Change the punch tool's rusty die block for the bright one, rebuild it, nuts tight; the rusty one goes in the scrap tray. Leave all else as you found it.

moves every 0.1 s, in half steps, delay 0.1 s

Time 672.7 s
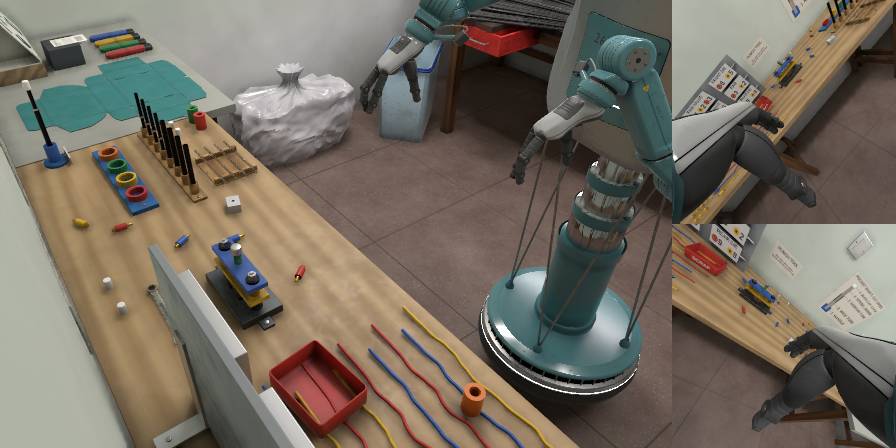C538 R528625517500600500409500458096t515488623i521606624m504606625e566598596 L593630461500600500591500542096t515512623i521394624m504394625e661636459

hold
B502499501
B508497502
B517495504
B525493505
B533490507
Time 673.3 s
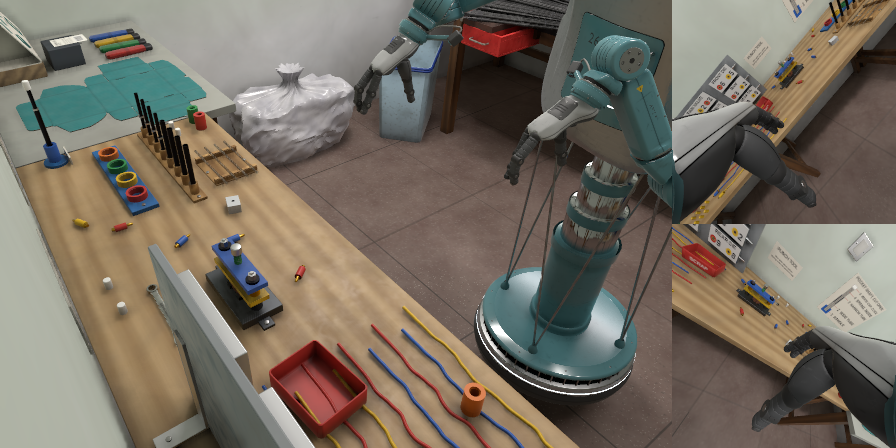C538 R523624516500600500410500457096t515488623i521606624m504606625e562598595 L589630460500600500590500543096t515512623i521394624m504394625e658636458

B540488509
B546486511
B551484512
B556483513
B560482514
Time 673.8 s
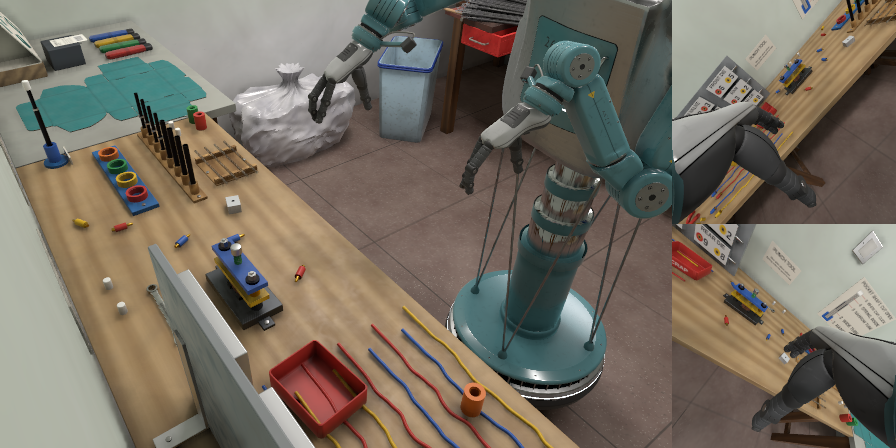C538 R498625506500600500411500454096t515488623i521606624m504606625e535598588 L566630453500600500589500546096t515512623i521394624m504394625e637636454

B563482515
B565481515
B565480515
B565480515
B564481515
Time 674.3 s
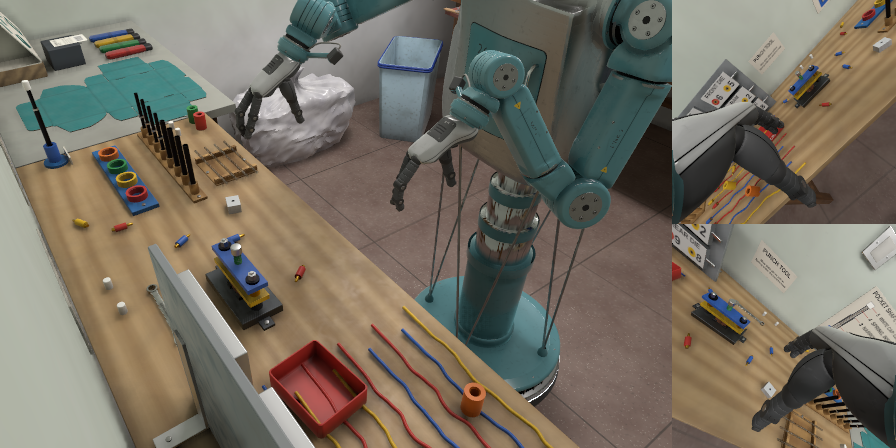C538 R463625490500600500414500449096t515488623i521606624m504606625e496598574 L534630442500600500586500551096t515512623i521394624m504394625e605636447

B561482514
B558483514
B554484513
B549485511
B542487510
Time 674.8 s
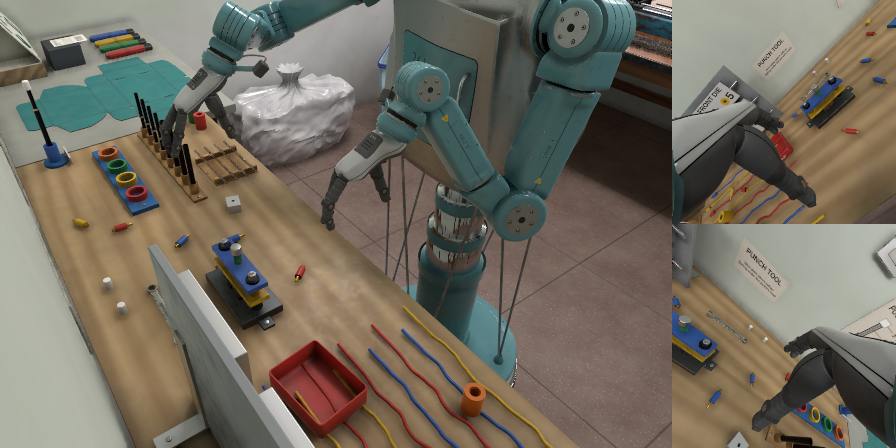C538 R431625474500600500417500444096t515488623i521606624m504606625e459598559 L505630429500600500583500556096t515512623i521394624m504394625e575636438

B535489508
B528492506
B521494505
B513496503
hold
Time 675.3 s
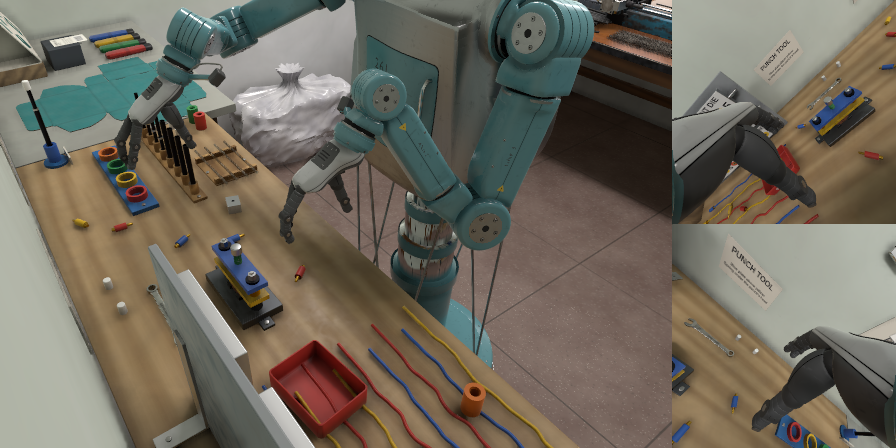C538 R415625465500600500419500442096t515488623i521606624m504606625e438598549 L490630422500600500581500558096t515512623i521394624m504394625e557636432

hold
hold
hold
hold
hold
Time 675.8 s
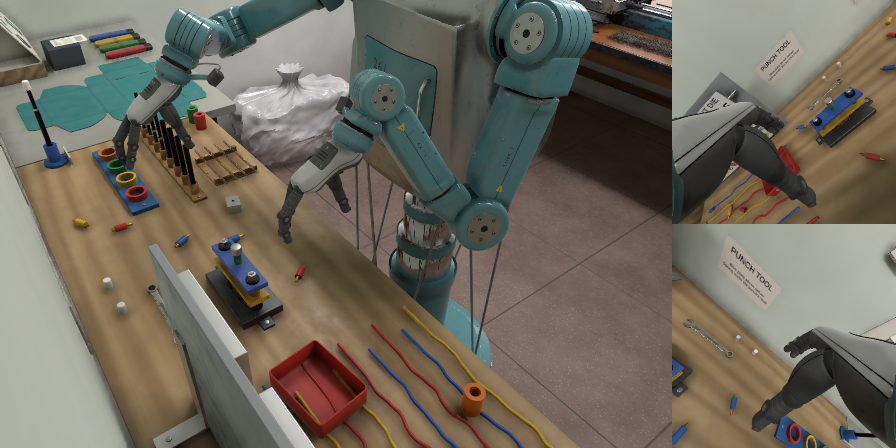C538 R416625465500600500419500442096t515488623i521606624m504606625e438598550 L490630422500600500582500558096t515512623i521394624m504394625e557636432

hold
Lm500501500
Li498500500m500515500
Li496500500m500547485
Li495500500m501555465
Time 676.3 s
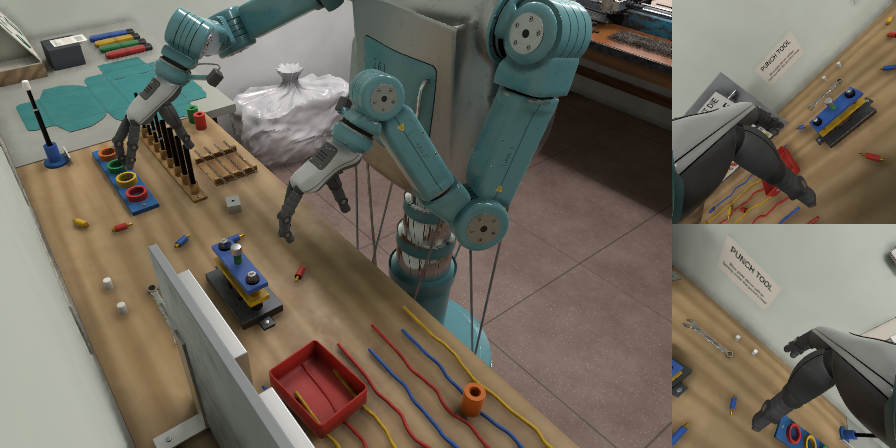C538 R416625465500600500419500442096t515488623i521606624m504606625e438598550 L490630422500600500581500558096t515512623i520394624m504404625e557636432

Lm502541453
Li498500500m502518464
Lm501505483
Lm500501494
hold
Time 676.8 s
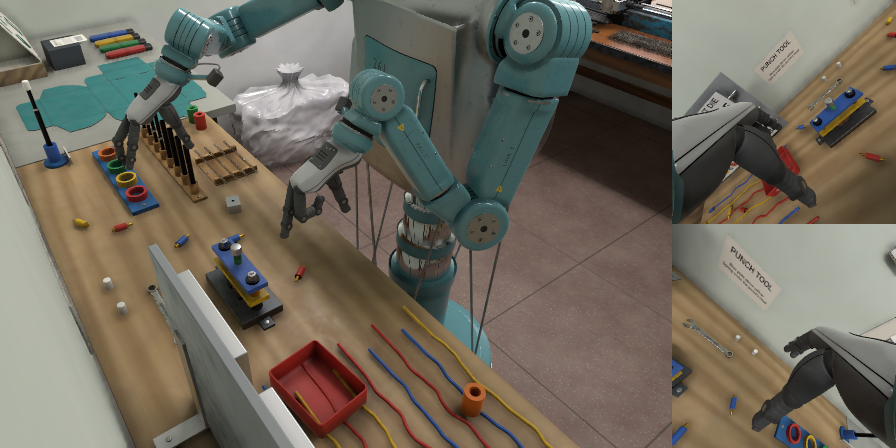C538 R416625465500600500419500442096t515488623i521606624m504606625e438598550 L490630422500600500581500558072t515512623i516395624m506456575e557636432

Rm500499500 Lm500500499
Ri498500500m500485500
Ri496500500m500453485
Ri495500500m501445465
Rm502459453
Ri498500500m502482464
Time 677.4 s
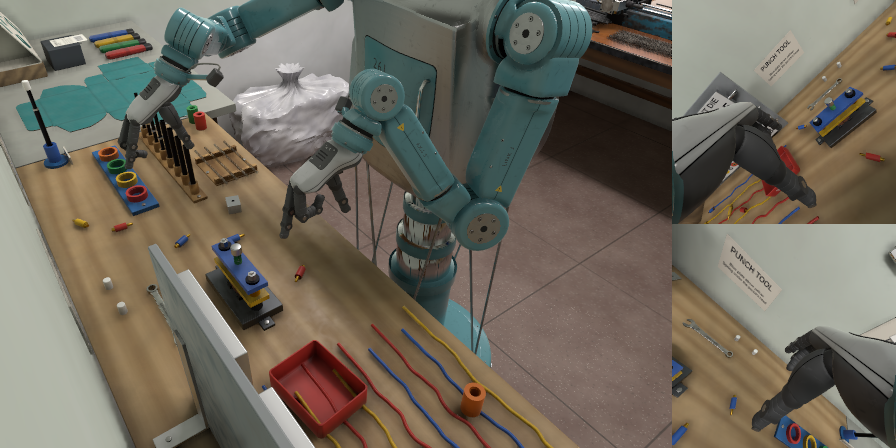C538 R416625465500600500419500442081t515488623i518606624m504561610e438598550 L490630422500600500581500558072t515512623i516394624m506456574e557636432

hold
hold
hold
R507508493500496500500t500505501i500495501 L492506499500506500500t500495501i500505501
R515516489500492500500t500511501i500489501 L484512499500514500500t500489501i500511501e508498479
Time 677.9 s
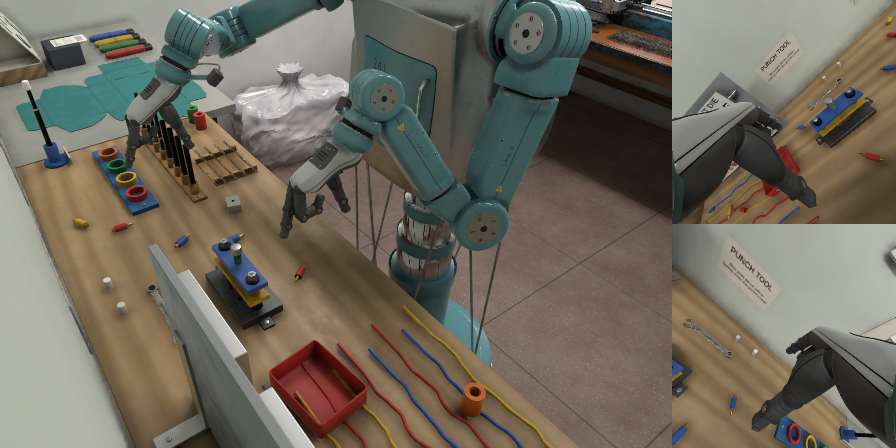C538 R416625465500600500419500442072t515488623i516605624m506543575e438598550 L490630422500600500581500558072t515512623i516394624m506456574e557636432

R519520484500488500500t500513501i500488501 L482516497500516500500t500488501i500512501e510496469
R521520484500488500500t500511499i499487495 L482514497500518500500t500489500i499513495e510494471
R521522484500488500500t500510493i500487487 L480514498500518500500t500490494i500513487e508494473
R521520484500488500500t500512485i501487483 L480514498500518502500t500488486i501513483e508494473
R519520482500486500500t500511484i501490488 L480516498500518502500t500489484i501510488e508494473
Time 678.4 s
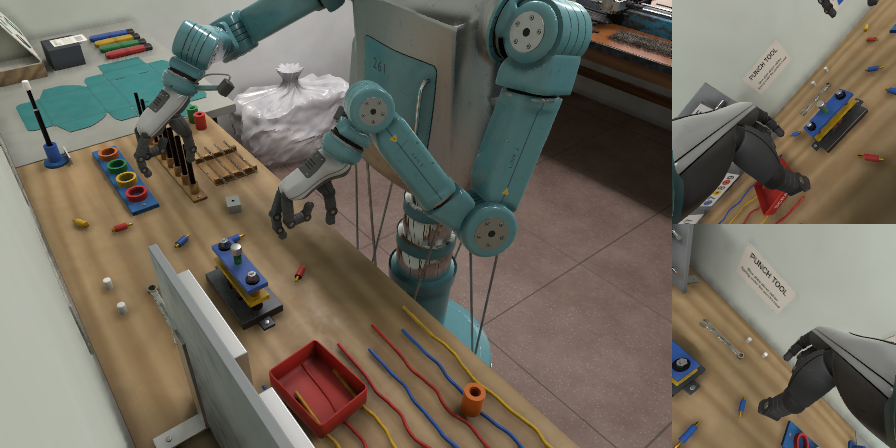C538 R420629461500600500424500434044t515505623i515585620m506543574e439600549 L485634422500600500589500546045t515496624i515415620m506456574e559635426

R519520482500486500500t501510489i501490495 L480516498500518500500t501491488i501510495e504492474
R521522484500488500500t501512495i501490499 L480516498500518500500t501489494i501510499e502492480
R521522484500488500500t501510498i501494499 L480516498502516500500t501490497i501506499
R521520484500488500500t501510499i501495500 L482514497500516500500t501489499i501505500
R521520484500488500500t500500499i500498499 L482514497500518500500t500499499i500502499
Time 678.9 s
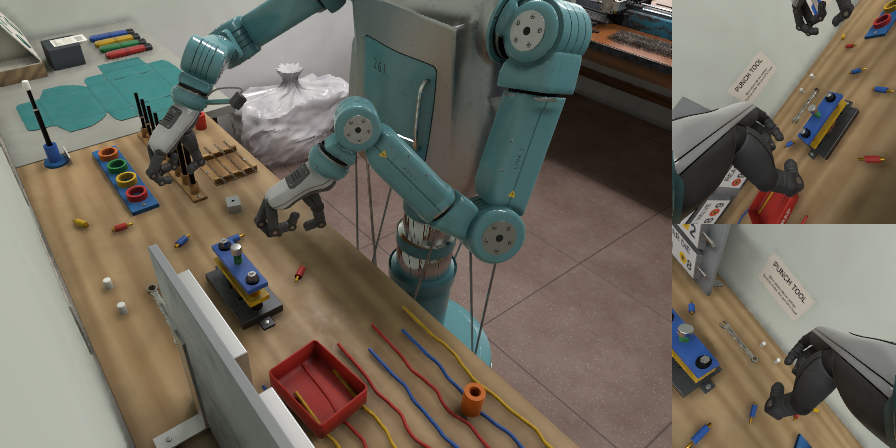C538 R426635457500600500433500426018t517523607i517569608m506543574e441603547 L480638421500600500595500531019t517478607i517431608m506456574e560633420

R521522484500488500500t500500499i501494498m500500498 L480514498500518502500t500499499i501506498m500500498
R519522482500488500500t500497500i500498500m500501500 L480516498500518502500t500503500i500503500m500500501
R519522484500488500500t500502500 L480516500500518500500t500498500m500500501
R521520484498488498500t501504500m500500501 L480516498500518500500t501496500
R521520484500488498500 L480516498500516500500
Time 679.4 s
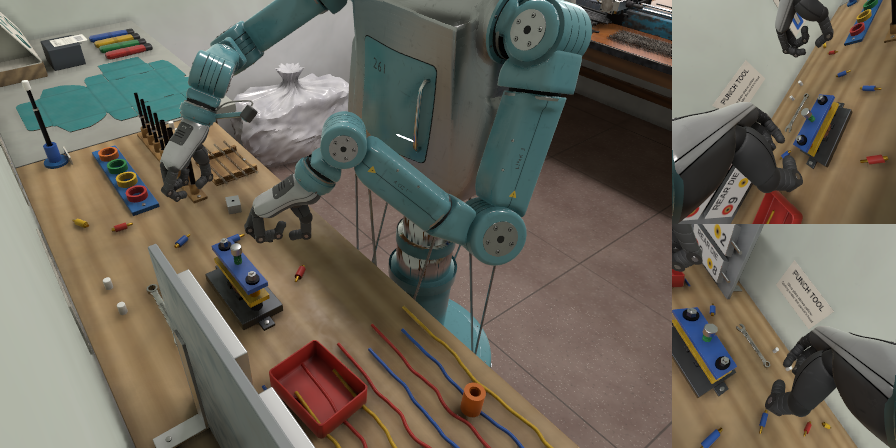C538 R431641453500600501441500419014t517525606i518565607m506544574e442605544 L475642421500600500599500514014t517475606i518436607m506457574e559632417

R521520482500488500500t501505499i501494498m500500498 L482516497500516500500t501496499i501505498m500500499
R521522482500490500500t500501500i500499500m499500500 L480518498500514500500t500499500i500499500m500500501
R523524482500492500500t500502499i500498499m500500499 L478520498500510500500i500499500m500500501
R523526482t500499501i500503501m500500501 L476522500500506500500
R524526480i500502501 L476524498
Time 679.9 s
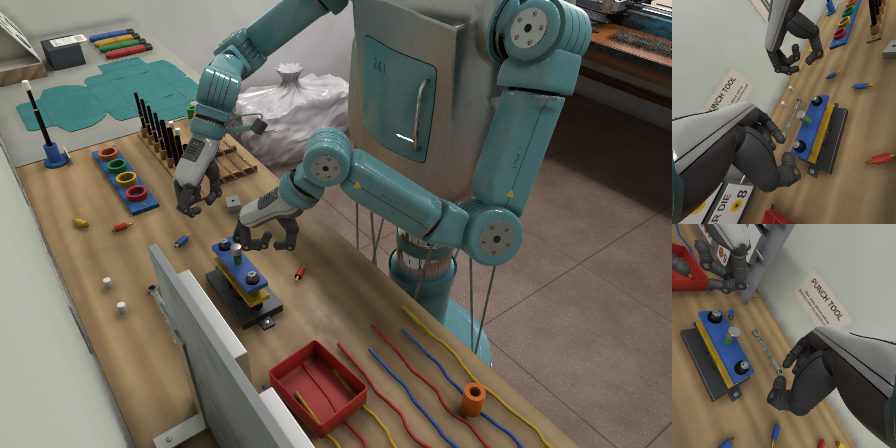C538 R437647448500600500450501414008t518530606i518563607m506543573e444608542 L469647420500600500600500501009t518470606i518436607m506457575e557631415

R526528480 L476526498m500500499
R524526480 L476526498500500502500
R521524482 L476524498
R519520484 L480520498e491494493
R511512491 L490512499e497494490
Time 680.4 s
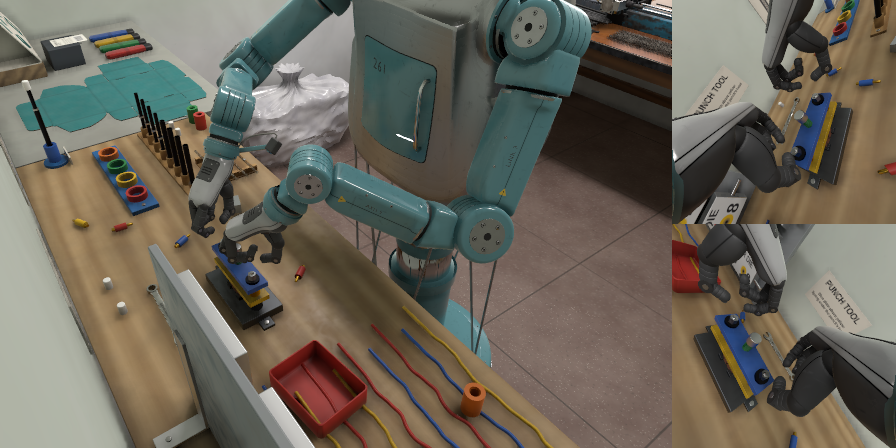C538 R443653443500600500450500413010t518529606i518564608m506543574e448612537 L463653419500600500600500500010t518471606i518436607m506457574e554630417

L498506498
hold
hold
hold
R500510500 L500508500
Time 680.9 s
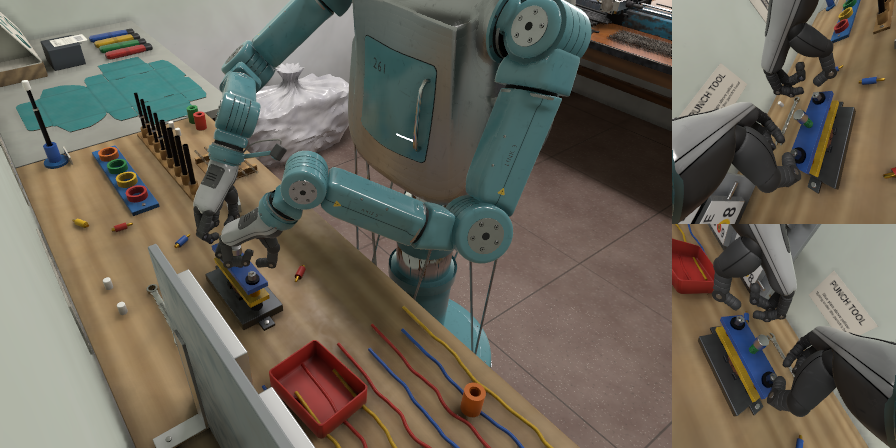C538 R445655442500600500450500413010t518529606i518564608m506543574e449613536 L461655419500600500600500500010t518471606i518436607m506457574e554630416

R500520500498500500500 L500518500
R500526500 L500526500
R500526502t500503500i500497500 L500528500t500498500i500502500
R500520500t500505500i500495500 L500522500t500495500i500504500
R500514500i500495500 L500514500i500504500
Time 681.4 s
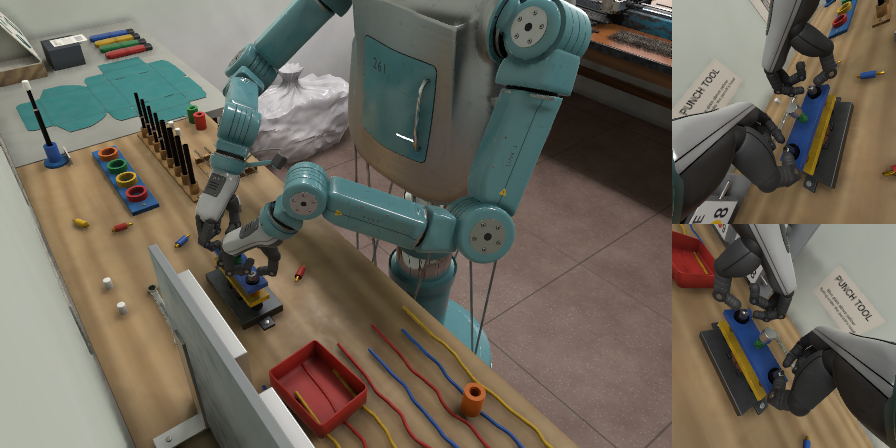C538 R445660442500600500450500413008t518531607i518563608m506543574e450615536 L461661419500600500600500500008t518470606i518436607m506457574e555630416

R500508500500498500500i501495500 L500508500500498500500i500505500
R500504500500496500500t500497500i501495500 L500504500500496500500t500503500i501505500
R498502500500496500500i500497500 L500502498500496500500i501505500
R500502500500494500500t501504497i501495497m500500499 L500502498500494500500t500499499i500502499
R500502500500482500500t501511495i502491494m500500497 L502502500500482500500t501492497i501506496m500500498e502502502
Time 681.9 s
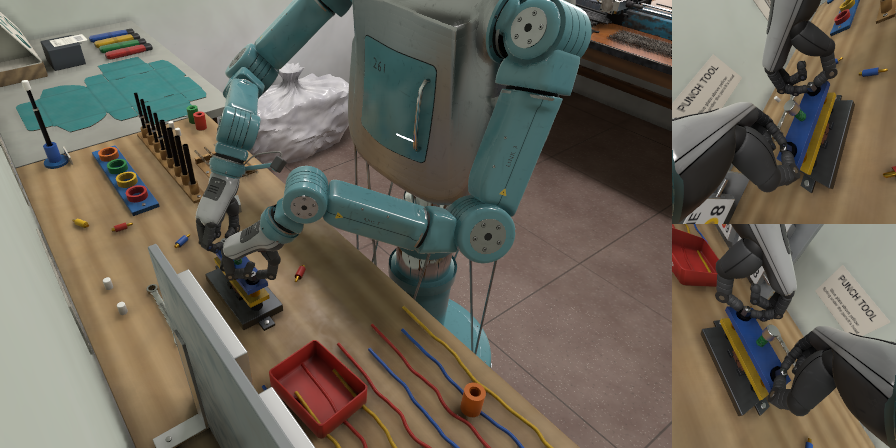C538 R444662442500600499452500412005t518531606i518557608m506543574e451615537 L461662419500600500600500502005t517469606i519442608m506457574e555631417

R500502500500470500500t502515493i503487491 L502500500500470500500t501486494i502511493m500500497e502502500
R502500500500464500500m500500497 L502500500500464500500t502486493i503512492m500500497e500500498
R502500500500462500500t501515493i503485491m500500497 L502500500500462500500t502485493i503514492m500500497e498498500
R502502498500462500500m500500497 L502500500500462500500m500500497e494498500
R502502498500462500500m500500497 L502500500500462500500i503515491m500500497e490498501
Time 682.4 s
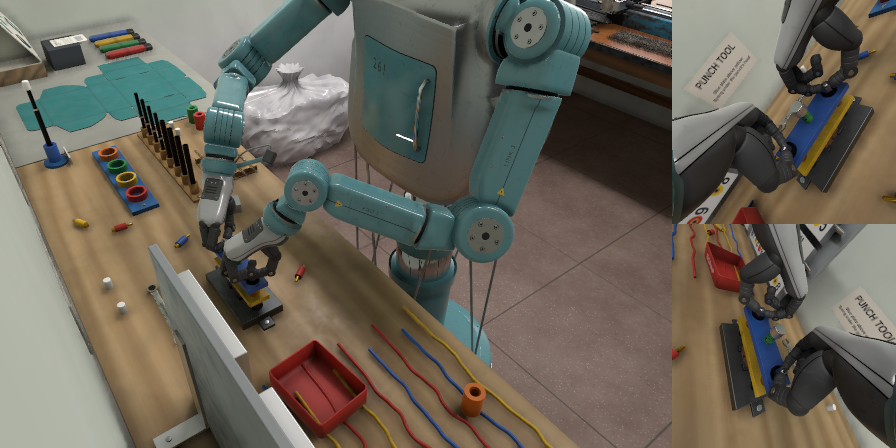C538 R444662442500600500479500402002t519534606i518557608m506544569e447611538 L461662419500600500595500531002t517466606i518442608m506457570e555631417

R502502498502464500500t500515492m500500497 L502500500500464500500m500500497e488498501
R502502498500466500500t500511494i503488493 L502500500500466500500t502489494i502512493e486496501
R502500500500478500500t500504498i501496498m500500501 L502500500502478500500t500496498i500504498m500500501
Rt500499500i499501500m500500502 Lt500501500i500499500
Rt501498500 L500498500t500501500
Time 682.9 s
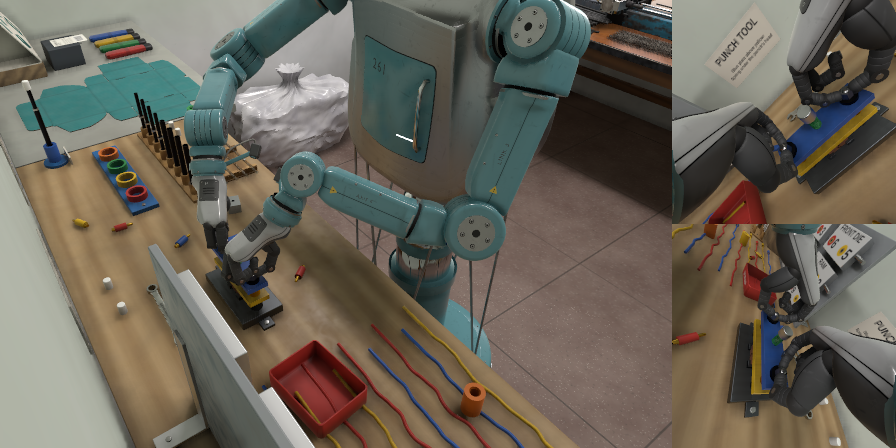C538 R444662442500600500506500400002t518534606i521557608m506544567e443607537 L462662419500600500584500555002t517466606i518442608m506457567e553630418

R504498502500502500500t501497500i499502500 L500498504500502498500t500502500i500498500
R513500509500514500500t500497500i499502500 L500500524500512500500t500503500i500497499
R521500514500526500500t500496500i499504499 L501500538500524500500t500503500
R521500490500534500500t500499500e513516493 L514500503500530500500t500501500i500498499
R507500465500536500500 L522500452500532500500i499498500m500500502
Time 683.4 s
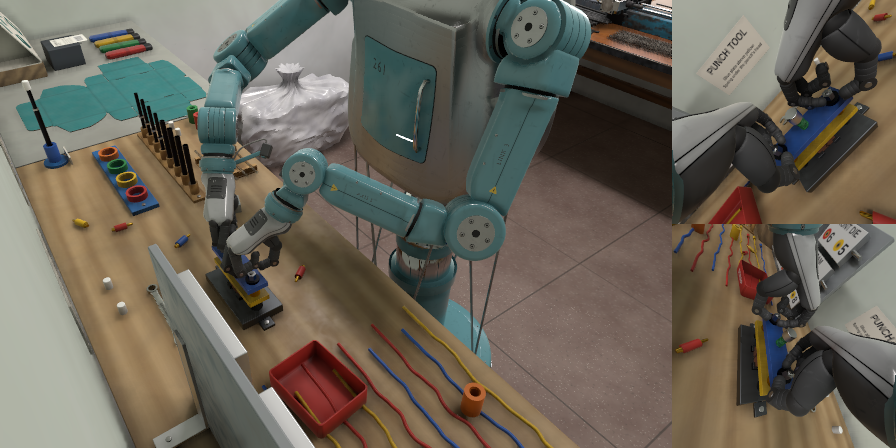C538 R448662443500600500490500401009t519529606i518563608m506544568e445609538 L463662423500600500590500543008t517470606i518438607m506456568e554630416

R466500475500534500500t500501500i500502500m500500503 L499500438500532500500m500500504
R431500510500534500500t499501500i500501500m500500504 L475500436496528498500i499499501
R449498536500534502500m500500504 L472500478496526500500i498498501
R488498545500532502500 L477502560502528502500i499500500m500500501
R538502525500520500500t498501500m500500502 L509498567500518500500t501500500m500500502
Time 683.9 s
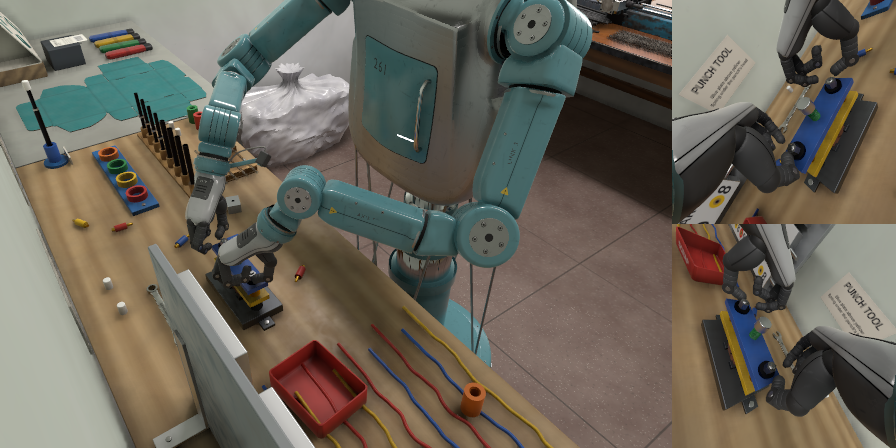C538 R440662443500600500462500407009t519530606i518564608m506543572e446611539 L459662417501600499598500518008t514469606i518436608m506457572e554626409

R561500487 L534498547t506500500i500501500
R543500456 L531500489t509500499m500500501e533500481
R518502446i501496499 L517500438t502500500e523486464
R462498479 L487498437
R433500521i500499500 L465500443
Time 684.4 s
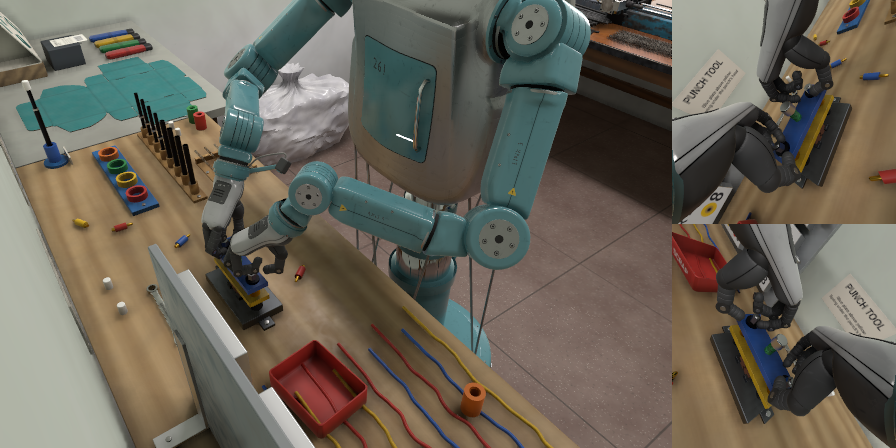C538 R447662439500600500457500410008t517530607i518564608m506543574e450615534 L463662419500600500599500511010t518470606i518433609m506457574e558626407

R450500546 L463500519
R476502554t495504499e488490551 L479500570
R534502519t497502499 L511500565m500500501
R563498483m500500501 L538500547t506499500
R545500458 L533500491t508498499
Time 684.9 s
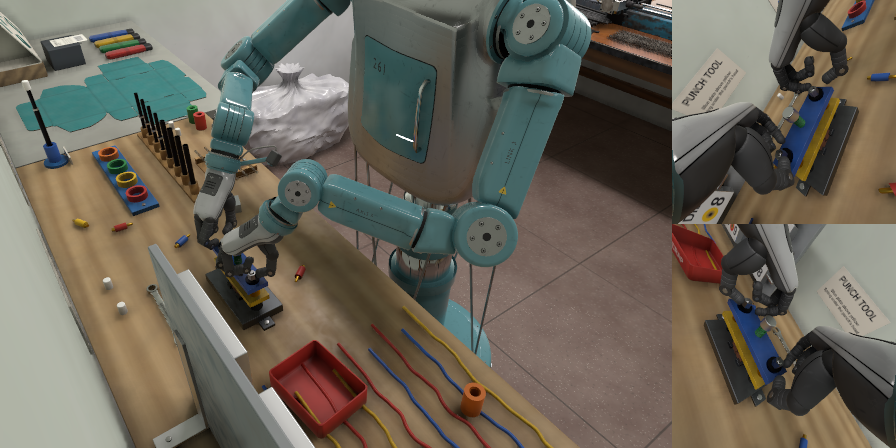C538 R444661445499600500456500410009t518530607i517565608m506543574e448613541 L461661423500600500599500512009t513470607i518436608m506457574e554626408

R516502449 L515500439t503500500
R460498479 L485500437t502500500
R433500521 L465502443
R450500546 L465500519
R476502554t492503498 L479500570
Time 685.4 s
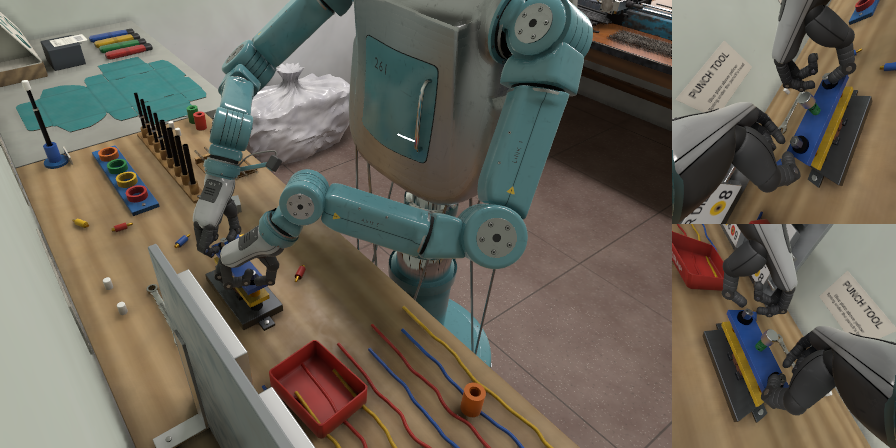C538 R442661441501600500457500410012t524527608i518564608m506543574e449613535 L460662414500600500599500512008t518469607i518436608m506457574e555624405

R534502519 L511500565
R561498483 L538500547t506499500
R543498458 L534500493t508498499
R516502449t501500500e504498450 L515500441t503500499
R462500479 L487500437
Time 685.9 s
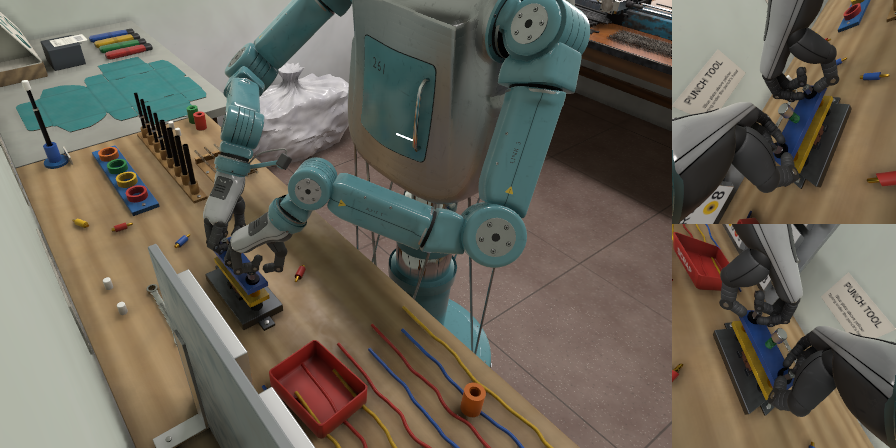C538 R448661441500600500457500410009t517530606i518564608m506543574e450615537 L464661422500600501599500511008t516469607i518436608m506457574e557627408

R433500521 L465500443
R450500546 L467502509
R478502554t495503499 L479500566
R536502521t496503499 L511498565
R561498481t498501500 L536498547t506498500
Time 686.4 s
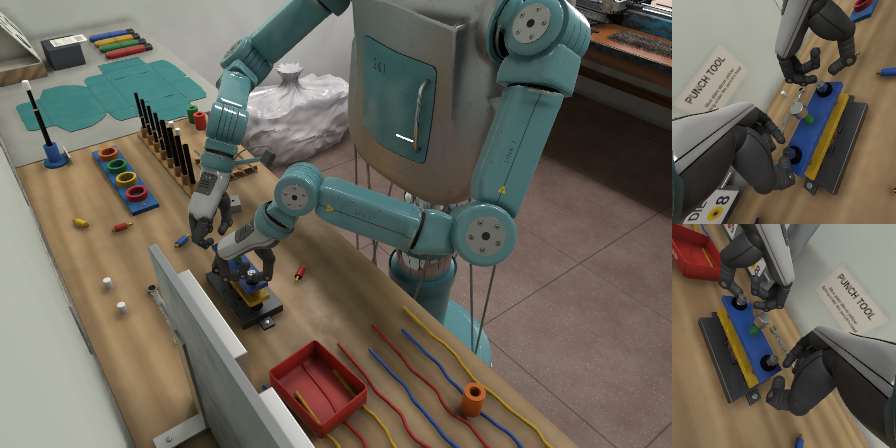C538 R443661446500600500457500410009t519530606i518564608m506543574e448613541 L460661423500600500599500512010t514471607i518436608m506457574e554626409

R543500456 L533500481t505498499e534498479
R524502446 L519502438t501499500
R486498481 L499500442
R474500522 L486500445
R482502524 L491502463
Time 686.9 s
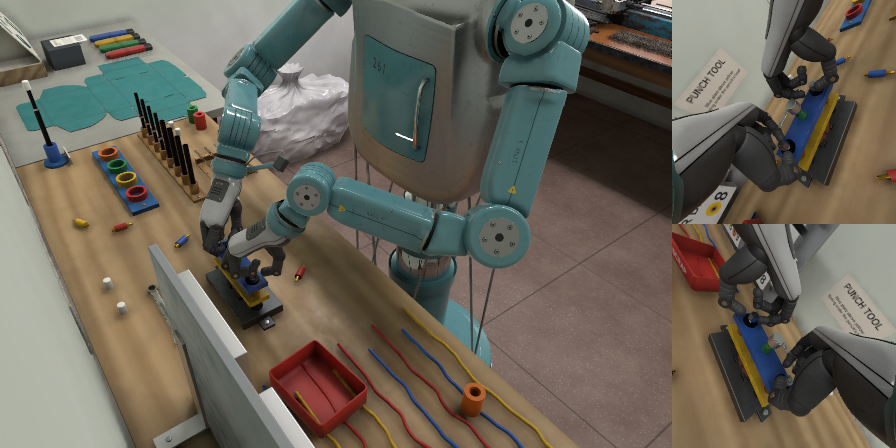C538 R446661441500600500457500410008t517530606i518564608m506543574e450614534 L463661416500600499599500512008t518469607i518435608m506457575e558625406

L496500494
R498500504
hold
hold
hold
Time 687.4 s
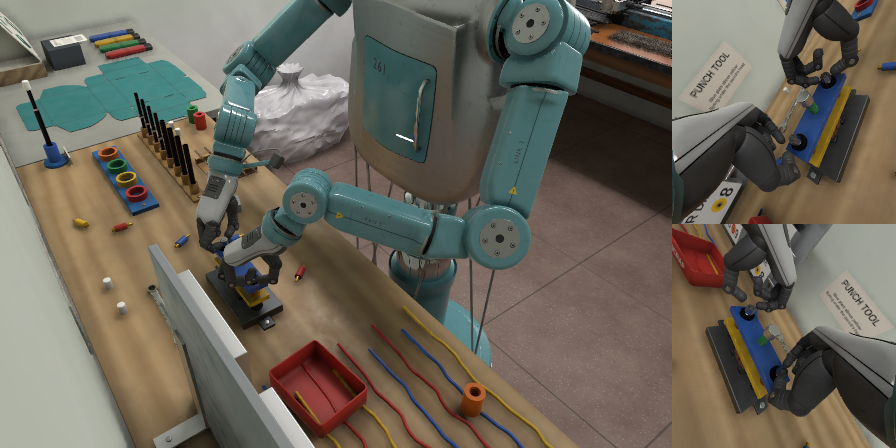C538 R445661442500600500457500410008t517530606i518564608m506543574e449614537 L462661414500600500599500512008t518469607i518436608m506457575e557624405

R476500498 L488500495
R456500500 L478500498
R473500518 L477500534
R507500536e493496537 L488500571
R545498516 L517500567t501500500
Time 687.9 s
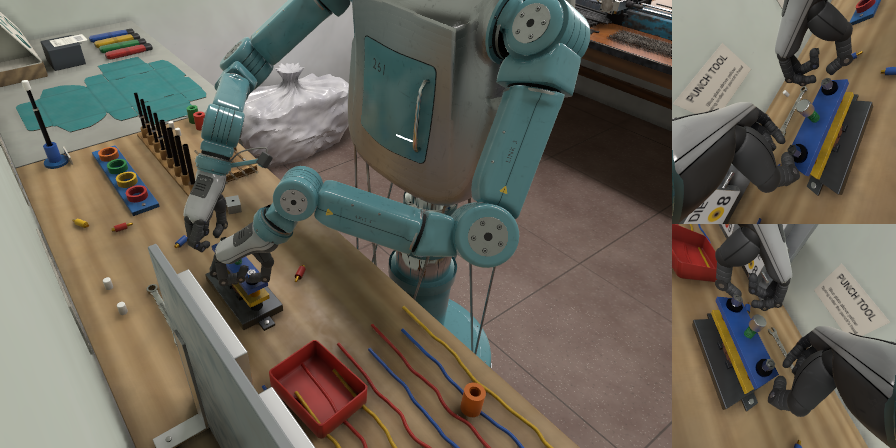C538 R439661444500600500457500410008t517530606i518564608m506543574e448612539 L459661417501600499599499513009t513470607i518436608m506457575e553624406

R561498483 L538500547t506499500
R541500459 L533498489t509499499
R518502446 L517500438t503500500
R464498479 L487500437t501500500
R433500521 L465502443
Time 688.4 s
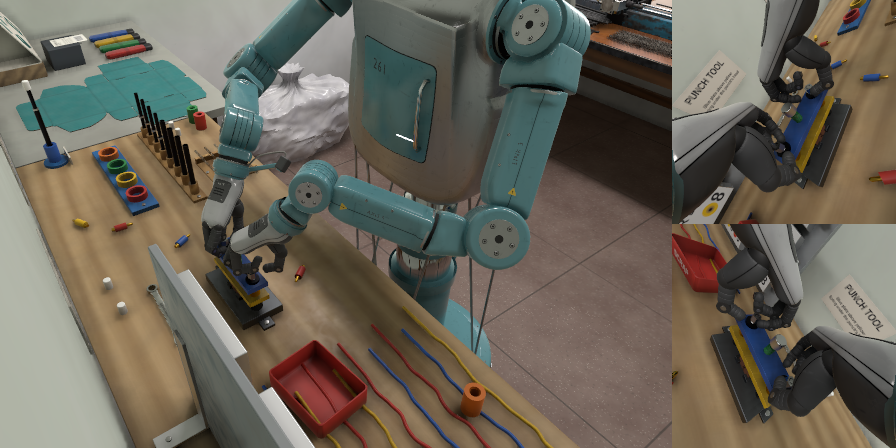C538 R446661439501600500457500410009t519529607i518564608m506543574e449614534 L463661416500600499599500512009t518470607i518435608m506457575e557625405

R450500546 L465500519
R476502554 L479500570
R532504520 L511500565
R561500481 L536500545t506499499
R543498456 L533500487t509499499
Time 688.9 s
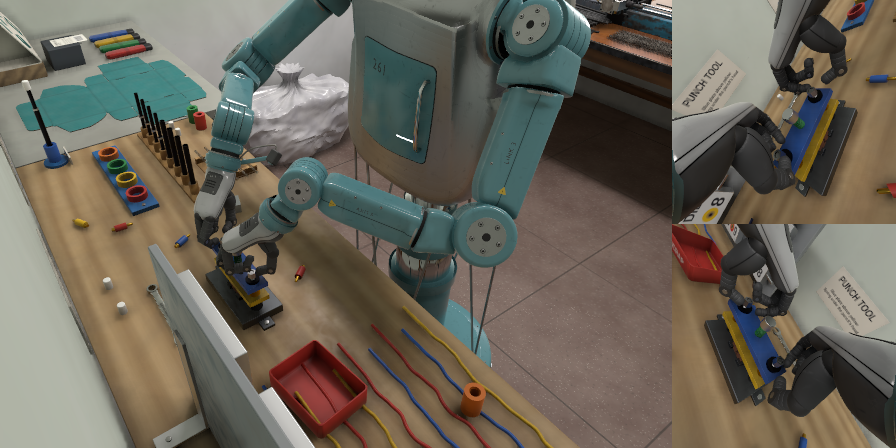C538 R445661445499600500456500410010t517530606i517567609m506543574e449614539 L462661424500600500599500512009t515470607i518436608m506457575e555627409

R516500449e506496449 L517502440t503500500
R462498479 L487502437t501500500
R433500521 L465502443
R450500546 L463500519
R474500556 L479500570
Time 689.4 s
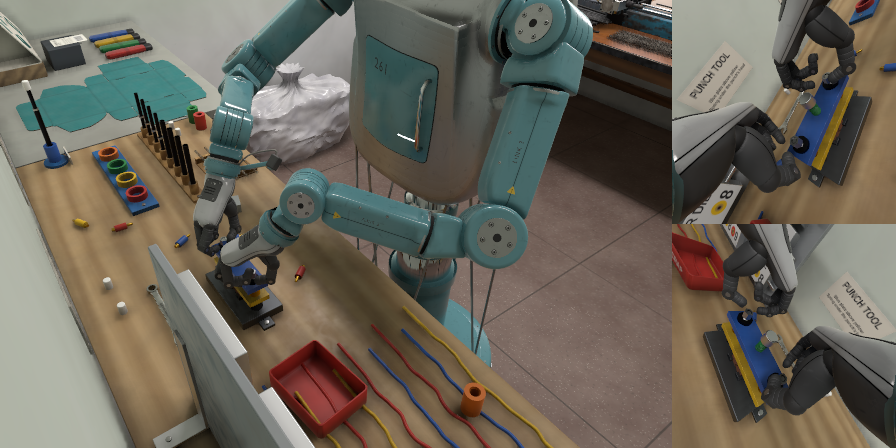C538 R443661441501600500458500409012t526527608i518564608m506543574e449613535 L460661414500600500599500512008t518470606i518436608m506457575e555624405

R530502522 L511500565
R561500481 L535496541e528512502
R545500454 L536500475500498500500t503499499e536498475
R516502447 L517502436t501500500
R460498481 L485500439
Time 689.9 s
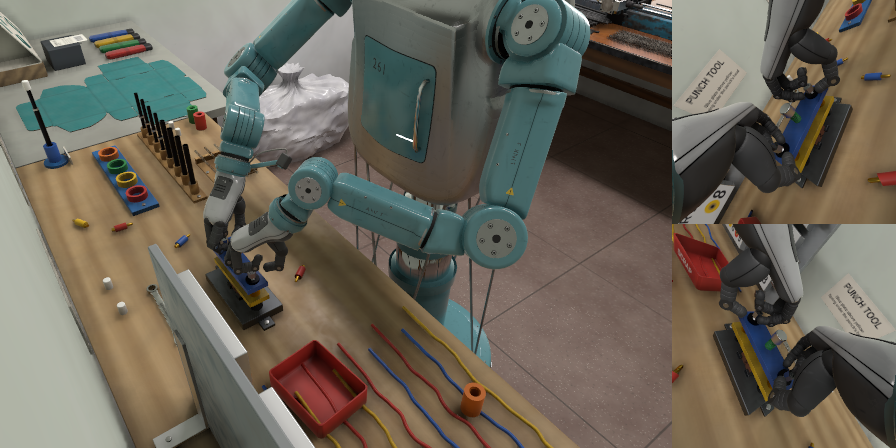C538 R448661440500600500457500410009t517530606i518564608m506543574e450615537 L464661422500600501599500512009t518470606i518436608m506457575e557626407

R433500521 L463500443
R450500546 L465500519
R478500554t495503498e488492551 L479500570
R538502519t498502499e503506518 L511500565
R563500481e514514479 L535498539
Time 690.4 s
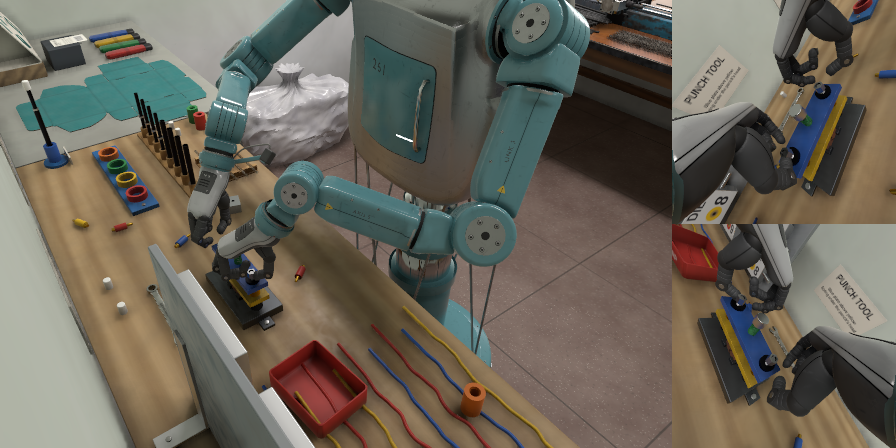C538 R441661446500600500457500410009t518530606i518564608m506543574e447612541 L459661422501600500599499513010t514472608i518436608m506457575e553625407

R543502454t499500500 L536502475
R514502449 L517500436
R460498481 L485500441
R431500522 L463500443
R451502544 L465500519
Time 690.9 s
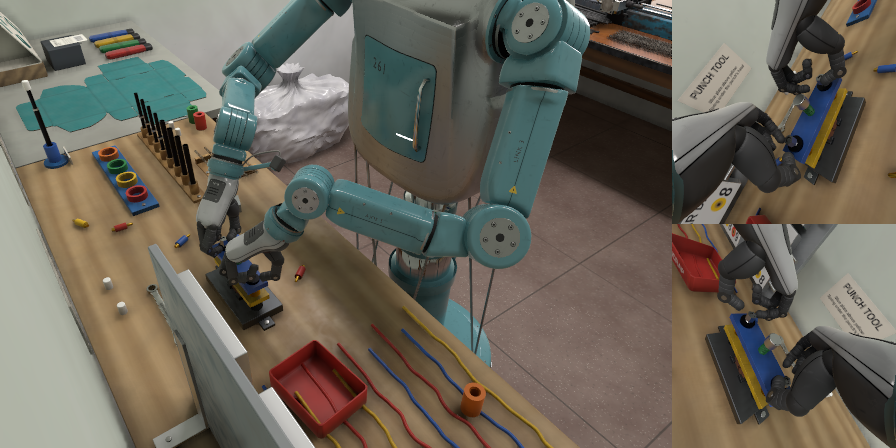C538 R445661439501600500457500410010t522529607i518564608m506543574e449613534 L462661415500600500599500512009t518470607i518436608m506457575e557625405

R478502554t492503499 L479500568
R536502521t497502499 L511502565
R561498483 L533496539t506497498
R543500454 L536500475t501499499
R516502447t501500500 L517500436
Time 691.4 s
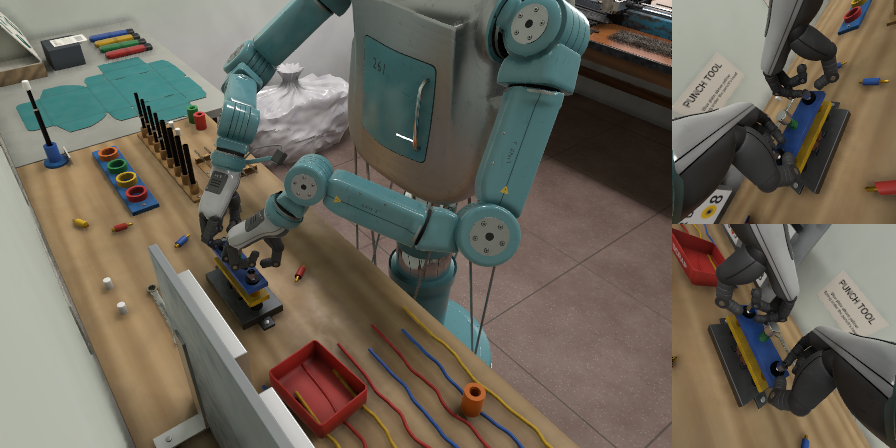C538 R447661443500600499457500410010t517530606i517567609m506543574e449614540 L463661424500600500599500513008t518470606i518436608m506457575e555627409

R460500481 L485502441
R431502522 L465502445
R451500546e480484548 L464500521
R476502554t494503499 L477500566
R521502514t497502499 L503500540
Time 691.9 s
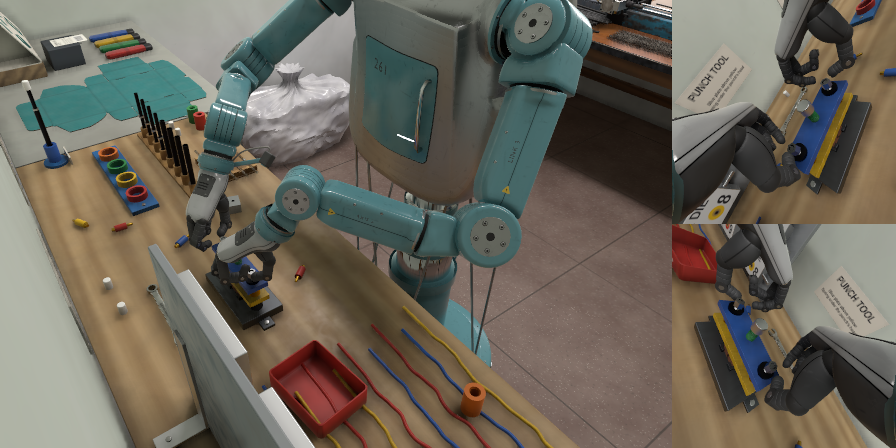C538 R440661444500600500457500410010t519529607i518564608m506543574e448612538 L459661417501600499599499513009t513471607i518436608m506457575e554624406

R534500477 L523498508t506498500
R522500476 L515500489t508497499
R505500490 L507502489t503499499
hold
Lt500501500
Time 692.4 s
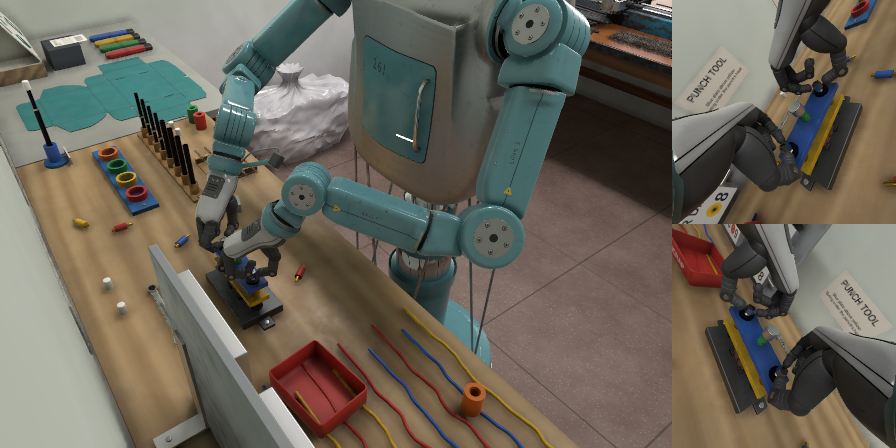C538 R444661442500600500457500410008t517530606i518564608m506543574e449614538 L461661419500600500599500513008t518469606i518436608m506457575e556625407

hold
Lt499500500
R498500502496504498500t499494500i499506499 L502500498504496502500t499506501i499495500
R496498506491512493500t499492502i499508500 L504498496510488505500t499508501i499492499
R495498510487518487500i499507500 L507498491517482509500
R495498510483522485500t500496500 L507498489519478513500t499503500
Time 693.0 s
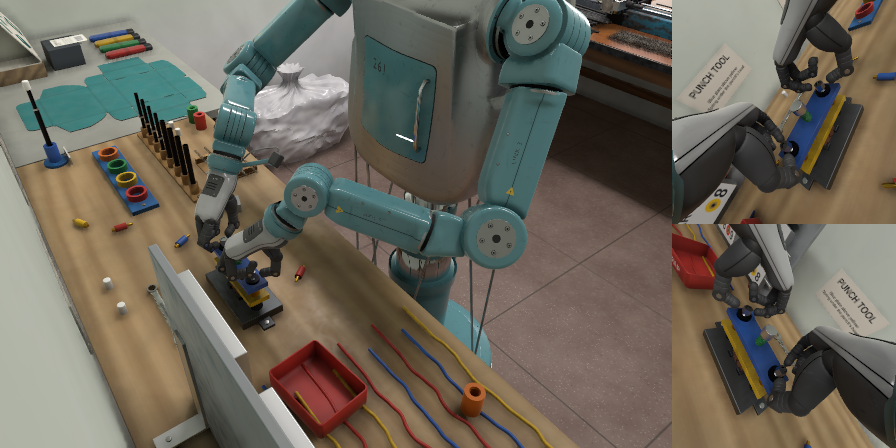C538 R444661443502600497453498412015t517526607i517568608m506543574e449614539 L462661418499600504599501517015t517474607i517432608m506457575e557626407

R495500510483524483500t500496499i500503500 L509500491519476513500t499503499i499497500e531510506
R495502510483522483500t498493500i499506500 L507502491519478511500t498507500i499493501
R495506510485522483500t498494500 L507504491521478508500i499494500
R493510511484522481500t499496500 L507510491523478508500t500504500
R493512509484522481500t501499500 L507512491525478508500
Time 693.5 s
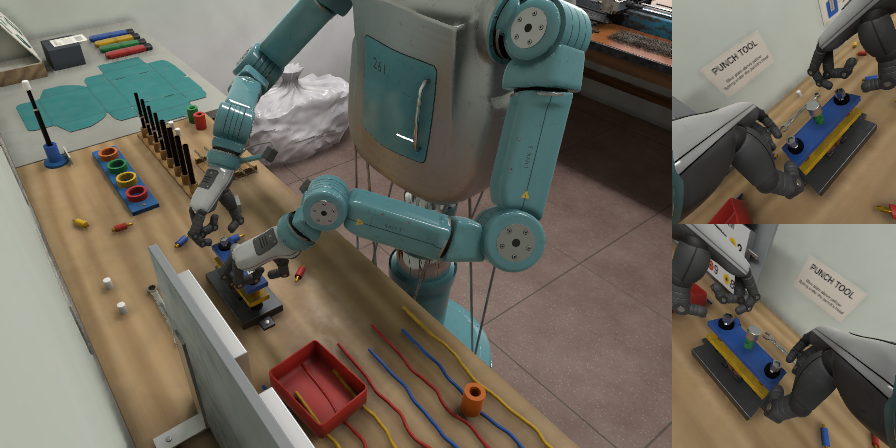C538 R443661445515597480436494424028t515517607i516576608m506543574e453618547 L464661417486597520593505537028t515483607i516423608m506457575e564629409

R495516508486522479500 L507516491525478506500
R494518506486522479500 L505518492523478506500
R494518506486522481500 L504518494523478506500
R496512506491516487500 L504514496516484505500
R498506504496508494500 L504506498508492503500
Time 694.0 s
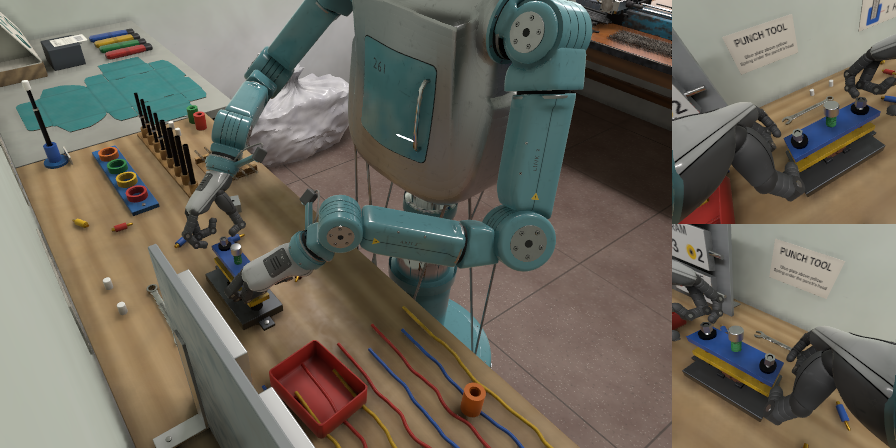C538 R442664446527589464421499439029t516516607i516577608m506543574e458623552 L465664415474589537583501556029t516484607i516422607m506457575e570632414

R500502500
hold
hold
hold
R506512494 L496514504
R509524489e503504490 L491526511
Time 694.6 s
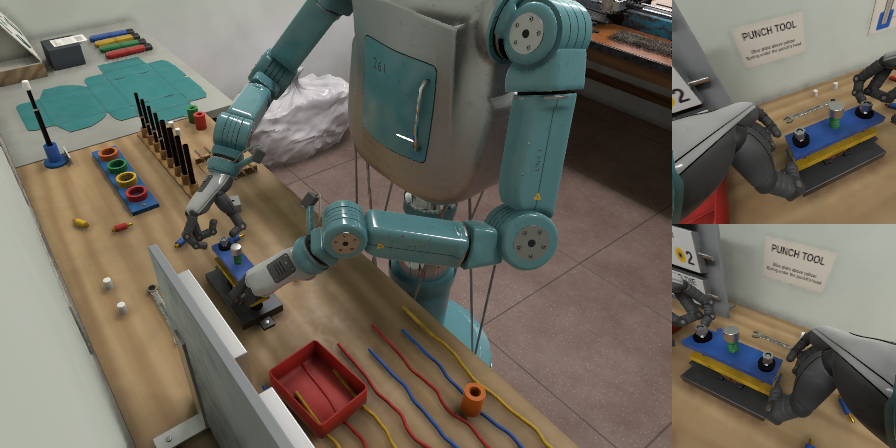C538 R442665447528588461419499442029t516516607i516577608m506543574e460624552 L465665415472588539581500559029t516484607i516422607m506457575e571633415

R511532487500500498500 L489532515
R511530485 L489532515
R511528487 L491528513
R507522489 L495522510
L496512504
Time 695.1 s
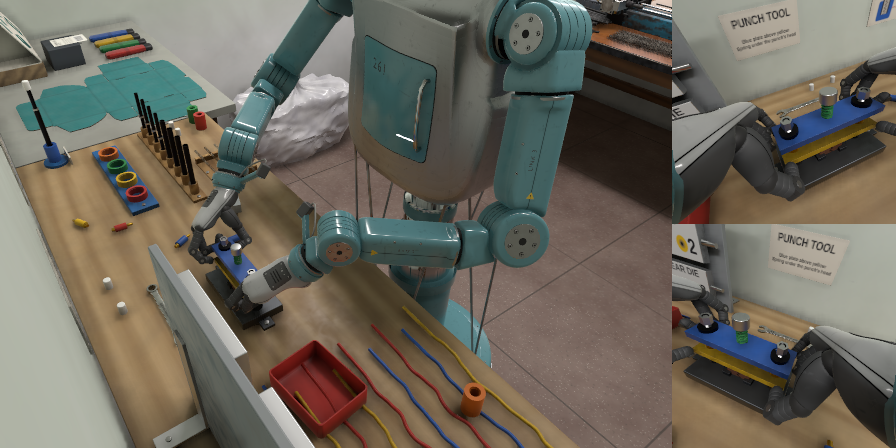C538 R445672443528587461419500442029t516516607i516577608m506543574e462626549 L463673418472588539581500559029t516484607i516422607m506457575e569634418

L498504500498500498500
hold
Rt500504499i500497500 L500500500500500500500t500498499i500503500
Rt500506499i501491500 Lt501492499i501508500
Ri501490500 L502500500t501493500i501504500
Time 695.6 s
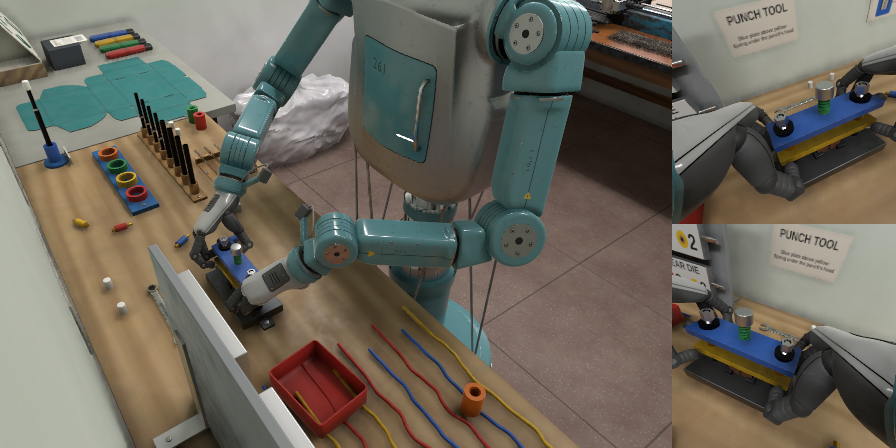C538 R445674443528588461419500442028t516517607i516577608m506543574e462626548 L462674419472588539581500559029t516483607i516423607m506457575e568634419

Rt501504500i501495500 Lt500496499i500503499m500500498
Rt500501499i500498498m500500499 Lt500492498i501507497m500500497
Rt500508498i501492496m500500497 Lt501487496i502514495m500500497
Rt501514496i503486494 Lt501487496m500500497
Rt501515496i502485494m500500497 Lt501485495i502515494m500500497
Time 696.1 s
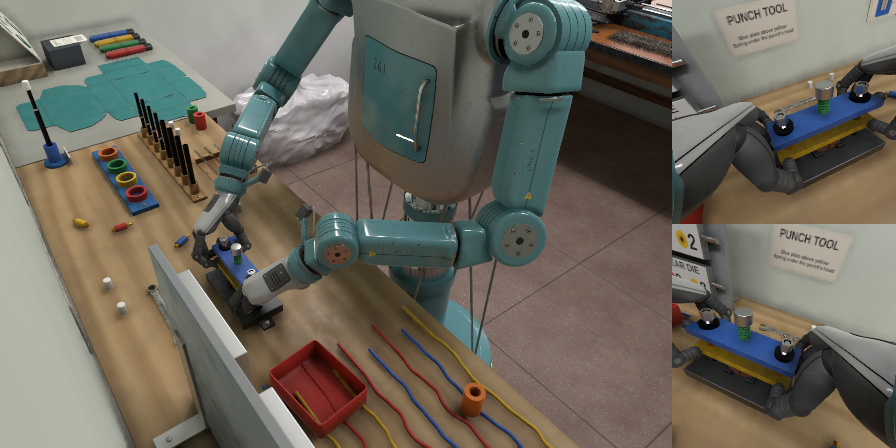C538 R445674443528588461419500442021t516521606i517571608m506543572e462626548 L462674419472588539581500559020t516478606i517428607m506457571e569634419

Rt502516495i503483493m500500497 Lt502484495m500500497
R500494500m500500497 L500494500m500500497
R500488500m500500497 L500488500m500500497
R500484500m500500497 L498482498
R500482500 L498480500i503515494m500500497
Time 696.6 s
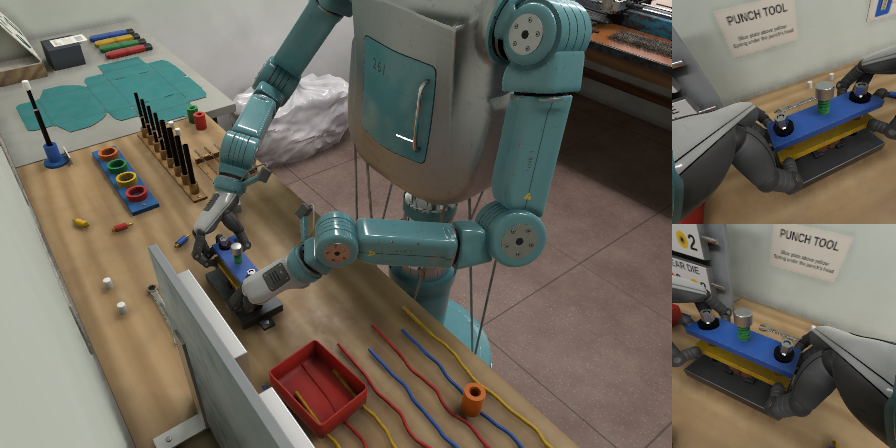C538 R445673443529588461419500442021t516521607i517571608m506544568e462626548 L462674419473588539581499559020t516477607i517428607m506457567e569634419

R500488500m500500497 L500486500
hold
R500492500 Lm500499498
Rm500501498
hold
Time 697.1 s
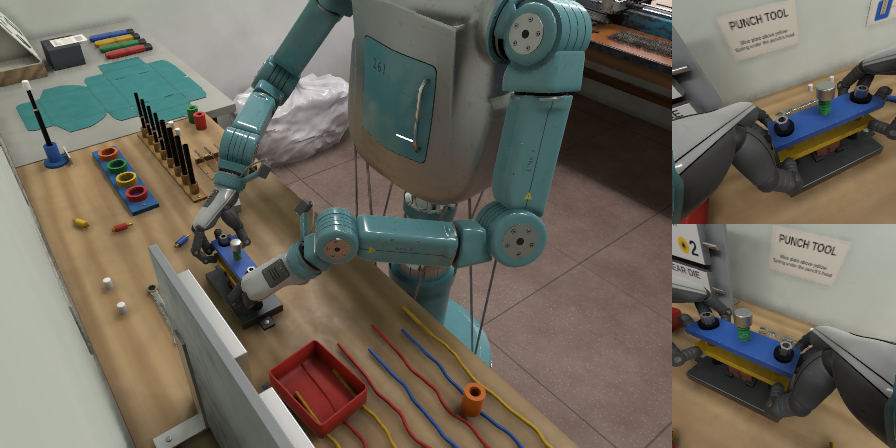C538 R445671443528587461419500442021t516521607i517571608m506544565e462626549 L462672419472588539581500559021t516477607i517428607m506456563e569634419

hold
R500488500 L500488500
R500476500502498500500 L500478500
R500464500 L500466500
R500460500 L500456500502498500500
R500458500 L500454500
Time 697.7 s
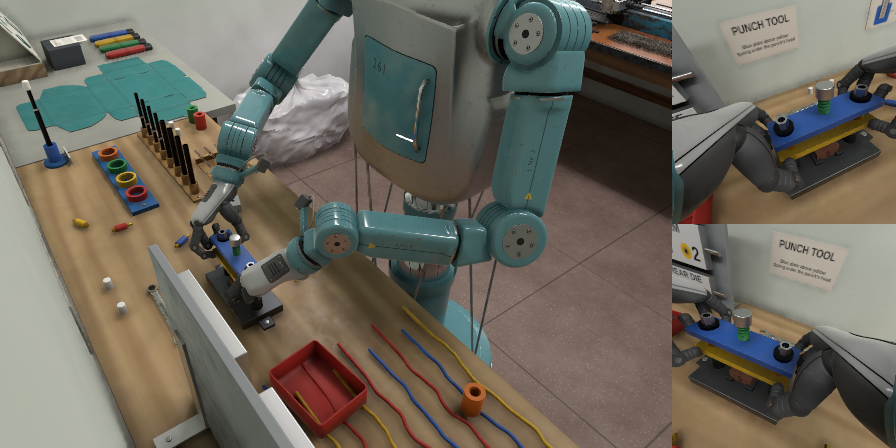C538 R445667443529588462419501441022t516521607i517571608m506545563e460625549 L462668419472588539581500559021t517477607i517428607m506456563e568634418

R500460500 L500458500
R500464500502498500500 L500466500
R502470500 L502470502
R504474502 L504474504
R508478505 L508476505
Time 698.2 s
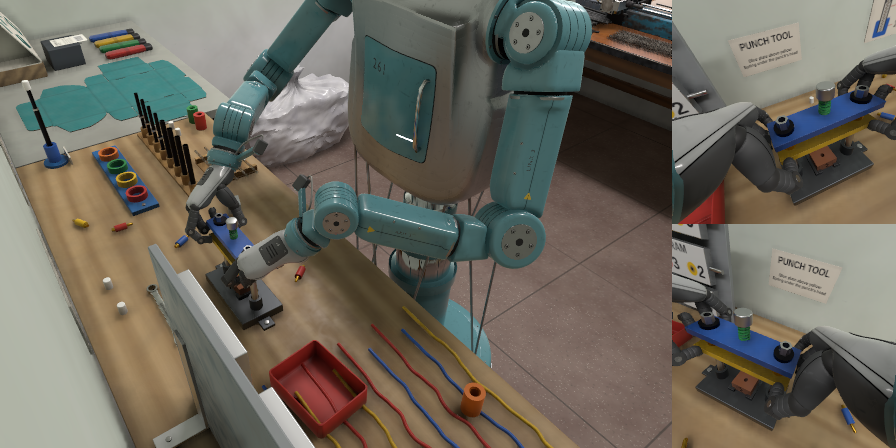C538 R445657443529588463420501440022t517521607i517571608m506545563e457622548 L462658419472588539580499560021t516477607i517428607m506456563e567633416

R519482513 L517484513
R530490522 L528490522
R538496529 L540494529
R545498533 L547496532
R549498534e515506533 L549498536
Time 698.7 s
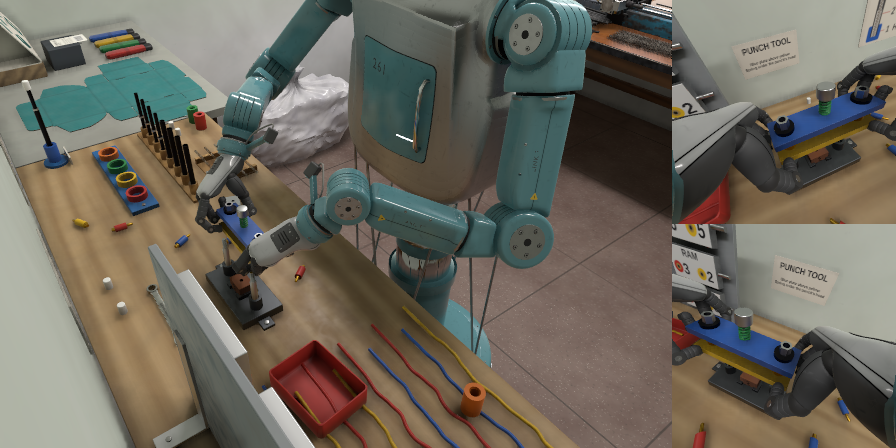C538 R450655447529588462420501440022t517521607i517571608m506545563e459623553 L468655423472588539580499559021t516477607i517428607m506456563e572634418

R551496536e515504535 L551498536
R551498536e519506535 L551498536
R551502536e523508532 L551502536
R549510534e525508534 L549510534
R547520532e527506532 L545520533
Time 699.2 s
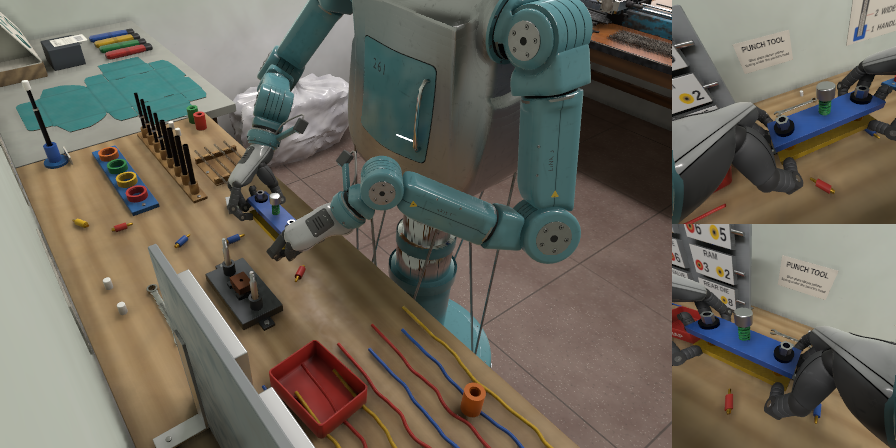C538 R464655456529588462420501440022t517521607i517571608m506545563e464625562 L481656432472588539580499560021t516477607i517428607m506456563e585635423

R540532529e528506530 L540532529
R536542525e528508528 L536540525
R532546522e530508526 L532546522
R528546520e528506522 L528548520
R521546516e523506516 L521546516
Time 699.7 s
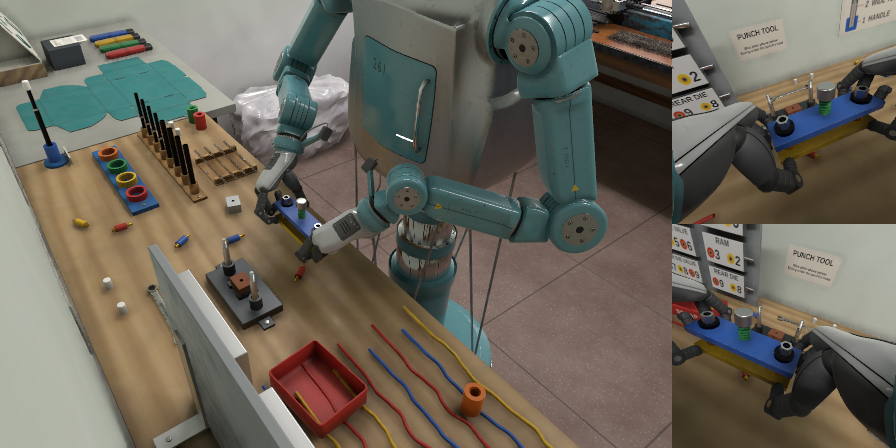C538 R474664463529588462420501440022t517521607i517571608m506545563e472627570 L491665440472588539580499559021t516477607i517428607m506456563e597634429

R515546511e521506510 L515544511
R506546506e516506503 L506544506
R502544502e512506499 L502544502
R502538500e510506497 L500538500
R500528500e508504495 L500528500
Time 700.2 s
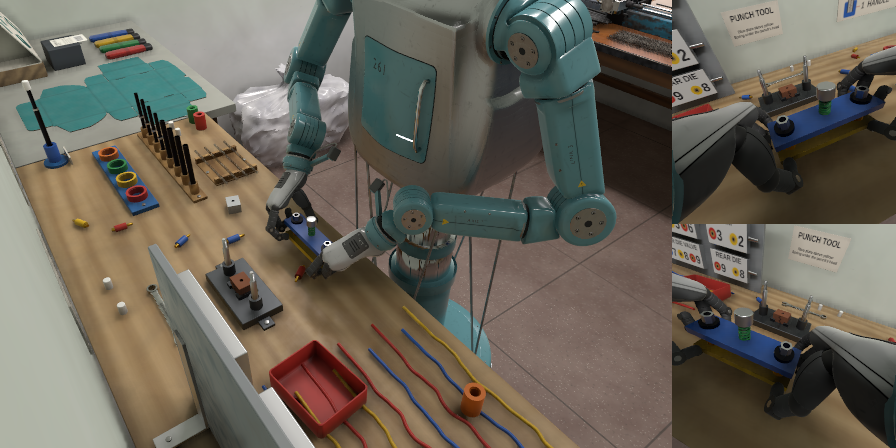C538 R477677466529588463420501440022t517521607i517571608m506545563e478629572 L495678442472588539580499559021t516477607i517428607m506456563e601634433

R500520500e506502498 L500520500
R500514500e504502498 L500516500
R500512500e504502498 L500512500
R502514500t501513495i502488495e502502498 L502512500t502488495i501511496
Rt500504499i500496499 Lt500496499i500504499
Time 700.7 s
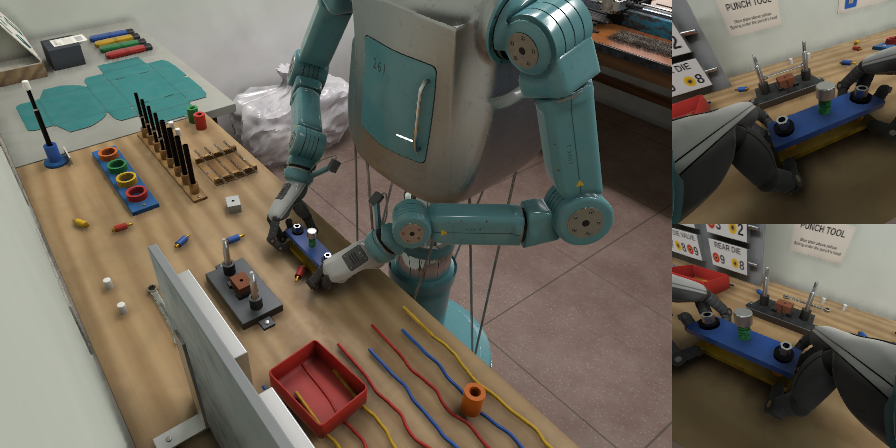C538 R477683466529588463420501440022t517521607i517571608m506545563e479630571 L495684442472587540580499559021t516477607i517428607m506456563e601634433

Rt500499500i500501500 Lt499500500i500499500
R500500500t500498500 Lt499501501
Rt500498500i500502500 L502504502t499502501i500498500
R500500502t498497500i500502500 Lt499503501i500498500
Rt499495501i499506500m500500502 Lt499505501i500496500m500500502
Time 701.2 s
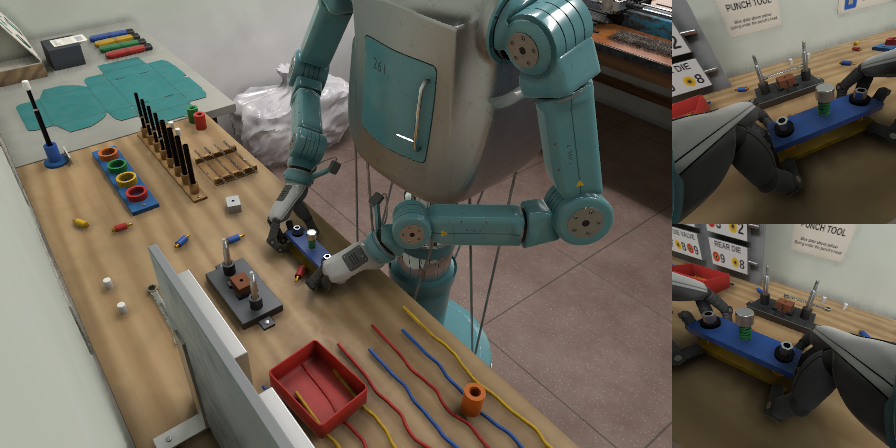C538 R477684466529588462420501440025t516519607i517573608m506545563e479630571 L494684442472587540580499559023t516478606i517426607m506456563e601634433

Rt499497500i499506499m500499506 Lt499506501i500496500m500501506
R500500500t500498500m500498507 Lt498506500i499498500m500502507
R500498500t499499500i500501500m500499507 L504504498t498505500m500501507
R496488506t500499500i500499500m500500505 L507494493m500500505
R491476513498502500500t500500499 L511480487t499504500m500499504
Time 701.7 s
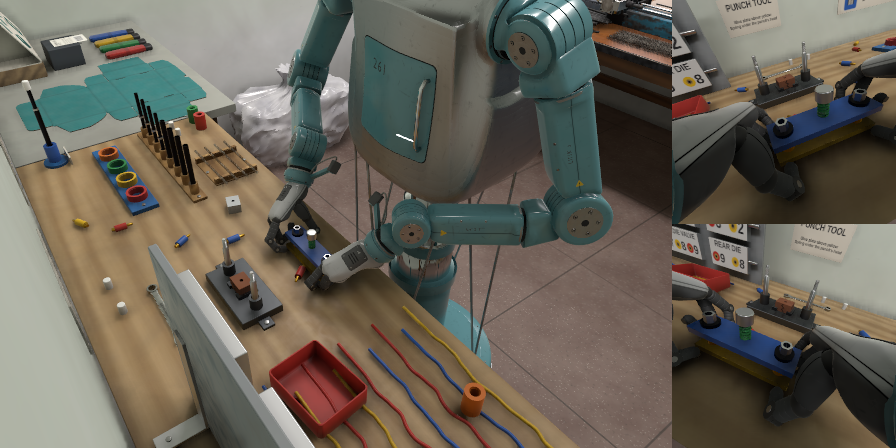C538 R477684466529588463420501440031t515515607i516579607m506543570e479630571 L494684442472587540580499559029t516484607i516422607m506457570e601634433

R487464517t501501500m500501502 L513466483498502500500t501500500
R486458521498502500500t500502499i500498500 L511458483t501499499
R480450524502504502500t500502500 L499448486496502498500t501498499e496496476
R472448526508506503500 L481440491494500494500t501497499i500501500e472506482
R453462538517512509500 L455438492487500491500i500502500
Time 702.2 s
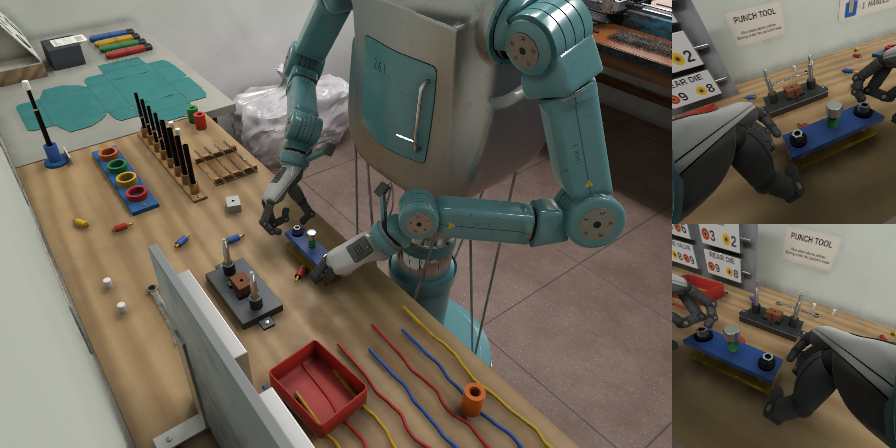C538 R473673471527589462418500443028t516517607i516577607m506544574e474625578 L496673438473589538581500558030t516484607i516422607m506456574e601633428

R436482551523516512500 L433444489483500487500i500501500
R427494560527520514500e471476512 L413464487477500484500
R421500562529520514500 L399486486472500480500
R421502564529520514500 L391496487472500478500e349494490
R423502562529520514500 L391498487472500480500e353472468
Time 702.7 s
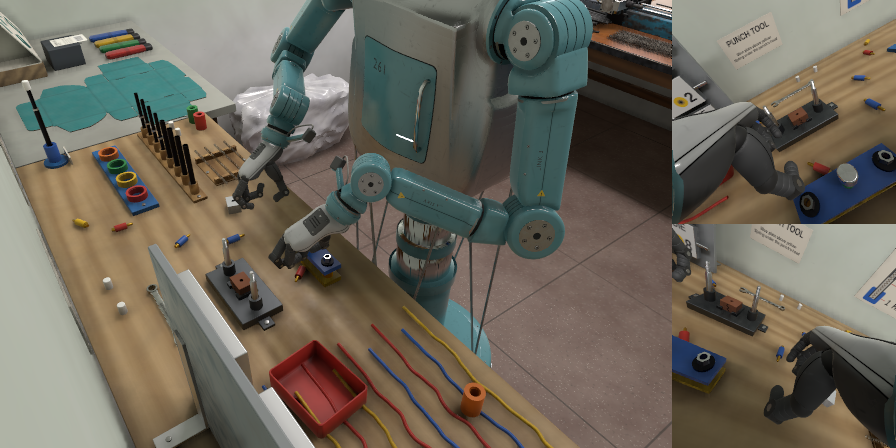C538 R454669486512597480410502457028t516518607i516576607m506544574e468619581 L475664434486597520581500559028t516483606i516424607m506456574e568637427

R430502556527518512500 L403506486472500482500e369460470
R440500547523516510500 L417516487475500484500e393462494
R457500536515512509500 L443532492483500489500e435478509
R472500524510508505500 L470546496
R487500511506504504500 L490546497
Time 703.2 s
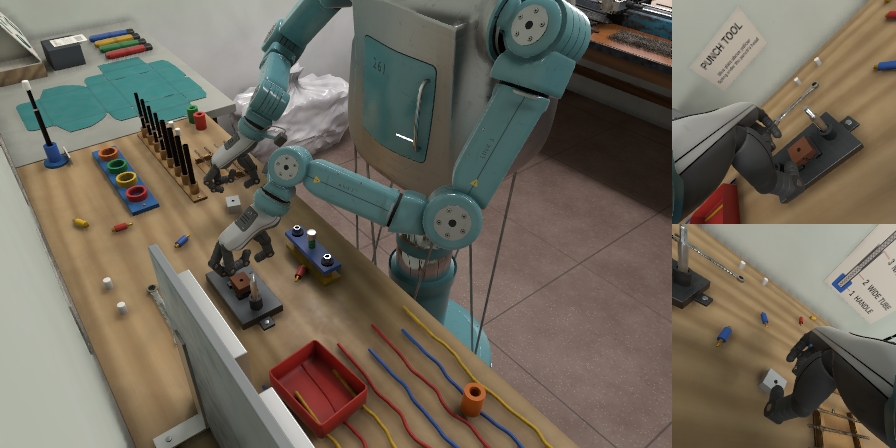C538 R439670499502600497405501470028t516518607i516576607m506544574e465616582 L455667431501600500581500559028t516483606i516423607m506456574e545630424

L498538498
L502530500
L502524502
L500514500
L500506500
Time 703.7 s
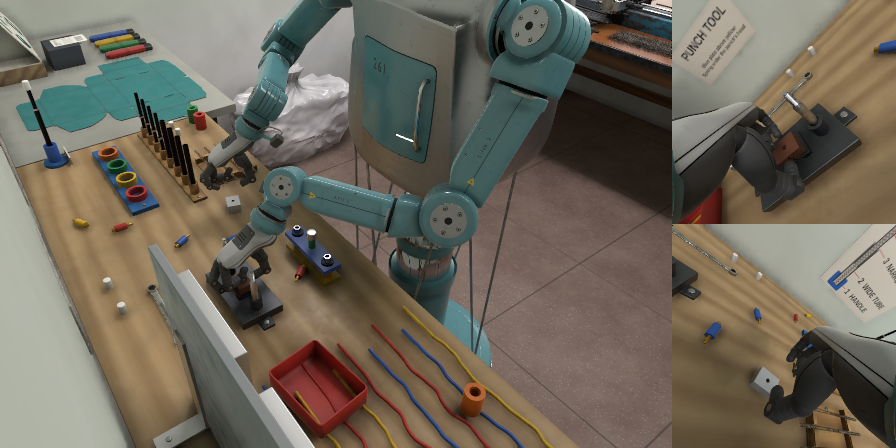C538 R437670501500600500404500471028t516518607i516576607m506544574e464616581 L454677430500600500581500559028t516483606i516423607m506456574e545631426

hold
Lt500497500i500503500
Lt501492500i501508500
Lt501488500i501512500
Li501511500
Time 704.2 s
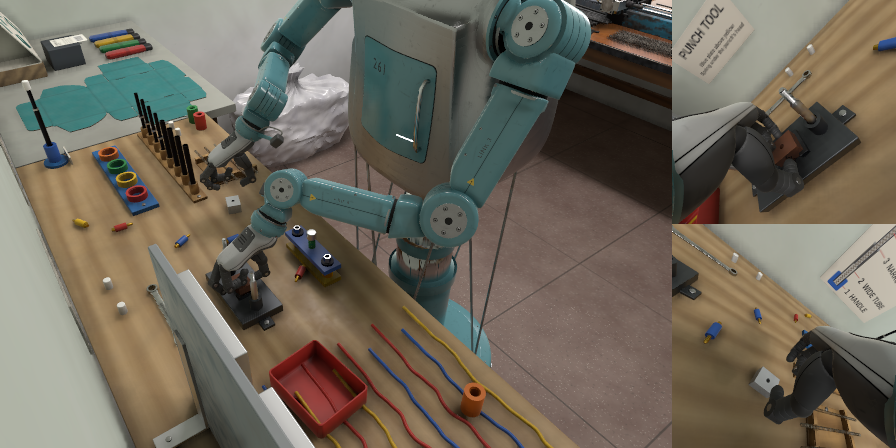C538 R437670501500600500404500471028t516518607i516576607m506544574e464616581 L454678430500600500581500559020t517478606i517429608m506456574e545631426

Lt501494500i501505500
Lt500504499i501502498
L500502500t500498497i502508495m500500497
Lt500491495i502513493
Lt501488496i502513494m500500497
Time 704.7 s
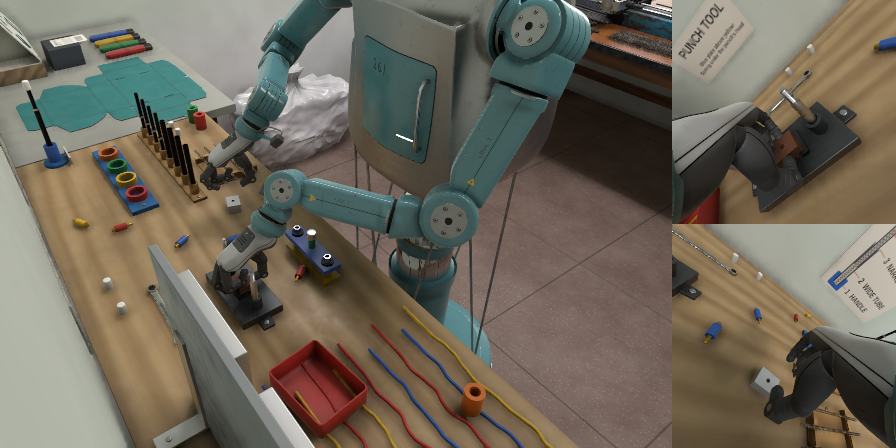C538 R437670501500600500404500471028t516518607i516576607m506544574e464616581 L454678430500600500581500559015t517475606i518434607m506456572e545631426

Lt501486495i502516493m500500497
Li503517493m500500497
Lm500500497
Lt501486494m500500497
R498502500 L502500502
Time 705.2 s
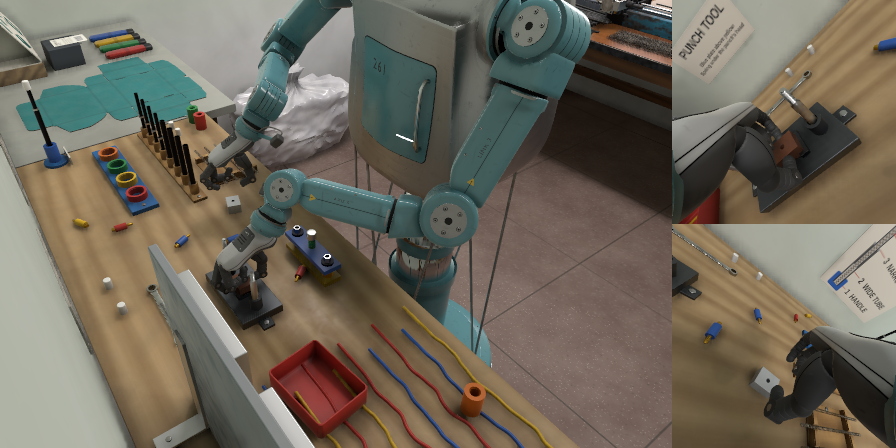C538 R437670501500600500404500471028t516518607i516576607m506544574e464616581 L454678430500600500581500559014t517475607i517434608m506456568e545631426

R498510502500498500500 L502490502t501487494i503516492m500500497
R500520502500496500500 L500476500
R502532504500496500500 L500456500i503515492m500499497
R502540502 L500440500t501488495
R500536500 L500424500t501489495i503515493
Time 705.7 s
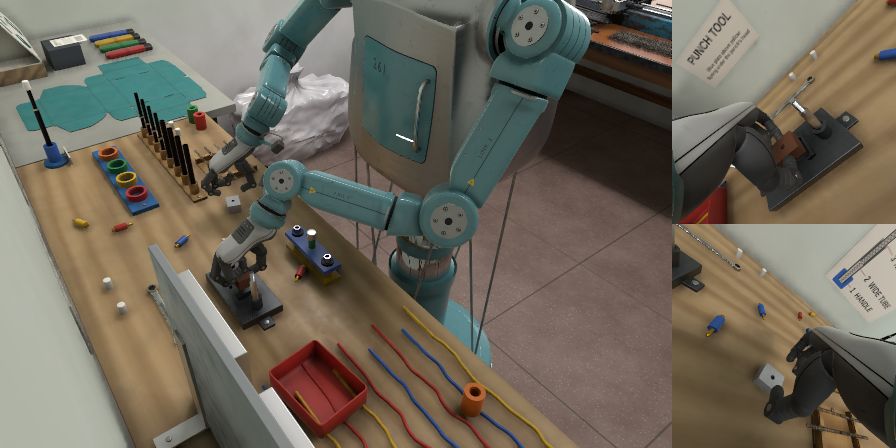C538 R437675501500600500405500469028t516518607i516576607m506544574e465616582 L454672430500600500581500559015t517474607i517434608m506456564e545630426

R500530500 L500410498
R500522500 L509412485500504500500e488484473
R500518500t501503499i500497500 L520426470500510500500e503484458
Rt502508499i501492500 L528458454500522500500i502514493e527486440
Rt502512499i502488500 L536486443500532500500t500490495e548486428
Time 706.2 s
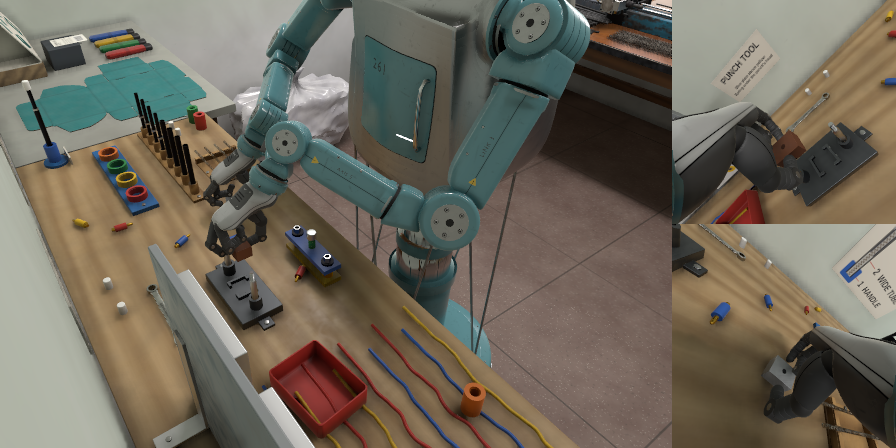C538 R437682501500600500405500469025t516519607i516575607m506544574e467618581 L457651426500600500584500554015t518474607i518434609m506455563e543627420

Rt501509500i501489500 L543508434500536498500i502513493e564488427
Rt500503501i500495500 L547520430500536498500e573486434
Rt499496499i500498498 L548524428502534500500e577482438
R500502500t500502497i502492495m500500497 L548522426502534500500
Rt501510495i503487493 L550524426500536500500
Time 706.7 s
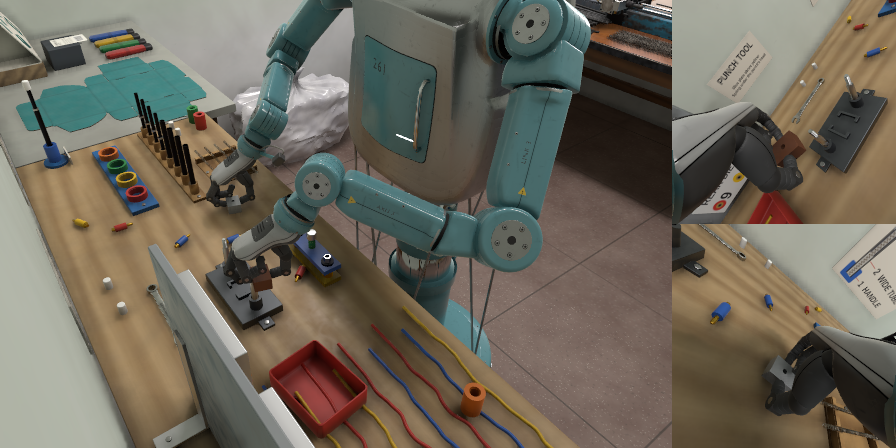C538 R437682501500600500405500469016t517524606i517566608m506544574e467618581 L469655408500600500597500525015t518474607i517434608m506455563e560623402

Rt501512496m500500497 L548522426500536500500
Rt501515495i502484494m500500497 L548522428500536500500
Ri502484493m500500497 L548522428500536500500
Rm500500497 L548524428500534500500
Rm500500497 L547522430500534500500
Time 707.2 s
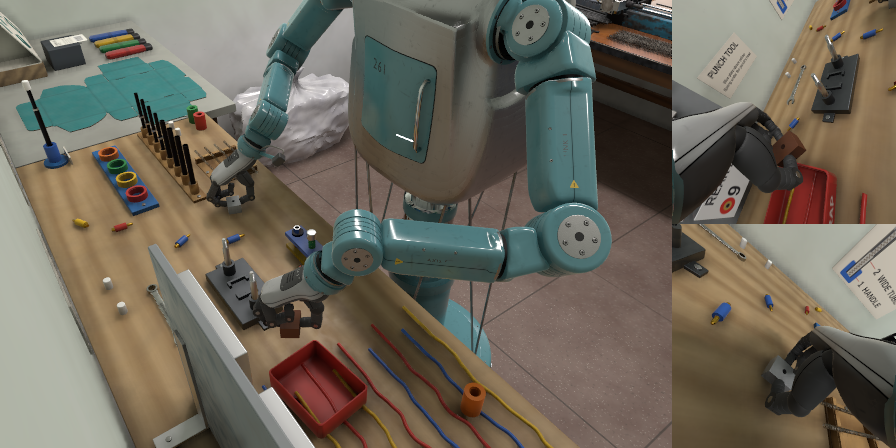C538 R437682501500600500405500469015t518525607i518566608m506544568e467618581 L483662387500600500599500489015t518474607i517434608m506455563e578613388

L541520439500532500500
Rt500513494m500500497 L532518451500526500500
Ri502485493m500500497 L520520470500516498500
L509522487
Rt500512494m500501498 L504516498
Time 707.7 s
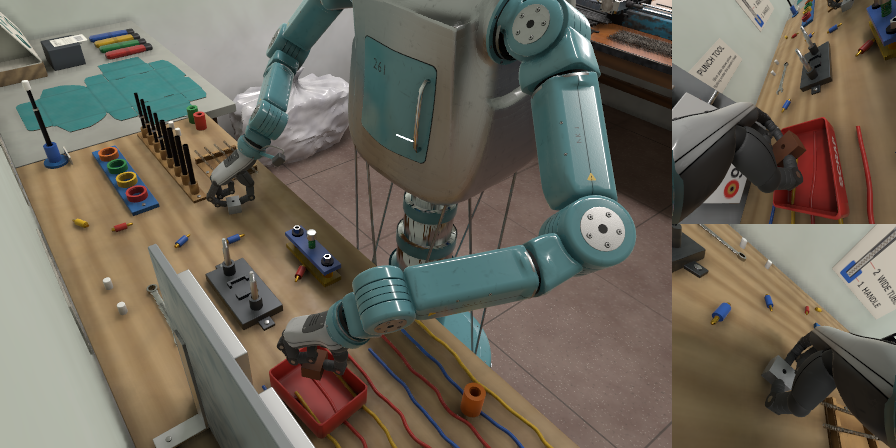C538 R437682501500600500405500469015t518525607i517566608m506544564e467618581 L490667376500600500596500470015t518474607i517434608m506455563e580609386

hold
hold
hold
hold
L498510500
L498522500
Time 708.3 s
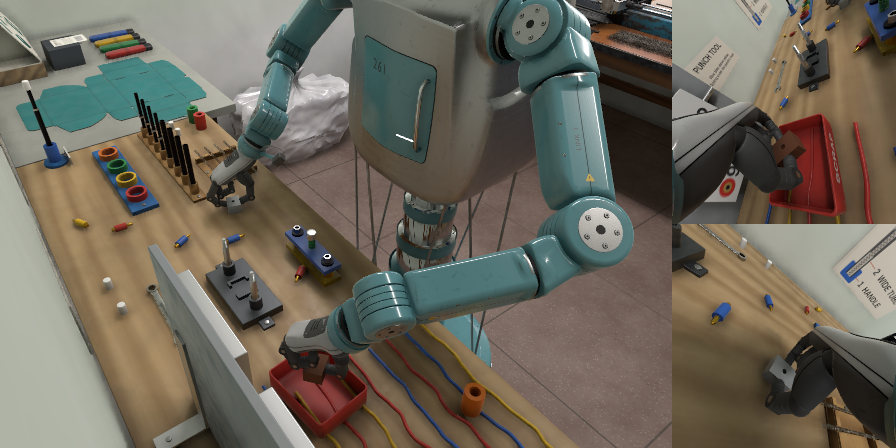C538 R437682501500600500405500469015t518525607i517566608m506545563e467618581 L491668376501600499595499470015t518474607i517434608m506455563e580610386

L500534500
L502540498
L500538500
L500532500
L500524500
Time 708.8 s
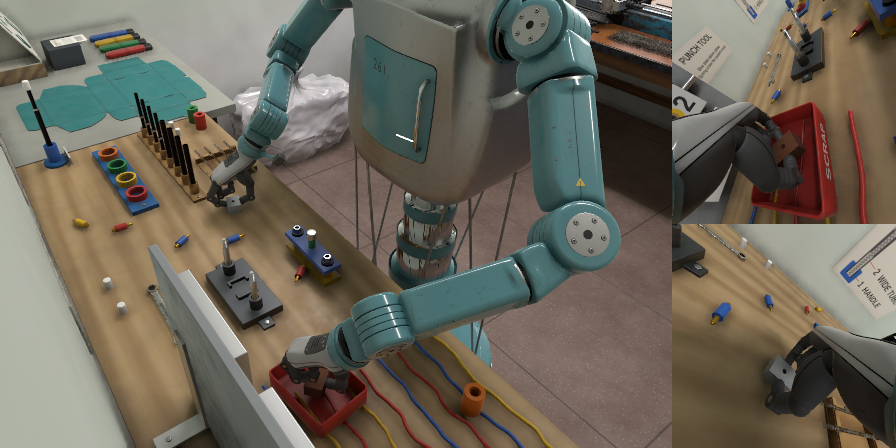C538 R437682501500600500405500469015t518525607i517566608m506545563e467618581 L491678376501600500595499470015t518474607i517434608m506455563e578613389

L500520500t499492497i502510495
Lt500497499i501504499
Lt500501500i500499500
L500498500t500502500
Lt500503500i500498500
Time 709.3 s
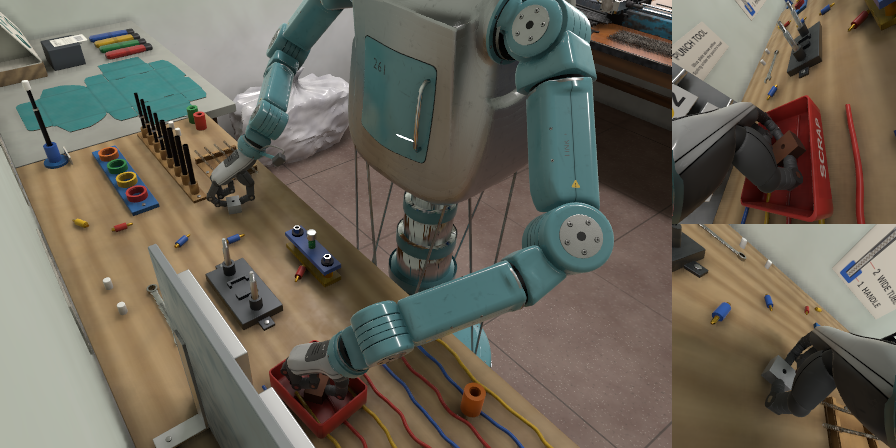C538 R437682501500600500405500469015t518525607i517566608m506545563e467618581 L491681376501600500596499470016t518475607i518433609m506455563e577614390

Lt500503500i500498500
Lt499504500i499496500
Lt499501500i499496500m500500502
Lt499499499i499497499m500501506
R500500500 L500498502i500499499
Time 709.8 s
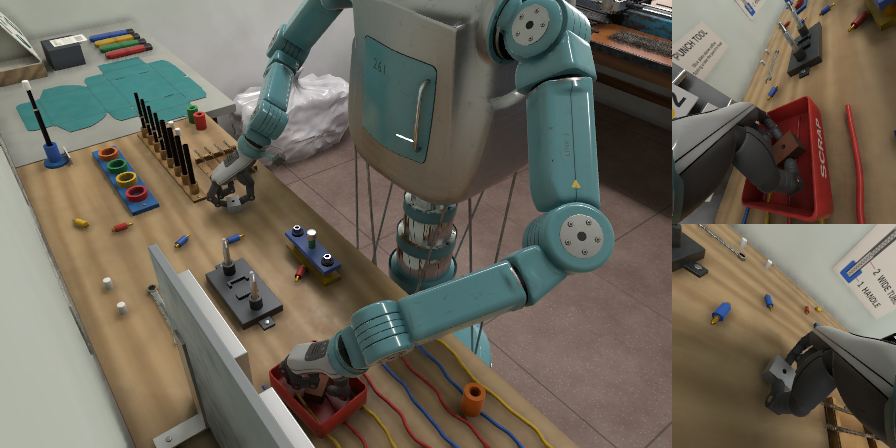C538 R437682501500600500405500469015t518525607i517566608m506545563e467618581 L491681376501600499595499470022t517479607i517429609m506455564e577614390

R500490500 L500486506502498502500m500500506
R500476498 L501472512504496502500m500500506
R501458490500498500500 L504454522504492502500
R504444480 L505442532506488502500t500503500i500497500
R509434461500496500500e480500474 L506446546512480501500t499506501i499494500
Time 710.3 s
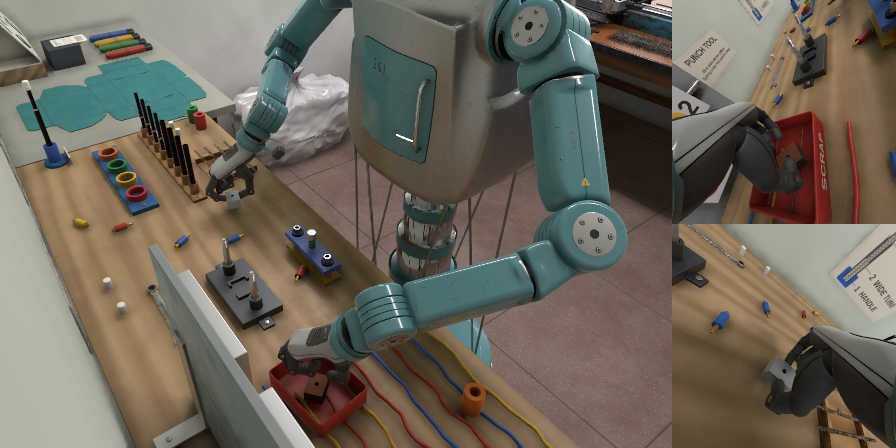C538 R437676500500600500405500468015t518525607i517566608m506545563e466618581 L491673379499600502597501475021t517478606i517428608m506456573e580613389

R513434441500492500500t500511495i503486494e478510454 L507462558516474501500m500500501
R516446422500490500500e482524431 L509480565518470503500
R521460408500488500500e487530415 L510492571518468503500
R522468402500488500500e488528405 L510498573518468503500
R522470400500486500500e490520402 L510502575518468503500
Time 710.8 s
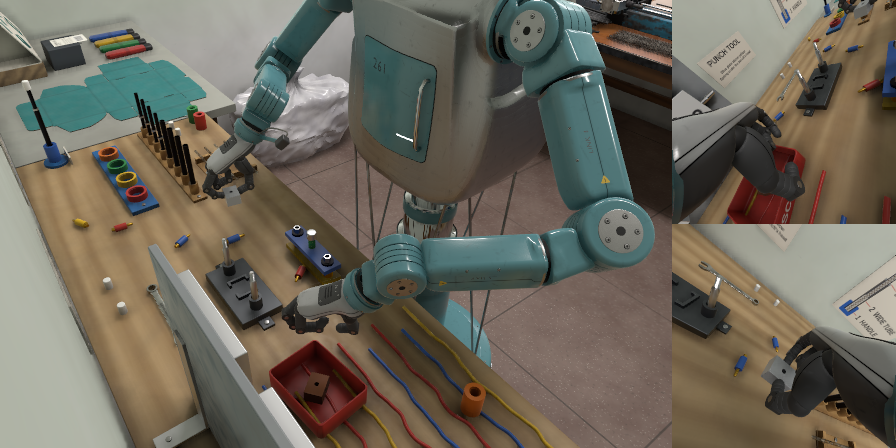C538 R442662481500600500408500461015t518525607i519566609m506545563e462622566 L493666396496599515600505500029t516484607i516422608m506456574e590613390

R522472400500486500500e494514402 L510502575518468505500
R522472400498488500500t499510495i501487494e496506402 L510502575518468505500
R522470402498488500500 L510502575520468502500
R522470402500486500500t500509495 L510502573518468503500
R522472400500486500500 L510500575518468503500
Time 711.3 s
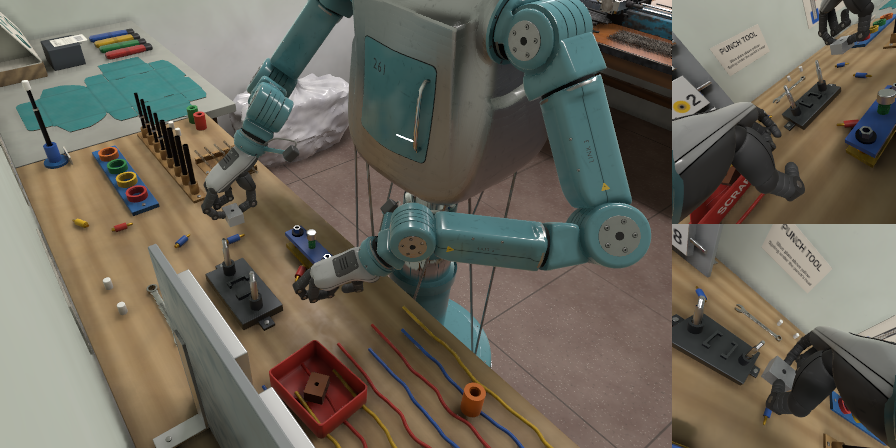C538 R448654454500600500413500450015t517526607i517566609m506545563e460625540 L495666417486595529595505530029t516484607i516422608m506456574e597622402

R522480402498488500500 L512502575518468503500
R519504414498490500500 L510506571518468503500
R517534432498490500500 L509510563516470503500
R509562459e516502479 L508528548512480501500
R503576484e514510499 L505546532506490502500
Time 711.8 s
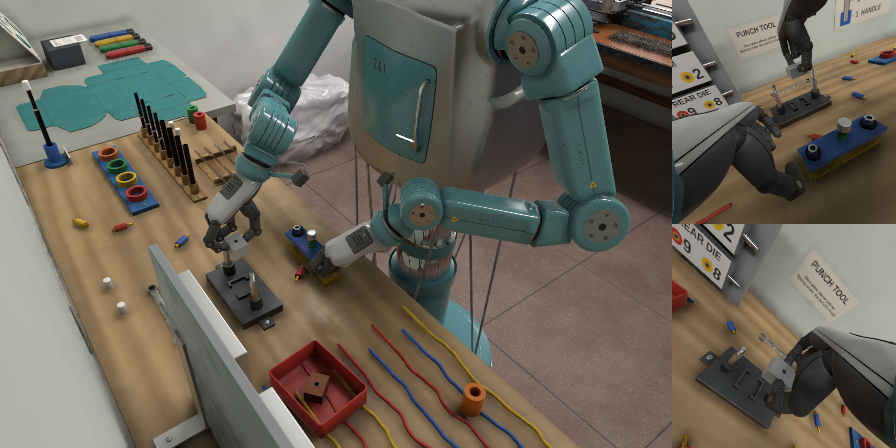C538 R453656432500600500419500441015t518525607i517566609m506545563e464622519 L497668435474589538583500556029t516484607i516422608m506456574e603632426

R500574498 L501546516502496502500
R500562502 L500536506500498500500
R500542502 L500518500
R500528502 L502506500
R500514502
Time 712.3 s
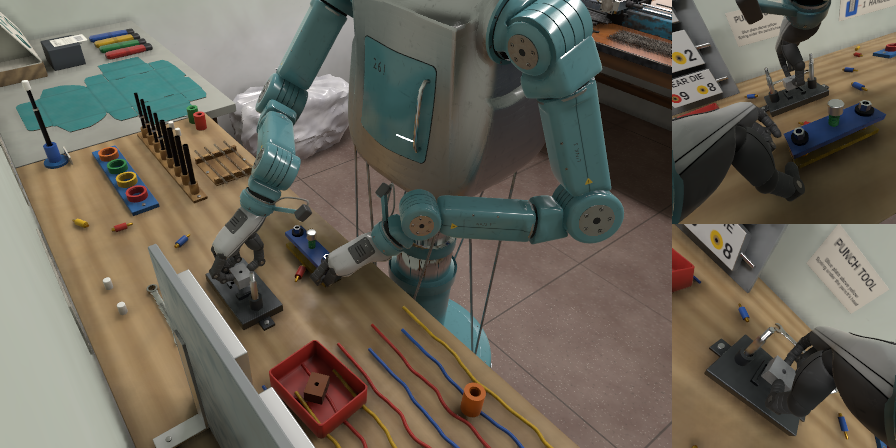C538 R453672431500600500419500441015t518525607i517566609m506545563e468625519 L497677438472588539581500559029t516484607i516422608m506456574e604633433

R500504500500500500500 L500500500
R500500500
hold
hold
R500500500499498510500
R500500502496498520500
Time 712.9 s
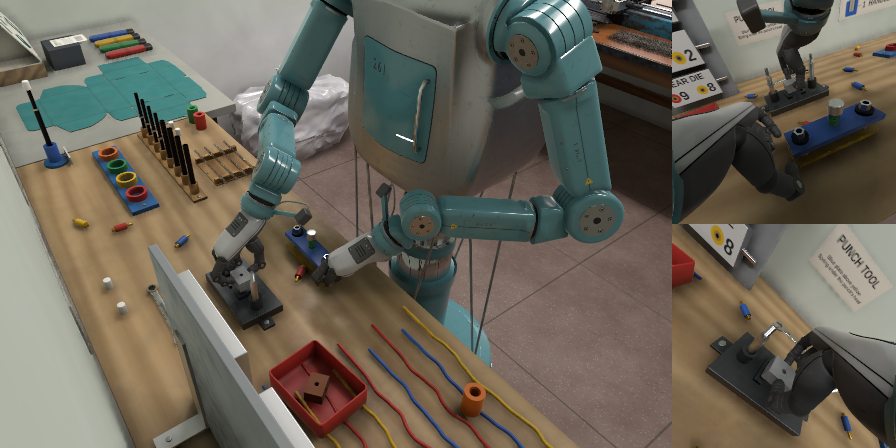C538 R453673431499600500419499441015t518525607i517566609m506545563e468625520 L497677438472588539581500559029t516484607i516422608m506456574e604633433

R498502502496498524500
R498502500496496522500
R502504498497498514500
R504504498
R506502498
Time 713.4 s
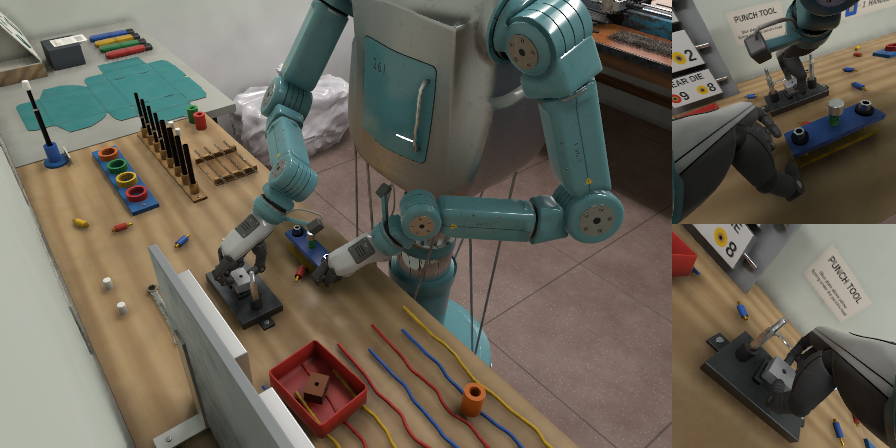C538 R453674431482598496422484440015t518525607i517566609m506545563e470627521 L497677438472588539581500559029t516484607i516422608m506456574e604633433

R506502500
R504502504491498493500
R502502504485498487500
R500504502493498485500
R500506500505500484500e488490495
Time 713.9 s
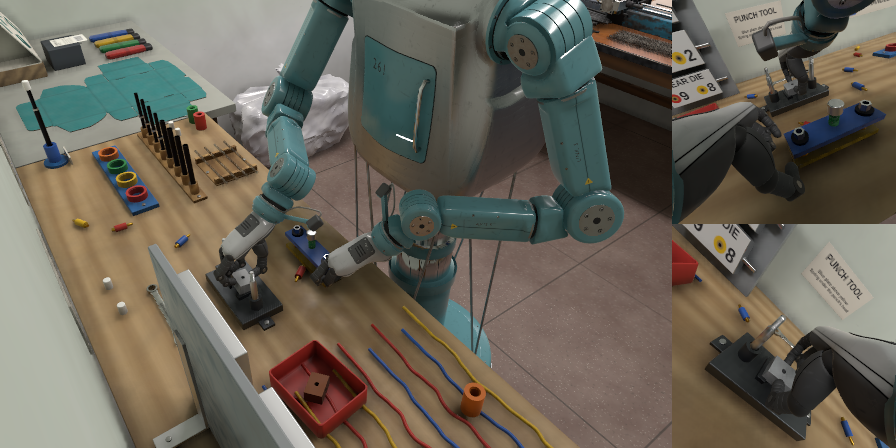C538 R453675431490599490421486440015t517526607i517566609m506545563e470628524 L497677438472588539581500559029t516484607i516422608m506456574e604633433

R498508498511500483500
R496506498511500485500
R496504496507496489500
R494502496502494496500
R500500500500502500500
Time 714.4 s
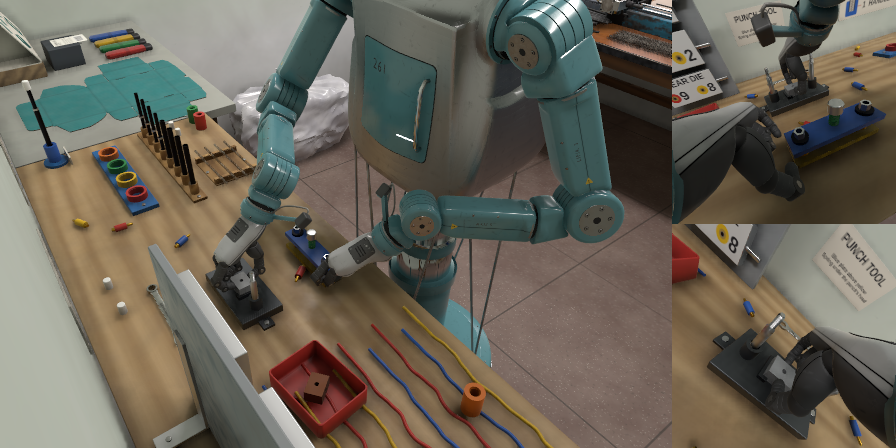C538 R453677431501600497421499438015t518526607i517566609m506545563e468625521 L497677438472588539581500559029t516484607i516422608m506456574e604633433

R504500504500512502500t499508496i503488494
R502502502500508500500
R498504500500498500500
R498504500500494500500
hold
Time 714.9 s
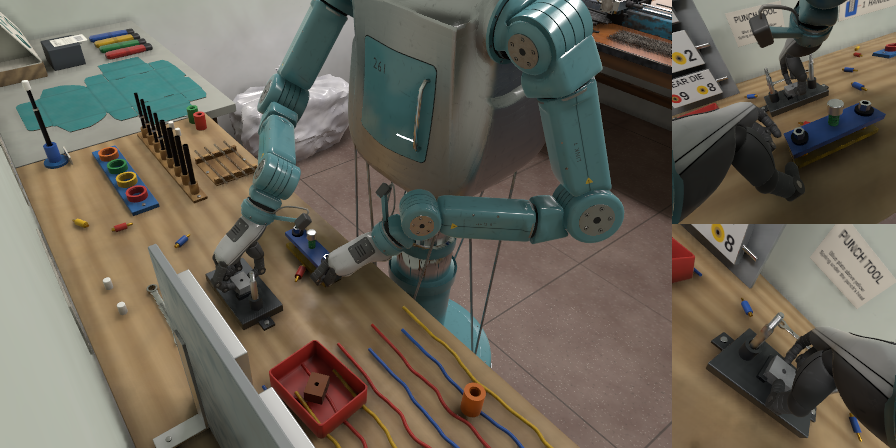C538 R453677431500600497420498440015t517526607i519566609m506545563e468626521 L497677438472588539581500559029t516484607i516422608m506456574e604633433

hold
Rt500507498i501490495
R500502500t500502499i500496499
Rt500499500i500501500
R500498500t500498500
R502488504t500497500i500502500
R505474510498500498500t500497500i500502500
R509456517496500496500t499495500i499507499m500499502
R512442527494500494500t498491501i498511498m500499505
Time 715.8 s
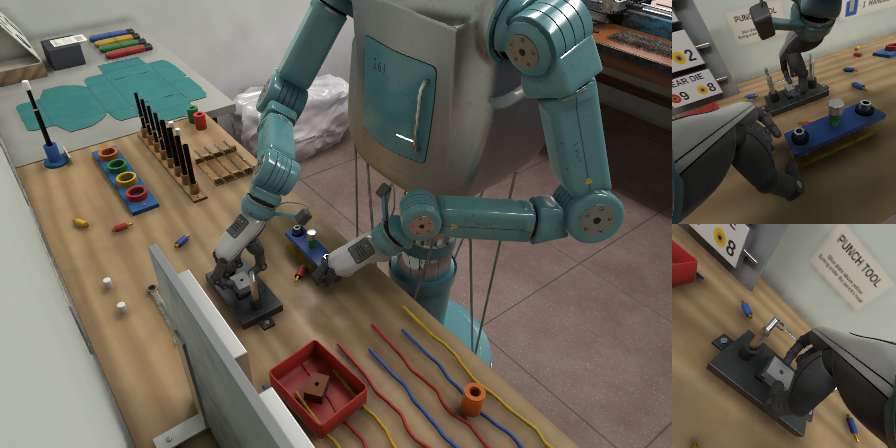C538 R453674432501600496420498440019t518523607i519568609m506545563e467626523 L497677438472588539581500559029t516484607i516422608m506456574e604633433

R522440544489500491500t498494500i498509499m500498507
R531448564485500487500i498504499m500499507e488508577
R540470579479502484500t500500499m500500506e496512601
R545494589476502480500
R547508593476500480500m500501503
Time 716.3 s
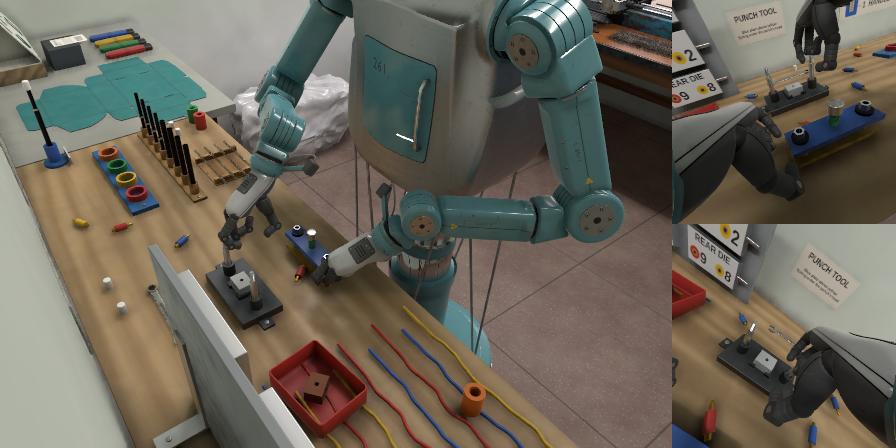C538 R460661445510598483420498440030t516515607i516578608m506543572e465628540 L497677438472588539581500559029t516484607i516422608m506456574e604633433

R547512591476500480500
R545522585476502480500m500500501
R538534575478502482500
R526550548487500489500
R514560523e518496529
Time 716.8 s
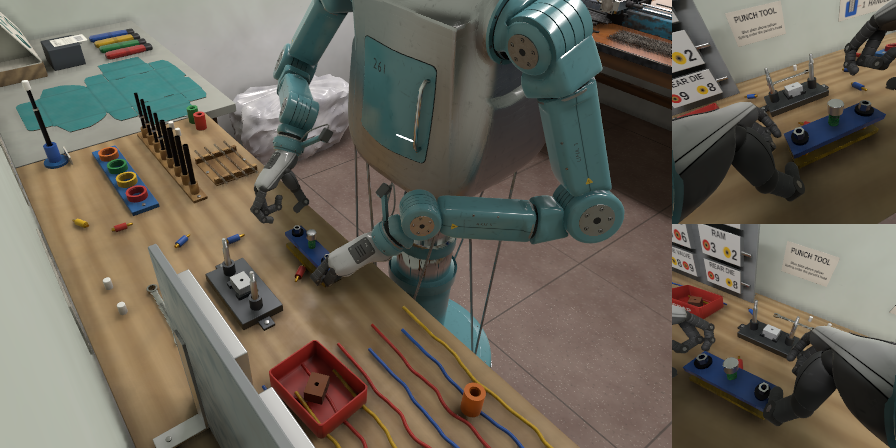C538 R473666469528588462419500441030t516516607i516578607m506544574e474625576 L497677438472588539581500559029t516484607i516422608m506456574e604633433

R504552506e510502505
R500536502500500500500
R500518500
hold
hold
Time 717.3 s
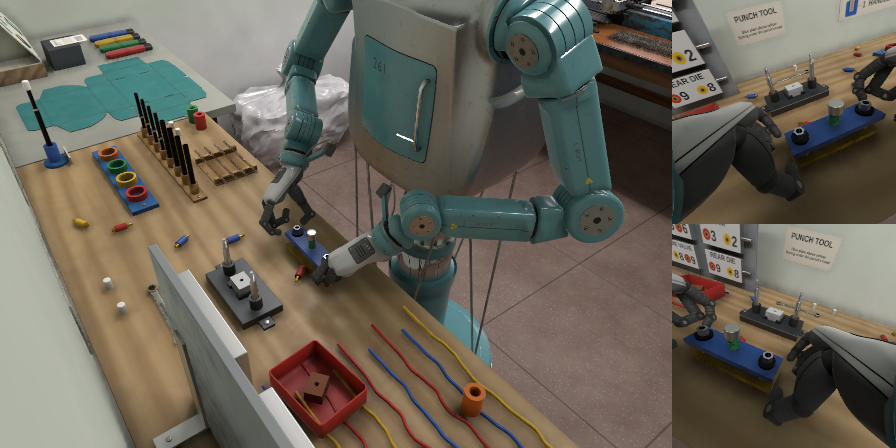C538 R475676470528588461419500441030t516516607i516578607m506544574e476626576 L497677438472588539581500559029t516484607i516422608m506456574e604633433

hold
hold
R504510494 L496512504
R507522487500502500500 L491522509
R509530485 L487530513500502500500
R509530483 L487530513
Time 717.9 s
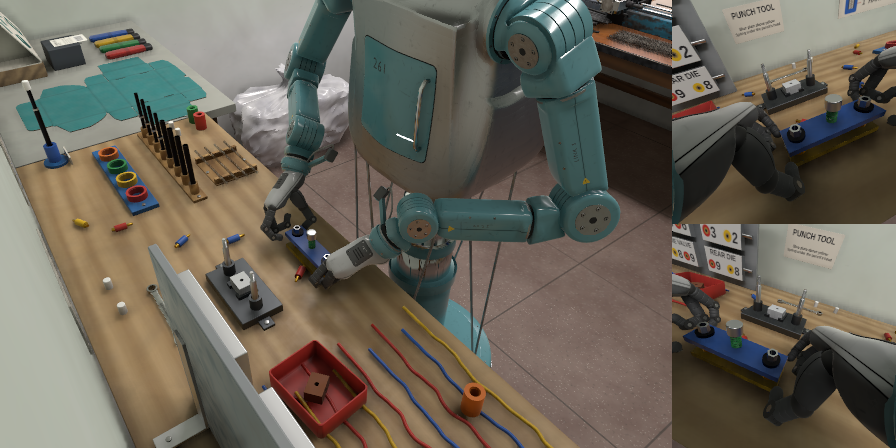C538 R475679468528588461419500442030t516516607i516578607m506544574e477627575 L496680440472588539581500558029t516484607i516422608m506456574e603633434

R509526487 L491526511
R507520491 L493520509
R504512496
hold
Lt499501500
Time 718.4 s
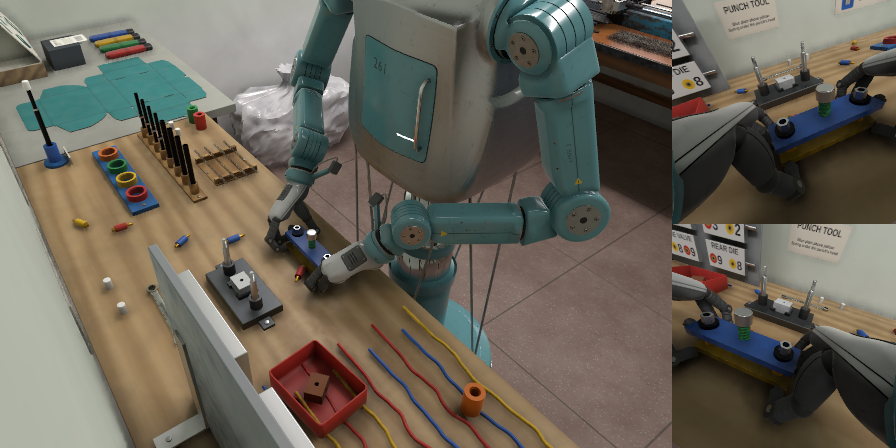C538 R477684466528588461419500442030t516516607i516578607m506544574e480630571 L494684442472588539582500558029t516483607i516422608m506456574e600635436

Rt500502500i500497500 Lt500496500i500503500
Rt501508499i501492500 Lt501494500i501508500
Rt500507500i500496500 Lt501490500i501511500
Rt500507499i501494499m500500498 L500506502t499497499i500502499
Rt500511497i501490496m500500497 Lt500492498i501505498m500500497
Rt501515495i502486494m500500497 Lt500487496i502510495
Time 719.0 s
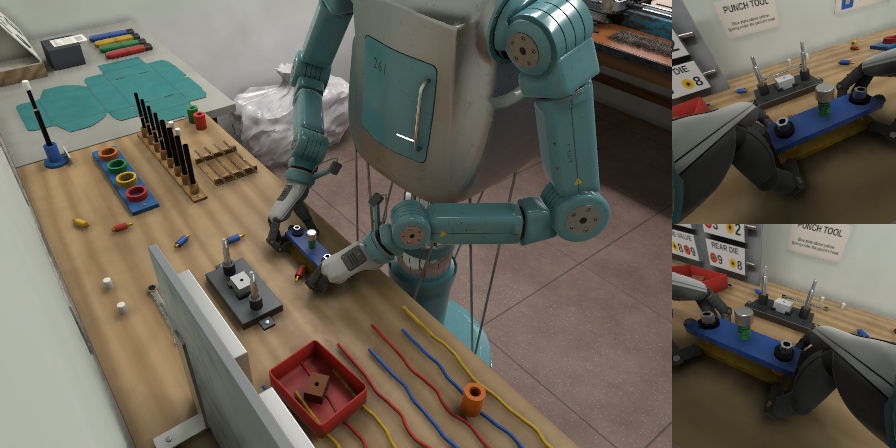C538 R477684466528588461419500442023t517521606i517573607m506544574e480630571 L494684442472588539582500558022t517480607i517429608m506456574e600635436

R498500500i502487495m500500497 L500504500t500486496i502512495m500500497
R498496500t501515496i503486495m500500497 L500498500t501483495i503515494m500500497
R498490498i502486495m500500497 L500492500m500500497
R498484498t501512496i502488496m500500497 L500486500500500502500m500500497
R500482498t501514495i502487495m500500497 L500484500i502515494m500500497
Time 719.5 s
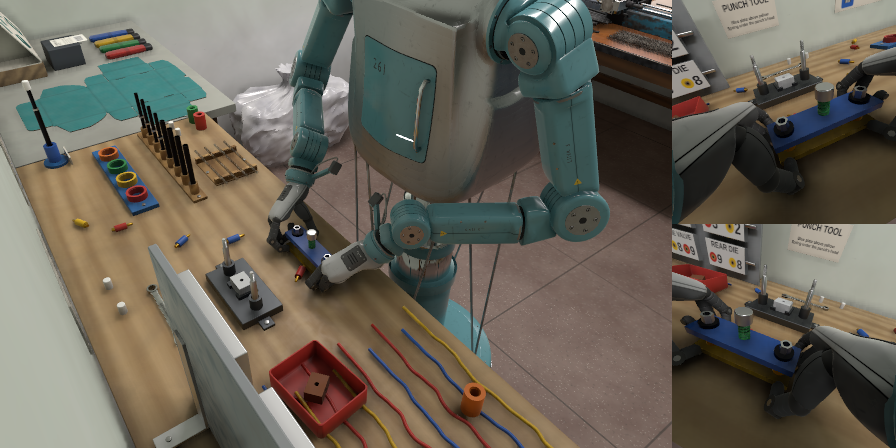C538 R477684466528588461419500442021t517522607i517572607m506544569e480630571 L494684442473588539582499558021t517478607i517428607m506456570e600635436

R500486500t501515494i502486494m500500497 L500488500
R500490500t501516494i502485493m500500497 L500490500m500500497
Rm500500497
Rm500501498 Lm500500497
hold
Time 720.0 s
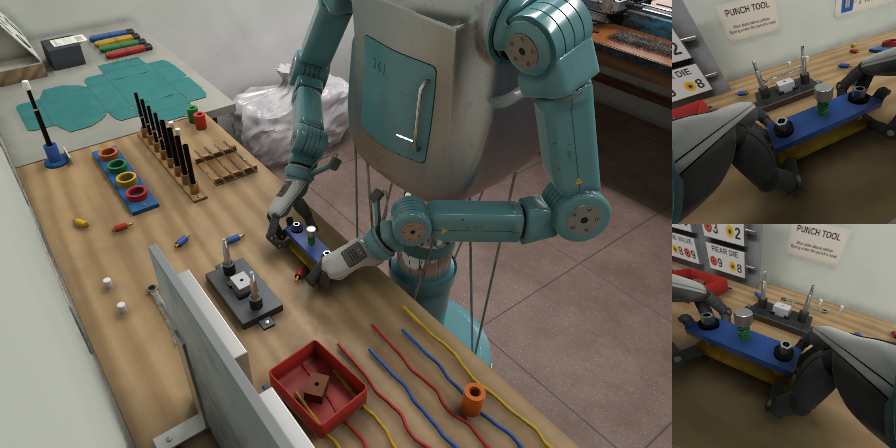C538 R477682466528588461419500442021t517522607i517572608m507544564e480630572 L494682442472588539582500558021t517478607i517428608m506456565e601635436

hold
R500488500 L500488500m500499499
R500476500 L500476500
R500462500 L500462500498500498500
R498456500498500500500e484492503 L500454498
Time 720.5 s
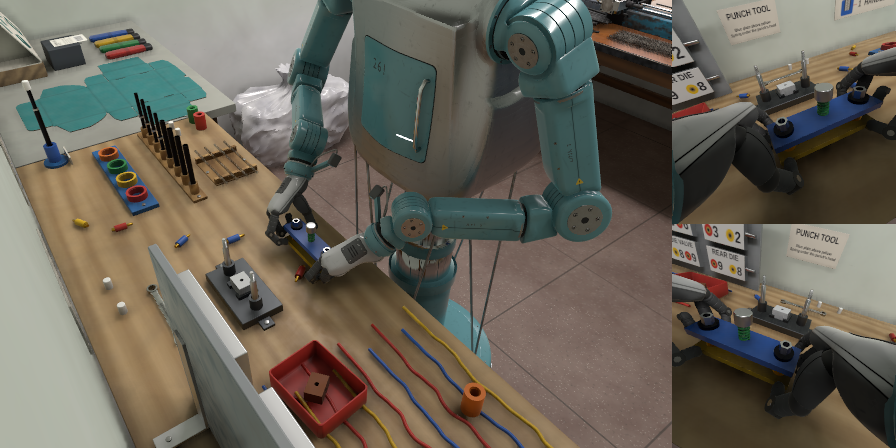C538 R477677466528588461419500442021t516522607i517572608m507545563e479629572 L494678442473588539582500558021t517478607i517428608m506455563e601635436

R494448496e478490502 L494444494498500500500
R487442493e475492494 L487440491
R479440486e471492486 L481440485
R472444482e468492480 L472444480
R468448478e466492475 L468448476
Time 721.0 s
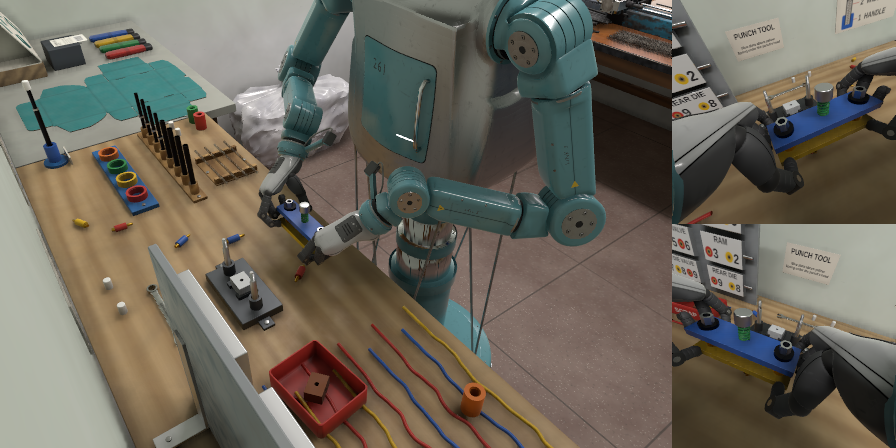C538 R474665463528587460419499442021t516522607i517572608m507545563e474628571 L491665439472588538581501558021t517478607i517428608m506455563e598635434

R464452475e466492473 L466452475
R462462473e468492470 L462462471
R458474471e470492470 L459474469
R455488469e474492472 L457486469
R453494470498500500500e478492472 L455494467
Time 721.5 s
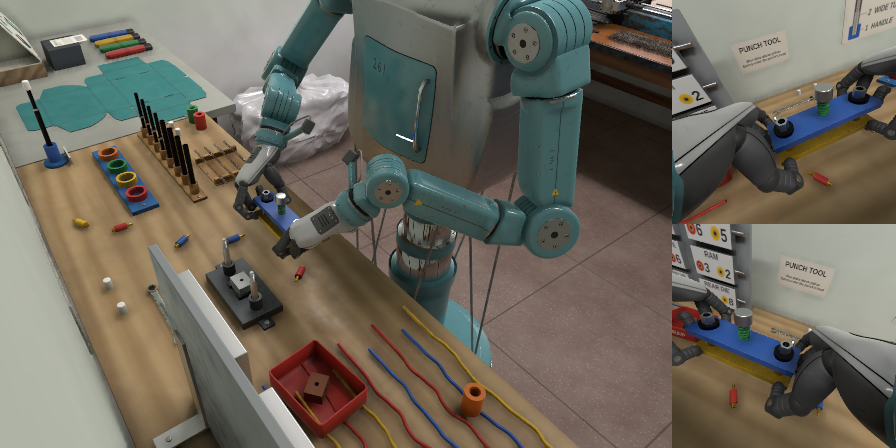C538 R464656456528587460419500442021t516522607i517572608m507545563e466626563 L481655432473588538582500558021t517478607i517428608m506455563e585637427

R455496469e480492472 L455498467
R455498469e480492470 L457498467
R455498469e479492468 L457498467
R455498469e481492467 L457498469
R460498473e484492471 L462498471
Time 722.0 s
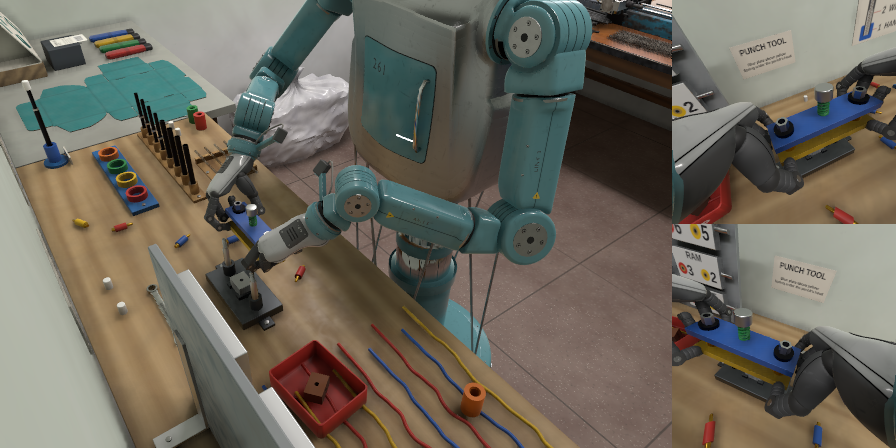C538 R452656447528587460419499442021t517522607i517572608m507545563e460624555 L469656423473588538582500558021t517478607i517428608m506455563e573636422

R466498477e488492475 L468498476
R477500484e493494483 L479502484
R487502491e497498490 L487502491
R496502498e498500496 L496502496
hold
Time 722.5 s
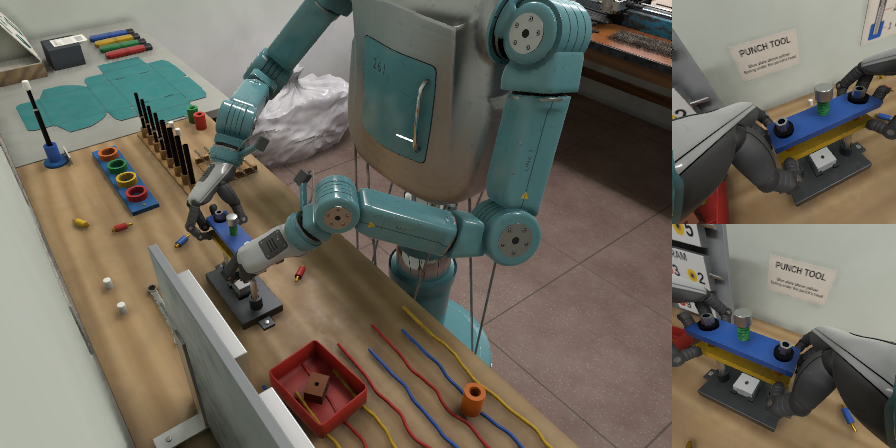C538 R445657443528587460419499442021t516522607i517572608m507545563e457622550 L462657419473588538582500558021t517478607i517428608m506455563e566634420

hold
hold
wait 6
R500504502502500500500 L500504500500500498500
R500512502502500498500 L500510500
R500516502 L500516500
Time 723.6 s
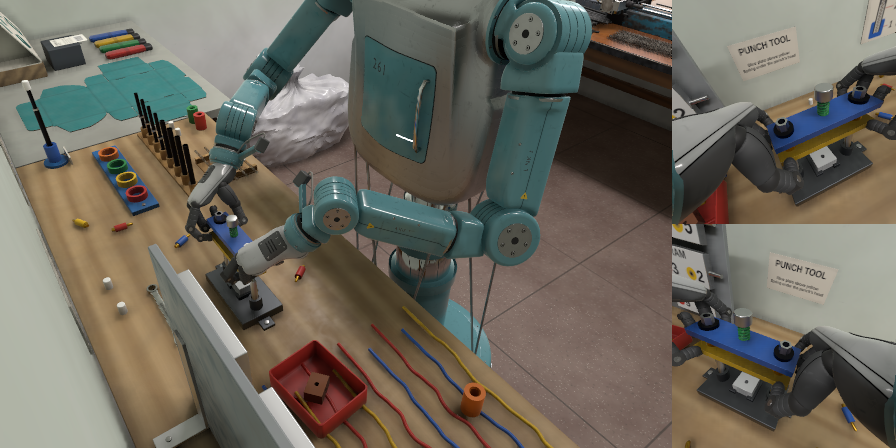C538 R445658443528587460419500442021t516522607i517572608m507545563e457622550 L462658419473588538582500558021t517478607i517428608m506455563e566634420

R500518502 L502518502
R500520502 L502520502
R500520502 L502520500
R500518502 L500520500
R500518502 L500520500
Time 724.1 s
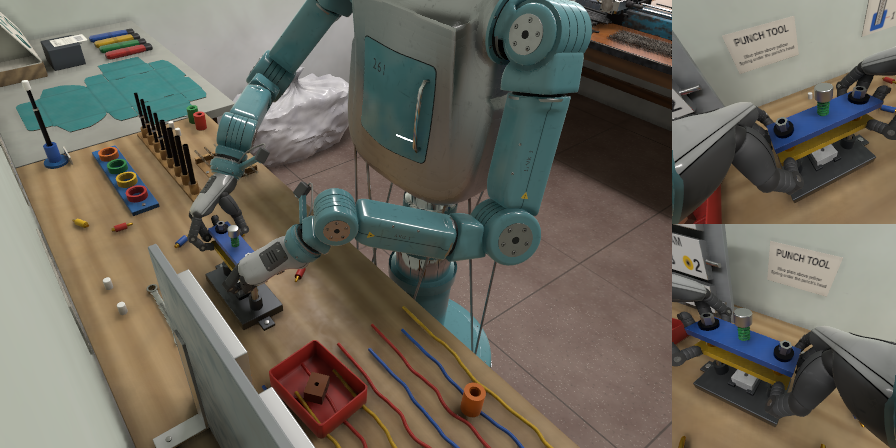C538 R445664443529587460419501442021t516522607i517572608m507545563e459624550 L462664419473589538582500558021t517478607i517428608m506455563e567635421

R500520500 L502520500
R502520500 L502518500
R500518502 L502518500
R500520502 L500520500
R500518502 L500518500
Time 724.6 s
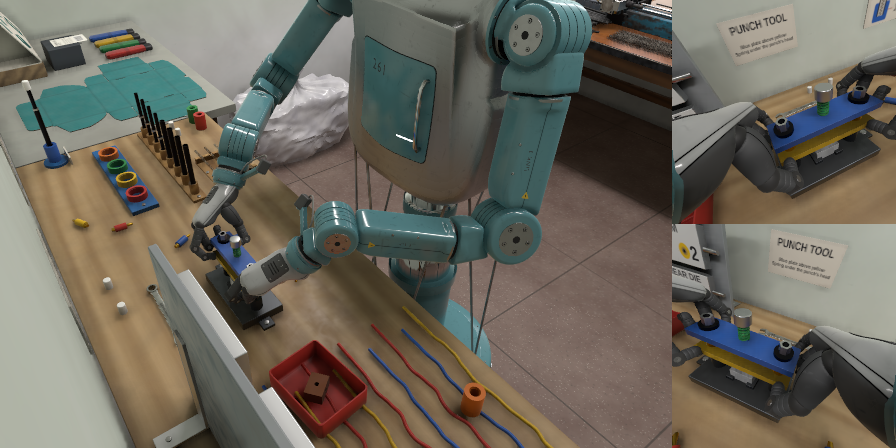C538 R445670443529587460419501442021t516522607i517572608m507545563e461625549 L462670419473588538582500558021t517478607i517428608m506455563e568635422

R500516502 L502516500
R500512500 L502512500
R500510500 L502510500
L500504500
hold
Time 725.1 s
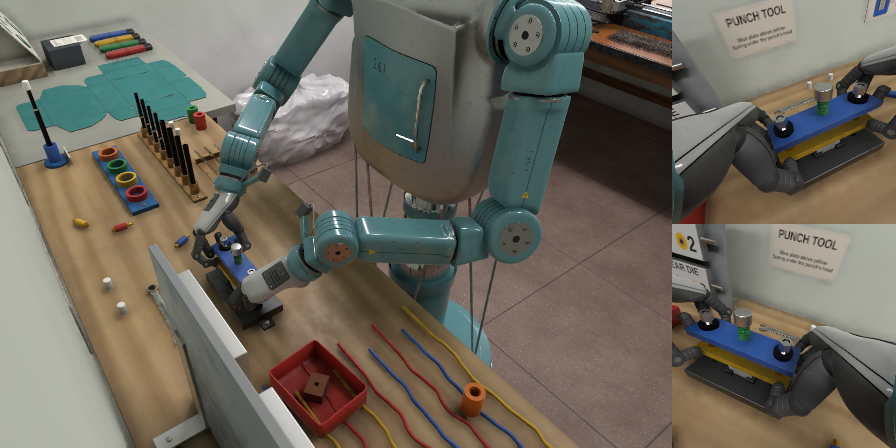C538 R445674443529587460419500442021t517522607i517572608m507545563e462626549 L462674419473588538582500558021t517478607i517428608m506455563e568636423

hold
R500502502
R500504500t501508498i501492498 L500504500t501492497i501508497
Rt499500500i500499500 Lt499500500i500501500
Rt500499500i500501500 L500502500t500501500i500499500
R502500500t500498500i500502500 L500500500t500502500i500498500
Rt499498500i500502500 L500498500t500502500i500498500
R500498500t498497500i500503500 Lt499503500i500497500
R498492502t499496501i499504500 L502492498t499504501i499496500m500501504
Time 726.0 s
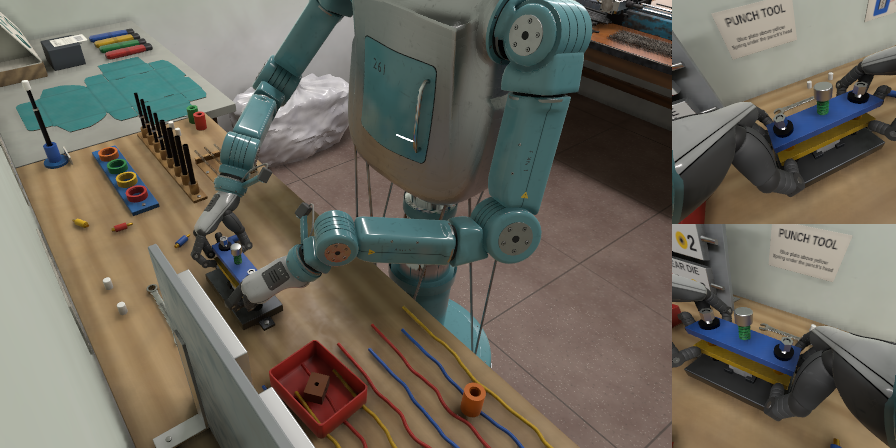C538 R445674443529587460419500442025t516520607i516575608m507545563e462626549 L462674419473589538582500558025t517480607i517425608m506455563e568636423

R493480509m500500501 L505480492m500502507
R489470513500500502500t501498500i500501500m500499505 L509470485502498502500m500502508
R487464515502498502500m500500506 L513464483t500501500m500500506
R491464513504496504500t501505499i501495500m500499510 L511466485498504500500t500495499i500505500m500499505
R494468506507490509500t500504499 L503472492490512497500
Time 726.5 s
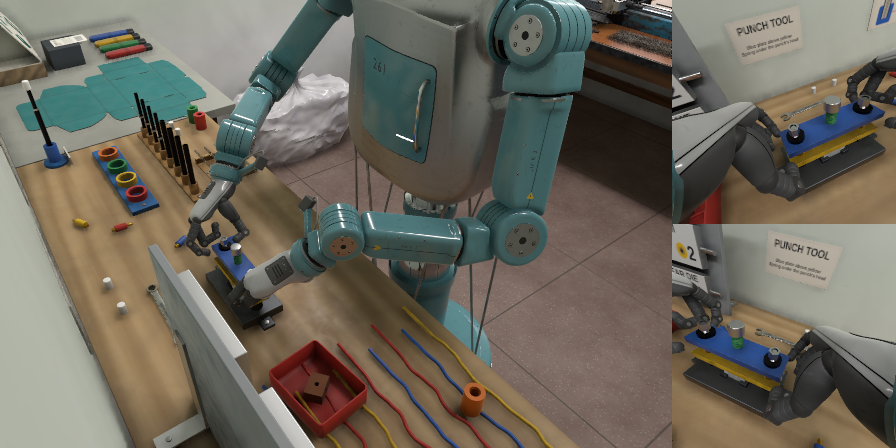C538 R443667446528588461419500441030t516516607i516578608m507544568e460624551 L464667416472588538581500558030t516484607i516422608m506457572e569635421

R498474500511484515500i500499500e473478492 L498476500482516495500t500497499i500502500
R504478494514480519500t500503499i500497499m499500500e471476484 L496478504477520494500t500497499i500502499m499500500
R505480492514478521500t501500500i500498500m499500500e474478480 L495480508475522492500t500501500i500502500
R505480492516476521500t501500500i500497499e478482478 L493480509475524492500t500501500i500503499
R505482492516476521500t500504499i501494498m501500498e480482476 L493482509475524492500t500496499i501506498m501500498
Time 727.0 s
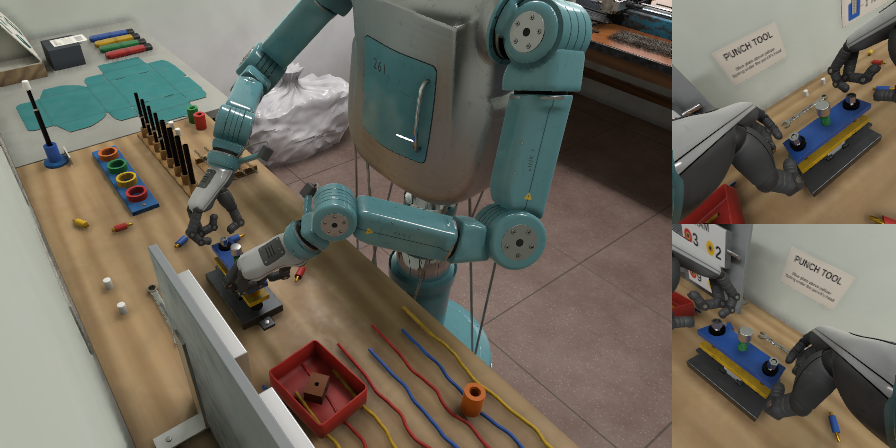C538 R443661445518596477432495427022t517521606i517572607m506543574e453618548 L464661416484596524591505541023t516480606i517428607m506456574e565632414

R507486489516476519500t500503500i501496500m501500500 L493486509477524492500t501497500i501504500m501500501
R507490487517476517500t500504500i500496501 L491490509479524490500t501497500i501504501
R507492487517476517500t500503501m500500501 L491494511479524488500t501497501i500502502
R507496487517476517500i500496501 L491496511481524489500i500504501
R507500487517478515500t501503500 L491500511481522489500t500497500
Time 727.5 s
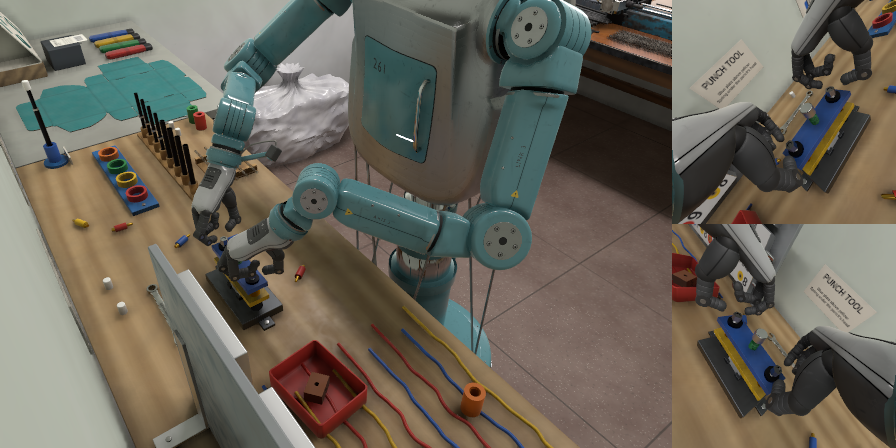C538 R444658443506600493449496414015t517526606i517567608m506543574e449614542 L462659418495600507598503521015t517475606i518433608m507457575e559629410

R503506490513484509500t501503500 L493506509487516493500t500496500i500503500
R502512496t500503500 L496514504494506496500
R502514500t500501499i501496498m500500499 L500514502t500501499i500501499
Rt500504498i501494497m500500497 Lt500499499i501504499m500500498
Rt500499500i500499500m500500501 Lt500499500i500501500m499500500
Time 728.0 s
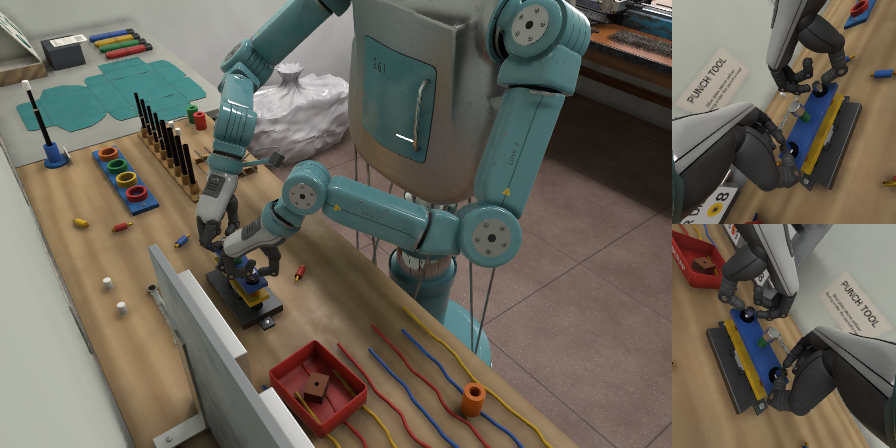C538 R445660442501600500457500410009t517529606i518562607m506543573e448613537 L462661419500600500599500512011t517472606i518437608m507457575e555627409

Rt500500501i499502501 Lt500498499i500502499m500500499
Rt500500501 Lt500499500i499498500m500500501
R500500500500500502500 Li500498500
R502500496i500501500 L502500496
R513500481500500500500 L512500477
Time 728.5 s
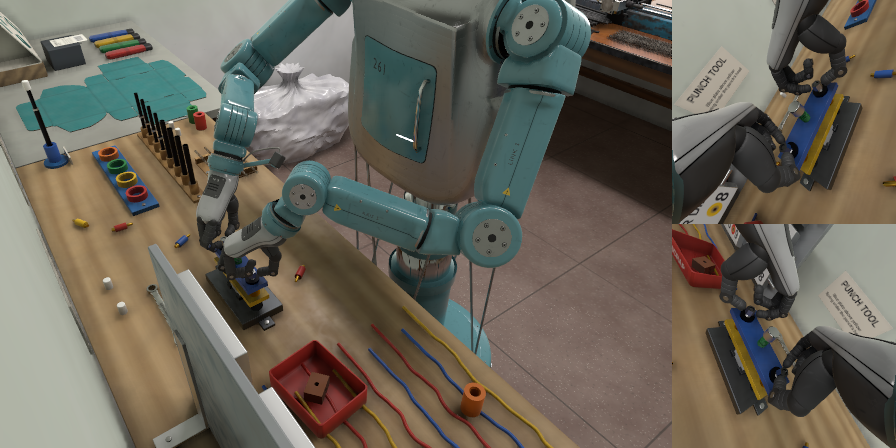C538 R445661442500600500457500410008t517531606i518563608m506543575e448613537 L462661419500600500599500513008t517470606i518437607m506457574e556627409

R524500470 L523500466
R529500492 L516500503
R522500524 L496500550
R483500543 L470500557
R447500536 L457502538
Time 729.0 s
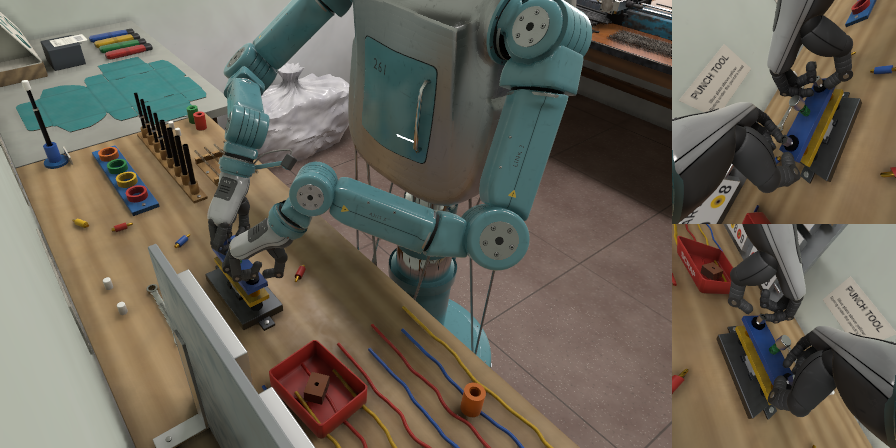C538 R450661442500600500457500410008t517530606i518564608m506543575e450614535 L463661420500600500599500513010t517470606i517434608m506457574e558628409

R438500507 L472500470i500502500
R439504487 L498500430i500501500
R509500461e503498462 L527500438t498499500
R561500457e515510461 L545502460t494497500
R565500489 L530504522t495497499
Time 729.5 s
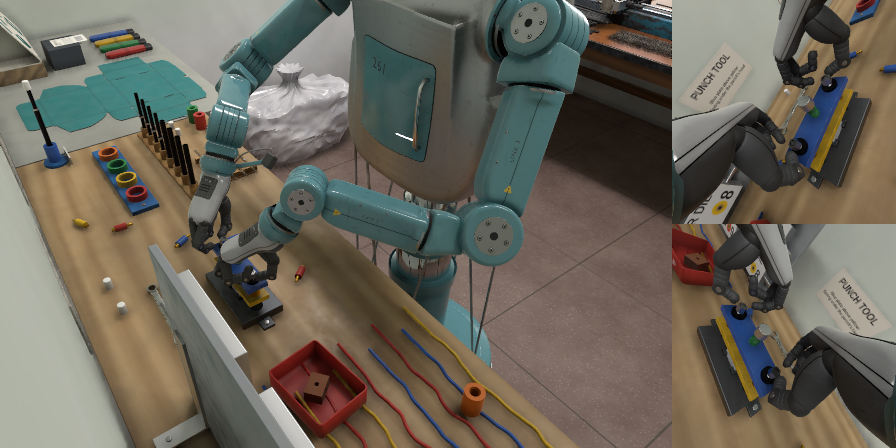C538 R442661441500600501456501410009t514530607i518564608m506543575e448612536 L462661414500600499599500513010t520471607i518436608m506457574e556626408

R554500518t507502498 L501500564
R491502539t504501499 L472500554t499500500
R447502536 L455502536
R436500507 L470500470
R435502485 L498500430
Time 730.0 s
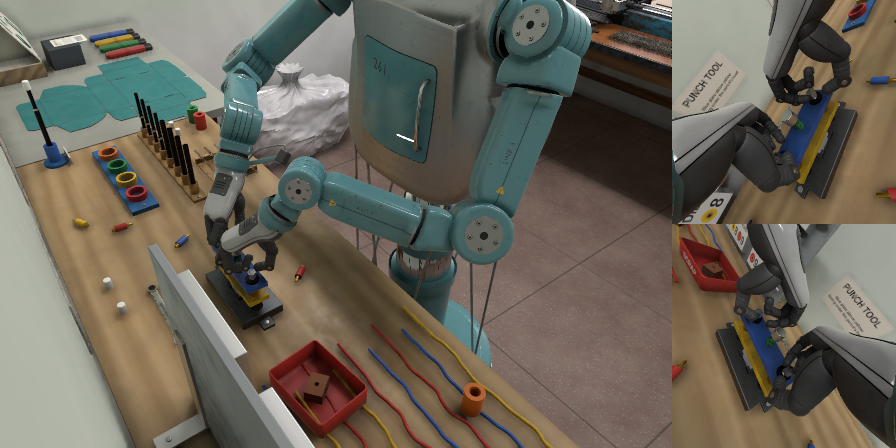C538 R446661444501600499458500409010t518530606i518567609m506543575e448613539 L459661422500600500599500513008t518469607i518436608m506457574e553628412

R505500461 L527500438e535488461
R559500457 L541500465t495497498
R567500489 L530502528t498498499
R560500519t506501500 L503500566
R505500534t508502499e493496537 L474498554t499500500
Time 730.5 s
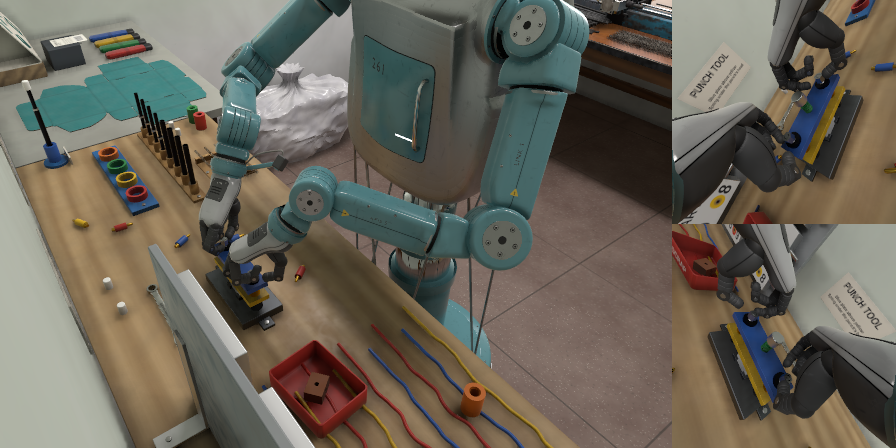C538 R449661440501600500457500410009t514529607i518564608m506543575e449614535 L464661417500600499599500513009t518470606i517435608m506457574e559627407

R447502536e479480538 L456502532
R436502507 L468500470
R435502485 L498502430
R501500464 L527500438
R557500457 L543502460
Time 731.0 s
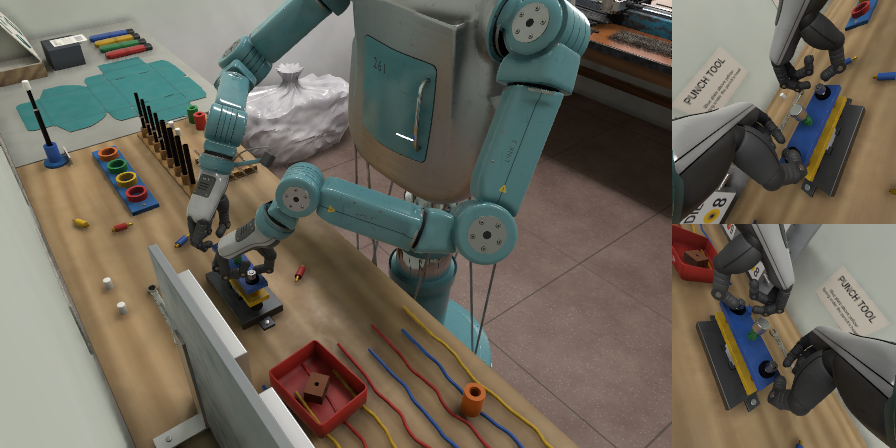C538 R440661443500600500457500410008t517531606i518564608m506543575e447611538 L460661417501600500599499512011t525473608i518436608m506457574e554626409

R565502489 L530504524t496498499
R552498518t506503498 L503500564
R489502541t503502499 L470500557
R449500538t501500500 L455502542
R447500516 L479500494
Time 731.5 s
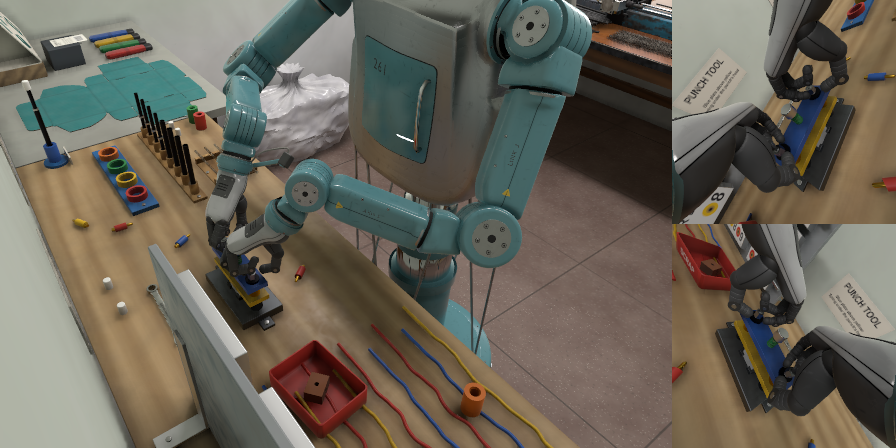C538 R448661443501600499458500409009t517530606i518565608m506543575e449614538 L461662423500600500599500513009t517470606i518436608m506457574e556628411

R446502504 L514500469
R483500493i500497499 L518500474
R498498494i500499500
L502500498
hold
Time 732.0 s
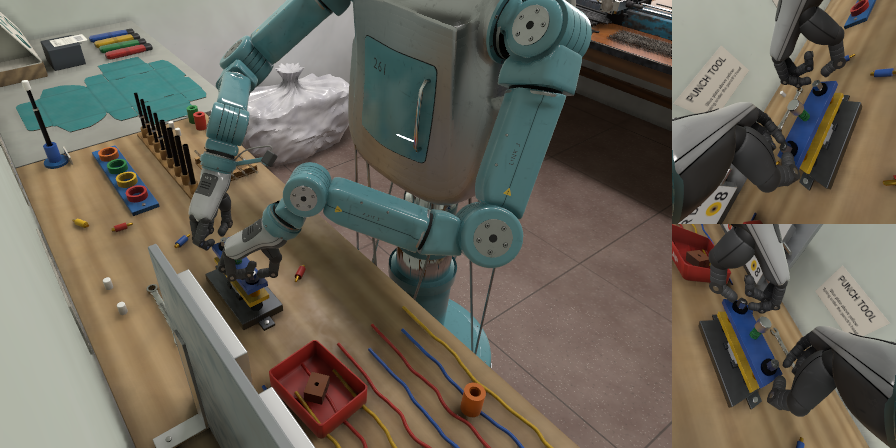C538 R441661444500600500457500410008t518530606i518563608m506543575e447612539 L462662419500600500599500513008t517470606i518436608m506457574e556627409

hold
hold
R491500491 L490500477
R488500479 L485500459
R523500466e505502467 L507500467
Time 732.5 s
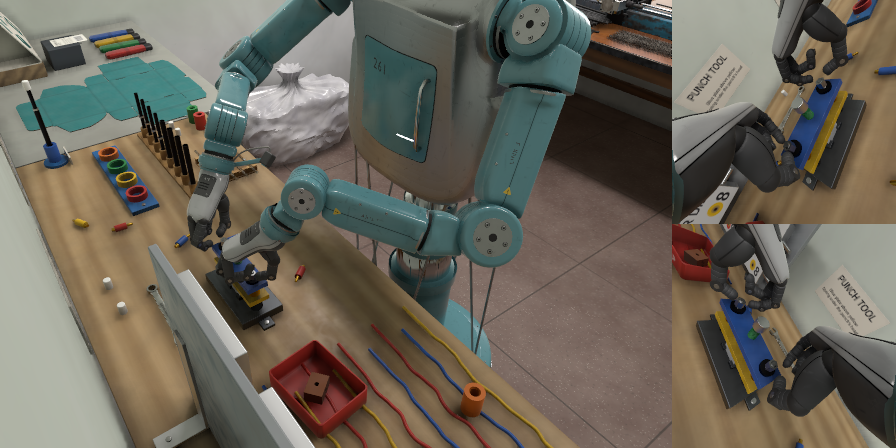C538 R440661443500600500457500410008t518530606i518564608m506543575e447612539 L460661416500600500599500513008t517470606i518436608m506457574e555627409

R565500465e515512465 L536500495
R570500494 L531500536
R560500521 L505500564
R513500533t513501499 L474500554
R449500536t503501500 L456502530
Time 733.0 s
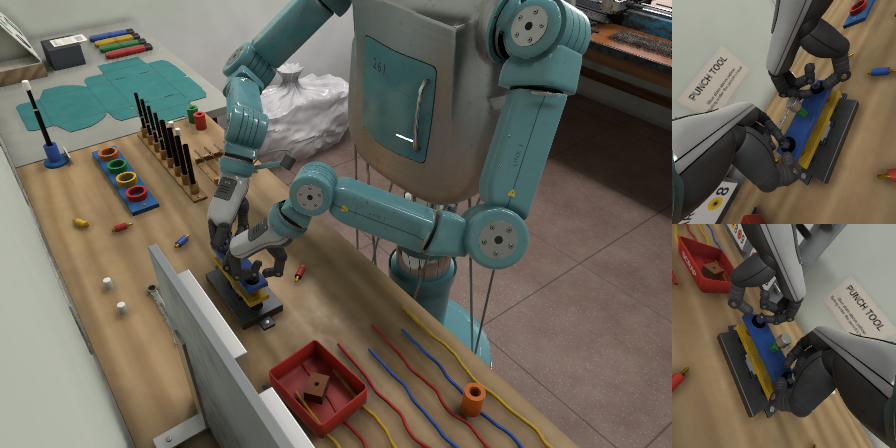C538 R450661442500600500457500410009t517530607i518564608m506543575e449614536 L463662421500600500599500513010t517470606i517433609m506457574e558628409

R436502507 L468500470
R435502485t499500500 L498500430
R501500464 L527502438
R559500457 L545502460t494498500
R565502487e513514491 L530504520t494497499
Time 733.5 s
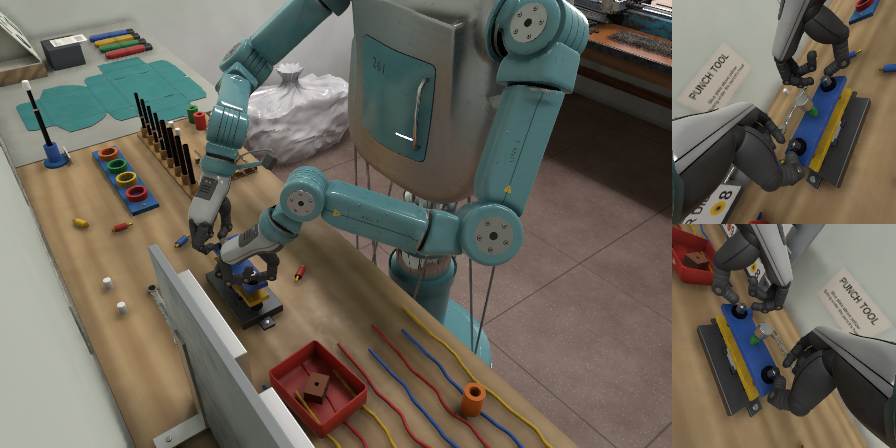C538 R443661440499600501456501410009t510529607i518564608m506543575e449613534 L463662414500600500599500513009t519470607i518436608m506457574e558627407

R556500520t507501500 L503500562t499499500
R499500536t509502499 L474500554
R449502536t502501500 L457502534
R438502507 L468500472
R434502483t499500500 L496500430
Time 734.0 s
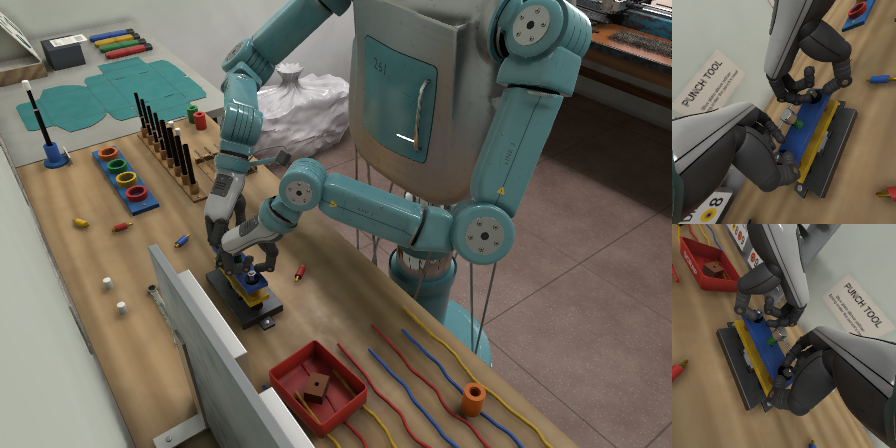C538 R448661443502600499459500409008t518531607i519564608m506543575e448613539 L459662422500600500599500513008t518469607i518436608m506457574e554628412

R487502469 L525502438t498500499
R555502460 L543502462t494497498
R565500489 L532502526t496498499
R556498518t507502499 L503500564t499499500
R495500537t506502498e489494537 L472500554
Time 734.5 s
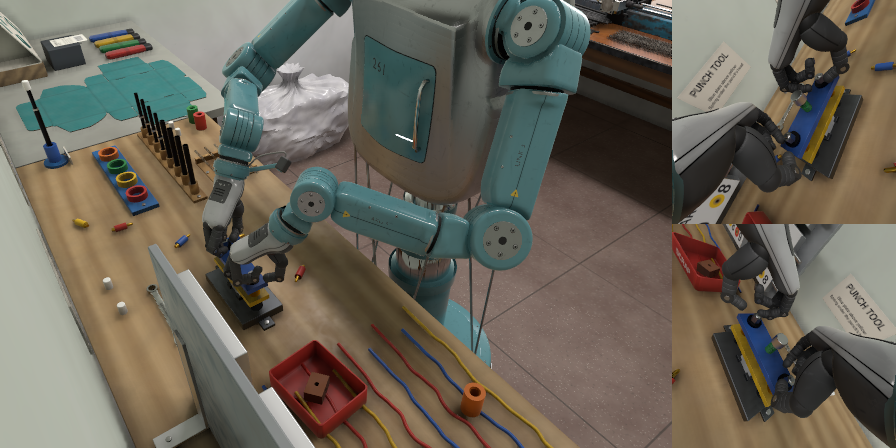C538 R449661440500600500457500410009t515530607i518564608m506543575e449614535 L464662417500600499599500513009t518470606i517435608m506457574e559627408

R447502536t502500499 L455502536
R436500507 L470500472
R437502485 L498502430e509480461
R507502461 L527502438e535488461
R559500457 L545502460t494497499
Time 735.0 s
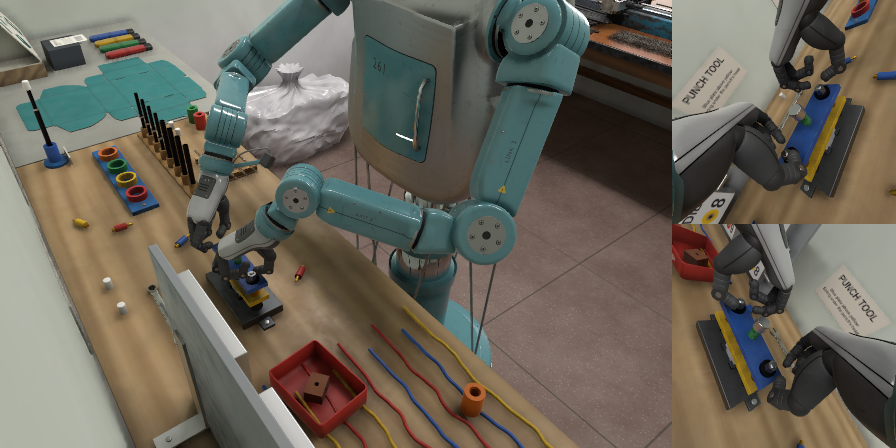C538 R440662443500600500457500410009t518530606i518564608m506543575e447611538 L460662417501600500599499512012t526473608i518436608m506457574e554627410

R565500489500496500500 L530502524502498500500t495497498
R556500520498492498500t506501500 L503500564500494500500t498499499
R499500534500488500500t509502499 L472500554500488500500t499500500
R446502532500484500500t502501500 L453502536504488500500
R436500503498482500500t501500500 L472500470500482500500
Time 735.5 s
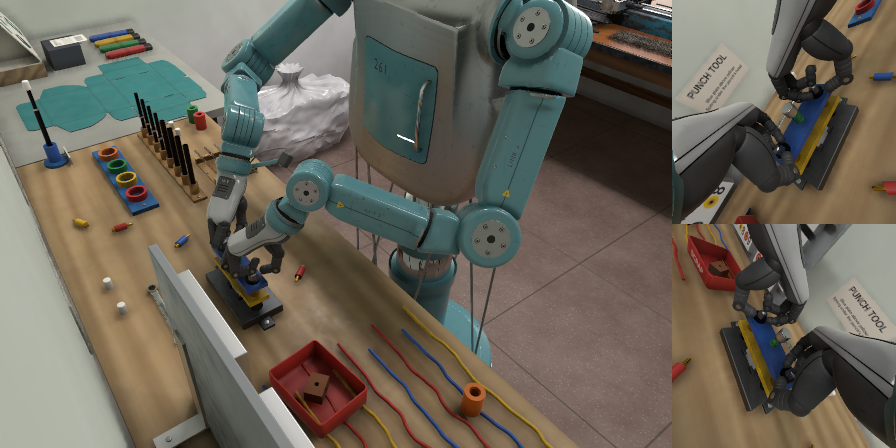C538 R448662443501600500464500407008t518530606i518564608m506543575e448613538 L461662422500600500598500519008t517469606i518436608m506457574e556629412

R440502477502486504500 L508500429500482500500
R511500463500482498500 L538502443498482500500
R564500471500482500500e506502475 L550502472496480500500t494498499
R564500503500482500500 L525502532500482500500t495498499
R544496529498482498500 L489498563500484500500t498499500
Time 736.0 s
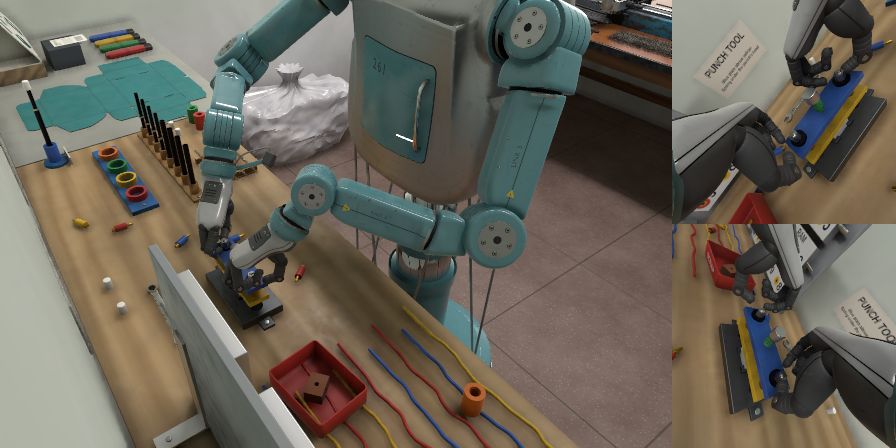C538 R447662440500600501479501402010t513528608i518564608m506543575e445609536 L465662415500600500594500535009t519470607i518436608m506457574e558629412

R481500538500498500500 L459500545500496500500t499500500e454498524
R442500523500510500500 L450502522502512498500e453482494
R439500491500516500500 L477500464500516500500e487478463
R437500471502522504500 L512500429500518500500
R473498466500524504500i498504502 L534502443498518500500
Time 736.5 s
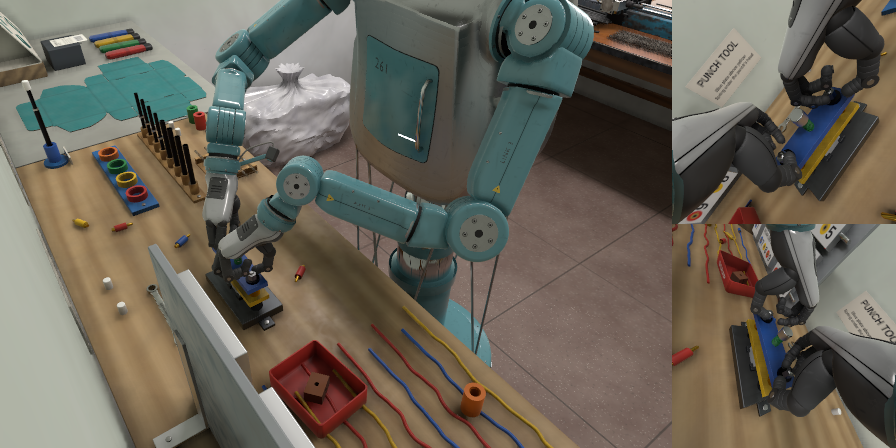C538 R442661442499600500475500403007t518530606i519561607m506543575e445608537 L461662416500600500595500531010t521472608i518436608m506457574e554628411

R546502472500520498500 L537500483500518500500t496498499
R568498501498520500500 L527500536502518500500
R558496523498518498500t506500500 L501498562500518502500
R511498533500518498500t511500500 L472500552500518500500
R449500534500520500500t503500500 L455502536502520498500
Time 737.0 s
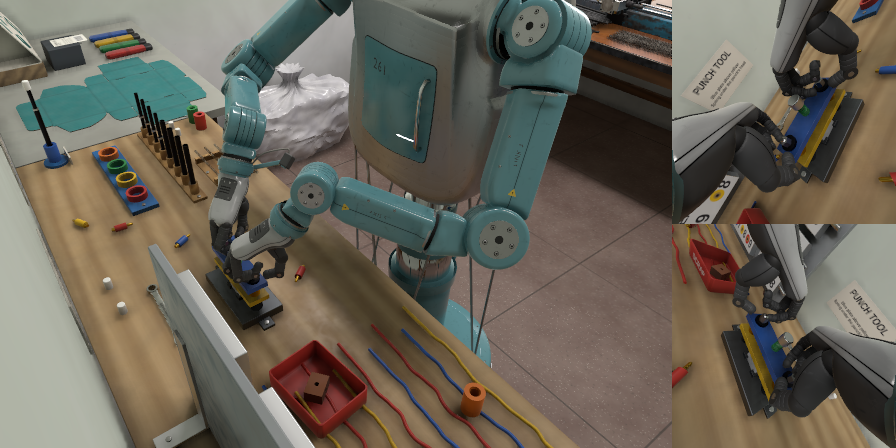C538 R450661442500600500461500408008t516530606i518564608m506543575e448613537 L463662421499600500599501516010t517470607i517433609m506457574e558628409

R437502509500518500500t501500500 L466500473500518500500
R433502487502522504500e492488479 L494500428500518500500
R464500471502524504500 L521500436498518500500
R509500467502524502500 L531500465498516500500t495498499
R563498479498518498500 L532502528502518500500
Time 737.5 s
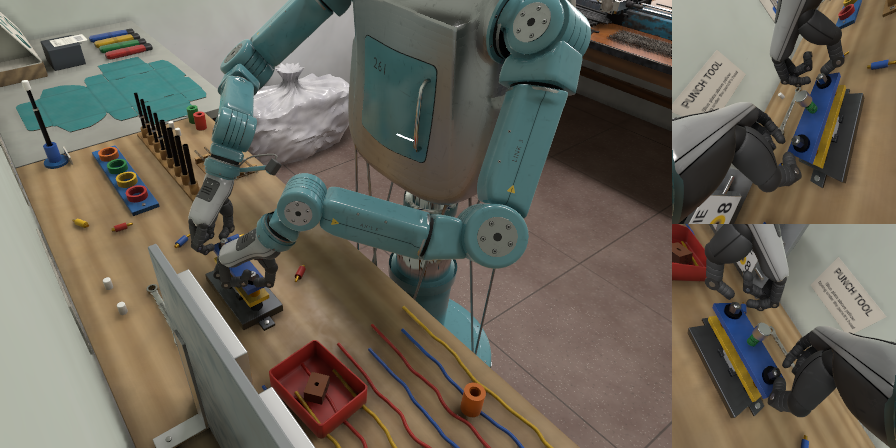C538 R442662441499600501444501417009t511529607i518564608m506543575e449613533 L462662414500600499600500498009t518470607i518436608m506457574e557623403

R563496507496516498500t506502499 L517500557502518500500
R516498531498518500500t510502499 L487500557500518500500
R460502547500518500500t502500500 L462502551502518500500
R440500525500512500500 L461500485500512500500
R428502506504512504500i499498499 L477500438500506500500
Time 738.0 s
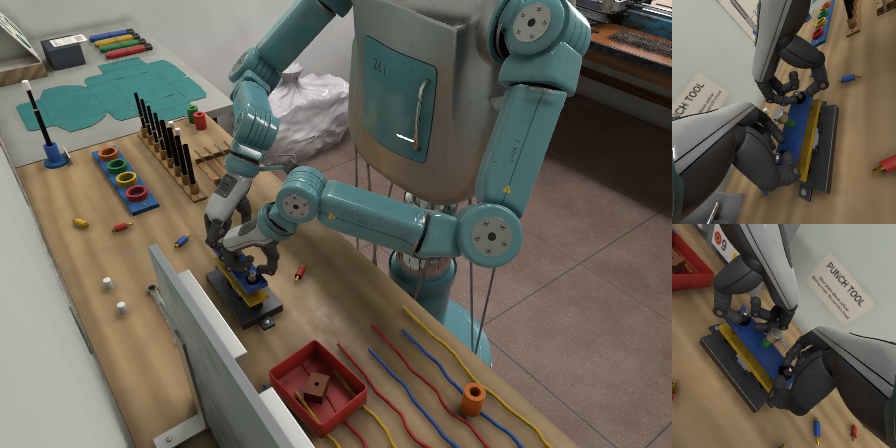C538 R449661443502600498436500423009t518531607i520565609m506543575e452617536 L460662423500600500599500485009t518470607i518436608m506457574e554624405

R452500502 L501500458498502500500
R490500503i498502500 L514500495t493498499
R529500492 L522502520
R520498494
Lt501499500
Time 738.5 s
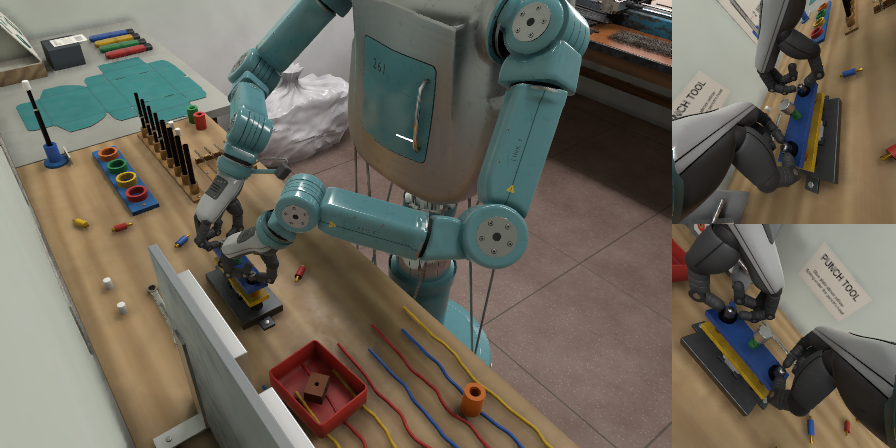C538 R445661443499600500432500427008t518530607i518563607m506543575e452617534 L462662419500600500598500483009t517470606i518436608m506457574e555622403

hold
hold
hold
hold
R502500498 L502500500
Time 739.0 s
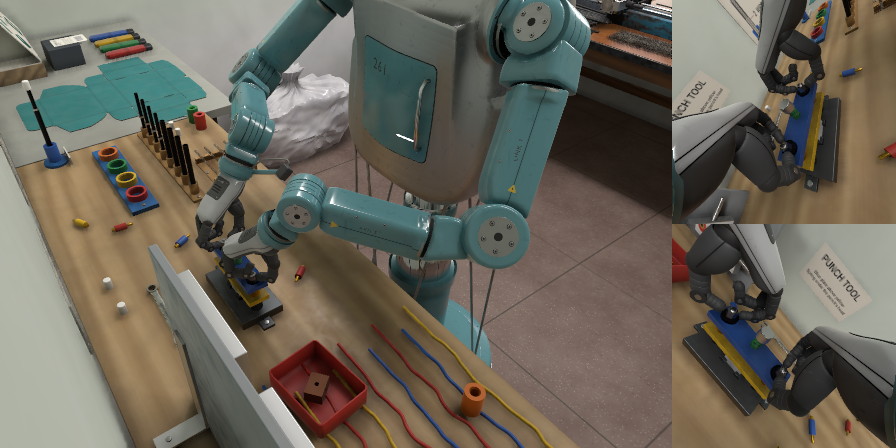C538 R445662443500600500432500427008t518530607i518563607m506543575e452617534 L461662419500600500598500483008t518470607i518436608m506457574e555622403

hold
hold
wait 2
R500498500t499496500i499504500e494494500 L500498500t499504500i499496500
R500496500 L500496500
R500496500 L500496500t500503500
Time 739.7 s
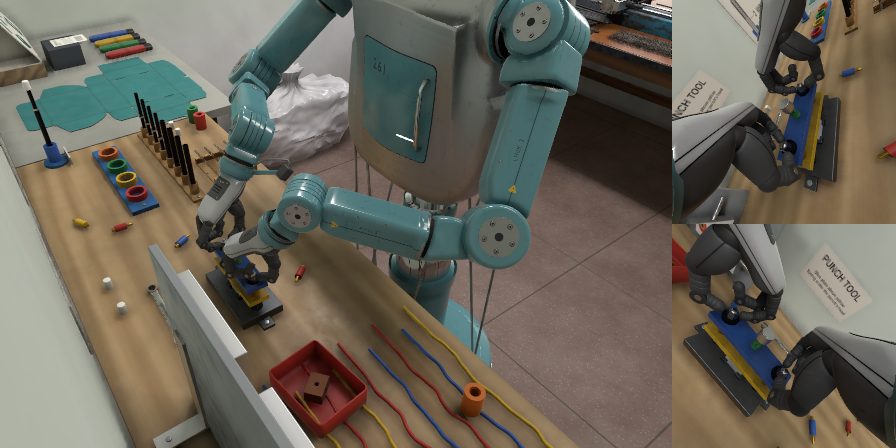C538 R445661442500600500432500427011t517528607i517565607m506543575e452616533 L462662419500600500598500483011t517472607i517434608m506457574e556622402

R500494500i500502500 L500494500t500502500i500498500
R498482500t500498500i500503500 L500482500t500503500i500498500
R498470502 L500470498i500498500
R497460510496496498500t500496500i500503500 L506462496504496502500t500503500i500497500
R494458523492494495500 L515462491506492502500
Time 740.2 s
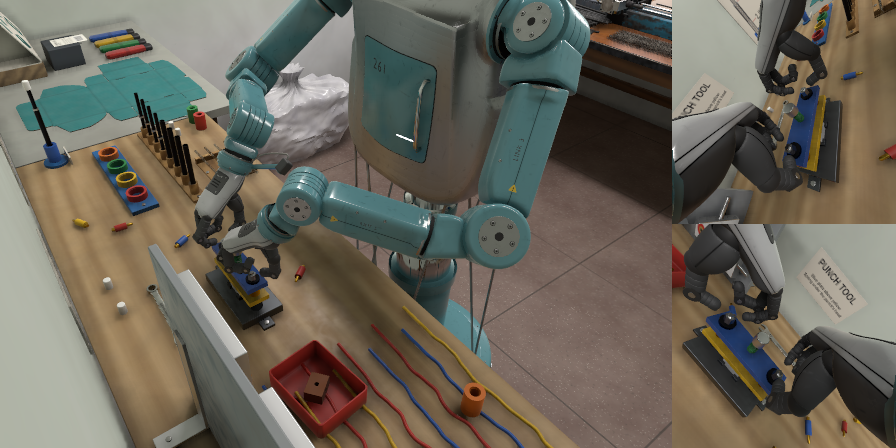C538 R445657443500600500432500426017t517525607i517569608m506543575e450614535 L462657418500600500599500483017t517476607i517431608m506457574e556621401

R486464545485488489500 L529468482512484505500
R479472564479482486500 L540476471519474507500
R477474570475480484500 L546480468521470508500
R479476566475482486500 L545480466521470510500
R484482549481486489500e495464583 L544482468519472509500
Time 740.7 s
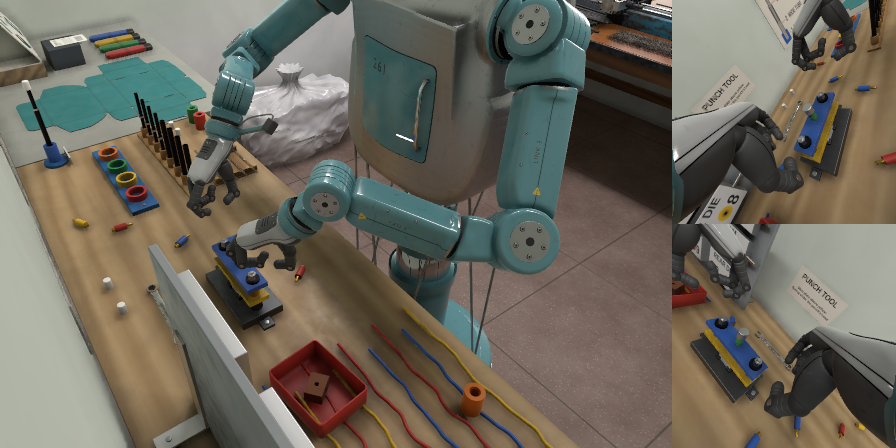C538 R441649454510598485441494419020t517522607i517571608m506543575e447610554 L469650413494599512600506501020t517477607i517429608m506457574e566622399

R489488533487490493500 L542484471519474507500
R495494516 L530488478515480507500
R498498504498498498500 L521492484508486505500
L509496491504492502500
R498500500
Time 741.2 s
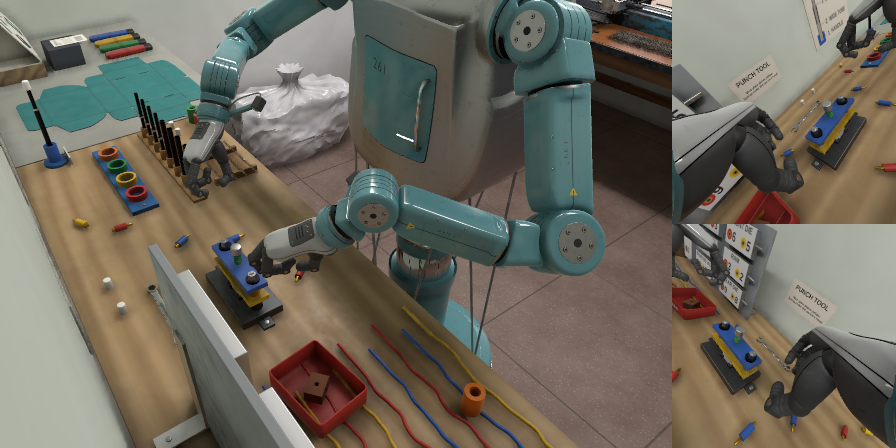C538 R439645462517596476447488416020t517522607i517571608m506543575e446605567 L478646407483596523597512522020t517477607i517429608m506457574e580622399

L500500500
hold
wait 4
R498502500 L498502502
hold
hold
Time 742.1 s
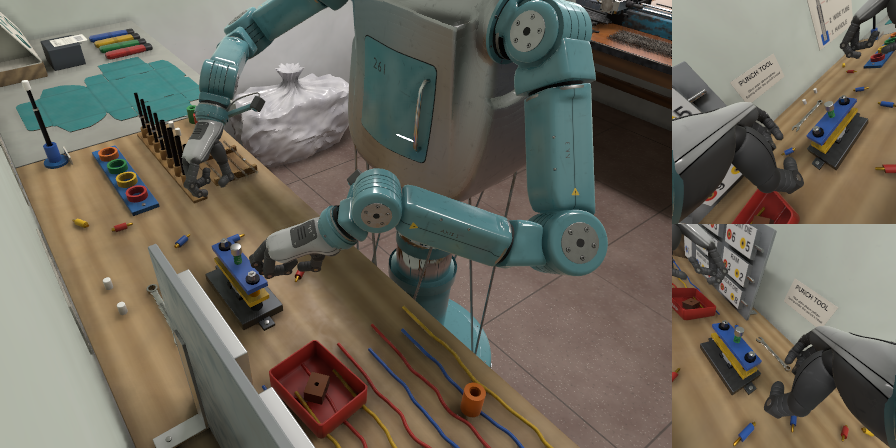C538 R439646462517596476447488416020t517522607i517571608m506543575e446605567 L479646407483596524596512524020t517477607i517429608m506457574e580623399

hold
hold
hold
hold
hold
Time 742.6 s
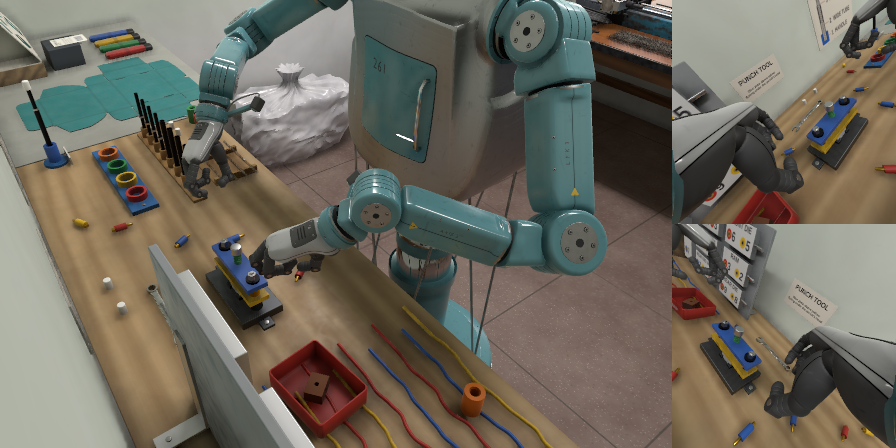C538 R439646462517596476447488416020t517522607i517571608m506543575e446605567 L479646407483596524596512524020t517477607i517429608m506457574e580623399

hold
hold
hold
hold
hold
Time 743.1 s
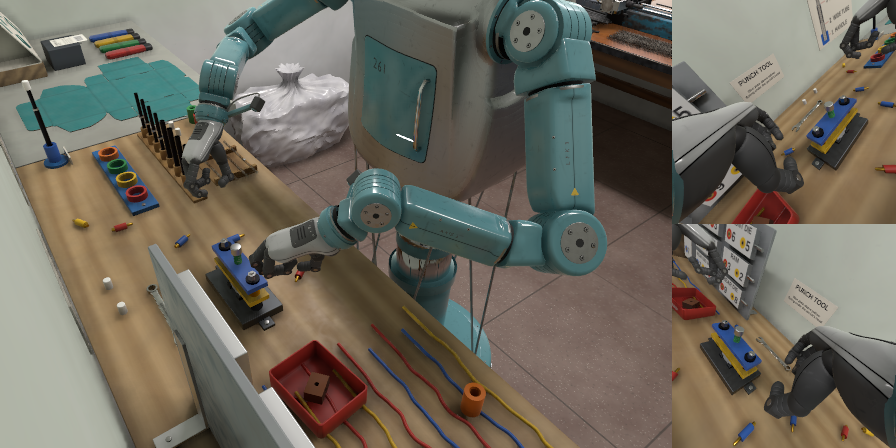C538 R439646462517596476447488416020t517522607i517571608m506543575e446605567 L479646407483596524596512524020t517477607i517429608m506457574e580623399

done
